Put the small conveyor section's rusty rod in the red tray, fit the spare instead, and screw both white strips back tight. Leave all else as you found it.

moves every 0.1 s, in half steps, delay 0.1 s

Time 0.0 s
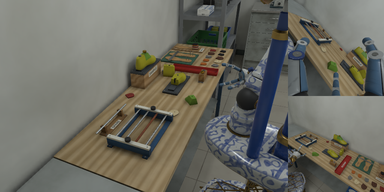C530 R605658557400507494493485599142t500418647i571541647m429541647e656585520

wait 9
R496500501499498496500
R479498501488484483500t500506500i495497500m505497500
R458496502477468465500t500512500i490494500m510494500
R444494504472460455500t500511500i490494500m510494500
R440494504472458448500t500509499i491495499m509495499
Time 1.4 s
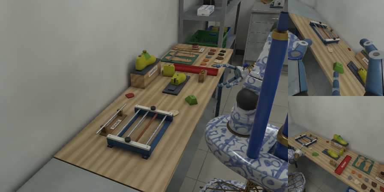C530 R597658557407526473472502596126t500429647i562535647m438535647e645580523

R439496506477458440500t500506500i491495500m509495500
R433496508484460436500t500505500i490495500m510495500
R426494513494464432500t500506500i490494500m510494500
R417494516506466430500t500507500i490494500m510494500
R404494516517470433500t500508500i490494500m510494500
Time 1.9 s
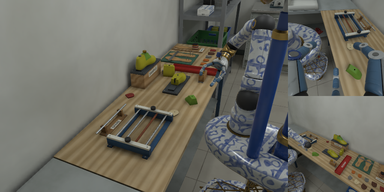C530 R580658558453566441453537580098t500439647i547527647m452527647e626577527

R395496513528474440500t500508500i490494499m510494499
R389496509536480452500t500508500i490494495m510494495
R391496502538486464500t500508500i490494491m510494491
R401498494536490475500t500509500i489494487m511494487
R409500489533492484500t500510496i496498494m504498494
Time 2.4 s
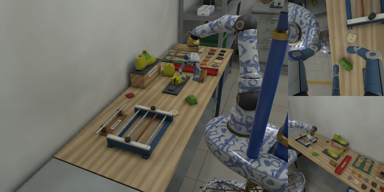C530 R553658561497592462454533583064t500452647i531518638m469518638e608577528

R421498485531494491500t500512492i497498495m503498495e470500491
R428496481527496497500t500512489i498499498m502499498
R433494479523498500500t500512492i496497498m504498498
R434492474523498500500t500517495i483490490m517490490
R435490472524496502500t500498500i500500499m500500499
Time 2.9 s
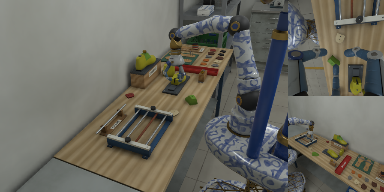C530 R534657556502599485452514587038t500472635i523513632m477513632e600577525

R438490473522496503500t500497497m496502501
R447490476516498505500
R460492482512498504500
R480496490507500502500
hold
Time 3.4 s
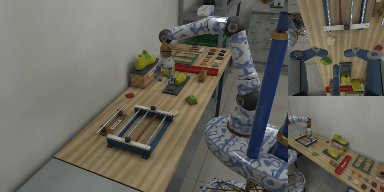C530 R521655551500600500450500587046t500469632i527515632m473515632e595576522

R500500500
hold
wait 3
R493508498500528500500
R485518494500560500500
R478524493502576499500
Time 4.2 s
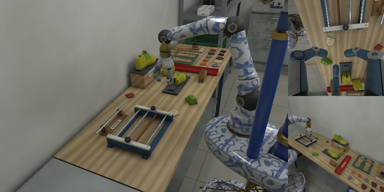C530 R520656551500600500463500593046t500469632i527515632m473515632e593577522

R478524493502584499500
R478526493500586500500
R478526493501586502500e479508505
R476526491501586502500
R478528491500586500500
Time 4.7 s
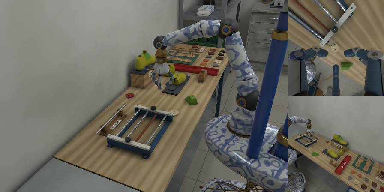C530 R514663549500600500539500592046t500469632i527515632m473515632e587579523

R478530493500586500500
R478532493503588501500
R478534493503588501500
R477536493501586502500
R478542493501582502500
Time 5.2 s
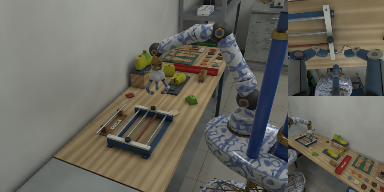C530 R508672547500600500594500534046t500469632i527515632m473515632e579582522

R483550493500574500500
R488546496500548500500
R495538498501520502500
R500522500
hold
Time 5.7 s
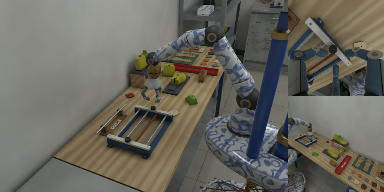C530 R505684545500600500599500489046t500469632i527515632m473515632e573585522

R500500500500500500500
hold
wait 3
R496516495500504500500t500500501
R490534491500508500500t500505498i492495496m508495496e475512490
R489540491500508500500t500501500i499499500m502499500e471514483
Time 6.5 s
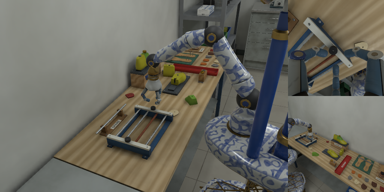C530 R504686545500600500599500487046t500469633i527515632m473515632e571587521

R494536494t500503499i495497498m505497498e473512484
R499532496502502499500t500500501i502501502m498501502e480510490
R499526498e485508494
R500516500e492506496
hold
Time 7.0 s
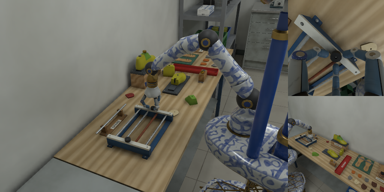C530 R503695544501600500599499484040t500472632i524514632m476514632e566589518

hold
hold
R500500500t500503500i498499500m502499500
R500502500t500506500i496498500m504498500
Rm504498500e495500493
Rt500504500i496498500m504498500
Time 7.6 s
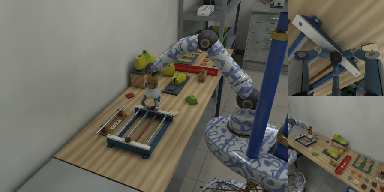C530 R503696544500600501599500484033t500476632i522512632m478512633e565589518

Rt500502500i496498500m504498500
Rt500502500i496498500m504498500
Rt500503500i496498500m504498500
R500500500t500498500i501500500m502499500
Rt500502498i496497497m504497497
Rt500506495i490494493m510494493
Rt500508496i488494493m511494493
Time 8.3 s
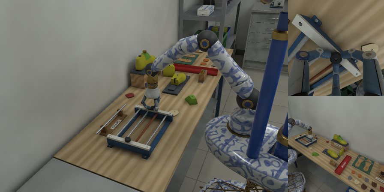C530 R503696544500600501599500484026t500478632i518510632m483510632e565589517

R500500500500496500500i490495494m510495494
R500498500500460500500i490494494
R500498500500414500500
R500500500497388499500i489494494m511494493
R500500500499382498500t500508495i488493492m513493491
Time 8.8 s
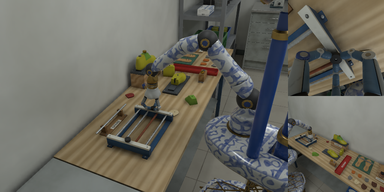C530 R503696544500600501597500526024t500480632i517510632m483509632e567590521

R500500500500382500500t500509495i486492491m514492490
R499500498500382500500t500510494i486491490m515492489e514506533
R499500498499382498500
R499500498497382499500
R499500498497382499500
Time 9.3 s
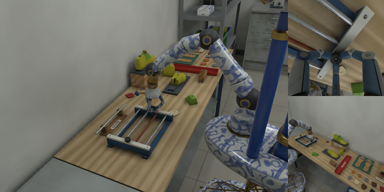C530 R503696544500600501520499598024t500480631i517510631m483510632e570591529

R499500498499382498500
R499500498499382498500
R499500498499382498500e512514536
R501500497500382500500
R501500497498382501500
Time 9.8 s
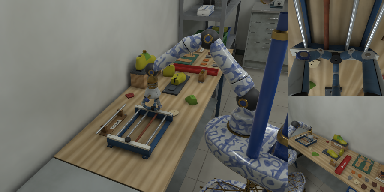C530 R503696544500600501422500562024t500480631i517510631m483510632e573594537

R501500496499382498500
R501502496499382498500
R501502496499382498500e511524537
R501502497499382498500
R501502497499380498500
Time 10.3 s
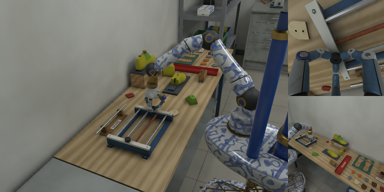C530 R502695544500600501409500458024t500480631i517510631m483509632e576599546

R501502496500382500500
R501502496498382501500e509528533
R503502497497382499500
R501502497499382498500
R501502497500382500500e505532528
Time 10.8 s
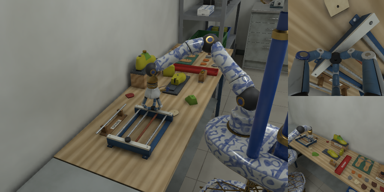C530 R502695544500600500497500400024t500479631i517509631m483509632e578606554

R501502497500382500500
R501502497500380500500
R501502496499380498500e504534524
R501504496497382499500
R501504496497382499500
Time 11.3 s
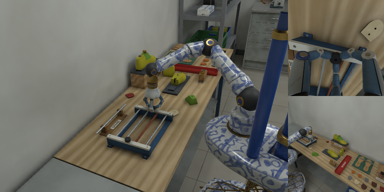C530 R503695544500600501588500452024t500479631i518509631m484509631e580615560

R501504496500384500500i485493490m514492490e502532518
R499504496500420500500
R499504496497468499500
hold
hold
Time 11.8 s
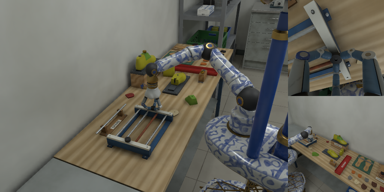C530 R503695544500600500598500519024t500480631i518510631m484510631e580619563

R500500500500500500500
hold
hold
hold
R500500500500500500500
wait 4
R499502498500504500500t500505497i491496495m508495495
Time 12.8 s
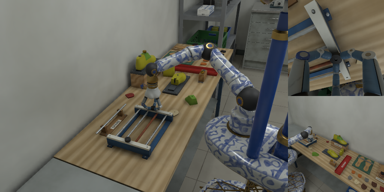C530 R503695544500600500598500519024t500480631i518510631m484510632e580619563

R499502496500506500500t500501500i499499500m501499500
R501504496499506498500t500499500i500501500m499500500
R501502496499514498500t500498500i501501500m498501500
R499502498500554500500t500498500i501501500m498501500
R500502500500594500500t500497500i501501500m497501500
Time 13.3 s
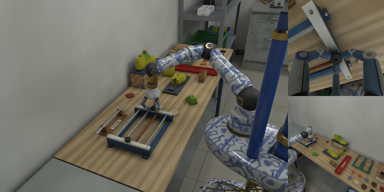C530 R503695544500600500600500508028t500478631i520511632m483511632e580617562

R500500500500614500500e499474484
R500498500502618499500
R500498500502620499500
R500498500502620499500m498501500e497470478
R501500502500618500500i501501500
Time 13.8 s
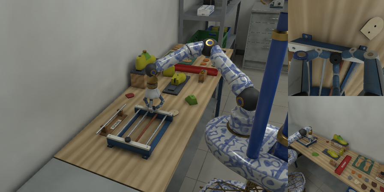C530 R503696544500600500555500416032t500475631i521511632m480511632e579609556

R501500502501618502500t500500501
R500498500502618499500
R500498500500618500500e493474473
R500500500500618500500
R501500502500618500500
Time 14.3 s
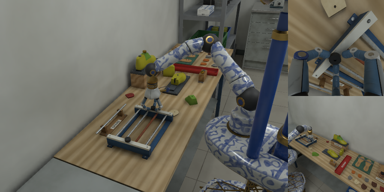C530 R503696544500600500450500413034t500475632i522512632m478512632e577602549

R500498500500618500500t500499500e492478471
R500498500500618500500
R501500502502618499500
R500498500502618499500
R500498500501618502500e490482472
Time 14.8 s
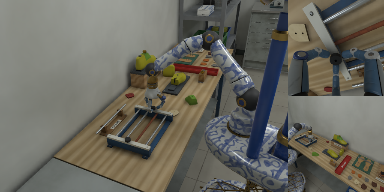C530 R503696544500600500400500506035t500474632i522512632m478512632e574596539

R501498502501618502500
R501500502500618500500
R500500500500618500500
R500498500501618502500e490490472
R502498499502618499500
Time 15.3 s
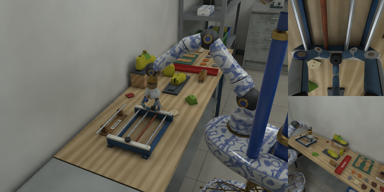C530 R503696544500600500461500592035t500474632i522512632m478512632e571592532

R500500500500618500500
R500500500501618502500
R500498500503618501500
R500498500502618499500e489494474
R500500500500618500500
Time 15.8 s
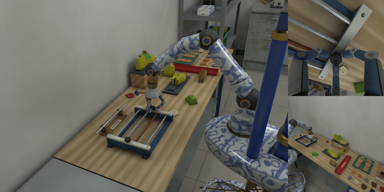C530 R503696544500600500565500576035t500474632i522512632m478512632e568590523

R503500501501618502500
R500500500503618501500
R500500500501610502500
R500498500500570500500e489500474
hold
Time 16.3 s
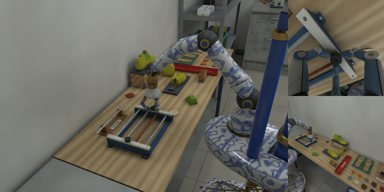C530 R503696544500600500598500483035t500474632i522512632m478512632e565589516

hold
hold
R500500500t500503500i498499500m502499500
R500500500500496500500t500505500i496498500m504498500e497500492
R500500500500494500500i496498501m504498501e496500489
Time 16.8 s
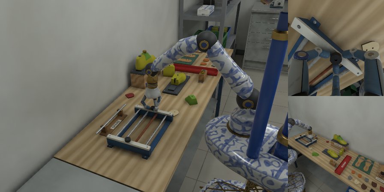C530 R503696544500600500598500479031t500477632i520512632m480512632e564589515

R500500500500486500500t500504500i496498500m504498500e497500492
R500500500500446500500t500499500i500501500m500500501
R500500500500404500500t500500499i498498498m502499498
R500500500499386498500t500503497i495496496m505497496
R500500500499382498500t500505497i493495495m507496495
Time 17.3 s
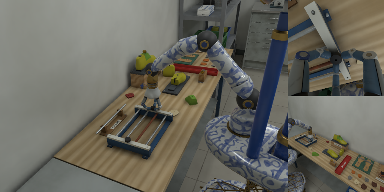C530 R503696544500600500592499539026t500479632i518511632m482510632e565589517

R500500500500382500500t500504498i494496496
R500498500498382501500i495496497m506497497
R500498500499382498500
R500500500499382498500e514506533
R500500500500382500500
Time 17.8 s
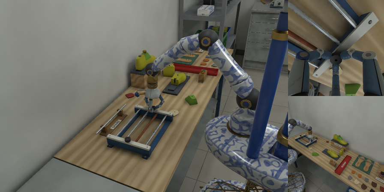C530 R503696544500600501507499600025t500479631i517511631m482509631e568590525

R500500500497382499500
R501500497499382498500m506498497
R501500497499382498500
R501500497497382499500
R499500498497382499500e513514538
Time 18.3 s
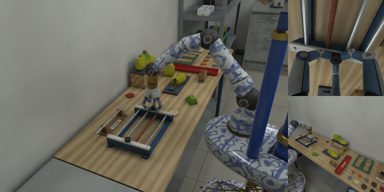C530 R503696544500600500414500551025t500480631i517511631m482510632e571592533

R499500498500382500500
R501500497500382500500
R501500497500382500500
R501502497499382498500m507498497
R501500497499382498500e511524537
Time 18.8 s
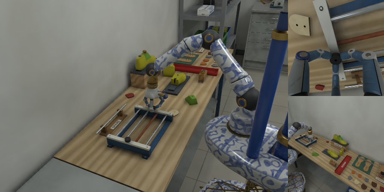C530 R503695544500600501416500446025t500479631i517510631m482509632e575596541

R501500497499382498500
R501502497498382501500
R501502497498380501500
R502502499499382498500
R501502497499382498500
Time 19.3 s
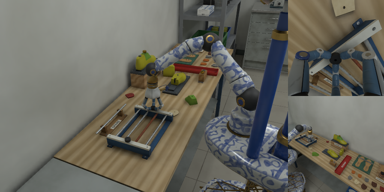C530 R503695544500600500510500401025t500479631i517510631m482509631e577603550

R501502497500382500500e507532533
R501502497500382500500
R501502497500382500500
R499502498500380500500e507542532
R499502498497380499500
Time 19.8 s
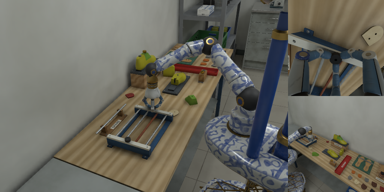C530 R503695544500600501594500465025t500479631i518510631m484509631e579611558

R499502498497390499500
R499502496500432500500
R501502497500474500500
R501502497500496500500
hold
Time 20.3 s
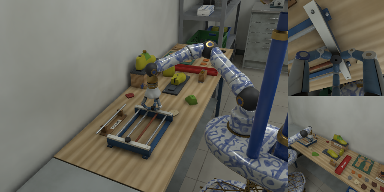C530 R503695544500600500598500517025t500479631i519510631m484510631e580616561

Ri493497497m504497497
Rt500502499i495498498m503498498
R499502498500502500500t500501500i498499500m501499500
R499502496500506500500t500499500i501500500m500501500
R501502496500508500500m499501500
R501502497499516498500t500498500i501501500m498501500e498504501
R500502500499554498500t500497500i501501500
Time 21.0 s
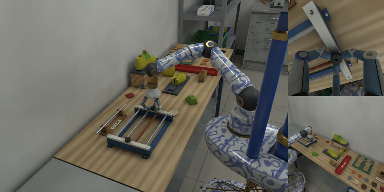C530 R503695544500600500599500511028t500478631i521511632m483511631e580616561

R500502500500596500500m498501500
R500500500503616501500
R500498500502618499500m498501500e495470479
R500498500500620500500m498501501
R501500502500620500500t500499501i500501501m498501501
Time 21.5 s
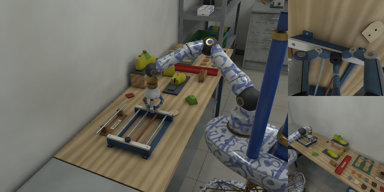C530 R503696544500600500562500422032t500475631i521511632m480512632e579608555

R500498500500620500500
R500498500500620500500i501501501e493474473
R500498500502618499500m499500500
R500500500502618499500
R500498500500620500500
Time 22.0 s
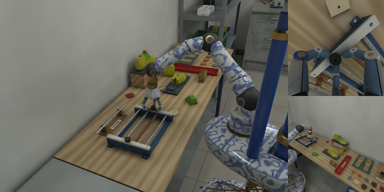C530 R503696544500600500457501410035t500474632i522513633m478513632e576600547

R500498500501620502500e493480473
R501498502501620502500
R501500502500618500500
R500500500500618500500
R500500500500620500500
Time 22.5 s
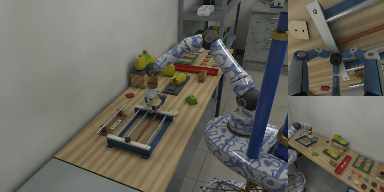C530 R503696544500600500400500499035t500474632i522513633m478513632e574595539

R500498500500620500500
R500498500500618500500
R500498500502618499500e491490474
R500500500502620499500
R501500502501620502500
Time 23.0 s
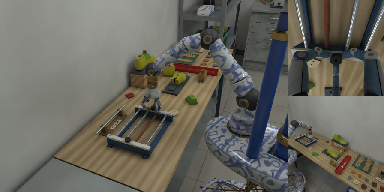C530 R503696544501600500456500590035t500474632i522513633m478513632e570592530

R500498500501618502500
R502498499501618502500
R500500500502620499500
R500500500500620500500
R500500500501618502500e490496478
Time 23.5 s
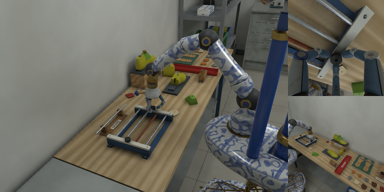C530 R503696544500600500561500579035t500474632i522513633m478513632e567590522

R501498502503618501500
R500498500502620499500
R500500500501620502500
R500500500501610502500
R500498500500568500500e488502472
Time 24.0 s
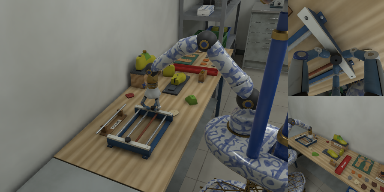C530 R503696544500600500598500482035t500474632i522513633m478513632e564589515

R500498500500526500500
hold
hold
R500500500502496499500t500503500i497499500m502499500
R500500500502494499500t500505500i495497500m504498500
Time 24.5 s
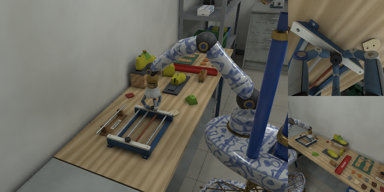C530 R503696544500600500596500472034t500475632i522512633m478513632e563589512

R502500499500494500500t500505500e495500491
R502500499500486500500t500504500i495497500m504497500e495500491
R499500498499446498500t500498500i495497500m500499500
R500500500499404498500t500500499i497498498m502499499
R500502500497386499500t500503498i495497496m505498497
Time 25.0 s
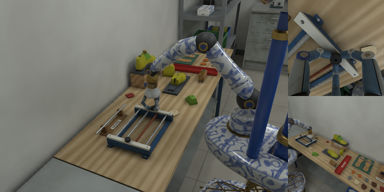C530 R503696544500600501599499511027t500477633i517510634m481510633e563589513

R499500498497382499500t500505497i493495494m508497495
R499500498500380500500
R500500500500380500500m506498497
R500500500499382498500i494495496
R500500500499382498500
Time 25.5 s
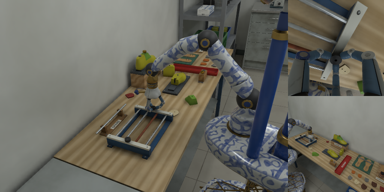C530 R503696544500600501534499594025t500479631i517510632m482510632e566590520

R501498497498380501500m506497497
R501500497497380499500
R501500497499382498500
R501500497499382498500e514508535
R502500499499380498500t500503499
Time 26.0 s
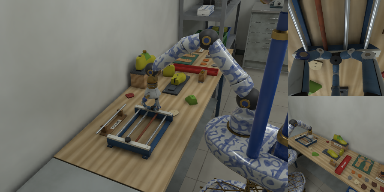C530 R503696544500600501431500572025t500479631i517510632m482510632e570591528

R502500499497380499500
R501500497498382501500
R502500499500382500500
R502500499500380500500i494495496
R502502499499380498500
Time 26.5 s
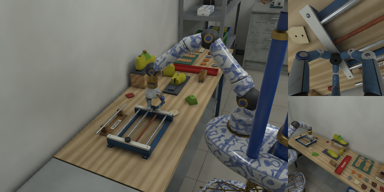C530 R503695544500600500405500470025t500479632i517510632m482510632e573594536

R502502499499382498500
R502500499500382500500e512522536
R500500500500382500500
R500502500499382498500
R499502498499380498500
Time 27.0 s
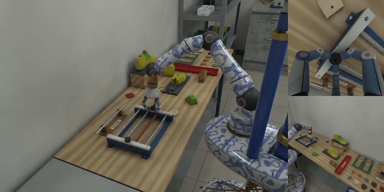C530 R503695544501600501484501401025t500479632i517509632m482509632e576599545

R499502498498380501500
R500502500498380501500
R500502500500382500500e510532535
R499502498500382500500
R499502498497380499500e506540536
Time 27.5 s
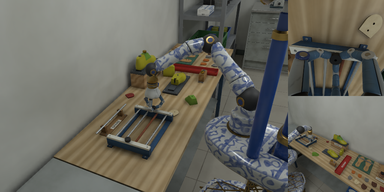C530 R503695544500600501582500442025t500478632i517509632m483509631e579606554

R499502496497380499500
R499502496500390500500e503536527
R499502496500430500500
hold
R499502496500496500500
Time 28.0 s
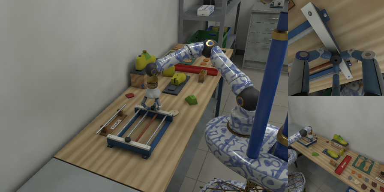C530 R503695544500600500599500515025t500479632i518509632m483510631e580614560

hold
R500500500
hold
hold
hold
R500500500
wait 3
Rt500504498i494495497
R499502498500502500500t500502499i497498499m502499499
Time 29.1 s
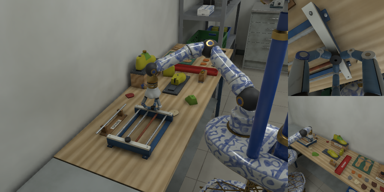C530 R503695544500600501599500514025t500479632i518509632m483510632e580613560

R499502496500504500500t500499500i499500500m500500501
R499502496500506500500i501501500m499500500
R499502496500514500500t500498500i501501500m498501500
R499502498500550500500t500497500i501501500
R501502497500590500500i501501500m498501500
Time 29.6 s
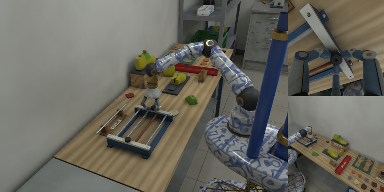C530 R503695544500600501600500496029t500476632i520510633m481511632e579612558

R501500497500608500500i501501499m498501500
R500498500500612500500e495476479
R501498502500612500500
R501498502500612500500i501501500m499501500
R500498500502612499500t500500501i501501501
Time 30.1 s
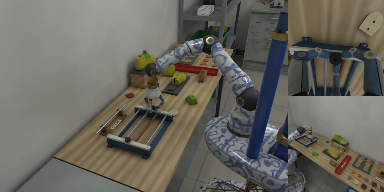C530 R503696544500600500548500412033t500475632i521511632m479512632e578604552

R500498500502612499500
R500500500500612500500e492478475
R500500500500612500500
R500500500500612500500m499500501
R500498500500612500500
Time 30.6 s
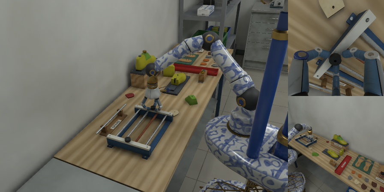C530 R503696544500600500447500415034t500475633i522512633m479513632e575598544

R501498502500612500500
R499498503502612499500e491486474
R500498500502610499500
R500498500501612502500
R500500500501612502500
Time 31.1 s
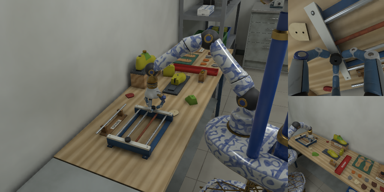C530 R503695544500600500400500503035t500475633i522512633m478513633e573593536

R500500500500612500500
R500500500500612500500
R500498500500610500500
R500498500503610501500
R500500500503612501500e492494475
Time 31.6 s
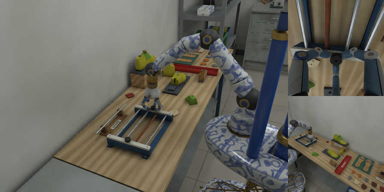C530 R503696544500600500453500588035t500475633i522512633m478513633e569591527

R502500499500612500500
R503500501500612500500
R500498500501612502500
R500498500501612502500
R501500502501612502500
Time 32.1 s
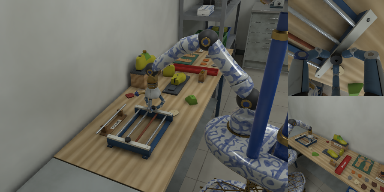C530 R503696544500600500553500585035t500475633i522512633m478513633e567589520

R500500500502612499500
R500498500502610499500
R500498500501610502500e491500480
R500500500501612502500
R500500500500604500500e484502467
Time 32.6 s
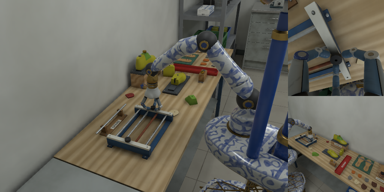C530 R503696544500600500600500497035t500475633i522512633m478513633e564589514

R500498500502566499500
R500498500
hold
R500500500500500500500
hold
Rt500503500i497499500m503499500
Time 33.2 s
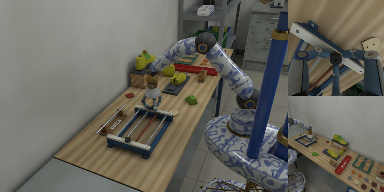C530 R503696544500600500595500467035t500475633i522512633m478513633e562590510

R500500500500496500500t500505500i495498500m505497500
R500500500500494500500e497502492
R500500500500494500500t500504500i495497500m505497500e496502489
R500500500500486500500t500499499i499499499m502499499e497500492
R500500500500446500500t500501498i496498497m504498497
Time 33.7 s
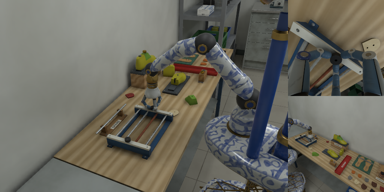C530 R503696544500600500596500472026t500479633i518511634m482510634e561590509

R500500500499404498500t500503497i494496495m507496495
R500500500499386498500t500504498
R500500500499382498500t500504498i493495496m507497496
R500498500497380499500
R500498500497380499500
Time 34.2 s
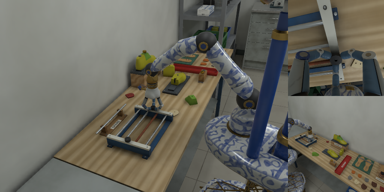C530 R503696544501600501581499559025t500479632i518510632m482510632e564589515

R500500500500380500500
R500500500500380500500
R499498498499382498500
R499500498497382499500
R501500497497380499500
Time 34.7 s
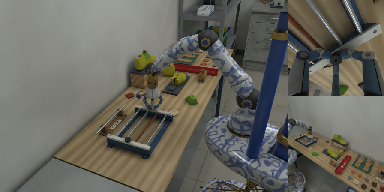C530 R503696544500600501483499598025t500479632i517510632m482510632e567590522

R502500499499380498500
R502500499499380498500
R501500497499382498500e514508535
R502500499500382500500
R502500499498380501500i495495497
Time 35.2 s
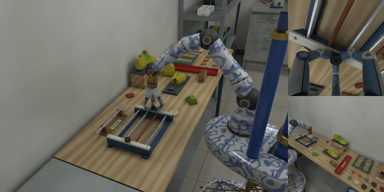C530 R503695544500600501404500528025t500479632i517510632m482510632e571591531

R501500497497380499500
R499500498499382498500
R501500497500382500500
R502500499500380500500
R502500499499380498500
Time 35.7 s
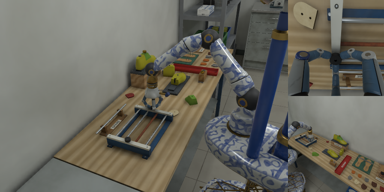C530 R503695544500600500433500426025t500479632i517509632m482510632e574595539

R502500499499380498500
R502502499500382500500e512524536
R499502498500382500500
R499500498498380501500
R499500498498380501500
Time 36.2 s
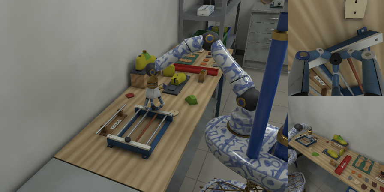C530 R503695544500600501537500407025t500478632i518509632m483509632e577601548

R502500499500380500500e511532537
R502500499500382500500
R499498498500382500500i493498496e507536533
R499498498500388500500
R499498498500430500500m505496497
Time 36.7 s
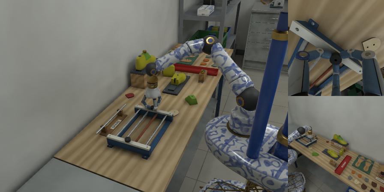C530 R503695544500600501600500492025t500479632i519509632m484510632e579609557

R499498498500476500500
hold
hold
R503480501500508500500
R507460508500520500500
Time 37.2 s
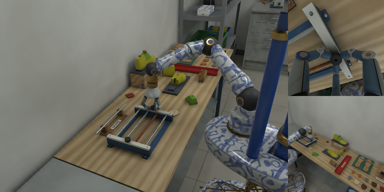C530 R503694544500600501599500512025t500479632i518509632m483510632e580609557

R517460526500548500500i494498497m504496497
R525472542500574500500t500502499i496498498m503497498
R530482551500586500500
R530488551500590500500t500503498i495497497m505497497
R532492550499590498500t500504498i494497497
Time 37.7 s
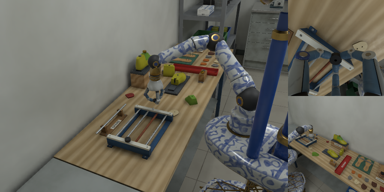C530 R509686553500600501590500456025t500478632i518510632m482509632e587601554

R532496550500588500500m506497497e523482494
R532498548502588499500e521484495
R532498550502590499500
R530500549500588500500i494496497
R532500550500588500500
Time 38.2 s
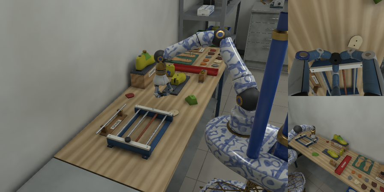C530 R517686566500600501527501404025t500478632i517510631m483509632e592596552

R532502550500588500500
R532506548502590499500
R532514548502588499500
R530522549502586499500
R527538541500574500500
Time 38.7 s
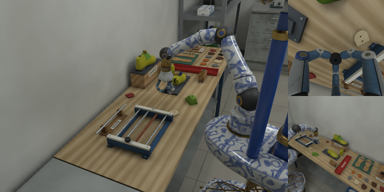C530 R525688580500600501447501415025t500478632i518509632m483509632e594594550

R521554529500556500500
R512564515502530499500
R504564505502510499500
R500558500
R500548500
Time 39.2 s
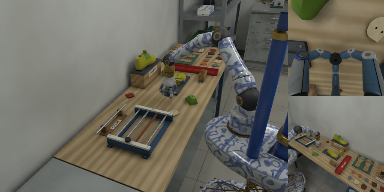C530 R529703585501600500421501438025t500478632i518509632m483509632e590600554

R500538500i496497498m504497497e497520516
R501528497t500503499i497498499m503497498
R500514500
hold
Ri496498498m504498498
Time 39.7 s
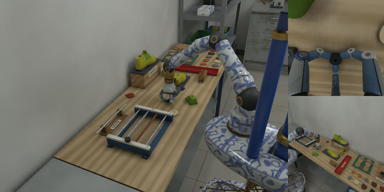C530 R529711585500600501421501438025t500478632i518509632m482509632e589603557

Rt500504498i495497497m505497497
Rt500503498i496498498m504498498
R500500500t500501500i499499500m501499500
R500498500t500499500i501500500m499500500
Rt500499500i501501500m499501500
Rt500498500i502501500m498501500
Rt500497500i502501500m498501500
Rt500494500i505503500m494503500
Rt500493500i507505500m492505500
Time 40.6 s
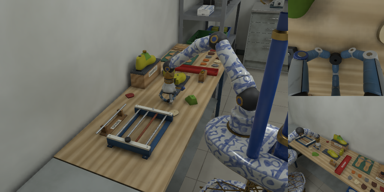C530 R529711585500600501422501438033t500474632i521511632m479510632e589603557

R500484500
R500458500i504503501
R500438500
R500432500498500501500m500501501
R499432498498506501500
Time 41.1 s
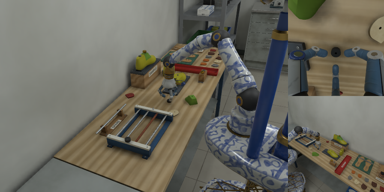C530 R529699585500600501422500438046t500469632i527515633m473515632e592598553

R495432493500514500500t500500501
R487444481501534502500
R479462469501558504500
R476478462505574507500
R476486460506580511500
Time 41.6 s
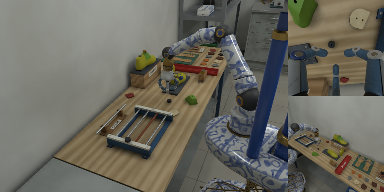C530 R525687579498600503404498474047t500468633i527515633m473515633e591589544

R475492458505580515500
R476496460504578518500
R476496460500578517500
R476498460495578516500
R474500460492578513500
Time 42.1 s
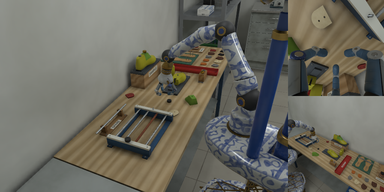C530 R518686568488599510412485545046t500468633i527515633m473515633e588583531

R473500459489580510500
R473498459487580505500e479500482
R476500460485578501500
R474502462484578497500
R474504460485578493500
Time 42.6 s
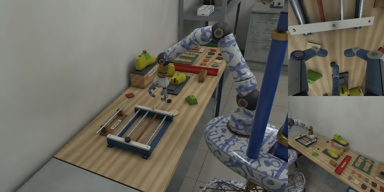C530 R511686557491599506467491594046t500468633i527515633m473515633e581583526

R471506459487580492500
R472510461491580493500
R474516462494574494500
R477526465496568495500
R485534475499548498500
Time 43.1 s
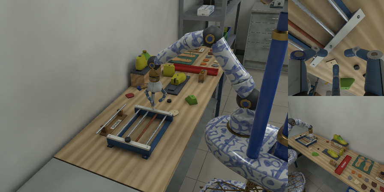C530 R504690547500600500536500593046t500468633i527515633m473515633e570588522

R494536489500520500500
R499526498
R500512500
hold
hold
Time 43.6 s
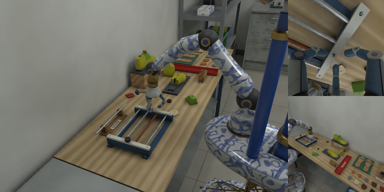C530 R503695545500600500544500590046t500468633i527515633m473515633e567590522

hold
hold
R500500500500502500500
hold
R500498500500500500500
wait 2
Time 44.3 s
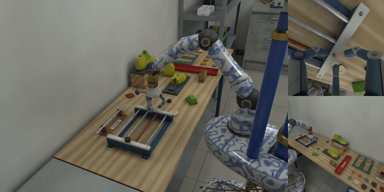C530 R503695545500600500545500589046t500468633i527515633m473515633e567589521

hold
R501506502
R503512501
R503516501
R500516500
R500512500
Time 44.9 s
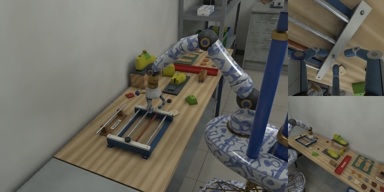C530 R504698546500600500545500590046t500468633i527515633m473515633e566591522

R500508500
hold
hold
hold
Rt500505500i495497500m505497500
Rt500510500i491495500
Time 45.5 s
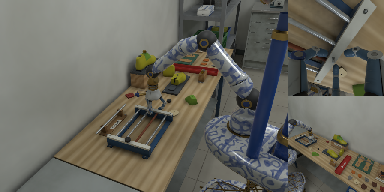C530 R503699545500600500545500590045t500470633i526515633m474515633e566591522

Rt500510500i495498500m505497500
Rt500505500i495498500m505497500
Rt500499499i499500499m501500499
Rt500501498i496497498m503498498
Rt500503497i494496496m505497496
Rt500505497i493496496m507496496
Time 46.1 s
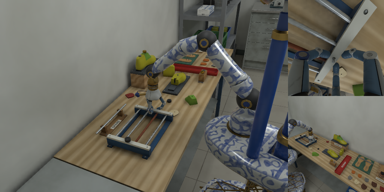C530 R503699545500600500545500590030t500476633i519511632m480512632e566591522

Rm505497497
Rt500506498i496496498m504497499
Rm502496499
Ri498495499
Rt500506497
R500490500
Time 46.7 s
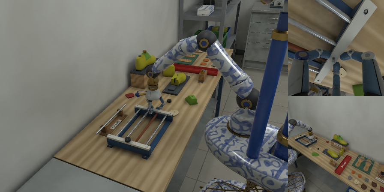C530 R503699545500600500545500590025t500477633i515511631m484511631e566591522

R500474500
R500462500
R502458499
R498456507
R494456519
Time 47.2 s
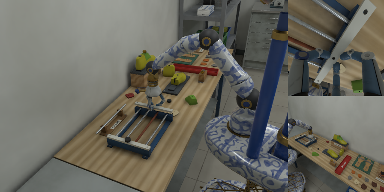C530 R504691546500600500545500590025t500477632i515511631m484511631e569588521

R487462541i499494498m501495499
R477472563
R473486581e482536544
R471496593
R470512591
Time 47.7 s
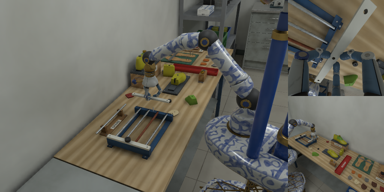C530 R498684561500600500545500590025t500477632i515510631m484511631e565595529

R472530579
R480546558501498502500
R489556536
R494562515
R497564503i500494498m500495498
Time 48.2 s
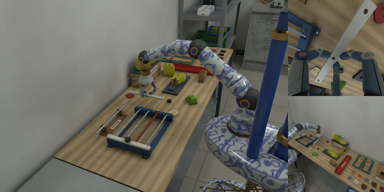C530 R493694577500600499544501590025t500477632i515510631m484511631e558608538

R500562500
R502556499
R502546499
R500534500
R500520500
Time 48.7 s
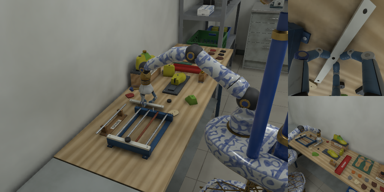C530 R493709577500600500544500590025t500476632i515510631m484510631e556614540

R500508500
hold
hold
Rt500504498i500497499m500497500
R500498500t500500501i500500501m500500501
Rt500499500i501500500m499500500
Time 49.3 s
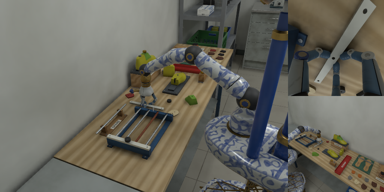C530 R493711577500600500544500590026t500476633i515510631m483511631e556614540

Rt500498500i502501500m498501500
Rt500498499i502501499m497501499
Rt500497500i503501500m497501500
Rt500493500i509504501m492504501
R500496500t500495500i509504501
R500474500m494503501
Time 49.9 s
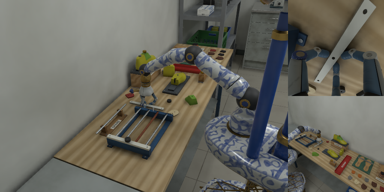C530 R493711577500600500544500590038t500470633i521513632m478514632e556614540

R500448500
R501432497i502501500
R499428498
R497428492500502500500m499500500
R496432482500504500500
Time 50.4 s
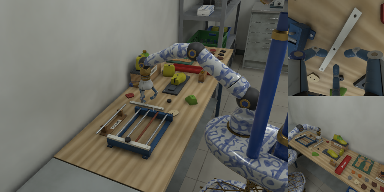C530 R492696577499600500544500590046t500468632i527516632m474516632e559607537

R491448455505512507500
R485468425508518516500
R482482405512520530500e542424439
R482490398511522538500e549424432
R480494395507522538500e542438432
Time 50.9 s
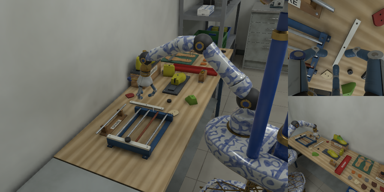C530 R488686560484598508556502583047t500468633i527516632m473516632e567590522

R479498391501522534500
R477502391493522523500
R476500394486522513500
R474500393481522507500
R476500394482522504500
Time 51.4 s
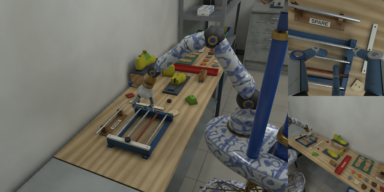C530 R482686531464593510570519568047t500468633i527516632m473516632e570583508

R476498394484520501500
R474498393482520498500
R472500393482522485500
R472502393483524470500
R472502395489522462500
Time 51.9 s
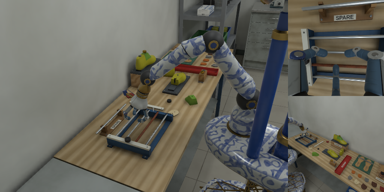C530 R475685502472596502584523549047t500468633i527516632m473516632e562588496

R474506399493522462500
R477516409496520470500
R481526420499518479500
R489534451
R496538482499504498500
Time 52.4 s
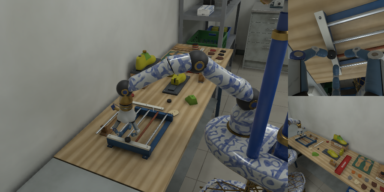C530 R470690477500600500595500531047t500468633i527516632m473516632e547604485

R500526500
hold
hold
R500500500
R500500500
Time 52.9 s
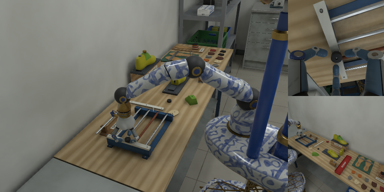C530 R470694477500600500595500530047t500468633i527516632m473516632e546606485

hold
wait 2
R501502502t500504500i496497500m504498500
R503506501
R503506501m504498500
R502506499t500505500i496498500m504498500
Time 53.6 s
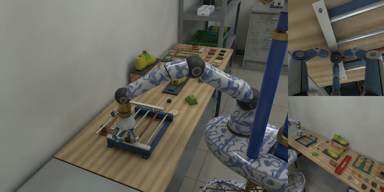C530 R470695477500600500595500530039t500472633i524514632m477514632e546605485

Rt500505500i496498500m504498500
Ri496498500m504498500
Rt500503500i496498500m504498500
Rt500503500i496498500m504498500
Rt500503500i496498500m504497500
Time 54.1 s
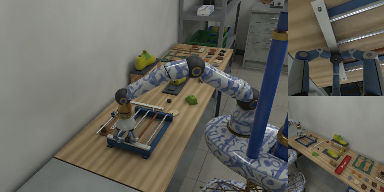C530 R470696477500600500595500530027t500478633i518511633m482511633e546606485

Rt500504500i501500500m499500500
Rt500502499i496498498m504498498
Rt500505496i490494494m509495494
Rt500509494i485491490m514491490
R500500500500496500500t500509493i485491489m515491489
R500498500500462500500t500510494
R500498500500416500500
R500498500500392500500
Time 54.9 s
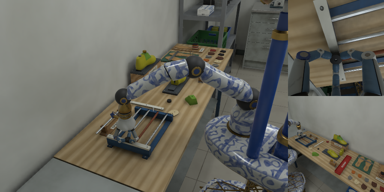C530 R470696477500600500587500549024t500480632i517510632m483510632e546605487

R500498500499386498500
R500498500501384497500
R500500500500384500500
R502500499500386500500
R502500499499386498500
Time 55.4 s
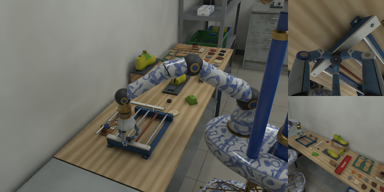C530 R470696477499600500500500600024t500480632i517510632m483510632e545606493

R502500499499384498500
R502500499500384500500e495508529
R502500499502386499500
R502500499501386497500
R502500499499384498500
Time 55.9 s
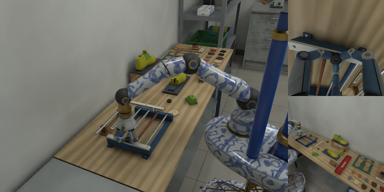C530 R470696477500600500412499547024t500480632i517510632m483510632e544608499

R502500499499384498500
R502500499499386498500
R502502499500386500500
R502502499500384500500e495514527
R502502499501384497500m516493489
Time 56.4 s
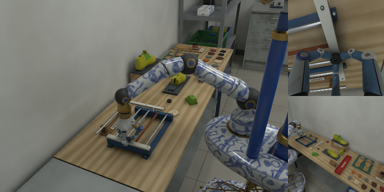C530 R470695477499600500417499445024t500480632i517510632m483510632e543611506

R502502499499386498500
R502502499500386500500
R502502499500384500500
R502502499499384498500
R502502499499386498500e495520521
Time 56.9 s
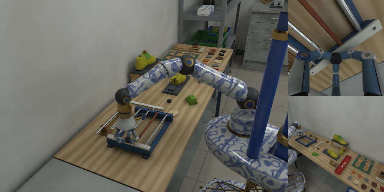C530 R470695477500600500509500400024t500480632i517510632m483510632e541615511

R504502499500386500500
R504502499500384500500
R502502499500384500500
R502502499500386500500
R502502499500384500500e495522516
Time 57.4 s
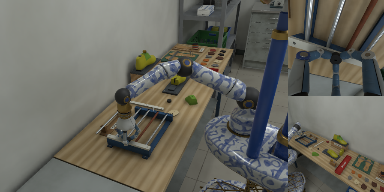C530 R470695477499600500592500460024t500480632i517510632m483509631e540619515

R501502497499384498500
R501504497499388498500
R501504497500424500500
R503504497500468500500
hold
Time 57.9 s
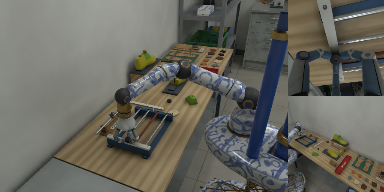C530 R470695477500600500589500545024t500480632i517510632m483510631e539623518

hold
R500500500500500500500
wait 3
Rt500509495i486492491m515494491
R501502497500504500500t500504497i493496496m508497496
R503502497500506500500t500499500i499500500m501500500
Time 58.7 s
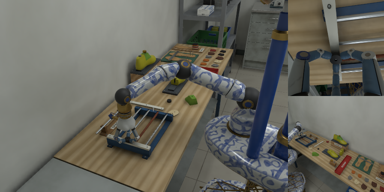C530 R470695477500600500589500546024t500480632i517510632m483510631e540623517

R501502497500506500500i500501500m499500500
R501502497500514500500t500499500i501501500m498501500
R501502497500552500500t500498500i501501500m498501500
R502502499500592500500t500497500i502502500m497501500
R500500500500612500500t500497500
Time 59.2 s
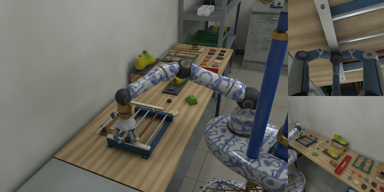C530 R470696477500600500598500519029t500477632i520511632m482511632e540621516

R501498502500616500500e502486489
R498498501500614500500
R500498500500614500500m499501500
R500500500501616502500t500500501m499501501
R501500502501616502500m499501501
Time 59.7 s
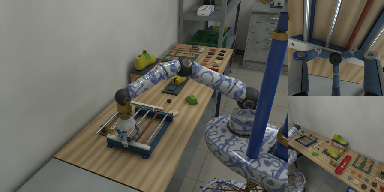C530 R470696476500600500564500423033t500474632i521512632m479512632e541616512

R500498500500614500500
R500498500500614500500i501500500e501490485
R500498500500616500500m499500500
R501500502500616500500
R500498500500614500500
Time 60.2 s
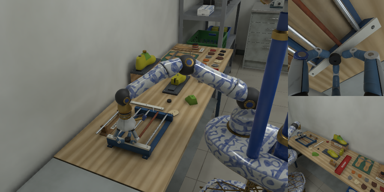C530 R470696477500600500462500408034t500475633i522512632m478512633e542612507

R500498500500614500500
R500498500501614502500
R500500500501614502500
R500500500501616502500
R500500500498616501500e503492484
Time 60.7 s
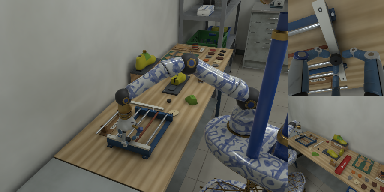C530 R470696476500600500401500489035t500475633i522512632m478512633e543609501

R501498502498614501500
R501498502501614502500
R500498500501616502500
R500500500500614500500
R500500500500614500500
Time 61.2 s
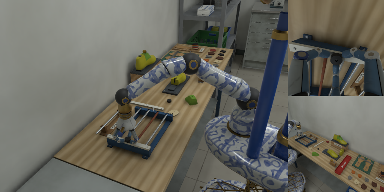C530 R470696476500600500443500582035t500475633i522512632m478512633e544607495

R500498500501614502500
R500498500501616502500
R500498500501616502500
R500500500501614502500e502498482
R500500500499614503500
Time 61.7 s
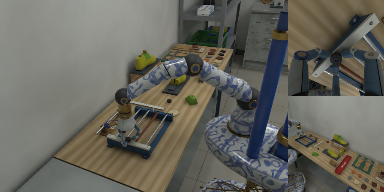C530 R470696477500600500545500589035t500475633i522512632m478512633e545606488

R501500502498614501500
R500498500500608500500
R500498500500566500500
R500500500500524500500
hold
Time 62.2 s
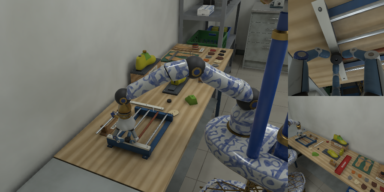C530 R470696477500600500596500526035t500475633i522512632m478512633e546606484

hold
R502498499501496502500t500503500i498499500m503499500
R502498499500494500500t500505500i496498500m504498500
R500498500500494500500t500505500m504498500
R498500501500486500500t500504500i496498500m504497500
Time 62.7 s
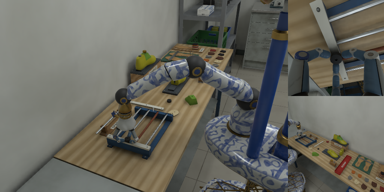C530 R470696476500600500596500528029t500478633i520511632m481511633e546605484

R500500500500448500500t500498500i501500500m504497500
R502500499502408499500t500500499i498498499m503499499
R501500502502390499500t500502498i495496497m505499497
R501500502499386498500t500505497i492495495m507497495
R500500500499384498500
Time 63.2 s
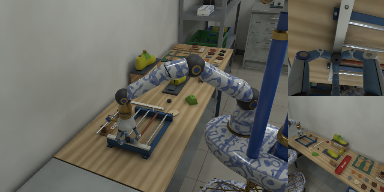C530 R470696477500600500556500583026t500479632i519511632m482509633e545605489

R500500500499384498500
R500500500499386498500i494496497
R500500500500386500500
R500498500500384500500
R499500498499384498500
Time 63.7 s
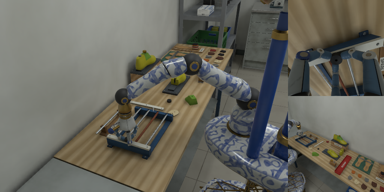C530 R470696477499600500454500589025t500480632i518511632m482508632e545606495

R499500498499386498500
R499500498500386500500
R501500497502384499500
R501500497501384497500
R501500497499386498500
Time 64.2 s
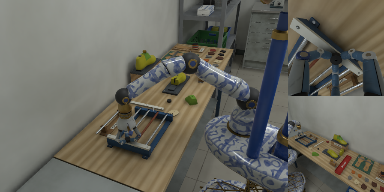C530 R470696477499600500400499502025t500480632i517511632m482508632e543609501

R501500497499386498500
R501500497499384498500
R501502497500384500500e494516525
R504502499500384500500
R504500499502386499500
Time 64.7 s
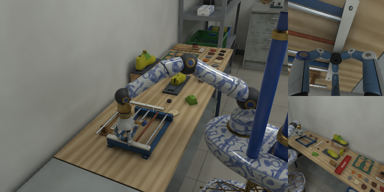C530 R470695477499600500451499413025t500479632i517511632m482508632e542612507

R501500497501386497500
R503502497499384498500
R504502499500384500500i496496497m508499496
R504502499500386500500e495518521
R504502499501386497500
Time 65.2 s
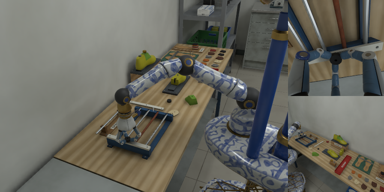C530 R470695477499600500553500415025t500479632i518510632m482508632e541616512

R502502499500384500500
R502502499500384500500
R502502499500386500500
R502502499499386498500e495522516
R502502499499392498500i494497497m505498497
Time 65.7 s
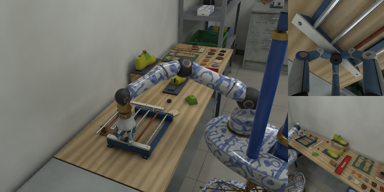C530 R470695477500600500600500506025t500479631i519510632m483509631e540621516

R502502499500432500500
R502502499500476500500
R502502499500496500500
hold
Rt500503499i495498498m504499498
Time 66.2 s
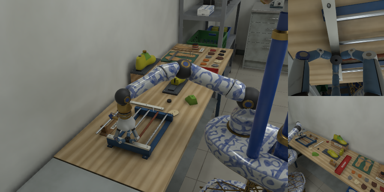C530 R470695477500600500589500546025t500479631i519510631m483509631e540622517

R502502499500504500500t500501500i498499500m501499500
R502502499500506500500t500499500i501500500m499500500
R502502499500506500500t500499500i501501500m499501500
R500502500500514500500t500498500i501501500m498501500
R500500500500552500500t500498500i502501500m498502500
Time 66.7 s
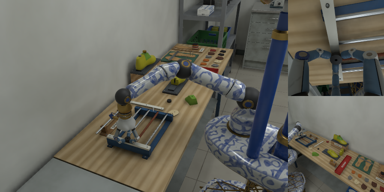C530 R470695477500600500591500542028t500478632i520511632m482509632e540622517

R500500500500592500500t500498500m498501500
R500498500500612500500e502486489
R500498500500616500500i500501500m498501500
R500498500500616500500
R500500500500616500500t500499501m498502501
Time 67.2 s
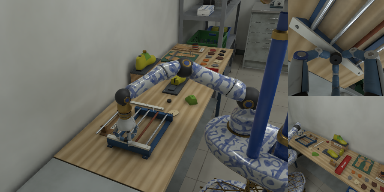C530 R470695477500600500590500456032t500475632i522512632m479511632e541618513

R500500500501616502500
R500498500500616500500
R500498500500614500500e503490484
R501500502500614500500i501500501
R500498500500616500500
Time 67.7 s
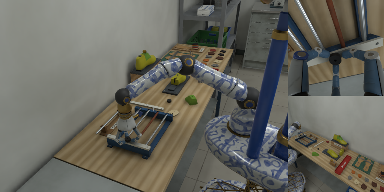C530 R470696477500600500504500400034t500474633i521512632m478512632e542614509

R500498500500616500500
R500500500500614500500
R501498502501614502500
R500498500501616502500
R500498500500616500500e502492482
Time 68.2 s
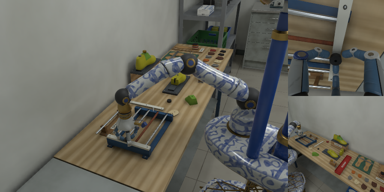C530 R470696477500600500414500449035t500474633i522512633m478512633e543609502

R500500500500616500500
R500500500500614500500
R502498499501614502500
R501498502501614502500
R501500502499616503500
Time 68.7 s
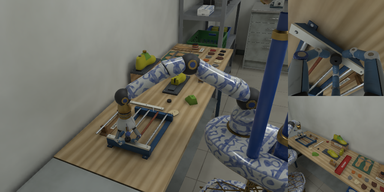C530 R470695476500600500415500552035t500474633i522512633m478512633e544607496

R500500500499616503500
R500498500500614500500
R500498500500614500500
R500500500501614502500
R500500500501616502500e504496482
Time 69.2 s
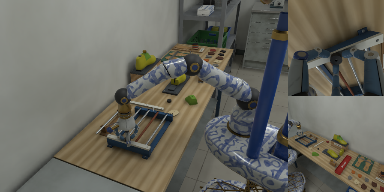C530 R470696477500600500505500600035t500474633i522512633m478512633e545606489

R500498500501616502500
R500498500500614500500
R502498499499614503500
R500500500501608502500
R500500500500568500500
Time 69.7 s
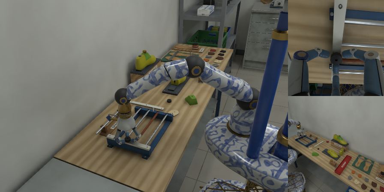C530 R470696477499600500590500543035t500474633i522512633m478512633e546605483

R500500500500524500500
hold
hold
R500500500500496500500t500503500i497499500m502499500
Rt500505500i495498500m504498500
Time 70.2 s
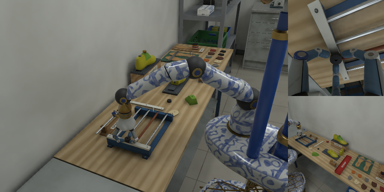C530 R470696477500600500597500524035t500474633i522512633m478512633e546605483

R500498500500494500500t500505500m504498500
R500498500500486500500t500504500i495497500m504498500
R500500500500448500500t500498500i500500499m504498500
R502500499500408500500t500499499i498498498m502499499
R500500500501388497500t500502498i496496496m504498497
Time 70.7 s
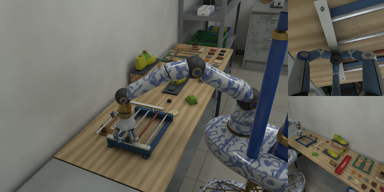C530 R470696477500600500586500551027t500478633i518512633m482510633e546605485

R500500500501386497500t500505497i492494495m507497495
R500500500500384500500
R500498500500384500500
R499498498499384498500
R499500498499386498500
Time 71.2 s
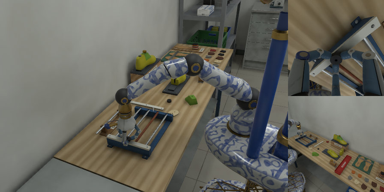C530 R470696477500600501497499600025t500479632i517511632m483509632e545606491

R500500500499386498500
R501500497499384498500
R501500497500384500500
R501500497500384500500
R501500497501386497500
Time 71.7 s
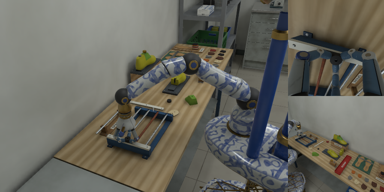C530 R470696477499600500411499545025t500479631i517511632m482509632e544607498

R501500497501386497500
R502500499499384498500
R502500499499384498500
R502500499500384500500e495514527
R504500499500384500500
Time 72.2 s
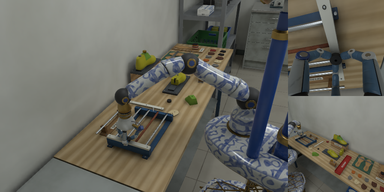C530 R470695477500600500418500442025t500479631i517511632m482509632e543610504

R504500499499386498500
R502500499501386497500
R502500499500384500500
R502500499500384500500
R502502499500384500500
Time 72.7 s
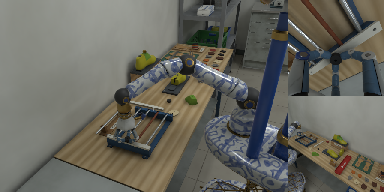C530 R470695477500600500512500401025t500479632i517511632m482509632e542614509

R502502499500386500500
R502502499500386500500e495520521
R502502499500384500500
R502500499500384500500
R502502499500384500500
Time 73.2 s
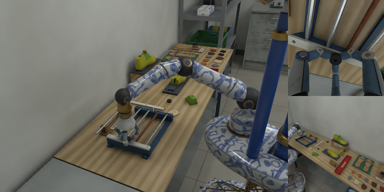C530 R470695477500600500593500464025t500478632i517510632m482508631e541618514

R501502497500386500500
R501502497500392500500
R499502498500432500500i493497497m506499498
R499502498500476500500e496510506
hold
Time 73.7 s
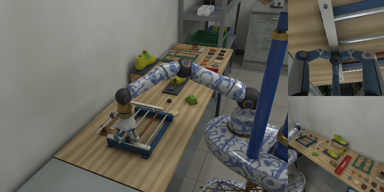C530 R470695477499600500589501545025t500479631i517511632m483509631e540621517

R501502497
R500500500500500500500
hold
hold
hold
R500500500
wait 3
Ri493496496
R502502499500502500500t500502499i497498498m503499498
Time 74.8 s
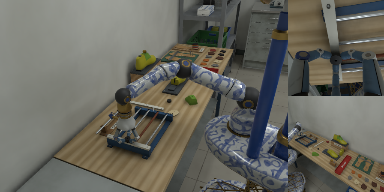C530 R470695477499600500589501545025t500479631i517511632m483509632e540622517

R501502497500506500500t500499500i500500501m501500500
R501502497500506500500i501501500m499501500
R502502499500514500500t500498500i501501500m498501500
R500502500500552500500t500498500i501501499m497501500
R500500500500592500500t500497500i502501500m497501500
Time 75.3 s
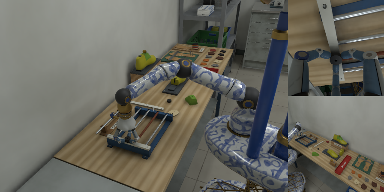C530 R470695477500600500596500527029t500477632i519512632m481510632e540621516

R500498500500612500500t500498500m498501500
R500498500500614500500t500499500i501501500
R500498500500616500500m499501500e502488487
R500498500500616500500t500500501i501500500m499502501
R501500502500614500500
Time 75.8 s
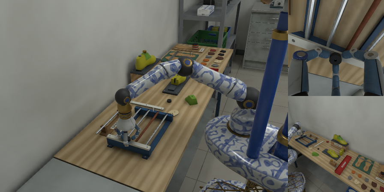C530 R470695477500600500570500429033t500475632i521513632m479512632e541616512

R500500500500614500500
R500498500500616500500
R500498500500616500500
R501498502501616502500
R501500502500614500500
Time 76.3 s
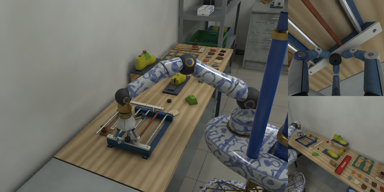C530 R470696477500600500471500404034t500475632i521513632m479513633e542611507

R500498500500614500500e502492482
R500500500500616500500
R500498500500616500500
R500498500500614500500
R500500500501614502500
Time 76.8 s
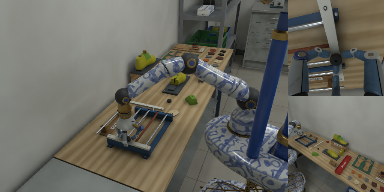C530 R470695477500600500402500480034t500475632i521513632m479513633e543609501

R501500502501616502500
R500498500501616502500
R500498500500614500500
R500498500498614501500
R500498500501616502500e503494484
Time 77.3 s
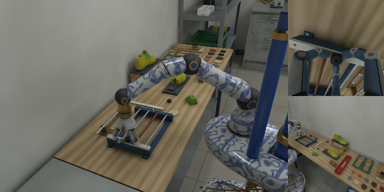C530 R470695477500600500436500577034t500475632i522513632m479513633e544606494

R500500500501616502500
R500500500501614502500
R500500500501614502500
R500498500499614503500
R500498500498616501500
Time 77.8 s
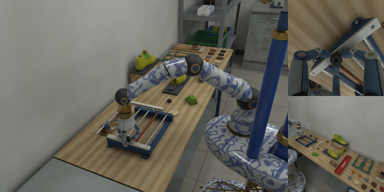C530 R470696477499600500538500593034t500475632i522513632m479513633e545605488

R502498499500616500500
R500500500501614502500
R500500500501606502500
R501498502500568500500
hold
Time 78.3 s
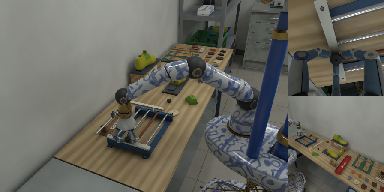C530 R470695477500600500597500525034t500475632i522513632m479513633e546605482

R500500500
hold
Rt500503500i498499500m502498500
R500500500500498500500t500505500i496497500m504497500
R500500500500496500500t500505500m504497500
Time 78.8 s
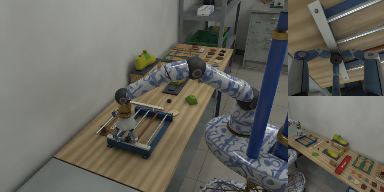C530 R470696477500600500597500524030t500477632i520512632m480511633e546606482

R500500500500494500500t500504500i496498500m505497500
R500500500500486500500t500499500i499500500m501500499
R501500502500448500500t500500499i497498498m504498498
R501500502500408500500t500503497i494496496m506497495
R501500502500388500500t500505497i493495495m507496495
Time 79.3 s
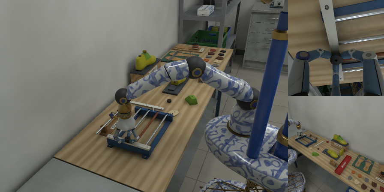C530 R470696477500600500581500559026t500479632i518511632m482509632e546605484

R500498500499386498500t500504498i494495496m507497496
R500498500501386497500i495495497
R500498500500384500500m507498497
R500498500500384500500
R500500500499386498500
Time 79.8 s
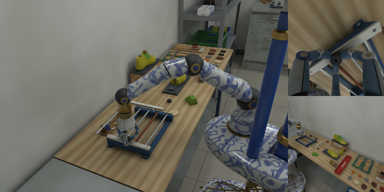C530 R470696477499600500487500599025t500479632i517511632m483509632e545605491

R499500498501386497500
R501500497499384498500
R502500499499384498500
R502500499499384498500
R502500499500384500500
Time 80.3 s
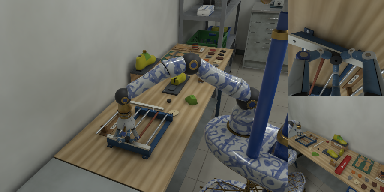C530 R470695477500600500406500535025t500479632i518511632m483510632e544607497

R502500499500386500500
R501500497501386497500
R501500497501384497500
R502500499499384498500
R502500499499386498500
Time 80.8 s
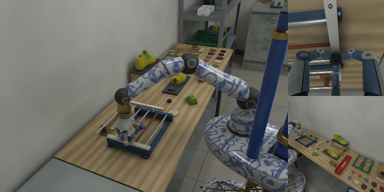C530 R470695477500600500425500434025t500479632i517510632m483509632e543610503

R502500499500386500500e495514527
R504500499500384500500
R502502499500384500500i496495497
R502502499499384498500
R502500499499384498500
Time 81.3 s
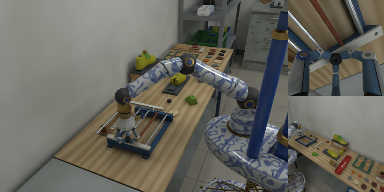C530 R470695477500600500522500402025t500479632i517510632m483509632e542613509

R502502499500386500500
R502502499500386500500
R502502499500384500500
R502500499500384500500e496518520
R502498499500384500500
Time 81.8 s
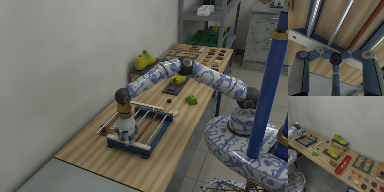C530 R470695477500600500596500473025t500479632i518509632m483509632e541617513

R500498500500386500500
R502498499500394500500
R500498500500432500500i494496496m504497497
R500498500500474500500
hold
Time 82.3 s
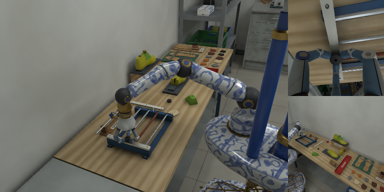C530 R470695477499600500589500545025t500479632i519509632m484509632e540620516

hold
R506478498500504500500
R514458493500508500500
R538456482500520500500e520464510
R560470473500532500500
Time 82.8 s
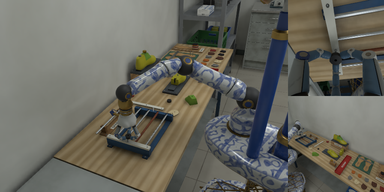C530 R474688475499600500592501538025t500479632i518509631m483509632e543615517

R577482467499540498500
R589488463499546498500
R596494460499550498500
R598500458499550498500
R596508458499550498500
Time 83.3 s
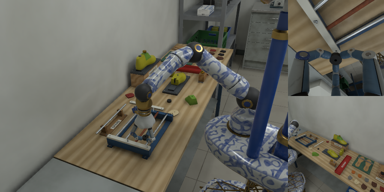C530 R498686465499600501600501497025t500479632i518509631m483509632e554599517

R589516463499546498500
R574534468499538498500
R555552477499528498500
R531564487499516498500
R511568496
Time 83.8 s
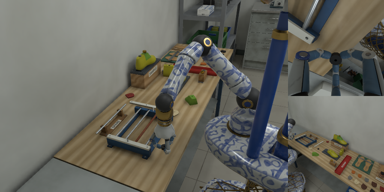C530 R515697458500600501594501467025t500479632i518509631m483509632e558594512

R502564499t500505497i494497497m504496498
R502556499
R502542499
R501528502
R501514502
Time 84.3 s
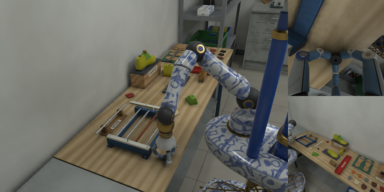C530 R515711457500600500594500467025t500479632i518510631m483508632e552600511

R500504500
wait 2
R500498500t500502499i497498499m502498499
Rt500500501i499500500m501500500
R498498501t500499500i501500500m499500500
Rt500498500i501501500m499501500
Rt500498499i502501499m498501499
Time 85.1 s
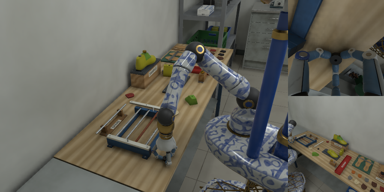C530 R515711457500600500594500467028t500477632i519510632m482509632e552600511

Rt500497500i502501500m497501500
Rt500492500i507504500m491505500
R500480500t500493501i507504501m492505501
R500456500
R500438500m498503500e526476514
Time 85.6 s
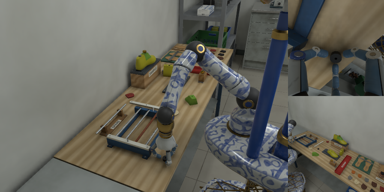C530 R515706457500600500594500467044t500469632i526514632m473514633e554597511

R500432500i501501500
R496430501500504500500
R489432504500512500500
R469446513497534503500
R446464523494558508500
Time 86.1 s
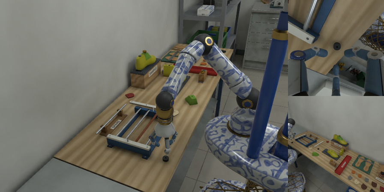C530 R512689459498600500590501455046t500469633i527515632m473516632e561591513

R433478527491572516500
R429488529488576521500
R428494531489578517500
R426498532489578510500
R425502528491578499500
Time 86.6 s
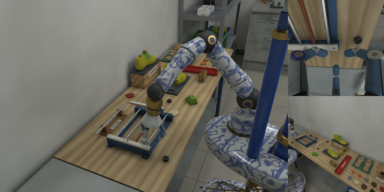C530 R492686466484599496539503408046t500469633i527515632m473516632e562589511

R425504528494578487500
R425508528498578482500
R427512527499576479500
R438520523500566483500
R450530520501552491500
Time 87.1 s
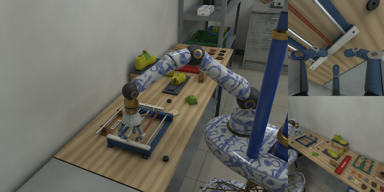C530 R473688473499600499470499405046t500469633i527515632m473516632e546605504

R470534512501532497500
R487536505501514502500
R496524501
R500510500
hold
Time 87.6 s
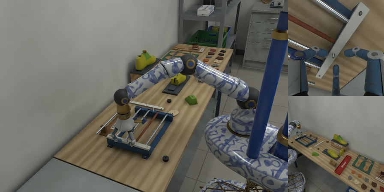C530 R469695475500600500455500410046t500469633i527515632m473516632e542611502

hold
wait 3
R502502499501500497500
R502506499
R500512500
R501516502
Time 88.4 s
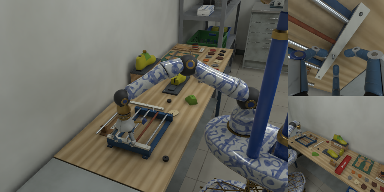C530 R469696475501600500456501410046t500469633i527515632m473516632e542612502

R500514500
R500508500
hold
hold
R500500500
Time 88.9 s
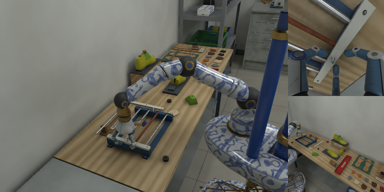C530 R469699475501600500456501410046t500469633i527515632m473516632e541612502

hold
Rt500502500i498499500m502499500
Rt500507500i493496500m507496500
Rt500502500i498499500m502499500
Rt500503499i495498499m505497499
Rt500502500i498499500m502499500
Rt500505500i496498500m504498500
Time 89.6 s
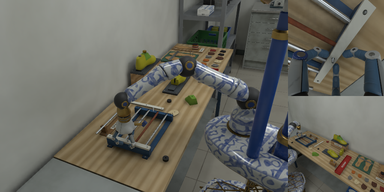C530 R469699475501600500456501410036t500473632i522513632m478513632e541612502

Ri496498501m504498501
Rt500501500m503498500
Rt500500499i499499499m501499499
Rt500502498i497497497m503497497
Rt500505498i495496496m505496496
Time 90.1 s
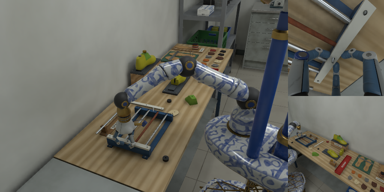C530 R469699475501600500456501410030t500475632i519511632m481511632e541612502

Rt500504498
Rt500506498i495496498m505496498
Ri495496498m505496498
Rt500506498
R500496500
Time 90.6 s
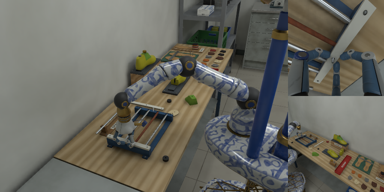C530 R469699475501600500456501410024t500476632i514510631m485510631e541612502

R500482500
R500466500
R500458500i499496498m501496498
R501458497i500496499m500496499
R500454487t500505498
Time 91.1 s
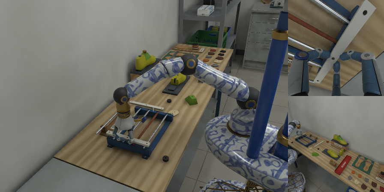C530 R469691475501600500456501410023t500476633i514511631m486511631e543609502

R497454472t500504498i501496499m499496499
R494466445i500498499m500498499
R490484421t500503498i501498499m499498499
R490512415
R491536425i500498499m500498499
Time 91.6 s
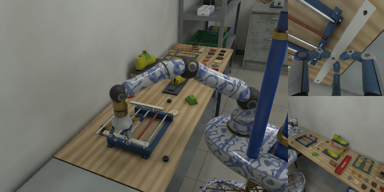C530 R467685459501600500456501410024t500476633i515511631m485511631e540613491

R494552453t500505498i498497499m502497499
R499562479t500506497i497496498m503496498e488528496
R501564496
R502562499t500507497i496495497m504495497
R500558500t500507498i497496498m503496498
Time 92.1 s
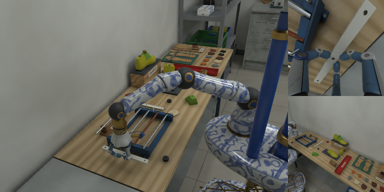C530 R467701453501600501455501410023t500477632i514511631m486511631e537621488

R501552502
R501540502t500506498i498496499m502496499
R503528501t500504498i500496499m501497499
R500514500i501497499m500497499
Rt500503499i501497500m499497500
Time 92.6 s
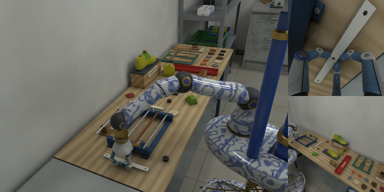C530 R467711453501600500455501410023t500477633i514511631m486511631e535625488

Ri502498500m498498500
Rt500503499m498498501
Rt500502499i501499500m499499500
R500500500t500501500i500499500m500499500
R500498500t500499500i500501500m500500499
Rt500499500i501501500m499501500
Rt500498500i502501500m498501500
Rt500497500i503501500m497501500
Rt500494499i507503500m493503500
Rt500493500i510504501m490504501
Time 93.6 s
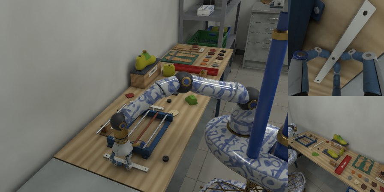C530 R467711453501600500455501410032t500472633i518513631m482513631e535625488

R500478500t500496500i509503501m491503501
R500450500
R500428500
R500420500
R500418500
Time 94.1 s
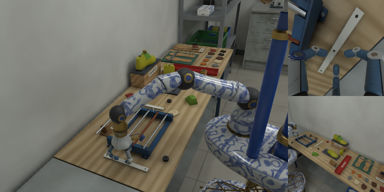C530 R467697453501600500455500410046t500468633i526516632m474516632e538619488

R500418500
R500426500500500500500
R499436498
R500458500
hold
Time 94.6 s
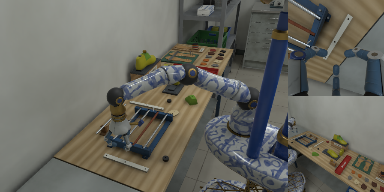C530 R466679453500600500456500410046t500468633i526516632m474516632e540614486

hold
R502500499
hold
R500500500t500497503i504501504m496501504
Rt500485511i515508512m485508512
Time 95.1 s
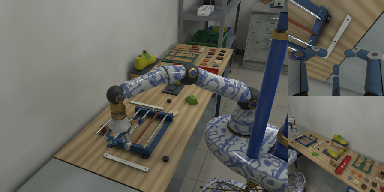C530 R467679453500600500456500410048t500468634i527516633m473516633e540614486

R500500500t500466514i530517515m470517515
Rt500460510i534519510m466520510
Rt500468503i530517503m470517503
Rt500481499
hold
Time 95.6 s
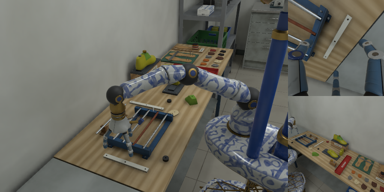C530 R467679453500600500456500410142t500421647i569540647m431540647e540614486

Ri502501499
Rt500501500i499500500m501500500
R510498518502486506500t500512500i494497500m506497500
R525498542502464512500t500513500i490494500m510494500
R535496560503450520500t500510499i491495499m509495499e553418581
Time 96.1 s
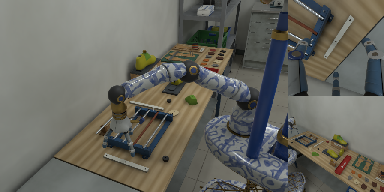C530 R469679457496600501467500406132t500428647i565538647m435538647e544608491

R539498565503446527500t500506499i492495499m509495499
R543498563503446528500t500505500i491495500m509495500
R546498565505446528500t500505500i490494500m510494500
R544500567512444521500t500505500i490494500m510494500
R545500569517442513500t500507500i490494500m510494500
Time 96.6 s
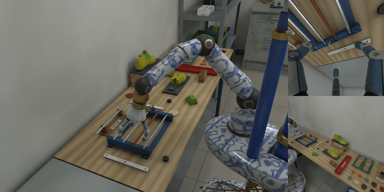C530 R479679474471596499518504402103t500437647i550529647m450529647e564588510

R543500570522442503500t500507500i490494500m510494500
R543500570527444493500t500508500i490494500m510494500
R541500568530444488500t500508500i490494500m510494500
R540502567531444487500t500508500i490494500m510494500
R542510566531446491500t500508500i489494500m511494500
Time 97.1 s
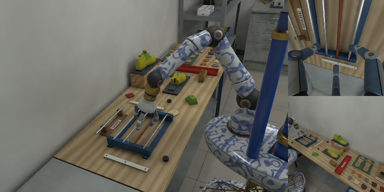C530 R491679493473596507566524429073t500449647i536521647m464521647e574583518

R542518566528446497500t500511500i490494500m510494500
R533524552520458497500t500512500i495497500m505497500
R519528531512474498500t500512500i496498500m504498500
R509524514506488500500t500505500
Rt500503499i493496498m507496498
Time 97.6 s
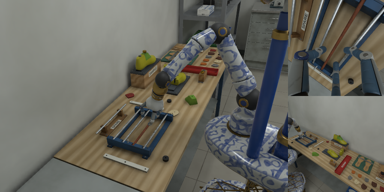C530 R498685505472595514585532458048t500465647i526515647m474515647e579582521

Rt500503500i499500500m501500500
Rt500502500i498499500m501499500
Rt500505499i496498499m504498499
Rt500502500i502501500m498501500
Rt500502500
hold
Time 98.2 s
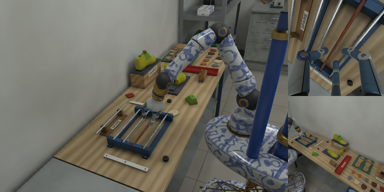C530 R498685505472595514585532458040t500469646i523513646m477513646e579582521

hold
R491524505
R485550512
R483558512
R486552509
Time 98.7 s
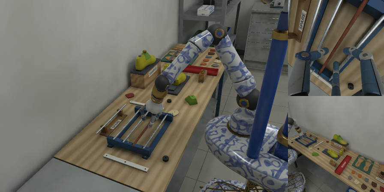C530 R495692506472595514585532458044t500470646i526515646m474515646e573586523

R489542506
R491530505
R495516504
hold
hold
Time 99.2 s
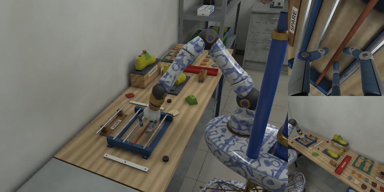C530 R493701508472595514585532458044t500470646i526515646m474515646e568590523

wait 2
Rt500507501i495497501m505497501
hold
Rt500508500i495497500m505497500
Rt500509499
Rt500510498
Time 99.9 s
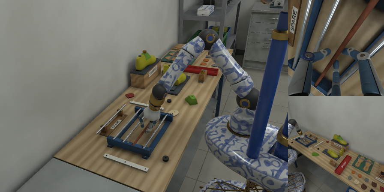C530 R493701508471595514585532458031t500478647i521512647m479512647e568590523

Rt500510498
Rt500510497
Rt500510497
Rt500509498m501499500
Rt500509498i499499500
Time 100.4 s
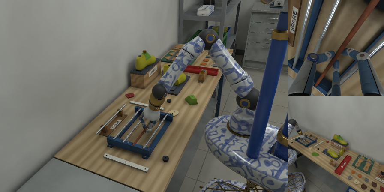C530 R493701508471595514585532458023t500489645i520512647m480512647e568590523

Rt500509497i499497500m501497500
Rt500511496i498496500m502496499
R504496499i498495499m502495498
R504474499m502495498
R502446499
R504428499
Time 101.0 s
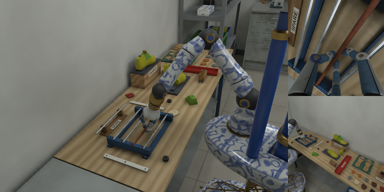C530 R493697508471595514585532458021t500492647i520512647m480513647e571587523

R504424505
R511428519497506499500
R521432537495514498500e549478508
R532446557495520498500
R541460570495524498500
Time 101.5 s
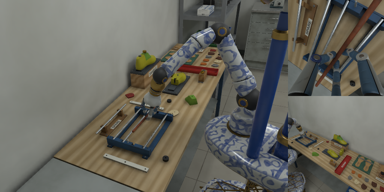C530 R497679513473595514582530452021t500492646i520513647m480513647e584581524

R548474579495528498500
R551484586494532496500
R552490590494532496500
R555494591494532496500
R557498592497534497500
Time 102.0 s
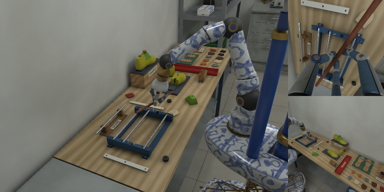C530 R510674535480597515567525430021t500492646i520513647m480513647e596577524

R557498592497534497500
R557498592496534495500
R557498592497534497500
R555500593499534496500
R555498593501534496500
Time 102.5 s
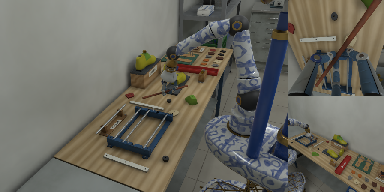C530 R526674560488598517542520411021t500492646i520513647m480513647e602577527

R557498592499534496500
R557498590499534498500
R557498590501534497500
R555500591503534497500
R557500592503534497500
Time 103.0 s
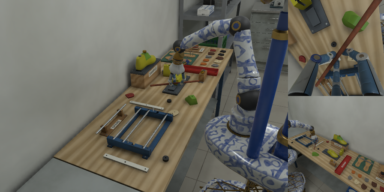C530 R541674585496598518512519402021t500492646i520513647m480513647e605580534

R557498592501534497500
R557498590501532497500
R555498591503532497500e508526542
R555498591505534496500
R557500590506534498500
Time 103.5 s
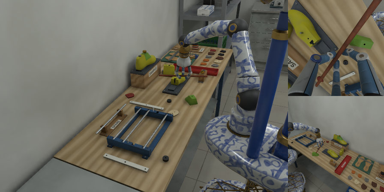C530 R556674610504598519482520404021t500492646i520513647m480513647e607586545

R553500585506532498500
R549498580506530498500
R540498567506524498500
R529498547504518499500
R515498525
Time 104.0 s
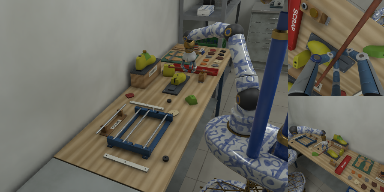C530 R569674632511597521457523413021t500492646i520513647m480513647e607594554

R505498507502502499500
hold
hold
hold
hold
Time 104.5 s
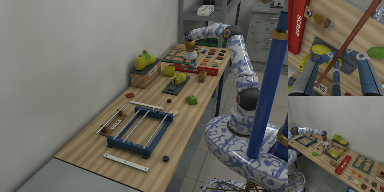C530 R570674634511597521455524414021t500492646i520513647m480513647e606595554

B501497500
B504489500
B509477500
B513465500
B517455500
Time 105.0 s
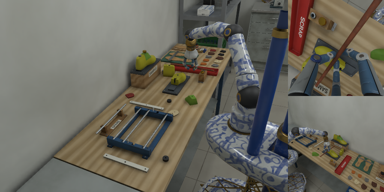C530 R574674642511597522455524414021t500492646i520513647m480513647e611595563

B520448500
B522443500
B522441500
B522441500
B521444499
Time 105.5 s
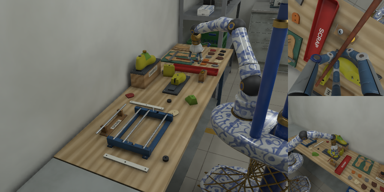C530 R589674671511597521455524414021t500492646i520513647m480513647e625595592

B519450499
B516459500
B512468500
B508480500
B503491500
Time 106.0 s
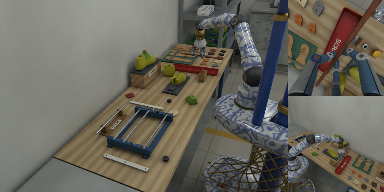C530 R598674691511597521455524414021t500492646i520513647m480513647e634595612

hold
hold
hold
hold
R487520506496498501500
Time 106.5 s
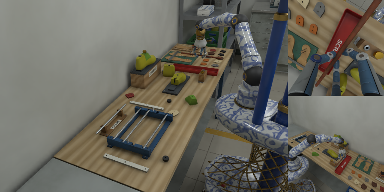C530 R598674691511597521455524414021t500492646i520513647m480513647e634595612

R475546513491496505500
R467562520489494506500
R467566520489492506500
R470566517491494505500
R477566512493496505500
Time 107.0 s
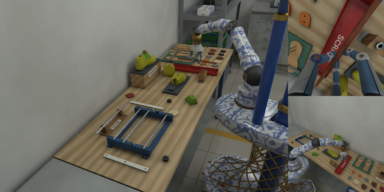C530 R590690696506599512459514410021t500492646i520513647m480513647e630609622

R487560506
R494554502
R497542499500498500500
R499532498
R502524499
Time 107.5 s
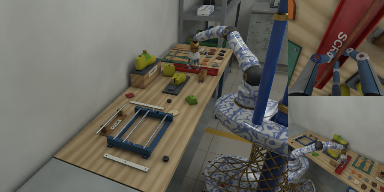C530 R588704697505599511460512409021t500492646i520513647m480513647e628616626

R502522499
Ri500497499m500497500
Ri501497499
Ri500498500
hold
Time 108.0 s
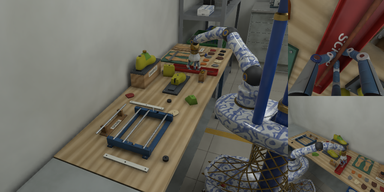C530 R589706697505599510460512409021t500493646i520513647m481513647e628617627

R499508498t500506497i500498500m500498500
Rt500502499i500499500m500499500
Rt500499500i501500500m499500500
Rt500499500i502501500m499501500
Rt500499499i503502500m498502500
Rt500499499m497502500
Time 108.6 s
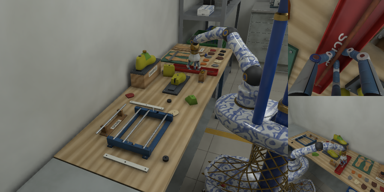C530 R589706697505599510460511409023t500489647i520513646m481513646e628617627

R500506500502500499500t500498499i506504501m495503501
Rt500498499i507504501m494504501
Ri507504501m493504501
Ri508505502m492504502
Ri508505502m492505502
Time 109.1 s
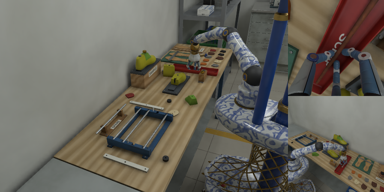C530 R589706697505599511460512409027t500486646i521514645m479514645e628617627

Ri509505502m492505502
Ri509505503m491505503
Ri509505503
Ri508505503m492505503
Ri508506503m492505503
R499492496
R499468498
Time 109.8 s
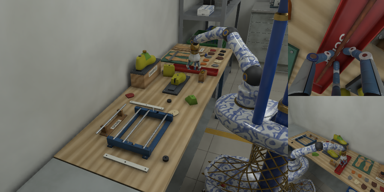C530 R589705697505599511460512409037t500486646i528517648m473517648e628617627

R497442499m497502501
R497428497t500497501i497498499m504497499
R491424493500496500500t500492500i493494498m507495498
R485424486501494502500t500493500i492493498m508494498
R474428473499490503500i493494499m506495499
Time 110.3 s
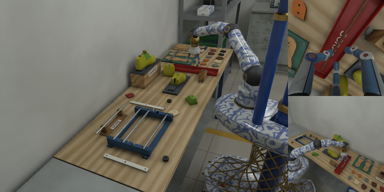C530 R587687695504599512462512408037t500480646i526516647m475515647e628609622

R461436461499484503500i494496500m505496500
R446448449499478504500i495497500m504497500
R439462439501474504500
R432476432501470504500
R426488428501468504500e495476479
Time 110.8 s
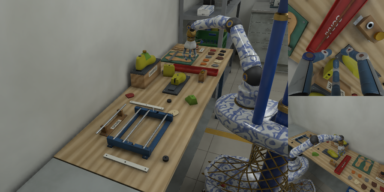C530 R572675681499599513482513402028t500479646i519511647m481511647e627598614

R423494425502468506500
R423498425502468506500
R423498423502468506500
R423500423504468505500
R423500425504468505500
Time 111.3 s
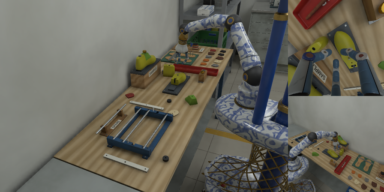C530 R551674660491598515511516402027t500479646i519511647m481511647e623593608

R421500424504466505500
R423500423506468504500
R423498423506468504500
R423498423506468504500
R423500425506468504500
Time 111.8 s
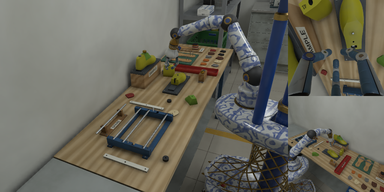C530 R530674639482597516540521411027t500479646i519511647m481511647e614593604

R423500423508468506500
R423500423508468506500
R423500423510468503500
R423500425510468503500
R423500423510468505500
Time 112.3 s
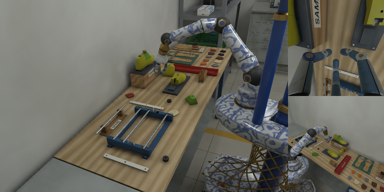C530 R508674619475595517564530429027t500479646i519511647m481511647e602595599

R425500422510468505500
R425500424512470504500
R428502427512472504500e450528477
R438500437510476503500
R452500453508480504500
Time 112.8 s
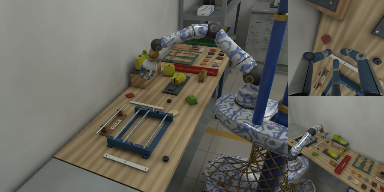C530 R489674599467593518579538451027t500479646i519511647m481511647e589602592

R469500471505486502500
R487500487
hold
hold
R500498500
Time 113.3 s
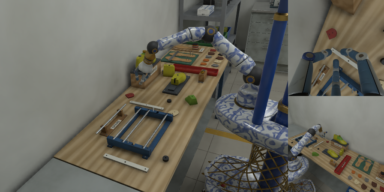C530 R485674595465592518581539457027t500479646i519511647m481511647e586603590

hold
B499501500
B498505500
B496511500
B495516500
B493521501
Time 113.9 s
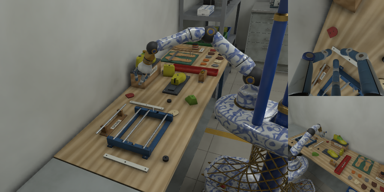C530 R483674591465592518581539457027t500479646i519511647m481511647e584603586

B491526501
B489531501
B488534501
B487537501
B486540500
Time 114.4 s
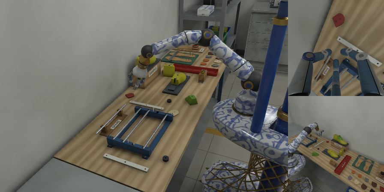C530 R474674575465592518581539457027t500479646i519511647m481511647e576603570

B485542500
B484543501
B484543501
B485543501
B485542501
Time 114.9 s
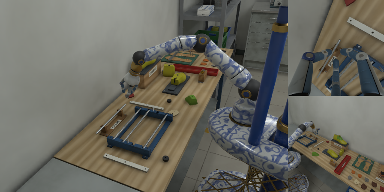C530 R463674552465592518581539458027t500479646i519511647m481511647e565603548

B485541501
B486539501
B488535501
B489531501
B490527500
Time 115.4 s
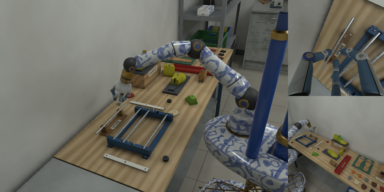C530 R454674533465592518582539458027t500479646i519511647m481511647e555603529

B492523500
B494518501
B496512501
B497507500
hold
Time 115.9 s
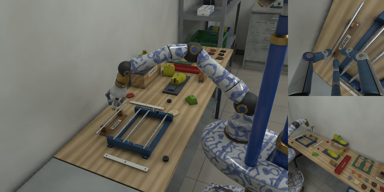C530 R450674524465592518582539458027t500479646i519511647m481511647e551603520

hold
hold
hold
hold
R496522508t500494501i504503500m496503500
R493544515499498498500t500491501i507504500m493504500
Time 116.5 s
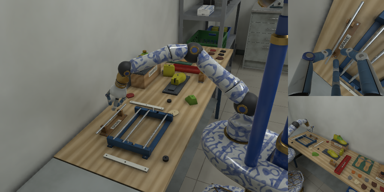C530 R450674524465592518582539458028t500479646i519511647m481511647e551604521

R489556518499498496500t500493500
R491560518
R489560517499498498500
R488554515
R489548510
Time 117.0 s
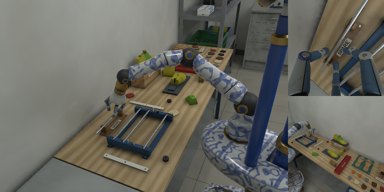C530 R447690529467593516583537459043t500471646i526515647m474515647e545614523

R488538508
R489530506
R493524505
R496514501
hold
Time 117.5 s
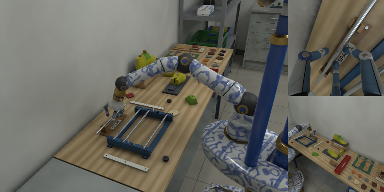C530 R444699531467593516583537459043t500471646i526515647m474515647e542619523

hold
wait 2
Rt500507501i494497500m505497500
hold
Rt500508500i495497500m505497500
Rt500510498
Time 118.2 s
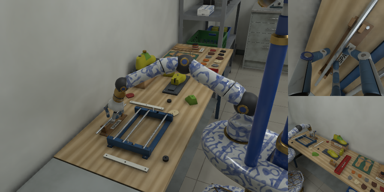C530 R444699531467593516583537459033t500477647i521513647m478513647e542619523

Rt500511498
Rt500510498
Rt500510497
Rt500510497
Rt500510497m501499500
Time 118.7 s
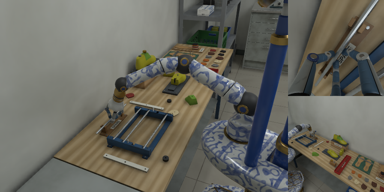C530 R444699531467593517583537459023t500489645i520512647m480512647e542619523

Rt500510496i499498499
Rt500511495i499497499m502497499
Ri498496498m502496499
R504498499i498495498m503495498
R504480499i498494498m503494498
R504460499
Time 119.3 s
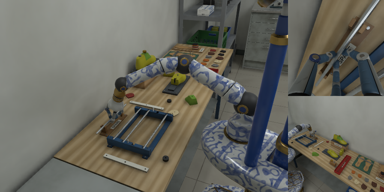C530 R444698531467593516583537459021t500491646i520512646m480512647e543619523

R506446498
R509446495i500498500m500498499
R527452486499500498500i500497500m499496499
R549462477i500495500m499495499
R566474471497500499500i499492499m500491498
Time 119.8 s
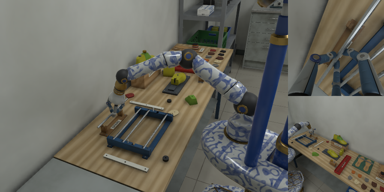C530 R450685528467593516583537459022t500493645i520514647m480514647e549608523

R576484463497500497500i498490498m501491498e555442506
R583490459i497489498m502490498
R589494457499500496500
R591498456496500495500
R589500457
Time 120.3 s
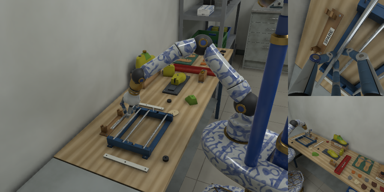C530 R472684517469594515584535458021t500491646i520512648m480512647e564592521

R583502459
R577506461499500496500
R567514466498500494500
R552520473
R533528484
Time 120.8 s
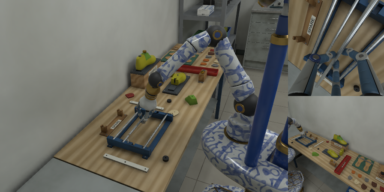C530 R491687508471595515585532458021t500491646i520512648m480512647e575583514

R516530492
R505518496
R502506499
hold
R500498500
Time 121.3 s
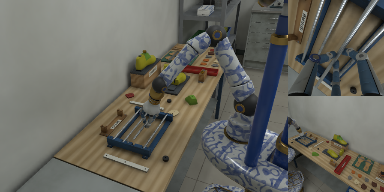C530 R493692507472595514585532458021t500491646i520512648m480512647e573583514

hold
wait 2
R498504505502502499500
R497512510503504497500
R499516509503504497500
R500516506506502498500
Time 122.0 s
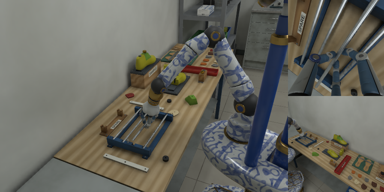C530 R493694508473595516585531457021t500491646i520512648m480512647e571585515

R501514502
R502512499
R502510499
R502508499
R499504496
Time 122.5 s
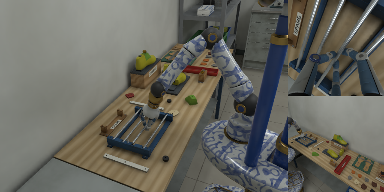C530 R493698509474595518585532457021t500491646i520512648m480512647e568586514

R497500492
R497498491
R497498491
R498502494498500501500
R499504498494500502500
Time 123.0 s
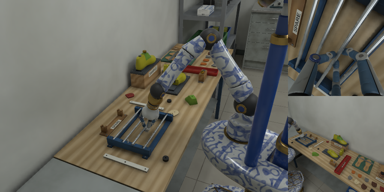C530 R492698507474595518585531457021t500491646i520512648m480512647e567586514

R500506500495500504500
R500506500495500504500
R500504500
R501502502496498501500
hold
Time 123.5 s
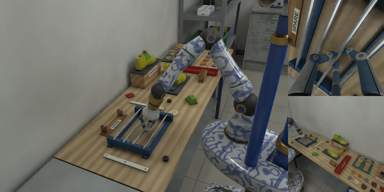C530 R492700507472595514584532456021t500491646i520511648m480512647e568587515

hold
hold
Rt500505498i500500499m500499500
R502498499t500499500i499500500m500500501
Ri501500500m499500500
Rt500498500i502499500m498499499
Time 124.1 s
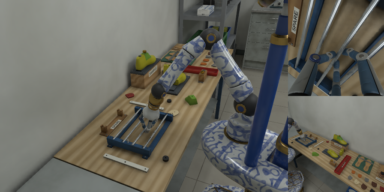C530 R492700507471595513584532456023t500490646i520513648m480514648e568587516

Rt500498500i503500500m498500499
Rt500498499m497500499
R500496500t500487500i507503499m492503500
R506476498t500483500i511505498m487505499
R511450496i510504498m487504499
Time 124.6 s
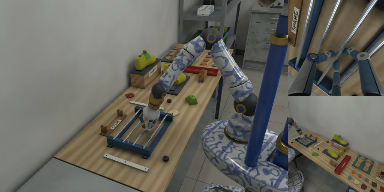C530 R492699507471595513584531456036t500481646i525515647m474516647e570586515

R514434493i504502499m495502499
R513428494i498499500m502499500
R507434495i495497501m505498501
R506446498i495497501m506497501
R504468499m505497500
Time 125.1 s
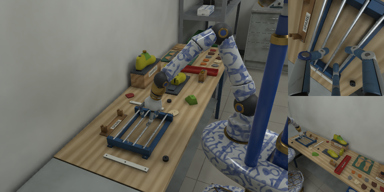C530 R495682506471595514584532456049t500471646i529516647m469518647e581579511

Ri498499500m504498500
hold
hold
hold
Rt500494502i504503501m496502501
Rt500479505i517510504m483510504
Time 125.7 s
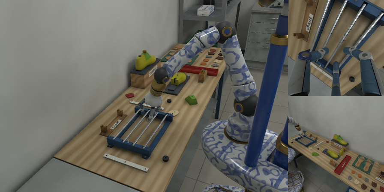C530 R496680505472595514584531456044t500471646i526515647m474515647e582578511

Rt500461504i533519503m467519503
Rt500456499i538522499m462522499
Rt500469496i529517496m471517496
Rt500484496
hold
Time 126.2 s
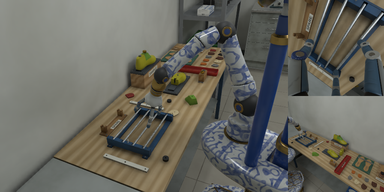C530 R496680505472595514584531456140t500421648i567539648m433539648e582578511

Rt500498499i502501499
R499498498500502500500t500502499i500500499m501500499
R489498481494516500500t500508499i494497499m506497499
R475500458485536499500t500512500i490494500m510494500
R461500435475554502500t500511500i491494500m510494500
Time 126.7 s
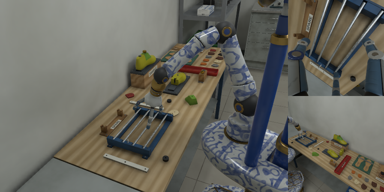C530 R494679503473595513580530448137t500424647i566539647m434539647e578579510

R453500419468564507500t500508500i491494500m510494500
R452500411466568512500t500506500i491495500m510494500
R452500411464570512500t500505500i491495500m510494500
R450498411470572504500t500505500i490495500m510494500
R451500413475572490500t500506500i491495500m510494500
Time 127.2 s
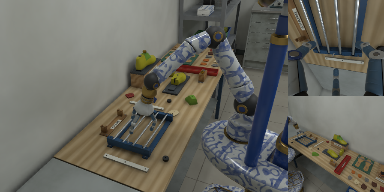C530 R482679480470595501532511406105t500436647i552530647m449529647e566583503

R449506414481570477500t500508500i490495500m510494500
R452514417487568469500t500509500i490494500m510494497
R457528426491562469500t500509500i490494496m510494493
R463542435496554476500t500508500i490494491m510494489
R473556452499538484500t500508500i490494488m509495489
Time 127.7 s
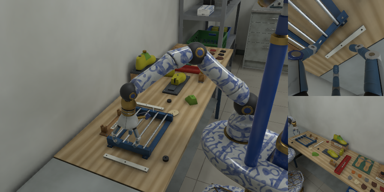C530 R470684458494600500471499404073t500449647i537521645m466520642e542601489

R483564470497524492500t500510495i494496492m504498494
R492558488497512499500t500512490i497498494m503499496
R497544497t500512488i498499497
R500526500501500502500t500509495i497498498m503498498
Rt500498501i499500499m500499500
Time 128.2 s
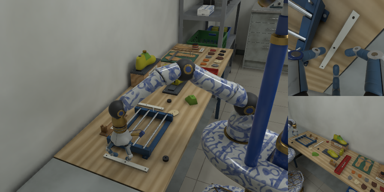C530 R467698453501600499456500410049t500466636i528516633m473516633e536610485

Rt500499499
R500498500t500502495i500500499
Rt500505498i495497498m505497498
Rt500499501i501500500m500501500
Rt500501499i501501501
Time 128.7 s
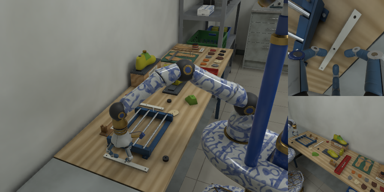C530 R467698453500600500456500410043t500469634i525515632m475514632e536609485

hold
hold
R500522500500502500500m499500500
R500546500
R500550500
R501542502e489522504
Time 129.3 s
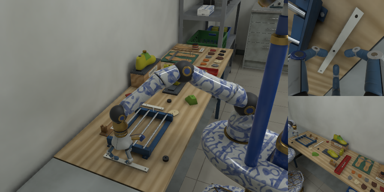C530 R466705452500600500455500411046t500469633i527516633m473516632e534613485

R501532502e491518503
R500524500500502500500e492514501
R500512500
R500504500
hold
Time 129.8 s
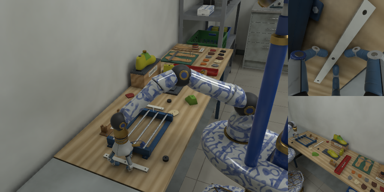C530 R467711453500600500455500411046t500469633i527516632m473515632e532615486

Rt500499500
Rt500501500i498499501m502499501
Rt500507500i493496500m507496500
Rt500502500i498499500m502499500
Rt500503499i496497499m504498499
Rt500504498i494496497m506497497
Rt500505498i492495497m508496497
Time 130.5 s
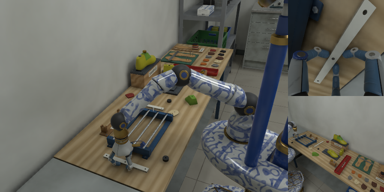C530 R467711453500600500455500411036t500473632i522513632m477513631e532616486

hold
Rt500504499m504497499
Rt500505499
Rm502497500
Rt500506498i497496499m503496499
R500496500
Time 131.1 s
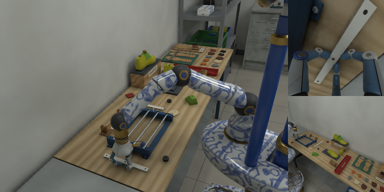C530 R467711453500600500455500411026t500476631i516511630m484511630e532615486

R500478500t500506498i497495499
R500458500
R500448500
R500446500
R500446500
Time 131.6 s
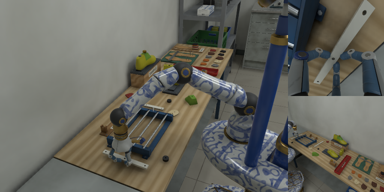C530 R466703453500600500455500411025t500477632i516510631m484511631e535611486

R501446502
R499444509i498495497m502495498
R501444521
R504454547
R507468574
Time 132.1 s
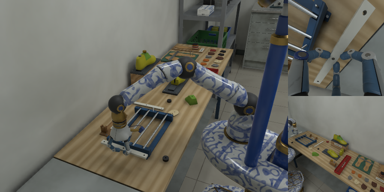C530 R467688456500600500455500411025t500477632i516510631m484511631e539605488

R508490584
R508510580
R506526555
R503530528
R501520508i499494498m501495498
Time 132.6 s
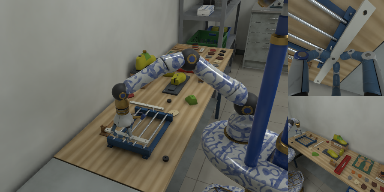C530 R468689474500600500455500411025t500477632i516510631m484511631e542603497

R501506502
hold
hold
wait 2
R500500500500498500500
hold
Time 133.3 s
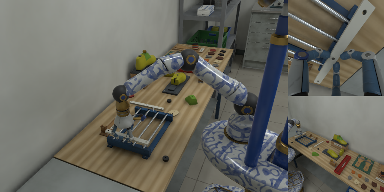C530 R468691475500600500455500411025t500476632i516510631m484510631e542603497

Rm500494499
hold
hold
R504502501
R507506502
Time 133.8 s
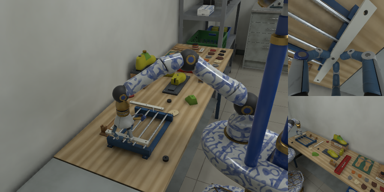C530 R469691475500600500455500410025t500476632i516510631m484510632e542603497

R505506502
R503506501
R502506499
R502508499
R500508500
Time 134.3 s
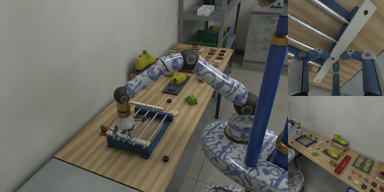C530 R469693475500600500455500410025t500476632i516510631m484510632e542603498

R500510500
R500510500
R500510500
R501508502
R501508502
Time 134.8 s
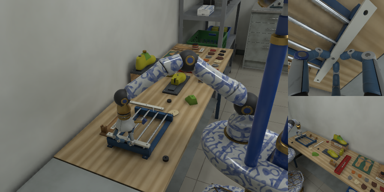C530 R469696475500600500455500410025t500476632i516510631m484510632e541604498

R500508500
R500510500
R500510500
R502510499i496497498m504497497
R502508499
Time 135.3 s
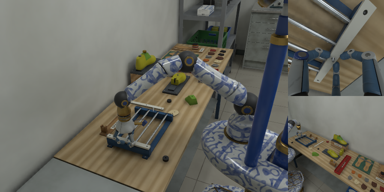C530 R469699475500600500455500410025t500476632i516510631m484510632e540605498

R500508500
R500508500
R500498500
hold
Ri499495498m501495499
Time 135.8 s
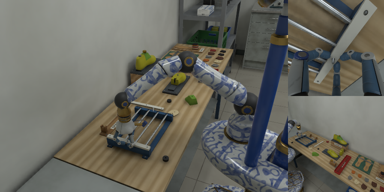C530 R469699475500600500455500410023t500477632i514511631m486511630e540605498

hold
hold
hold
Rt500504498i499496498m501496498
R500496500t500501499i500499499m500499499
Rt500499500i501500500m499500500
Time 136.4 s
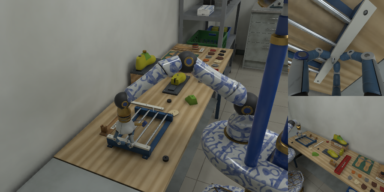C530 R469699475500600500455500410024t500476632i514511631m486511631e540605498

Rt500499500i501501500m499501500
Rt500498500i502501500m498501500
Rt500498500i503501500m497501500
Rt500494500i507503500m493503500
R502490499t500494500i510504501m491504501
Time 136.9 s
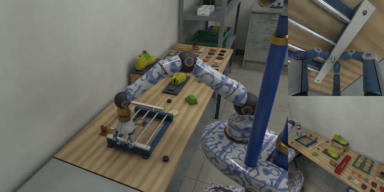C530 R469699475500600500455500410031t500473632i517513631m482513631e540605498

R500468500t500496500m492503501
R508450497500490500500i506502501m494502501
R525446492501464502500
R539456484500438506500i502500501m498500501
R550470480501422510500
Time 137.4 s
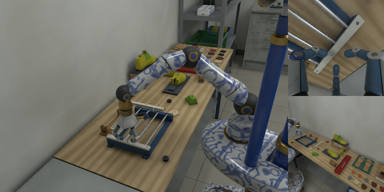C530 R474688473497600500479499402046t500468632i526516632m473516632e547598499

R557484480503414514500
R559492480504412518500
R558494478506412517500
R558496478509412514500
R556498479511412509500
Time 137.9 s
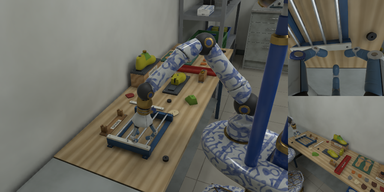C530 R489686467483599498557508418047t500469632i527516633m473516633e562586503

R556500479513412500500
R556502479514412491500
R554504477512414485500
R552506478511414483500e483522531
R554512477509412484500e479526531
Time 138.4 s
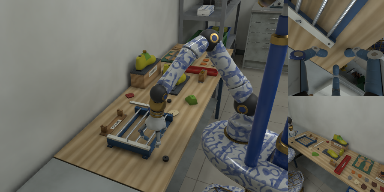C530 R504687461492600499599508487047t500469632i527516633m473516633e564586509

R552522480506414485500e477526525
R548538481503424490500e474528517
R537548485502442495500
R520546491501468497500
R507536495
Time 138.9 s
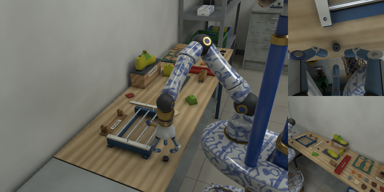C530 R515696457500600501589500546047t500469632i527516633m473516633e557593513

R500518500
R500504500
hold
hold
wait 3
R499518503t500503501i498498500m503499500
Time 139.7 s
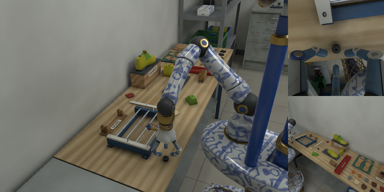C530 R515699457500600500589500546047t500469632i527516633m473516633e556594513

R497536503t500501500i497498499m503498499
R497542503t500501500i498499500m502499500
R499538503t500501500
R501532502
R502526499
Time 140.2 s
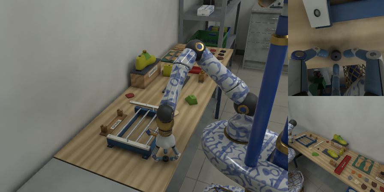C530 R514709458500600500589500546042t500471633i525514633m475514632e551599512

R502514499t500501500
hold
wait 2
R500502500t500503500i498499500m502499500
Rt500505500i496498500m504498500
Ri496498500m504497500
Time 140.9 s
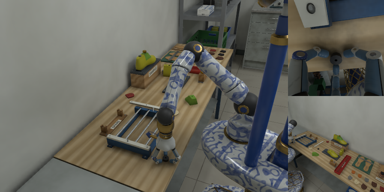C530 R515711458500600500589500546039t500473632i524514633m476514632e550599512

Rt500503500i496497500m504497500
Rt500503500i496497500m504497500
Ri496497500m504498500
Rt500503500i496498500m504498500
Rt500499499i498499499m502500499
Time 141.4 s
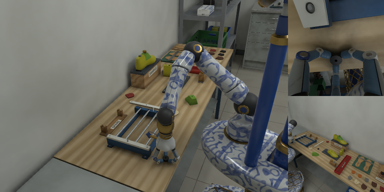C530 R515711458500600500589500546027t500478633i519510633m481510633e550599512

Rt500502498i495498497m505498497
Rt500504496i492496494m508496494
Rt500506497i491495494m509495494
Rm508496495
R500482500i493496496m507496496
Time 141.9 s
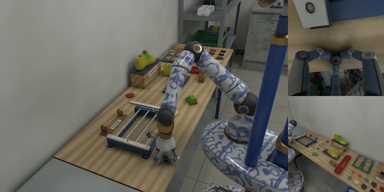C530 R515711458500600500589500546025t500479631i517510631m483509631e550599512

R500460500
R501442502
R499436503
R494434502
R487434505
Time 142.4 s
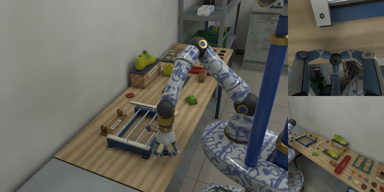C530 R514698458499600500589500546025t500479631i517510631m482509631e558593513

R470442512499502498500
R450452521
R432468530500504500500
R421482534500506500500
R415494536500506500500
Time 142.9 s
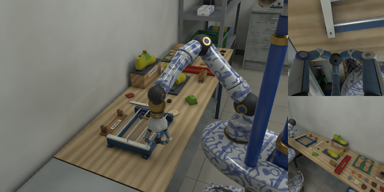C530 R502685463500600500590500544025t500479631i517510631m482509631e556595515

R411500537500506500500
R415502536503506501500
R419506534503506501500
R426510532501504502500
R435512527501504502500
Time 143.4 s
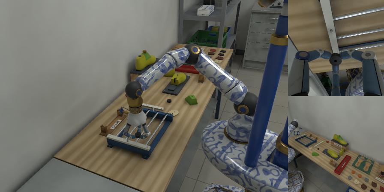C530 R480685473501600499592499539025t500479631i517510631m482509631e545606514

R450516521i493495496
R469522513
R485516505
R494506502
hold
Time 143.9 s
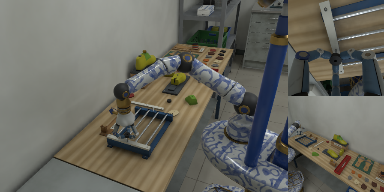C530 R470689477501600500593499537025t500479631i517509631m482509631e541612512

R500500500501502502500
hold
hold
hold
R501500502
R501504502
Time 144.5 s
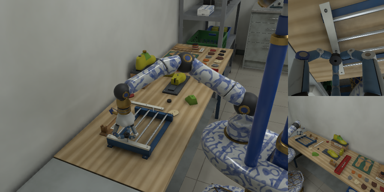C530 R470689477500600500593500536025t500479632i517509631m482509631e541612513

R499508503
R499510503
R501510502
R502508499
R500508500
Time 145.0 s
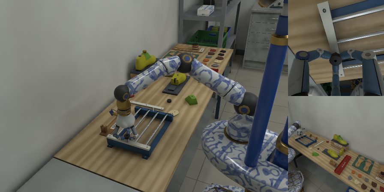C530 R470692477500600500593500536025t500479632i517509631m482509631e540613513

R500508500
R500508500
R502508499
R500508500i494494496
R500508500
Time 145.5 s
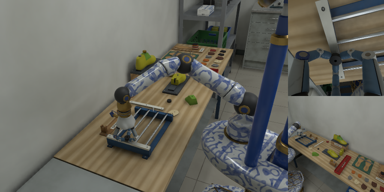C530 R470694477500600500593500536025t500479632i517509631m482509631e540614513

R500506500
R500506500
R500506500
hold
hold
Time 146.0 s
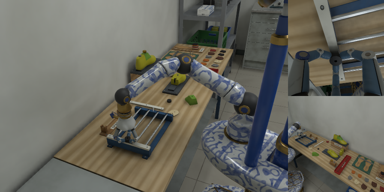C530 R470695477500600500593500536025t500479631i518509631m483510631e540614513

R498502501500548500500
R498502501500598500500e500490487
R498502501500618500500
R498502501500618500500
R499502503502620499500
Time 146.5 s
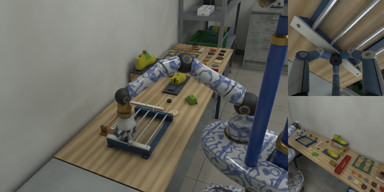C530 R470696477500600500592500460025t500479631i518509631m483510631e540611510

R499502503502620499500i493496496m506494497
R499500503500620500500
R499500503500620500500
R499502503500620500500
R499502503500620500500
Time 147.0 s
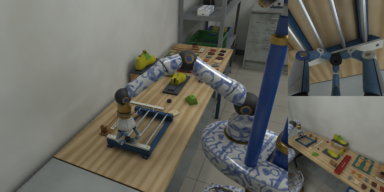C530 R470696477500600500506500400025t500479631i518509631m483509632e541605502

R499500504500620500500
R499500504500620500500
R501500502500620500500
R501500502500620500500
R501500502500620500500e501494478
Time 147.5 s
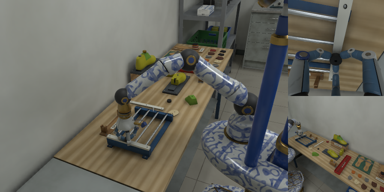C530 R470696477500600500413500451025t500479631i518509631m483509632e542602494

R501500502500618500500
R501500502500618500500
R501500502500618500500
R501500502500618500500
R501500502500618500500
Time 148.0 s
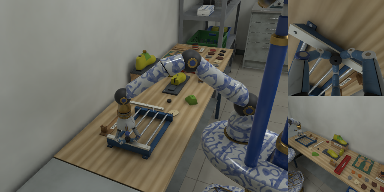C530 R470696477500600499417501555025t500479631i518509631m483509632e543600488

R501500502501618502500
R500500500501618502500
R500500500500618500500
R498500501500618500500
R498500501503618501500
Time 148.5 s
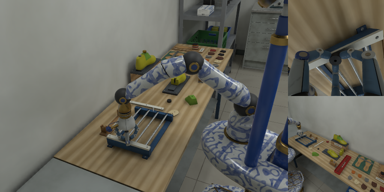C530 R470696477500600499512501599025t500478632i517509631m482509632e543600480

R498498501503618501500
R498498501501618502500
R498500501501618502500
R498500501501618502500
R498498501500610500500
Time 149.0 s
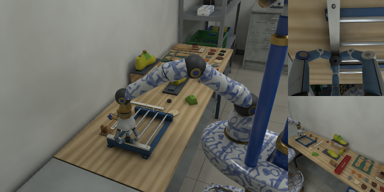C530 R470696477500600500594500534025t500479632i517509631m482509632e543600471

R498498501500570500500m508495495
hold
R497498503500504500500
hold
R500500500
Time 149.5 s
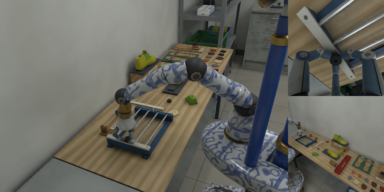C530 R470696477500600499600500502025t500479632i517509632m482509632e543601469

hold
hold
hold
R500500500500500500500
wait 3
Ri494496496
R499498503500498500500t500502499i497498499m503497498
R497498503500494500500t500499500i499500500m500500501e498504494
R497498503500492500500i501500500m499500500e499504490
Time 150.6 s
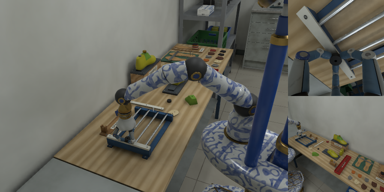C530 R470696477500600499600500504025t500479632i518510632m482509632e543601469

R498498501500486500500t500498500i502500500m499501500e499504492
R498500501500448500500t500498500i502500499m499501499
R500500500502406499500t500498500i502501500m499501499
R501500502502386499500
R501500502499382498500t500499500
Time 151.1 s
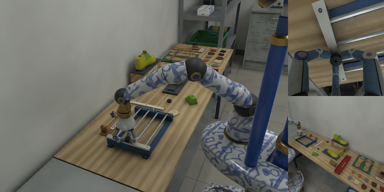C530 R470696477500600500586500551031t500476632i520511632m479511632e543601471

R500498500499382498500
R500498500499382498500i501501500
R502500499499382498500
R500500500499382498500i501501500m499501500
R500500500497382499500t500499501
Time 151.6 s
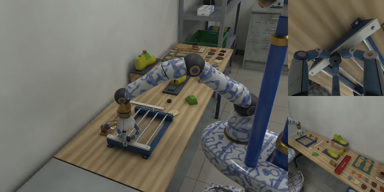C530 R470696477500600500493500600032t500475632i521512632m479511632e543600479

R500500500497382499500
R501500502500382500500i501501500
R500498500500384500500
R502498499499384498500
R502500499499382498500
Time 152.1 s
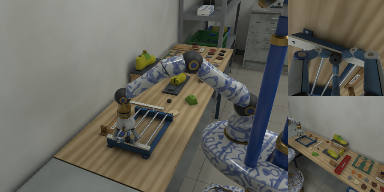C530 R470695477500600500408500539035t500475633i522513632m478512632e543600487

R500500500500382500500
R500500500500382500500
R500500500499382498500
R500500500499382498500
R500498500497382499500
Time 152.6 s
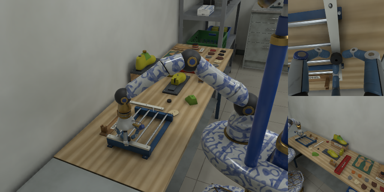C530 R470695477500600500424500435035t500475633i522513632m478512632e542602494

R502498499498382501500
R500500500500382500500
R500500500500384500500
R500500500500384500500
R502498499500382500500
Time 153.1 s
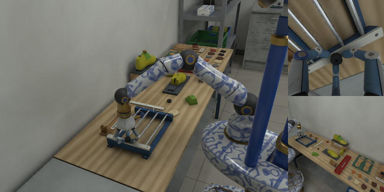C530 R470695477500600500523500403035t500475633i522513632m478512632e542605502

R502500499500382500500
R500500500500382500500
R500500500499382498500e493528534
R500498500499382498500
R501500502498382501500
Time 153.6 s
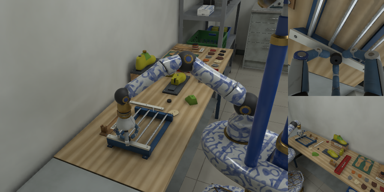C530 R470695477501600500597499477035t500475633i522513632m478512632e540611509

R502500499498390501500
R502500499500432500500
R500500500500476500500
hold
hold
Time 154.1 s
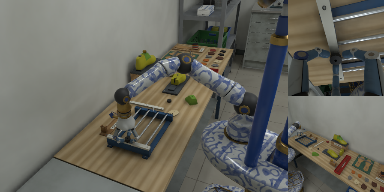C530 R470695477500600500592500540035t500475633i522513632m478512632e540613512

R500500500500502500500t500503500i498499500m502499500
R500500500500504500500t500506500i496498500m504498500
R500498500500506500500t500505500
R500498500500508500500t500504500i496498500m504498500
R500500500500510500500t500498499i496498500m500501500
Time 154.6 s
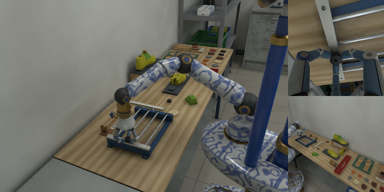C530 R470695477500600500593500536028t500479633i519511633m481511633e540613512

R500500500500518500500t500500498i499499499m501499499
R500500500500554500500t500502498i497498498m504497498
R500500500500594500500t500504498i496498497m505497497e502488489
R500498500500614500500t500502499m504497498
R500498500502618499500t500502499m504497498
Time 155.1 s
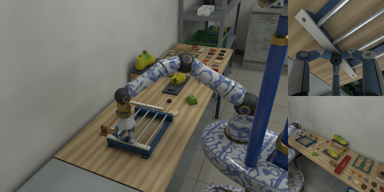C530 R470695477500600499597499476026t500479632i518509632m482511632e540610509

R500498500502618499500t500503499i495498497m505496497
R500498500500618500500i494498497
R500498500501618502500t500504498i493498496m506496496
R501498502502618499500
R499498503502618499500
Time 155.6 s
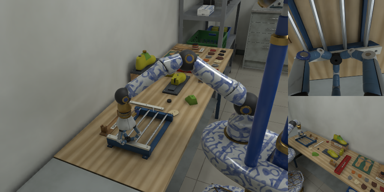C530 R470695477500600500522500402025t500480632i518510632m483511632e542605502

R498496501500618500500
R500496500500618500500m505495497
R499496503500618500500
R499496503500618500500
R499496503501618502500
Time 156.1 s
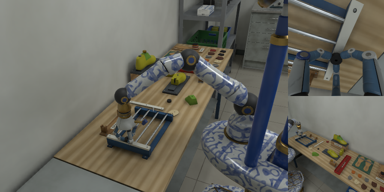C530 R470695477500600499423500436025t500480632i518510632m483511632e542602494

R499496503502618499500
R499496503502618499500
R499496503500618500500e502494480
R499496503501618502500
R499496503501616502500
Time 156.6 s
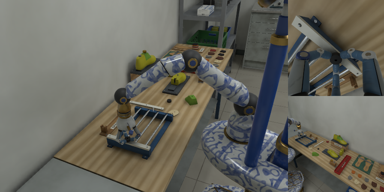C530 R470695477500600500408501540025t500479632i518509632m483510632e543600487

R501496502501616502500
R501496502500618500500
R501496502500618500500
R501496502501618502500
R501496502501618502500t500505497i495498497m506497496
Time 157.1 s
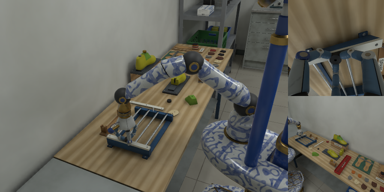C530 R470695477500600500494500600025t500479632i517509632m482510632e543599479

R500496500500618500500
R498496501500618500500
R498496501501618502500
R501496502501616502500
R501496502500616500500
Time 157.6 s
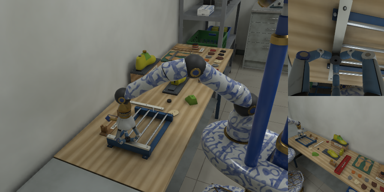C530 R470696477500600499586501551025t500480632i517510632m482511633e544600471

R500496500500610500500
R498496501500570500500
hold
Ri495497497
R501496502502500499500m507494495
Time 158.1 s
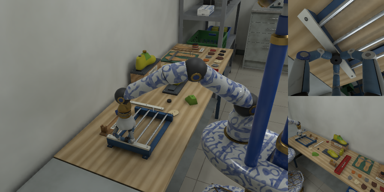C530 R470696477500600499600500500025t500480632i517510632m482512633e543601468

hold
hold
R499496503500496500500t500502498i496498498m505496496
R498496501500494500500t500501500i499499500m502499499
R500496500500492500500t500499500i501500500m499500500
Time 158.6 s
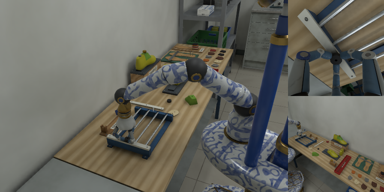C530 R470695477500600500600500501026t500480632i517511632m481512633e543601467

R501496502500484500500t500498500m499500500
R501498502499446498500t500498500i502501499m499500499
R501500502499404498500t500497500i502501499m499501499
R500502500499386498500t500497500i503501500m499502499
R502500499499382498500i502501500
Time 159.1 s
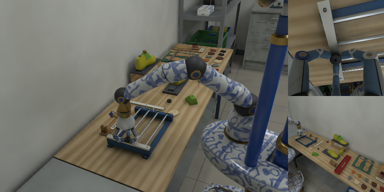C530 R470695477500600500581500558032t500477632i520512632m479513633e543600472

R502500499499382498500
R500500500499382498500m499500500
R500500500497382499500m500499500
R500500500497382499500t500499501m500499500
R501500502500382500500i501501501m500499500
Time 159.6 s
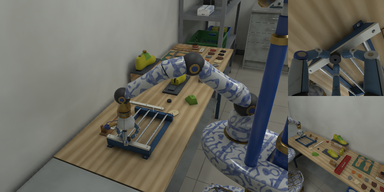C530 R470695477500600500484500599034t500475632i521512632m478513632e543599480

R500500500500382500500
R502500499499382498500
R502500499499382498500
R500500500500382500500
R500500500500382500500
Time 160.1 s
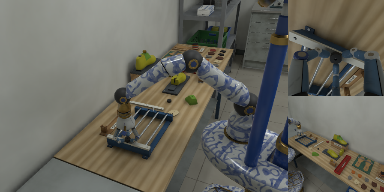C530 R470695477500600500405500530035t500475633i522513633m478513632e543600487

R501500502499382498500
R500500500499382498500
R500500500499384498500
R500500500499382498500
R500500500498382501500
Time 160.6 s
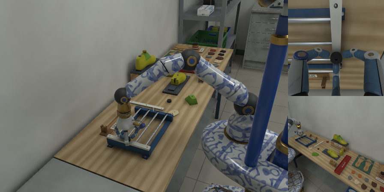C530 R470695477501600500430501428035t500475633i522513633m478513632e542602495

R500500500498382501500
R502500499500382500500
R502500499500382500500
R500500500500382500500
R500500500499382498500
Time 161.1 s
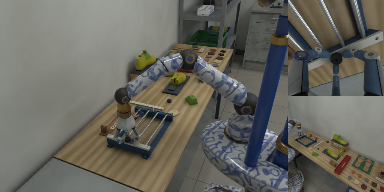C530 R470695477500600500533500405035t500475633i522513633m478513632e542605502

R500500500499384498500
R500500500498384501500
R502500499498382501500
R502500499500382500500
R500500500500382500500
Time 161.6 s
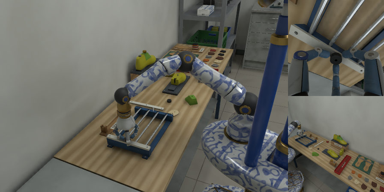C530 R470695477501600500599499486035t500475633i522513633m478513632e540610509

R500500500498390501500
R500500500498430501500
hold
hold
hold
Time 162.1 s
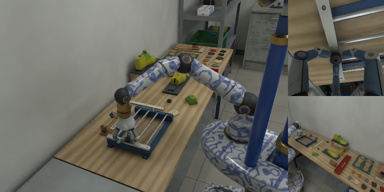C530 R470695477500600499592500538035t500475633i522513633m478513632e540612512

R500498500500502500500t500503500i497498500m502499500
R500498500500504500500t500505500i496497500m504498500
R500500500500506500500t500505500i495497500m504498500
R500500500500508500500t500504500i495497500m504498500
R500500500500508500500t500499499i499499499m501499499
R500500500500518500500t500501498i496498497m503498498
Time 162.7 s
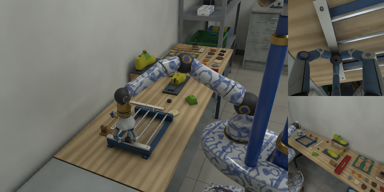C530 R470695477500600499594500533027t500479633i518510634m481511633e540612511

R500500500500556500500t500503497i493497495m506496496e502494493
R500500500502594499500t500503499i495498497m505496497
R500498500502614499500t500502499i495498497
R500498500503618501500t500502499i494498497m505495497
R500498500501618502500t500503498i493498496m506495496
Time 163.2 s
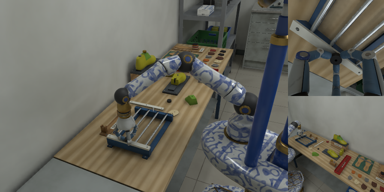C530 R470695477500600500588500453026t500479632i518509632m482511632e541608507

R500498500500618500500
R498498501500618500500
R498498501500618500500t500503499
R499496503500618500500i492497496
R499498503500618500500m505495497
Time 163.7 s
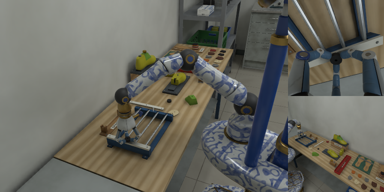C530 R470695477500600499498499400025t500479632i518510632m482511632e542604499

R499498503502618499500
R499498503502618499500i492498496
R499496503500618500500
R499496503500618500500e502494480
R499498503500618500500m504495497
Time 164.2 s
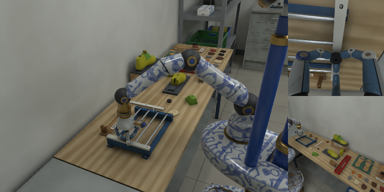C530 R470695477500600500410500456025t500479632i518509632m483510632e542601492

R501498502500618500500
R501496502501618502500
R499496503501618502500
R501498502500618500500
R501498502500616500500
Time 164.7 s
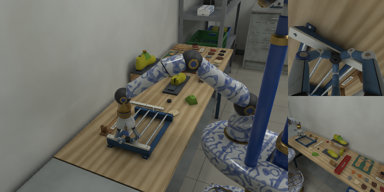C530 R470695477500600499420500560025t500478632i517510632m482509632e543600485

R501498502500616500500
R501498502500618500500
R501496502501618502500
R500496500503618501500
R500496500500618500500t500505497i495497497
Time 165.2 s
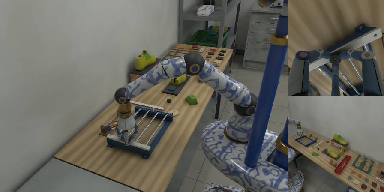C530 R470695477500600500517500598025t500478633i516510632m482509632e543599477

R500496500500618500500
R500496500501618502500
R498496501501618502500
R498496501501618502500
R498496501500610500500m507496496
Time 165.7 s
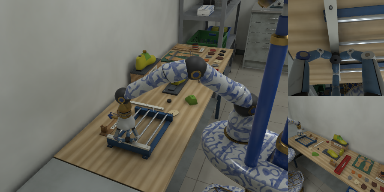C530 R470696477500600500596500529025t500479632i516510632m481510633e544601469

R498496501500568500500t500503498m507495495
R498498501500524500500i495496496
hold
hold
R500500500500500500500
Rm506493495
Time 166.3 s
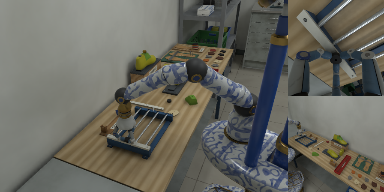C530 R470696477500600499600500498025t500480632i517510632m482511632e544601467

hold
hold
R498498501500496500500t500502499i496497497m505495496
R498496501500492500500t500501500i498499499m502498499
R498496501500492500500t500499500i501500500m500501500
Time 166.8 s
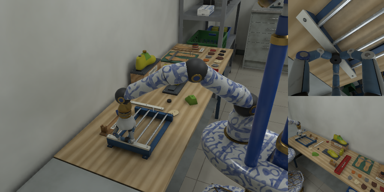C530 R470696477500600500600500499025t500479632i517510632m481511632e544601467

R498498501500484500500i501500500m499500500
R498498501501446497500t500498499i502500499m499500499
R500500500501404497500t500497500i502500499m499500499
R501500502499384498500i502501499m499501499
R501500502499382498500
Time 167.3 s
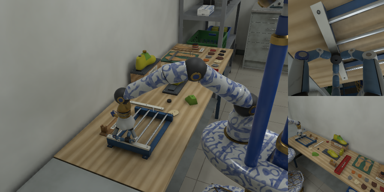C530 R470695477500600500588500548030t500477631i519511632m479512632e543600471

R500500500500382500500i501501500
R502500499498382501500i502501501
R502500499499382498500t500499501
R500500500499382498500
R500500500499382498500
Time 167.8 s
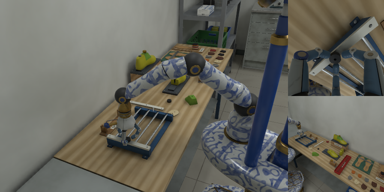C530 R470695477500600500497500600034t500475632i521512632m478513632e543599479

R502500499499382498500
R500500500499382498500
R500500500499382498500
R500500500498382501500
R502500499498382501500
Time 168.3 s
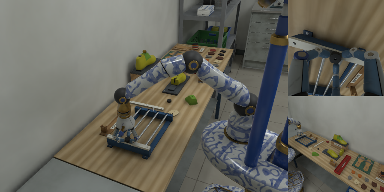C530 R470695477500600500409500542034t500475633i522512633m478513632e543600486

R500500500499382498500
R500500500499382498500
R500500500500382500500
R502500499500382500500
R502500499500382500500
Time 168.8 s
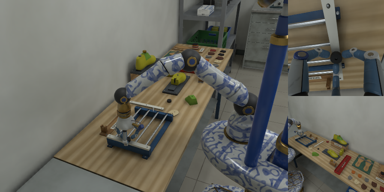C530 R470695477500600500422500438034t500475633i522512633m478513632e542602494

R500500500499382498500
R500500500499382498500
R500500500500382500500
R500500500498382501500
R500500500498382501500
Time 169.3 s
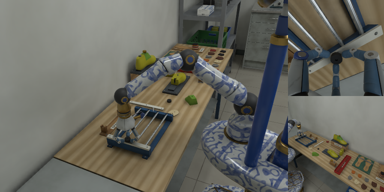C530 R470695477500600500521500402034t500475633i522512633m478513632e541605501

R500500500500384500500
R502498499500384500500
R502500499500382500500
R501500502500382500500
R500500500500382500500
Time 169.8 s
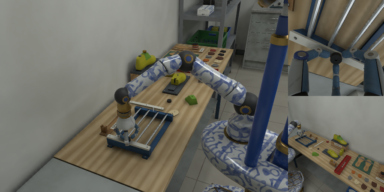C530 R470695477500600500597500474034t500475633i522512633m478513632e541609508

R500500500500390500500
R500502500497430499500e496518518
hold
R500500500500496500500
hold
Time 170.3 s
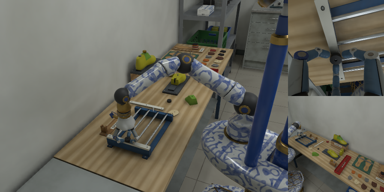C530 R470695477501600499593500537034t500475633i522512633m478513632e540612511

Rt500503500i497499500m502499500
R500500500500504500500t500505500i496498500m504498500
R500500500500506500500t500505500i495498500
R500498500500506500500t500504500i496498500m504498500
R501498502500506500500t500499500i499500500m500499500
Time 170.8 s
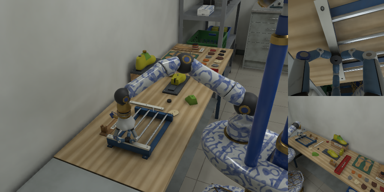C530 R470695477500600500594500535027t500479633i518511633m481511632e540612511

R503500501500508500500t500503497i494496496m506496496
R502500499500518500500t500508494i488493491m512493492
R500500500500556500500t500511493i484491489m516491489
R500498500500596500500i485492490m514491490
R500496500502616499500
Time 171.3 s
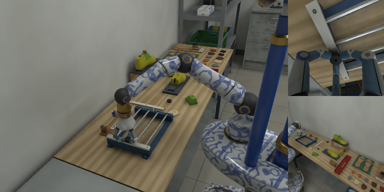C530 R470695477500600499600500504024t500480632i517509632m482510632e540610509

R500496500502620499500
R498496501501620502500
R498496501501618502500
R498496501502618499500e503488478
R498496501502620499500
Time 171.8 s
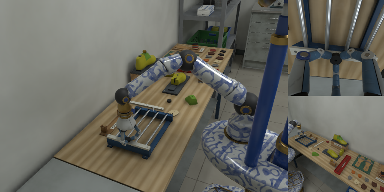C530 R470695477500600500549500413024t500480632i517510632m482510632e541605502

R499496503500620500500
R499496503501620502500
R499496503501620502500
R499496503500620500500
R497496503500620500500
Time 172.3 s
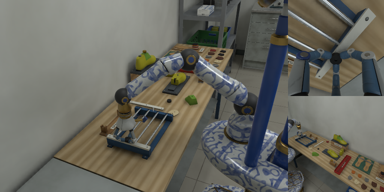C530 R470696477500600499443499418024t500480632i517509632m482510632e542602495

R497496503502618499500
R499496503502618499500
R499496504501620502500
R499494504501620502500
R499494504500620500500
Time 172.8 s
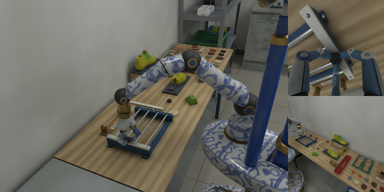C530 R470696477500600499401500515024t500480632i517509632m483510632e543600487

R499494504500620500500
R499494503503620501500
R501494502503618501500
R501494502501618502500
R501494502500620500500
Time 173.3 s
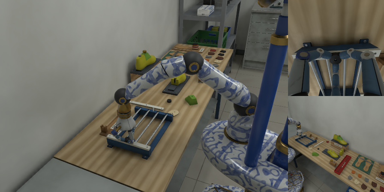C530 R470696477500600500470500595024t500479632i517509632m482509632e543599479

R501494502500620500500
R501494502501618502500
R501494502501618502500
R498494501501620502500
R498494501500618500500
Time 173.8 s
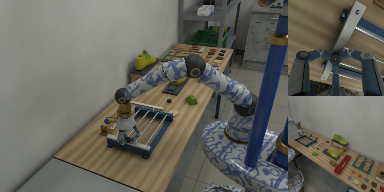C530 R470696477500600499572501569024t500479632i517508632m482510632e543600471

R498494501500606500500
R498494501502596499500
R501496502502582499500i484495489m513486489e499518449
R501494502503560501500i483497488m511484488e500530426
R500494500503542501500e500542420
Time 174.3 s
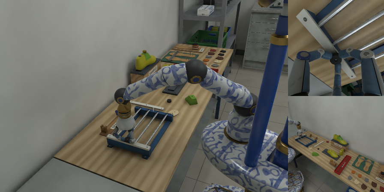C530 R470696477501600499599499488024t500481632i518505633m484515632e543604459

R500494500500534500500e495558419
R497492499501528502500i484498489m512483488e495560430
R497492497e498536458
hold
Rt500508495i483498488m512482487
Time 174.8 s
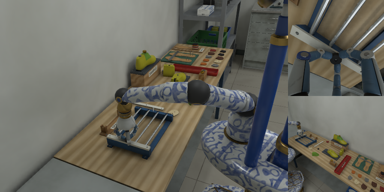C530 R470696477500600500593500464024t500481632i518507633m483514633e542615446

hold
R500500500500500500500
hold
Ri482499489m512483488
R499498498
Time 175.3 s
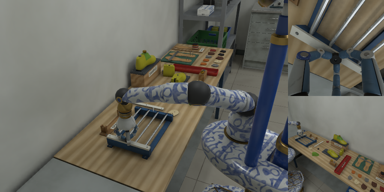C530 R470696477500600500593500464024t500481632i517507632m482512632e542615445

R500500500500500500500
hold
hold
hold
R497496499501498497500t500507496i487497491m512488490
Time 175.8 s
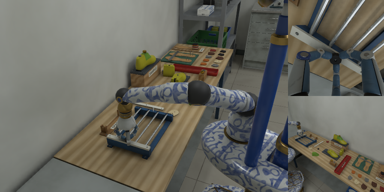C530 R470696478499600499593501464024t500480632i516508632m481512633e543615445

R497492497501494497500t500503499i494500497m504494497
R497492497499492498500t500499500i501500500m500500501
R497492499500486500500t500498500m499500500
R499496498500448500500t500498500i500500499m498500500
R502500499501408497500t500497500i500501499m498501499
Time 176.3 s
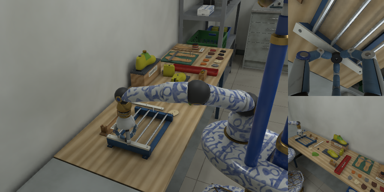C530 R469695477499600500598500483028t500479632i519510634m480513633e543613447

R503500501501388497500t500496499i502501498m497502499
R500500500499384498500t500497500m499501500e501482521
R500500500499384498500i503502499
R501500502501386497500m500499500
R503500501501386497500i501502501
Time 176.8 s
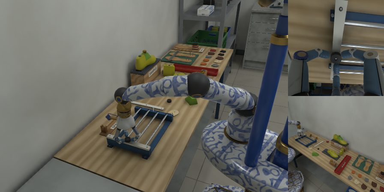C530 R470695477500600500563500577034t500475632i522511632m478514633e543608453

R500500500499384498500
R500500500499384498500e502486523
R500498500500394500500
R500498500500434500500
R500498500500476500500
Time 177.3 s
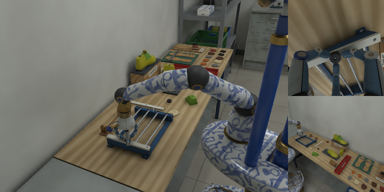C530 R470695477500600500476500597035t500475632i522513633m478513633e543604458

R500500500499496498500
hold
R501500502
Rt500503501i497499500m503498500
R500500500500502500500t500505501i495498500m504497500
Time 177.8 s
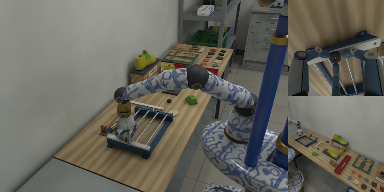C530 R470695477501600500474500597034t500476632i522512633m478513633e543605459

R500500500500504500500i495497500m504497500
R500500500501506502500t500499500i496497500m505497500
R501500502501508502500i496497500m500500499
R501500502500508500500t500502498i497498498m503498498
R500500500500512500500t500508496i491496494m509495494
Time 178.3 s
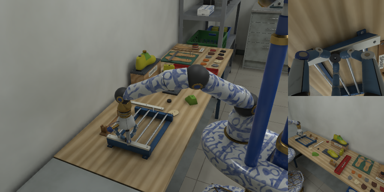C530 R470695477500600500479500598027t500476633i517509633m481511633e543604458

R500500500500532500500t500510495i489494492m512493493
R500498500500552500500i490495493m511493493
R500498500500560500500m509492493
R500498500501562502500t500509495i487496492m510490492
R500498500499562503500t500510494i485496491m511488491e500510481
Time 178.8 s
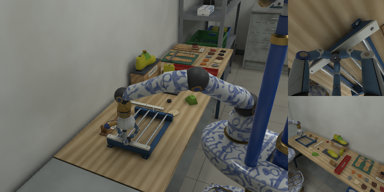C530 R470695477500600500523500597024t500479632i517507632m485512632e543606456

R498498501501560502500t500511494i484496490m512487490
R498500501500546500500i483496489
R498500501500530500500m511485489
R498500501500522500500m511484489
R500500500500496500500
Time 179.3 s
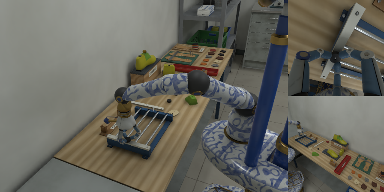C530 R470695477500600500557500582024t500479632i517506632m485513632e543608453

hold
Ri483497489m511483489
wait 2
R500498500t500508495i489497493m509489492
Rt500502499i496499498m503496498
Rt500499500i501500500m499500500
Rt500498500i501501500m499501500
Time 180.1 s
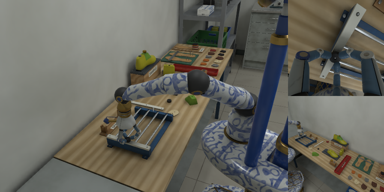C530 R470695477500600500552500585025t500478632i517507632m484513633e543607453

R500498500t500498500i502501500m498501500
Rt500497500i502502500m498501500
Rt500494500i507505500m494502500
R501484504500496500500t500492500i509507500m491503500
R502460512500488500500t500494500m492502500
R507452533502468506500
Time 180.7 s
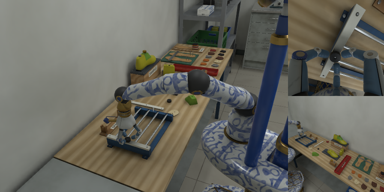C530 R470692478500600500550500586041t500470633i525513632m476516633e544605454

R515464561502444512500i501502500m498500500
R520478578507428519500
R522488581513424525500
R522494581518424528500
R522498581524424528500e545450546
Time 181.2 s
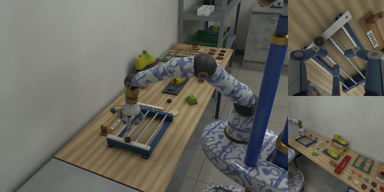C530 R474685495482598502496497600047t500468633i527515632m473516633e554590466

R522500581529426522500
R522500581534424514500
R521498584537424502500
R519498585536424494500
R519500586535424490500
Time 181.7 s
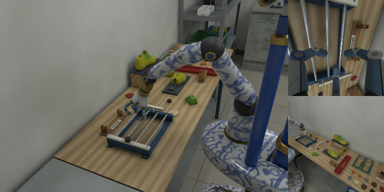C530 R479685517465593510434468569047t500468633i527515632m473516633e561583480

R519500586536424488500
R519500586535424484500
R519502585531424481500
R519502585526424476500
R516500583519424470500e480524551
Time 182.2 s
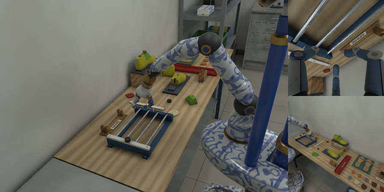C530 R484685541469594514405469497047t500468633i527515632m473516633e560585495

R516500583511424464500e469538557
R515502580503426461500e464550567
R515508581496426465500e465560576
R515516581491424469500
R515530573492430477500
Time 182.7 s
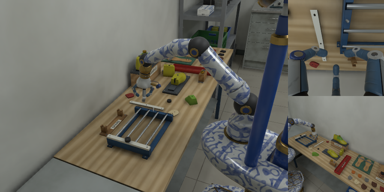C530 R489686563492600504426497433047t500468633i527515632m473516633e552599514

R513546561495442487500
R509552539499462496500
R503548516500482500500
R501532502
hold
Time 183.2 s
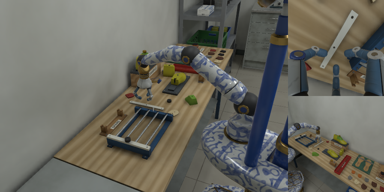C530 R491698574500600499456500410047t500468633i527515632m473516633e549610524

R500502500
hold
hold
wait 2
R500522500
R498544501
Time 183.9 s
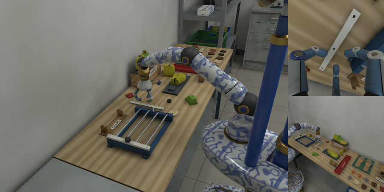C530 R491699574500600500456500410047t500468633i527515632m473516633e548610524

R498550501
R500542500
R502534499
R500524500
R500512500
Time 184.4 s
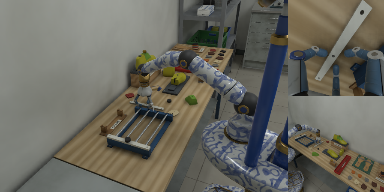C530 R491711574500600500456500410047t500468633i527515632m473516633e546615526

hold
hold
Rt500505500i496498500m504497500
Rt500511500i491495500m509495500
Rt500501500i498499500m502499500
Rt500503498i495497498m505497498
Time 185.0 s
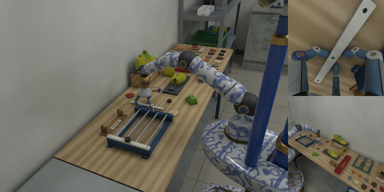C530 R491711574500600500456500410034t500475633i522513632m478513632e546615526

Rt500504497i493496496m507496496
Rt500506498
Ri495497498m505497498
Rt500505499i497497499m503497499
hold
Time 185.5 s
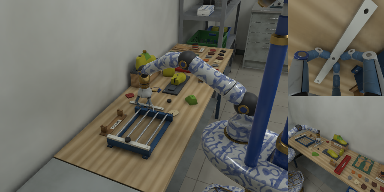C530 R491711574500600500456500410026t500477632i516511630m484511630e546615526

Rt500506498i497496499m503496499
hold
R500490500
R500472500
R500456500
R502448499
R500448500i498495498m502495498
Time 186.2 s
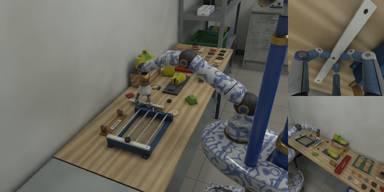C530 R491705574500600500456500410025t500477632i516511631m484511631e548611525

R500450500
R499450498
R501448497
R506450485
R512454466
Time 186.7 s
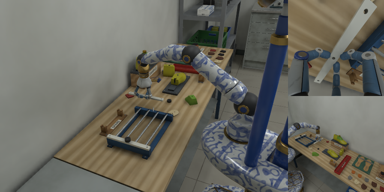C530 R491691573500600500456500410025t500477632i516511631m484511631e551605522

R517462445e518448456
R524474428i499495498m501495498
R527486419
R528496416499502498500
R527506419
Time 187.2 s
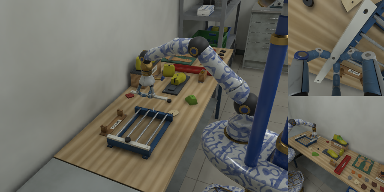C530 R497684556500600500456500410025t500477632i516511631m484511631e558591509

R524514428
R517520445
R510524467t500506497i500494499m500495499
R506522485
hold
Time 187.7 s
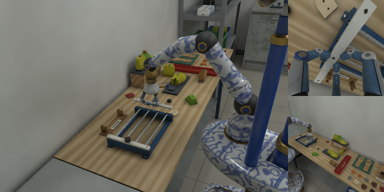C530 R502689541500600500455500411025t500477632i516510631m484511631e561587504

hold
hold
hold
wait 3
R500502500
R499504504500502500500
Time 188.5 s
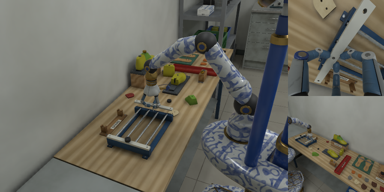C530 R502690541500600500455500411025t500476632i516510631m484511631e560587504

R500508506
R499510504
R501510502
R500510500
R500508500
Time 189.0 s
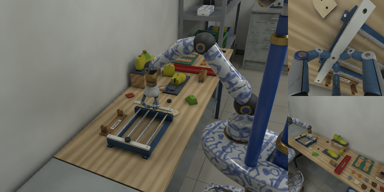C530 R502693542500600500454500411025t500476632i516510631m484511631e559588505

R500508500
R502510499
R502510499
R500510500
R500508500
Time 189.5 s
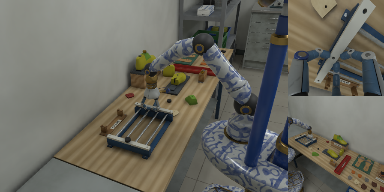C530 R502696542501600500454500411025t500476632i516510631m484511631e558589505

R500508500
R500508500
R500510500
R501510502
R501510502
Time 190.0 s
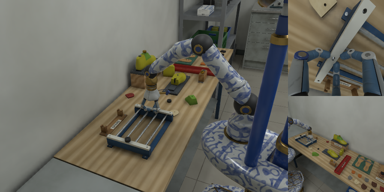C530 R502698542501600500454500411025t500476632i516510632m484511631e557590506

R500508500
R499508498
R502508499
R500498500
hold
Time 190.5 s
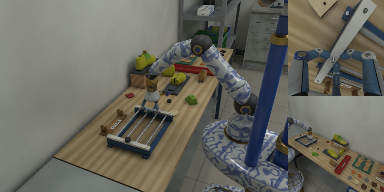C530 R502700542500600500454500411025t500476632i516510631m484510631e557591506

R500498500
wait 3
R500498500t500504498i500497499m500497500
R500496500t500501500i500499500m500499500
Rt500499500i501500500m499500500
Rt500498500i502501500m498501500
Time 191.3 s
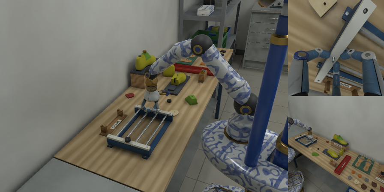C530 R502699542500600500454500411026t500475633i516510632m484511632e557590506

hold
Rt500498499i503501500m497501500
Rt500494499i508504500m493504500
R502490499t500494501i508504501m492504501
R502468499t500497501i507504501m493503501
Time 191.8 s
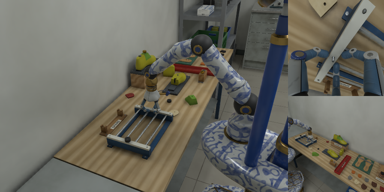C530 R502698542500600500454500411040t500469632i523514632m477514632e557590506

R505450507500498500500
R514446523501492502500
R527456541505484507500
R542470560512478515500
R550484572517472518500
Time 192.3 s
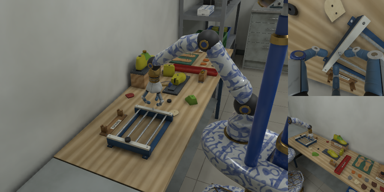C530 R507687550494600504464502407046t500469633i527516633m474515632e567584507

R555492578520470514500
R553498581515470507500
R554502583504470494500
R552506584494470483500
R546514579486472477500e481540562
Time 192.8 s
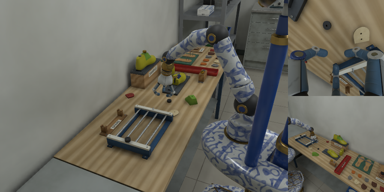C530 R521687572491599508492508401046t500469633i527516633m474515632e574584516

R541524570485474480500
R533540554492480488500
R526550538496486495500
R512546517
R502534506
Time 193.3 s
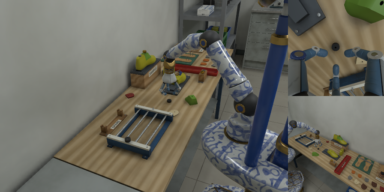C530 R529697585500600499509499400046t500469633i527516633m474515632e571594529

R500516500
hold
hold
hold
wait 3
R499518498t500503500i498498500m502499500
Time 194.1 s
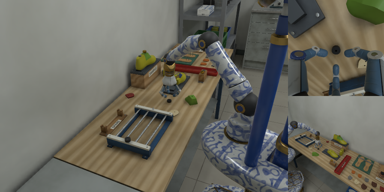C530 R529699585500600500508500400046t500469633i527516633m474515632e570594530

R499538498t500501500i497498499m503499499
R497542499i498499500m502499500
R500538500t500501500
R500532500
R500528500
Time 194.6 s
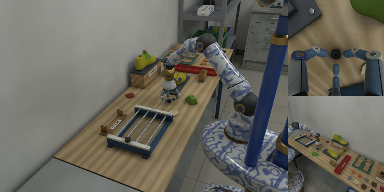C530 R529708585500600500508500400041t500471633i525514632m476514632e568599533

R500514500
hold
hold
R500500500
Rt500503500i498498500m502499500
R500502500t500505500i496497500m504497500
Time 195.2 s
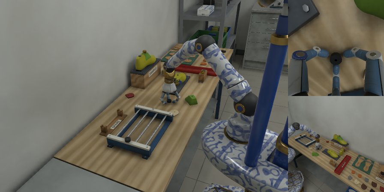C530 R529711585500600500508500400040t500472633i524514633m476514632e568599533

Rt500505500
R500502500t500504500i496498500m504497500
Rt500503500i496498500m504498500
Rt500503500i496498500m504498500
Rt500503500i496498500m504498500
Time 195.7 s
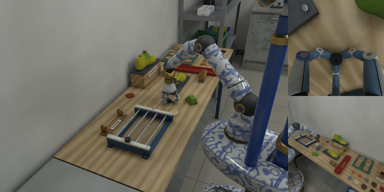C530 R529711585500600500508500400027t500479633i519511633m482510633e567600534

Rt500499499i499499499m501499499
Rt500502498i495497497m504498497
Rt500505496i492496494m508496494
Ri491495495m509496495
Ri492496495
R500496500
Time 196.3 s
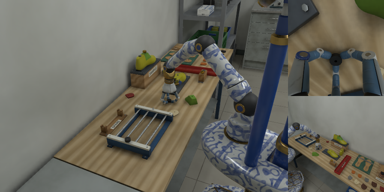C530 R529711585500600500508500400024t500479632i518510632m483509631e567600534

R500478500m507496496
R500454500
R500440500
R499434498
R496432495500496500500e508474474
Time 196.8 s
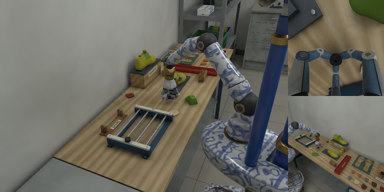C530 R529701585499600500508500400024t500479631i517510632m483509631e571594530

R491434486500492500500
R479444469500480500500
R468456450499468498500
R458470434499460498500
R451482426500456500500
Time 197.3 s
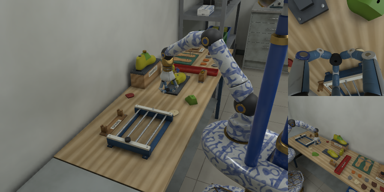C530 R524686577500600500526500404024t500479631i517510632m483509631e572588521

R450492422498452501500
R449498420498450501500
R450502422499452498500
R453504425500454500500
R457508432498460501500
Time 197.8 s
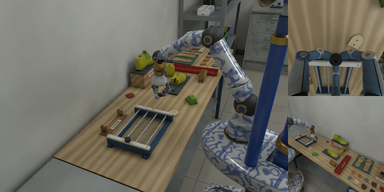C530 R510685556500600501565500424024t500479631i517510632m483509631e570586515

R463512441498466501500
R473516459500474500500e490508501
R485520474500484500500e496508512
R494514489498492501500e498506513
Re500502506
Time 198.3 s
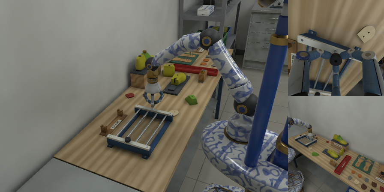C530 R503689544500600500582500443024t500479631i517510632m483509631e567587516

R500500500
hold
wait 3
R500502500
R500506500
R500508500
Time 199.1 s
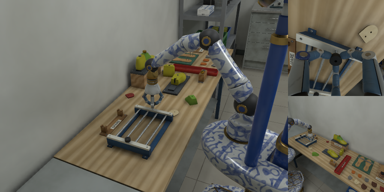C530 R503690544500600500582500443024t500479631i517510632m483509631e567587516

R500508500
R500508500
R500510500
R500510500e501504508
R500508500e504504511
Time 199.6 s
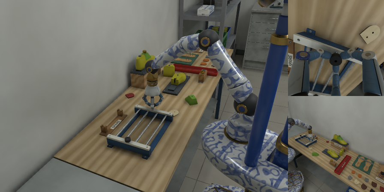C530 R502693544500600500582500443024t500479631i517510632m483509631e566588517

R502506499e504504511
R502506499e503504508
R500508500
R500508500
R500508500
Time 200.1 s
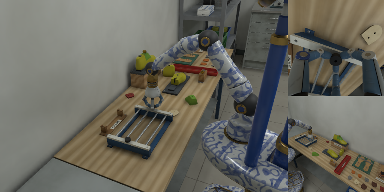C530 R503695544500600500582500443024t500479631i517510632m483509631e567590519

R500508500
R500506500
R500506500
R500504500
R500504500i493495496m507495496
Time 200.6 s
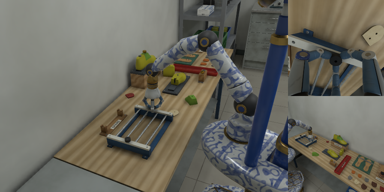C530 R503696544500600500582500443024t500479631i517509631m483509631e566590519

hold
hold
R500502500502546499500
R500502500502594499500
R500502500500612500500
R500502500500614500500
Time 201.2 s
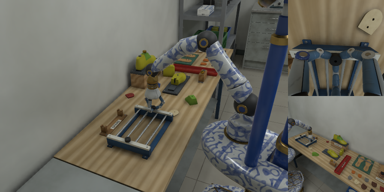C530 R503696544500600500542500409024t500479631i518509631m483509631e564589516

R500502500500614500500
R501502502500614500500
R503502501501614502500
R503502501500614500500
R503502501500614500500e481502470
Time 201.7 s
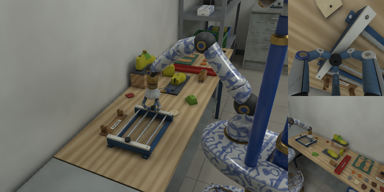C530 R502697544500600500442500418024t500479631i517509631m483509631e561589510

R503502501500614500500
R502500499500614500500
R502502499500614500500
R502502499503614501500
R504500499501614502500
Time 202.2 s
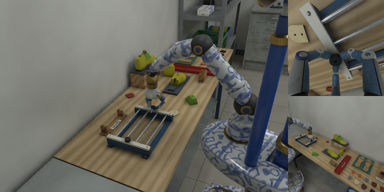C530 R502697544500600500400500510024t500479631i517509631m483509631e556590503

R504500499501614502500
R502500499500614500500
R502500499500614500500e479510469
R501500497501614502500
R501500497501614502500
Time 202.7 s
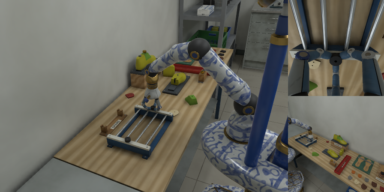C530 R503697544500600500459500591024t500479631i518509631m483509632e552592496

R501500497501612502500t500504499i492497496m507494495
R501500497501612502500
R499500498501612502500
R499500498501612502500e478518467
R499500498501612502500
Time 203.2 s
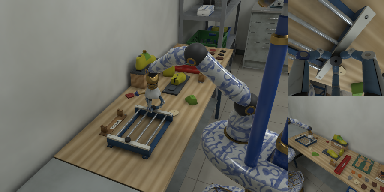C530 R503697544500600500559500581024t500479632i517510632m483509631e547595488

R499498498501612502500
R499498498501612502500
R499500498503612501500
R497500499500612500500
R497498499501612502500e478530472
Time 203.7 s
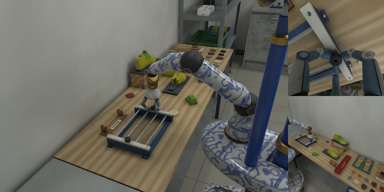C530 R503697544500600500599500489024t500479632i518510632m483509631e542600481

R498498501501612502500
R500498500501612502500
R500498500501606502500
R500498500500566500500
R500498500500524500500
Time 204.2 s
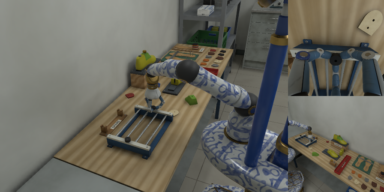C530 R503697544500600500553500415024t500479632i518509632m483509631e538607475

hold
R500498500
Rt500504498i494497497m505496497
R500498500500496500500t500501499i498499499m502499499
Rt500499500i501500500m499500500
R500500500499494498500t500499500i501501500m499501500
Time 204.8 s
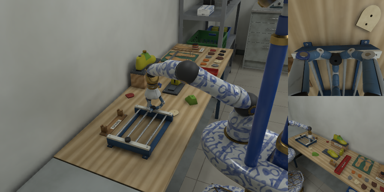C530 R503697544500600500552500415025t500478632i518510632m482509632e538607475

R500500500499486498500t500498500i501501500m499501500
R500500500500450500500t500497500i502501500m498501500
R500498500499410498500t500497500i503501500e512480515
R500498500499390498500i502501499
R501500502499386498500m498501500
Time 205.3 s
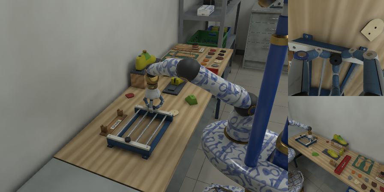C530 R503697543500600500586500448032t500475633i521511632m480510632e540603479

R503500501499386498500i500501500m498502500
R500498500499386498500
R500498500499388498500i500501501e518480521
R500498500499388498500t500501500
R500500500499386498500
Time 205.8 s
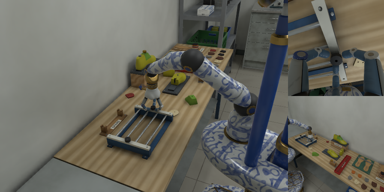C530 R503697544500600500587500549035t500474633i522513632m478512632e545597486

R503500501499386498500
R502498499499388498500
R500498500497388499500
R500500500497386499500e515490525
R501500502499386498500
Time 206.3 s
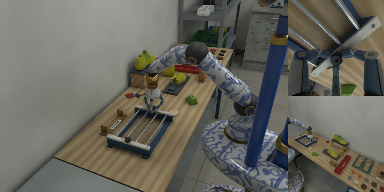C530 R503696544500600500499500600034t500475633i522513633m478512632e551592493

R500500500499388498500
R500498500499388498500
R500498500499388498500
R500498500497386499500
R500500500497386499500
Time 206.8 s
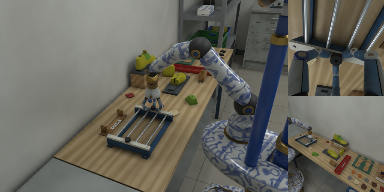C530 R503696544500600500412500548034t500475633i522513633m478512632e555590501

R500500500500388500500
R502500499500388500500e513496519
R502498499499388498500
R500498500499386498500
R500498500499386498500
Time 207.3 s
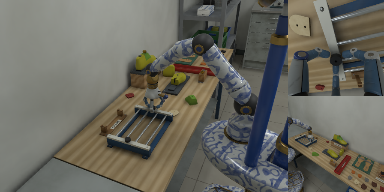C530 R503696544500600500415500447034t500475633i522513633m478512632e559589507

R500500500499388498500
R500500500499388498500
R500500500498386501500
R500498500498386501500
R502498499500388500500e511500519
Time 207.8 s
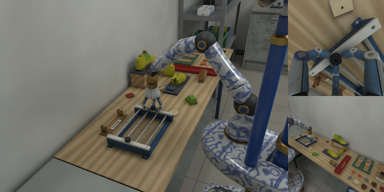C530 R503696544500600500505500400034t500475633i522513633m478512632e564589514

R500500500500388500500
R499500498500386500500
R500500500499394498500e518508534
R502498499500434500500
hold
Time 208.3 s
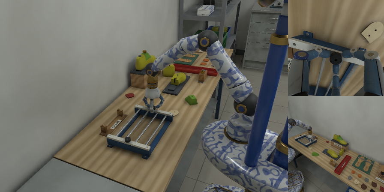C530 R503696544500600500587500450034t500475633i522513633m478512632e567590521

hold
hold
Rt500503500i498498500m502499500e503504508
R500500500500504500500t500505500i496497500m504498500
R500500500500506500500i496497500e503504509
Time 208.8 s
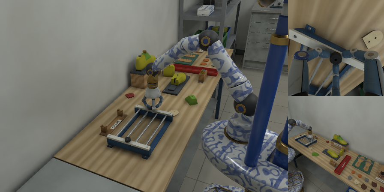C530 R503695544500600500588500453032t500476633i521512633m479512632e568590522

R500500500500508500500t500499500i495497500m504498500e503504509
R500500500500510500500i500500499m504498501
R500500500500516500500i500500499m504498500
R500500500500552500500t500502499i497498498m502499499
R500500500500590500500t500505498i493496497m504498497
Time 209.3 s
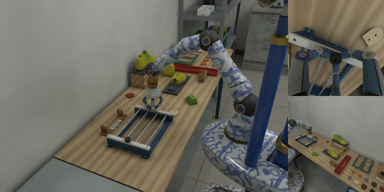C530 R503695544500600500581500441027t500476633i519510633m483510633e568590522

R500500500500608500500i492496496m504497496
R500500500500612500500t500505498m505496496
R500498500500614500500t500505497i492497496m506496496
R501498502500612500500
R501498502501612502500
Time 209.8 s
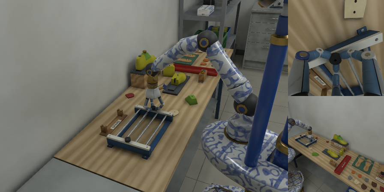C530 R503696543500600500493500400025t500478632i517510632m483510632e564589515

R501498502503612501500
R502498499500612500500
R502498499500614500500
R502498499500612500500
R502498499500612500500
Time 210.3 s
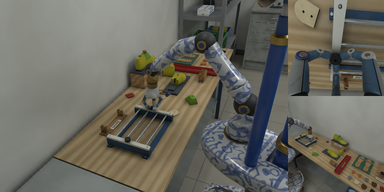C530 R502696544500600500410500456025t500479632i517510632m483510632e561589509

R503498501501612502500e483500470
R503498501501612502500
R502496499500612500500
R502496499500612500500
R502498499501612502500
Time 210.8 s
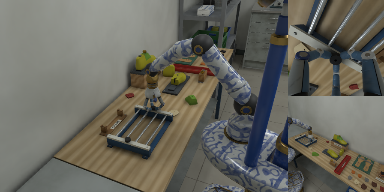C530 R502696544500600500417500556025t500479632i517510632m483511632e556590502

R504496499501612502500
R502496499500612500500
R502496499500612500500
R501496497503612501500
R501496497503612501500
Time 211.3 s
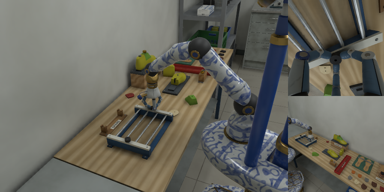C530 R503696544500600500507500600025t500479632i517510633m483511632e552591495

R501496497501612502500
R501496497501612502500e480514467
R499496498501612502500
R499496498501612502500
R499496498501612502500t500504498i492495494
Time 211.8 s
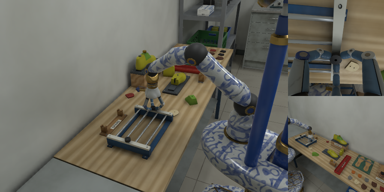C530 R503696544500600500590500543025t500479632i517510633m483511633e547595488

R499494498501612502500
R499494498501612502500e477524465
R499494498501612502500
R497494499501612502500
R498496501501604502500
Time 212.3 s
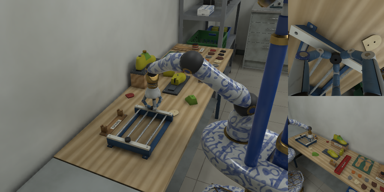C530 R503696544500600500582500443025t500478632i518510633m484511633e542601480

R500496500500566500500
hold
R500494500500504500500
hold
hold
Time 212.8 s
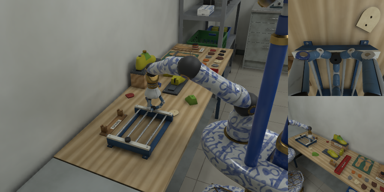C530 R503696544500600500553500415025t500478632i518510633m484511633e540603478

R500500500
hold
hold
hold
R500500500i491497495
hold
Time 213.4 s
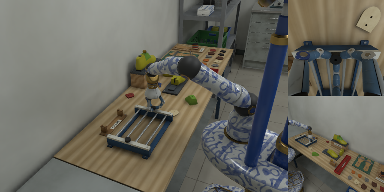C530 R503697544499600500554500416025t500479632i517510632m484511632e540603478

hold
hold
R500498500i492496495
R500496500500498500500t500502499i496498498m503498498
R500494500500496500500t500499500i499500500m501500500
R500494500499494498500i501500500m499500500
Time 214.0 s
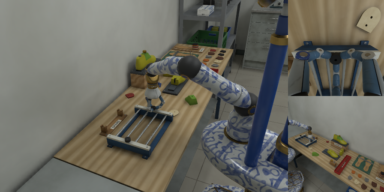C530 R503696544499600500555500416026t500478632i518511633m483511633e540603478

R500494500499486498500t500498500i501501500m499501500
R500498500500448500500t500498499i502501499m498501499
R500500500500408500500t500497499i502501499m497502499
R501500502501390497500t500498500i502501499
R500500500501388497500
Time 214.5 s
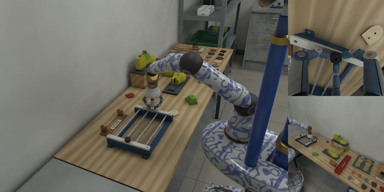C530 R503696544500600500592500461033t500475632i520512632m480513632e543599482

R500500500499388498500i502501500
R501500502499386498500m499500500
R501500502499386498500i501500500e517484524
R502498499499386498500
R501498497499386498500
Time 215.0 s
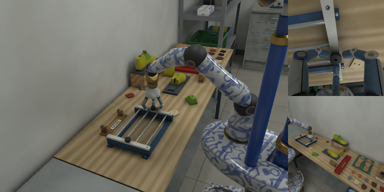C530 R503696544500600501579500562035t500474632i522513632m479513632e548594489

R500500500499386498500
R500500500497386499500
R501500502497388499500
R501500502499388498500
R500500500499386498500
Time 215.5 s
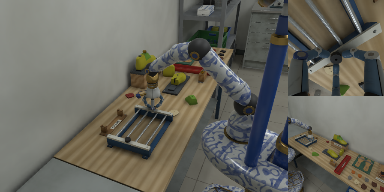C530 R503696544500600500485500599035t500474632i522513632m478513632e553591497

R500500500499386498500e514494521
R500500500499386498500
R500500500499386498500
R500500500497386499500
R502500499497388499500
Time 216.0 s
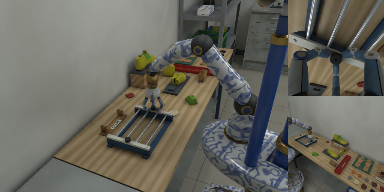C530 R503696544500600500406500534035t500474632i522513632m478513632e557589504

R500500500499388498500
R500500500500386500500
R500500500500386500500
R502500499499386498500e511500519
R499500498499386498500
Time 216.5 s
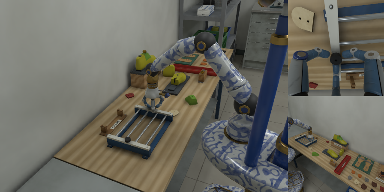C530 R503696544500600501425500434035t500474632i522513632m478513632e561589510

R499500498497388499500
R501500502497388499500
R500500500500386500500
R500500500500386500500
R502500499500386500500
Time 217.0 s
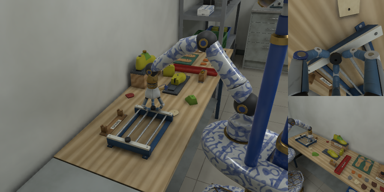C530 R503696544500600500521500402035t500474632i522513632m478513632e565590518

R500500500500386500500
R500500500500386500500e512506521
R500500500497394499500e516510533
R501498497498434501500
hold
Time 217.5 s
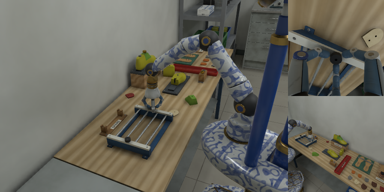C530 R503696544500600500591500458035t500474632i522513632m478513632e569591525

R499500498500498500500
hold
R501500502
hold
hold
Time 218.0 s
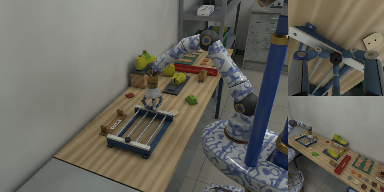C530 R503696544500600500591500459035t500474632i522513632m478513632e569591525

R500500500500502500500t500505500i496498500m504498500e505504507
R500500500500504500500e506504511
R500500500500506500500t500505500i496498500m504498500e505504509
R500500500500506500500t500498500i496498500m504497500e505502507
R500500500500508500500t500498500i501500500e501502504
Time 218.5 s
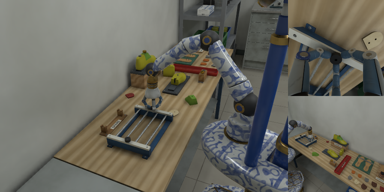C530 R503696544500600500589500455027t500478633i519511633m483511632e570592527

R500500500500518500500t500500499i499499499m500499500
R500500500500554500500t500503499i496498498m502498498
R500500500500590500500t500504499i495498498m503498498
R500498500500608500500t500503499
R500498500500612500500i496498498m504498498
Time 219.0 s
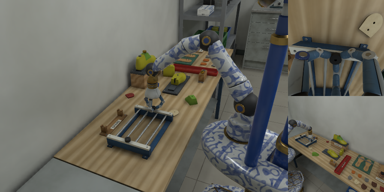C530 R503696544500600500549500413026t500478632i518510633m483510632e568591523

R500498500502612499500t500503498i495497497m504497497
R500498500502612499500t500504498m505497497
R500498500500612500500i494497496m506496496
R502498499501612502500t500505497i493497496
R503498501501612502500
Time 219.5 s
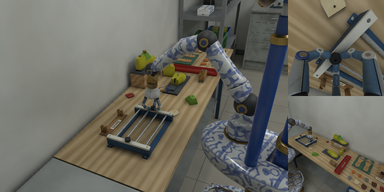C530 R502696544500600500449500414025t500478632i518510632m483510632e564589516

R502498499500612500500
R502498499500614500500t500504498m507496496
R502496499500612500500
R502496499500612500500
R502498499500612500500
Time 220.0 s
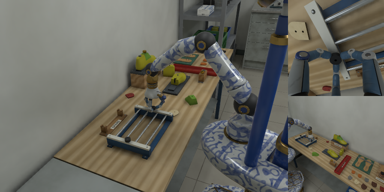C530 R502696544500600500400500502025t500479632i517511632m483511632e561589510

R502498499500612500500
R502496499503612501500
R502496499503612501500
R501496497501612502500
R501496497501612502500
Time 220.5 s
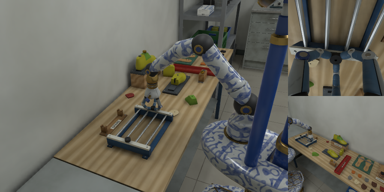C530 R502696544500600500451500587025t500479632i517511632m483511632e557589503

R501496497501612502500e483506468
R501496497501614502500
R501496497501614502500
R500496500501612502500
R499496498500612500500i494495496m506495496
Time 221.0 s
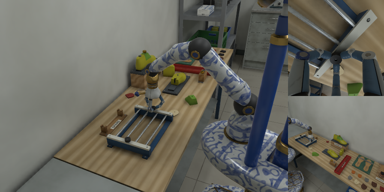C530 R503696544500600500552500585025t500479632i518511633m483511632e552591496

R499496498501612502500
R499496498501612502500
R500494500501612502500
R500496500501612502500
R500496500503612501500e474522462
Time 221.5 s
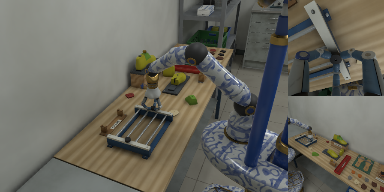C530 R503696544500600500600500497025t500478632i518510633m483511632e548594489

R498494501502612499500
R498494501501612502500
R500494500501604502500i493497495
R500494500501566502500
R500496500500524500500
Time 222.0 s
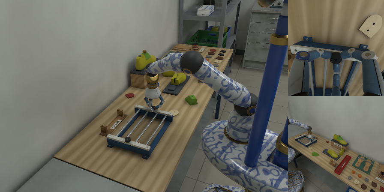C530 R503696544500600500559500419025t500478632i518510633m484511633e543600481

hold
Ri493496495
Rt500503498i494497497m504496497
R500496500500498500500t500501499i498499499m502499499e495504493
R500494500500496500500t500499500i501500500m499500500e492508490
R500496500500494500500t500499500i501501500m499501500e495508491
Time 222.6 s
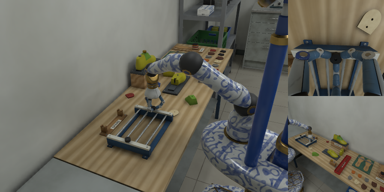C530 R503696544500600500559500419026t500478632i519511633m483511633e542601480

R500498500500486500500t500498500i501501499m498501499e496506495
R501500502499448498500t500497500i502501499
R502500499499408498500i503501499m498501500
R503500501499390498500i502501500m498501500
R502500499499386498500m497501500
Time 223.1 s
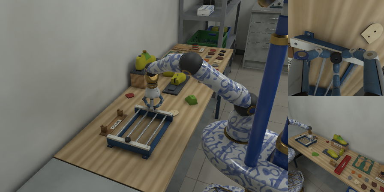C530 R503696544500600500590500456033t500475632i522512633m481512633e544598483

R500500500499386498500
R500500500499386498500
R500500500499386498500
R500500500499386498500
R500500500499386498500
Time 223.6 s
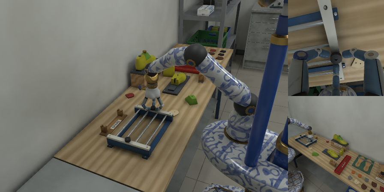C530 R503696544501600500582499558035t500474632i522513633m478513633e549593491

R500498500497386499500
R502500499497388499500
R501500502498386501500
R500500500500386500500
R500500500499386498500
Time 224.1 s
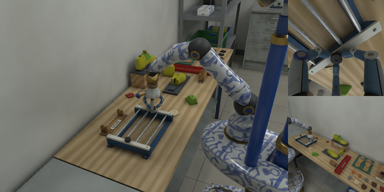C530 R503696544500600500489500599035t500474632i522513633m478513633e554590499

R500500500499386498500
R500500500499386498500
R502500499499386498500
R502500499497386499500
R500498500497388499500
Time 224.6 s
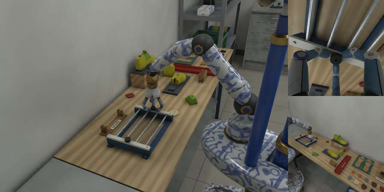C530 R503696543500600500407500538035t500474632i522513633m478513633e559589506

R500498500500388500500e511500519
R500500500500386500500
R500500500499386498500
R500500500499386498500
R500500500499386498500
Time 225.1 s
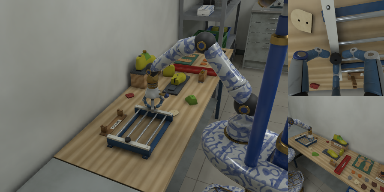C530 R503696544500600500422500438035t500474632i522513633m478513633e562589512

R502500499500386500500
R500500500498386501500
R500500500497386499500
R500500500500386500500
R500500500500386500500
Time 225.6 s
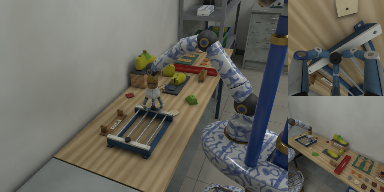C530 R503696544500600500517500402035t500474632i522513633m478513633e567590520

R502500499500386500500e512506521
R500500500500386500500
R501500497500394500500e516512535
R500500500500434500500
hold
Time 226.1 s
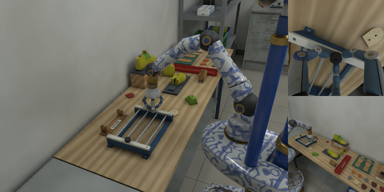C530 R503696543500600500592500462035t500474632i522513633m478513633e570592527

R500500500500496500500
hold
hold
R500500500500504500500t500504500i497498500m502498500e503504508
R500498500500506500500t500506500i495497500m504497500e506504511
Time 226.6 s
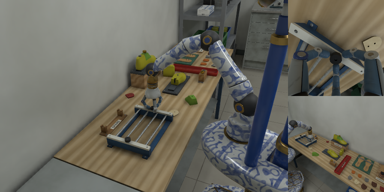C530 R503696544500600501594500466035t500474632i522513633m478513633e571593528

R500498500498506501500e505504509
R500500500500506500500t500499500i495497500m504498500e503504508
R499500498500508500500i500500499m504498500
R501500497500518500500t500499500i498499499m501500500
R500500500500554500500t500505497i492496495m506497496
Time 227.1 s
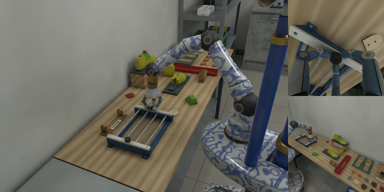C530 R503696544500600500591500459028t500477633i519510633m483510633e571593529

R500500500500592500500t500510495i486493491m511494492
R500500500500610500500m511493492
R500498500500614500500t500510495i486492491m512492492
R500498500500614500500t500511494i486491490m513491491
R501498502502614499500t500512493i485491489m514491490
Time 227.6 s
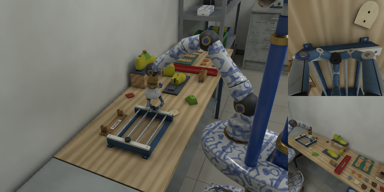C530 R502696544500600500526500403024t500478632i517510632m484510632e568591522

R501498502502612499500
R503496501500612500500i485491490
R503496501500614500500
R502496499500614500500
R502496499502614499500
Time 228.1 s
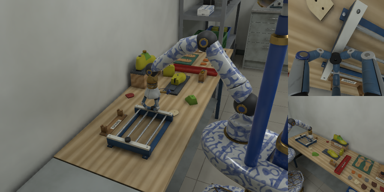C530 R502696544500600500428500430024t500479632i517510632m484511632e564589515

R504496499502614499500m513489489
R504496499500612500500
R504496499501612502500
R504496499501614502500
R504496499500614500500
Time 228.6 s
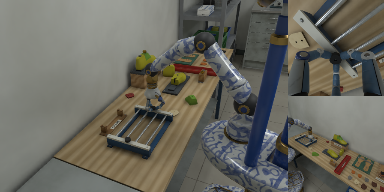C530 R502696544500600500404500528024t500479632i516510632m483510632e560589509

R504496499500614500500
R503496497500614500500
R503496497501612502500
R501494497501612502500
R501494497500614500500
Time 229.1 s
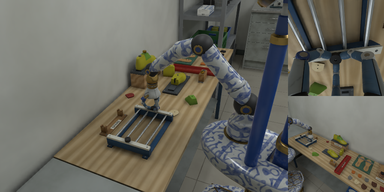C530 R502696544500600500478500598024t500479632i516510633m484510632e556590502

R501494497500614500500
R501494497503612501500
R501494497503612501500
R499494498501614502500e482510466
R499494498501614502500
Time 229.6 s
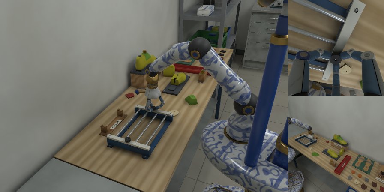C530 R503696544500600500574500567024t500479632i516510633m484510632e552592495

R499494498501614502500
R497494499501614502500
R497492499503612501500e477518464
R498492501503610501500e477520464
R498492501501590502500
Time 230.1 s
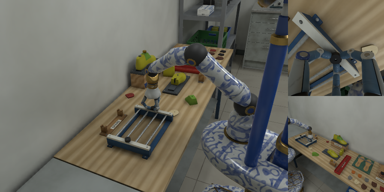C530 R503697543500600500595500468024t500479632i517509633m484511632e546596486

R500494500500570500500i484492488m512488490
R500494500500560500500
R500494500500558500500e476528466
R503496501500556500500i482494487m511487490e447570434
R503496501502552499500e425626412
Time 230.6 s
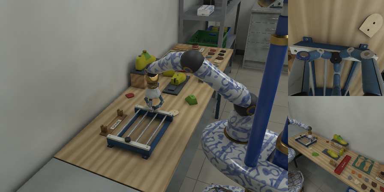C530 R503697543500600499557499418024t500479632i519507633m485512632e539604477

R499492498502534499500e442620429
R499492498503514501500i482496487m510486490e474564467
R500494500
R502498499500500500500t500511492i480498487m510485490
hold
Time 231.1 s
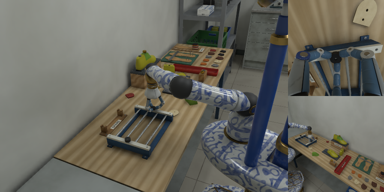C530 R503697544499600500539500408024t500479633i520506634m485512632e531620468

hold
hold
Ri480499487m510484489
Rt500510493i482496488m511488490
Rt500505497i492499495m505494496
R500496500t500499500i500500501m501500500
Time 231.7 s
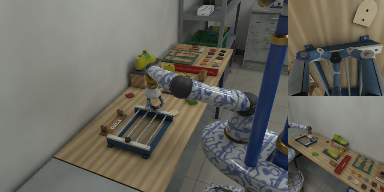C530 R503697544499600500540500408024t500479632i519506633m485511632e531620469

Ri501501500m499501500
R502494499t500498500i501501500m498501500
Rt500498500i501501499m497501500
Rt500496499i503502499m496501499
R500500500t500491499i507507499m491504500
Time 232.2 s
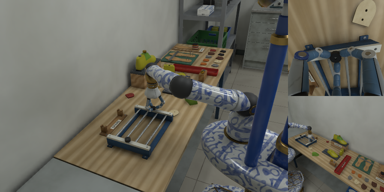C530 R503696544500600500539500408031t500475633i522507634m483513632e532620468

R500490500t500497500i502505499m496501500
R500468500t500495501i504506500m493502501
R501444497500498500500t500494506i507507506m490504507e509486495
R505432496501496502500t500487513i512508513m486507513e512480492
R511428494503490503500t500484512i514509512m484508512e519468487
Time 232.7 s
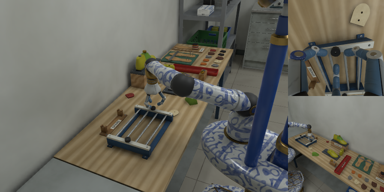C530 R503686543499600500541501409057t500463639i532518639m469519639e533617467

R521424488504480505500t500483507i515509507m484508507
R533426480506468506500t500485502i514509502m485508502
R546428474510456509500t500484500i515509501m485509501
R553434469513450513500t500481500i516510500m484509500
R558442465515446512500t500481500i516510500m484509500e577442442
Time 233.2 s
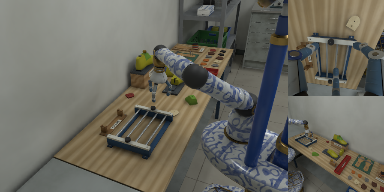C530 R512667538489599506567512427111t500437647i555532647m445532647e547601457

R558450465518444509500t500483501i516509500m484509500
R558454465520444508500t500488500
R555458468520448508500
R546466474518458504500
R532476483513472502500
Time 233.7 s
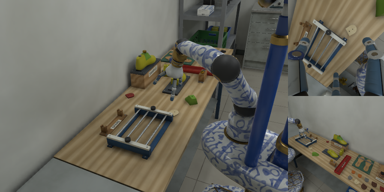C530 R527655529475596515591529470142t500418647i571541647m429541647e569590443

R514488493506486500500
hold
hold
hold
hold
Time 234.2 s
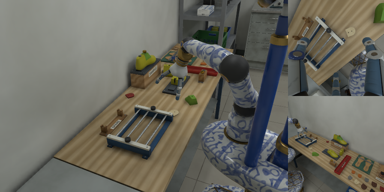C530 R529654528474595516592530476142t500418647i571541647m429541647e572589441

hold
hold
hold
hold
hold
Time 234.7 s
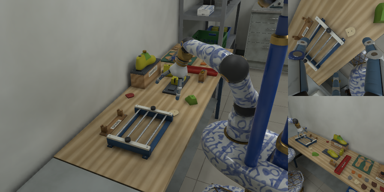C530 R528654528474595516592530476142t500418647i571541647m429541647e572589441

hold
hold
hold
hold
hold
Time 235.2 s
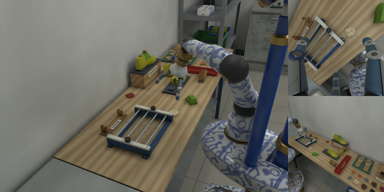C530 R528654528474595516592530476142t500418647i571541647m429541647e572589441

done
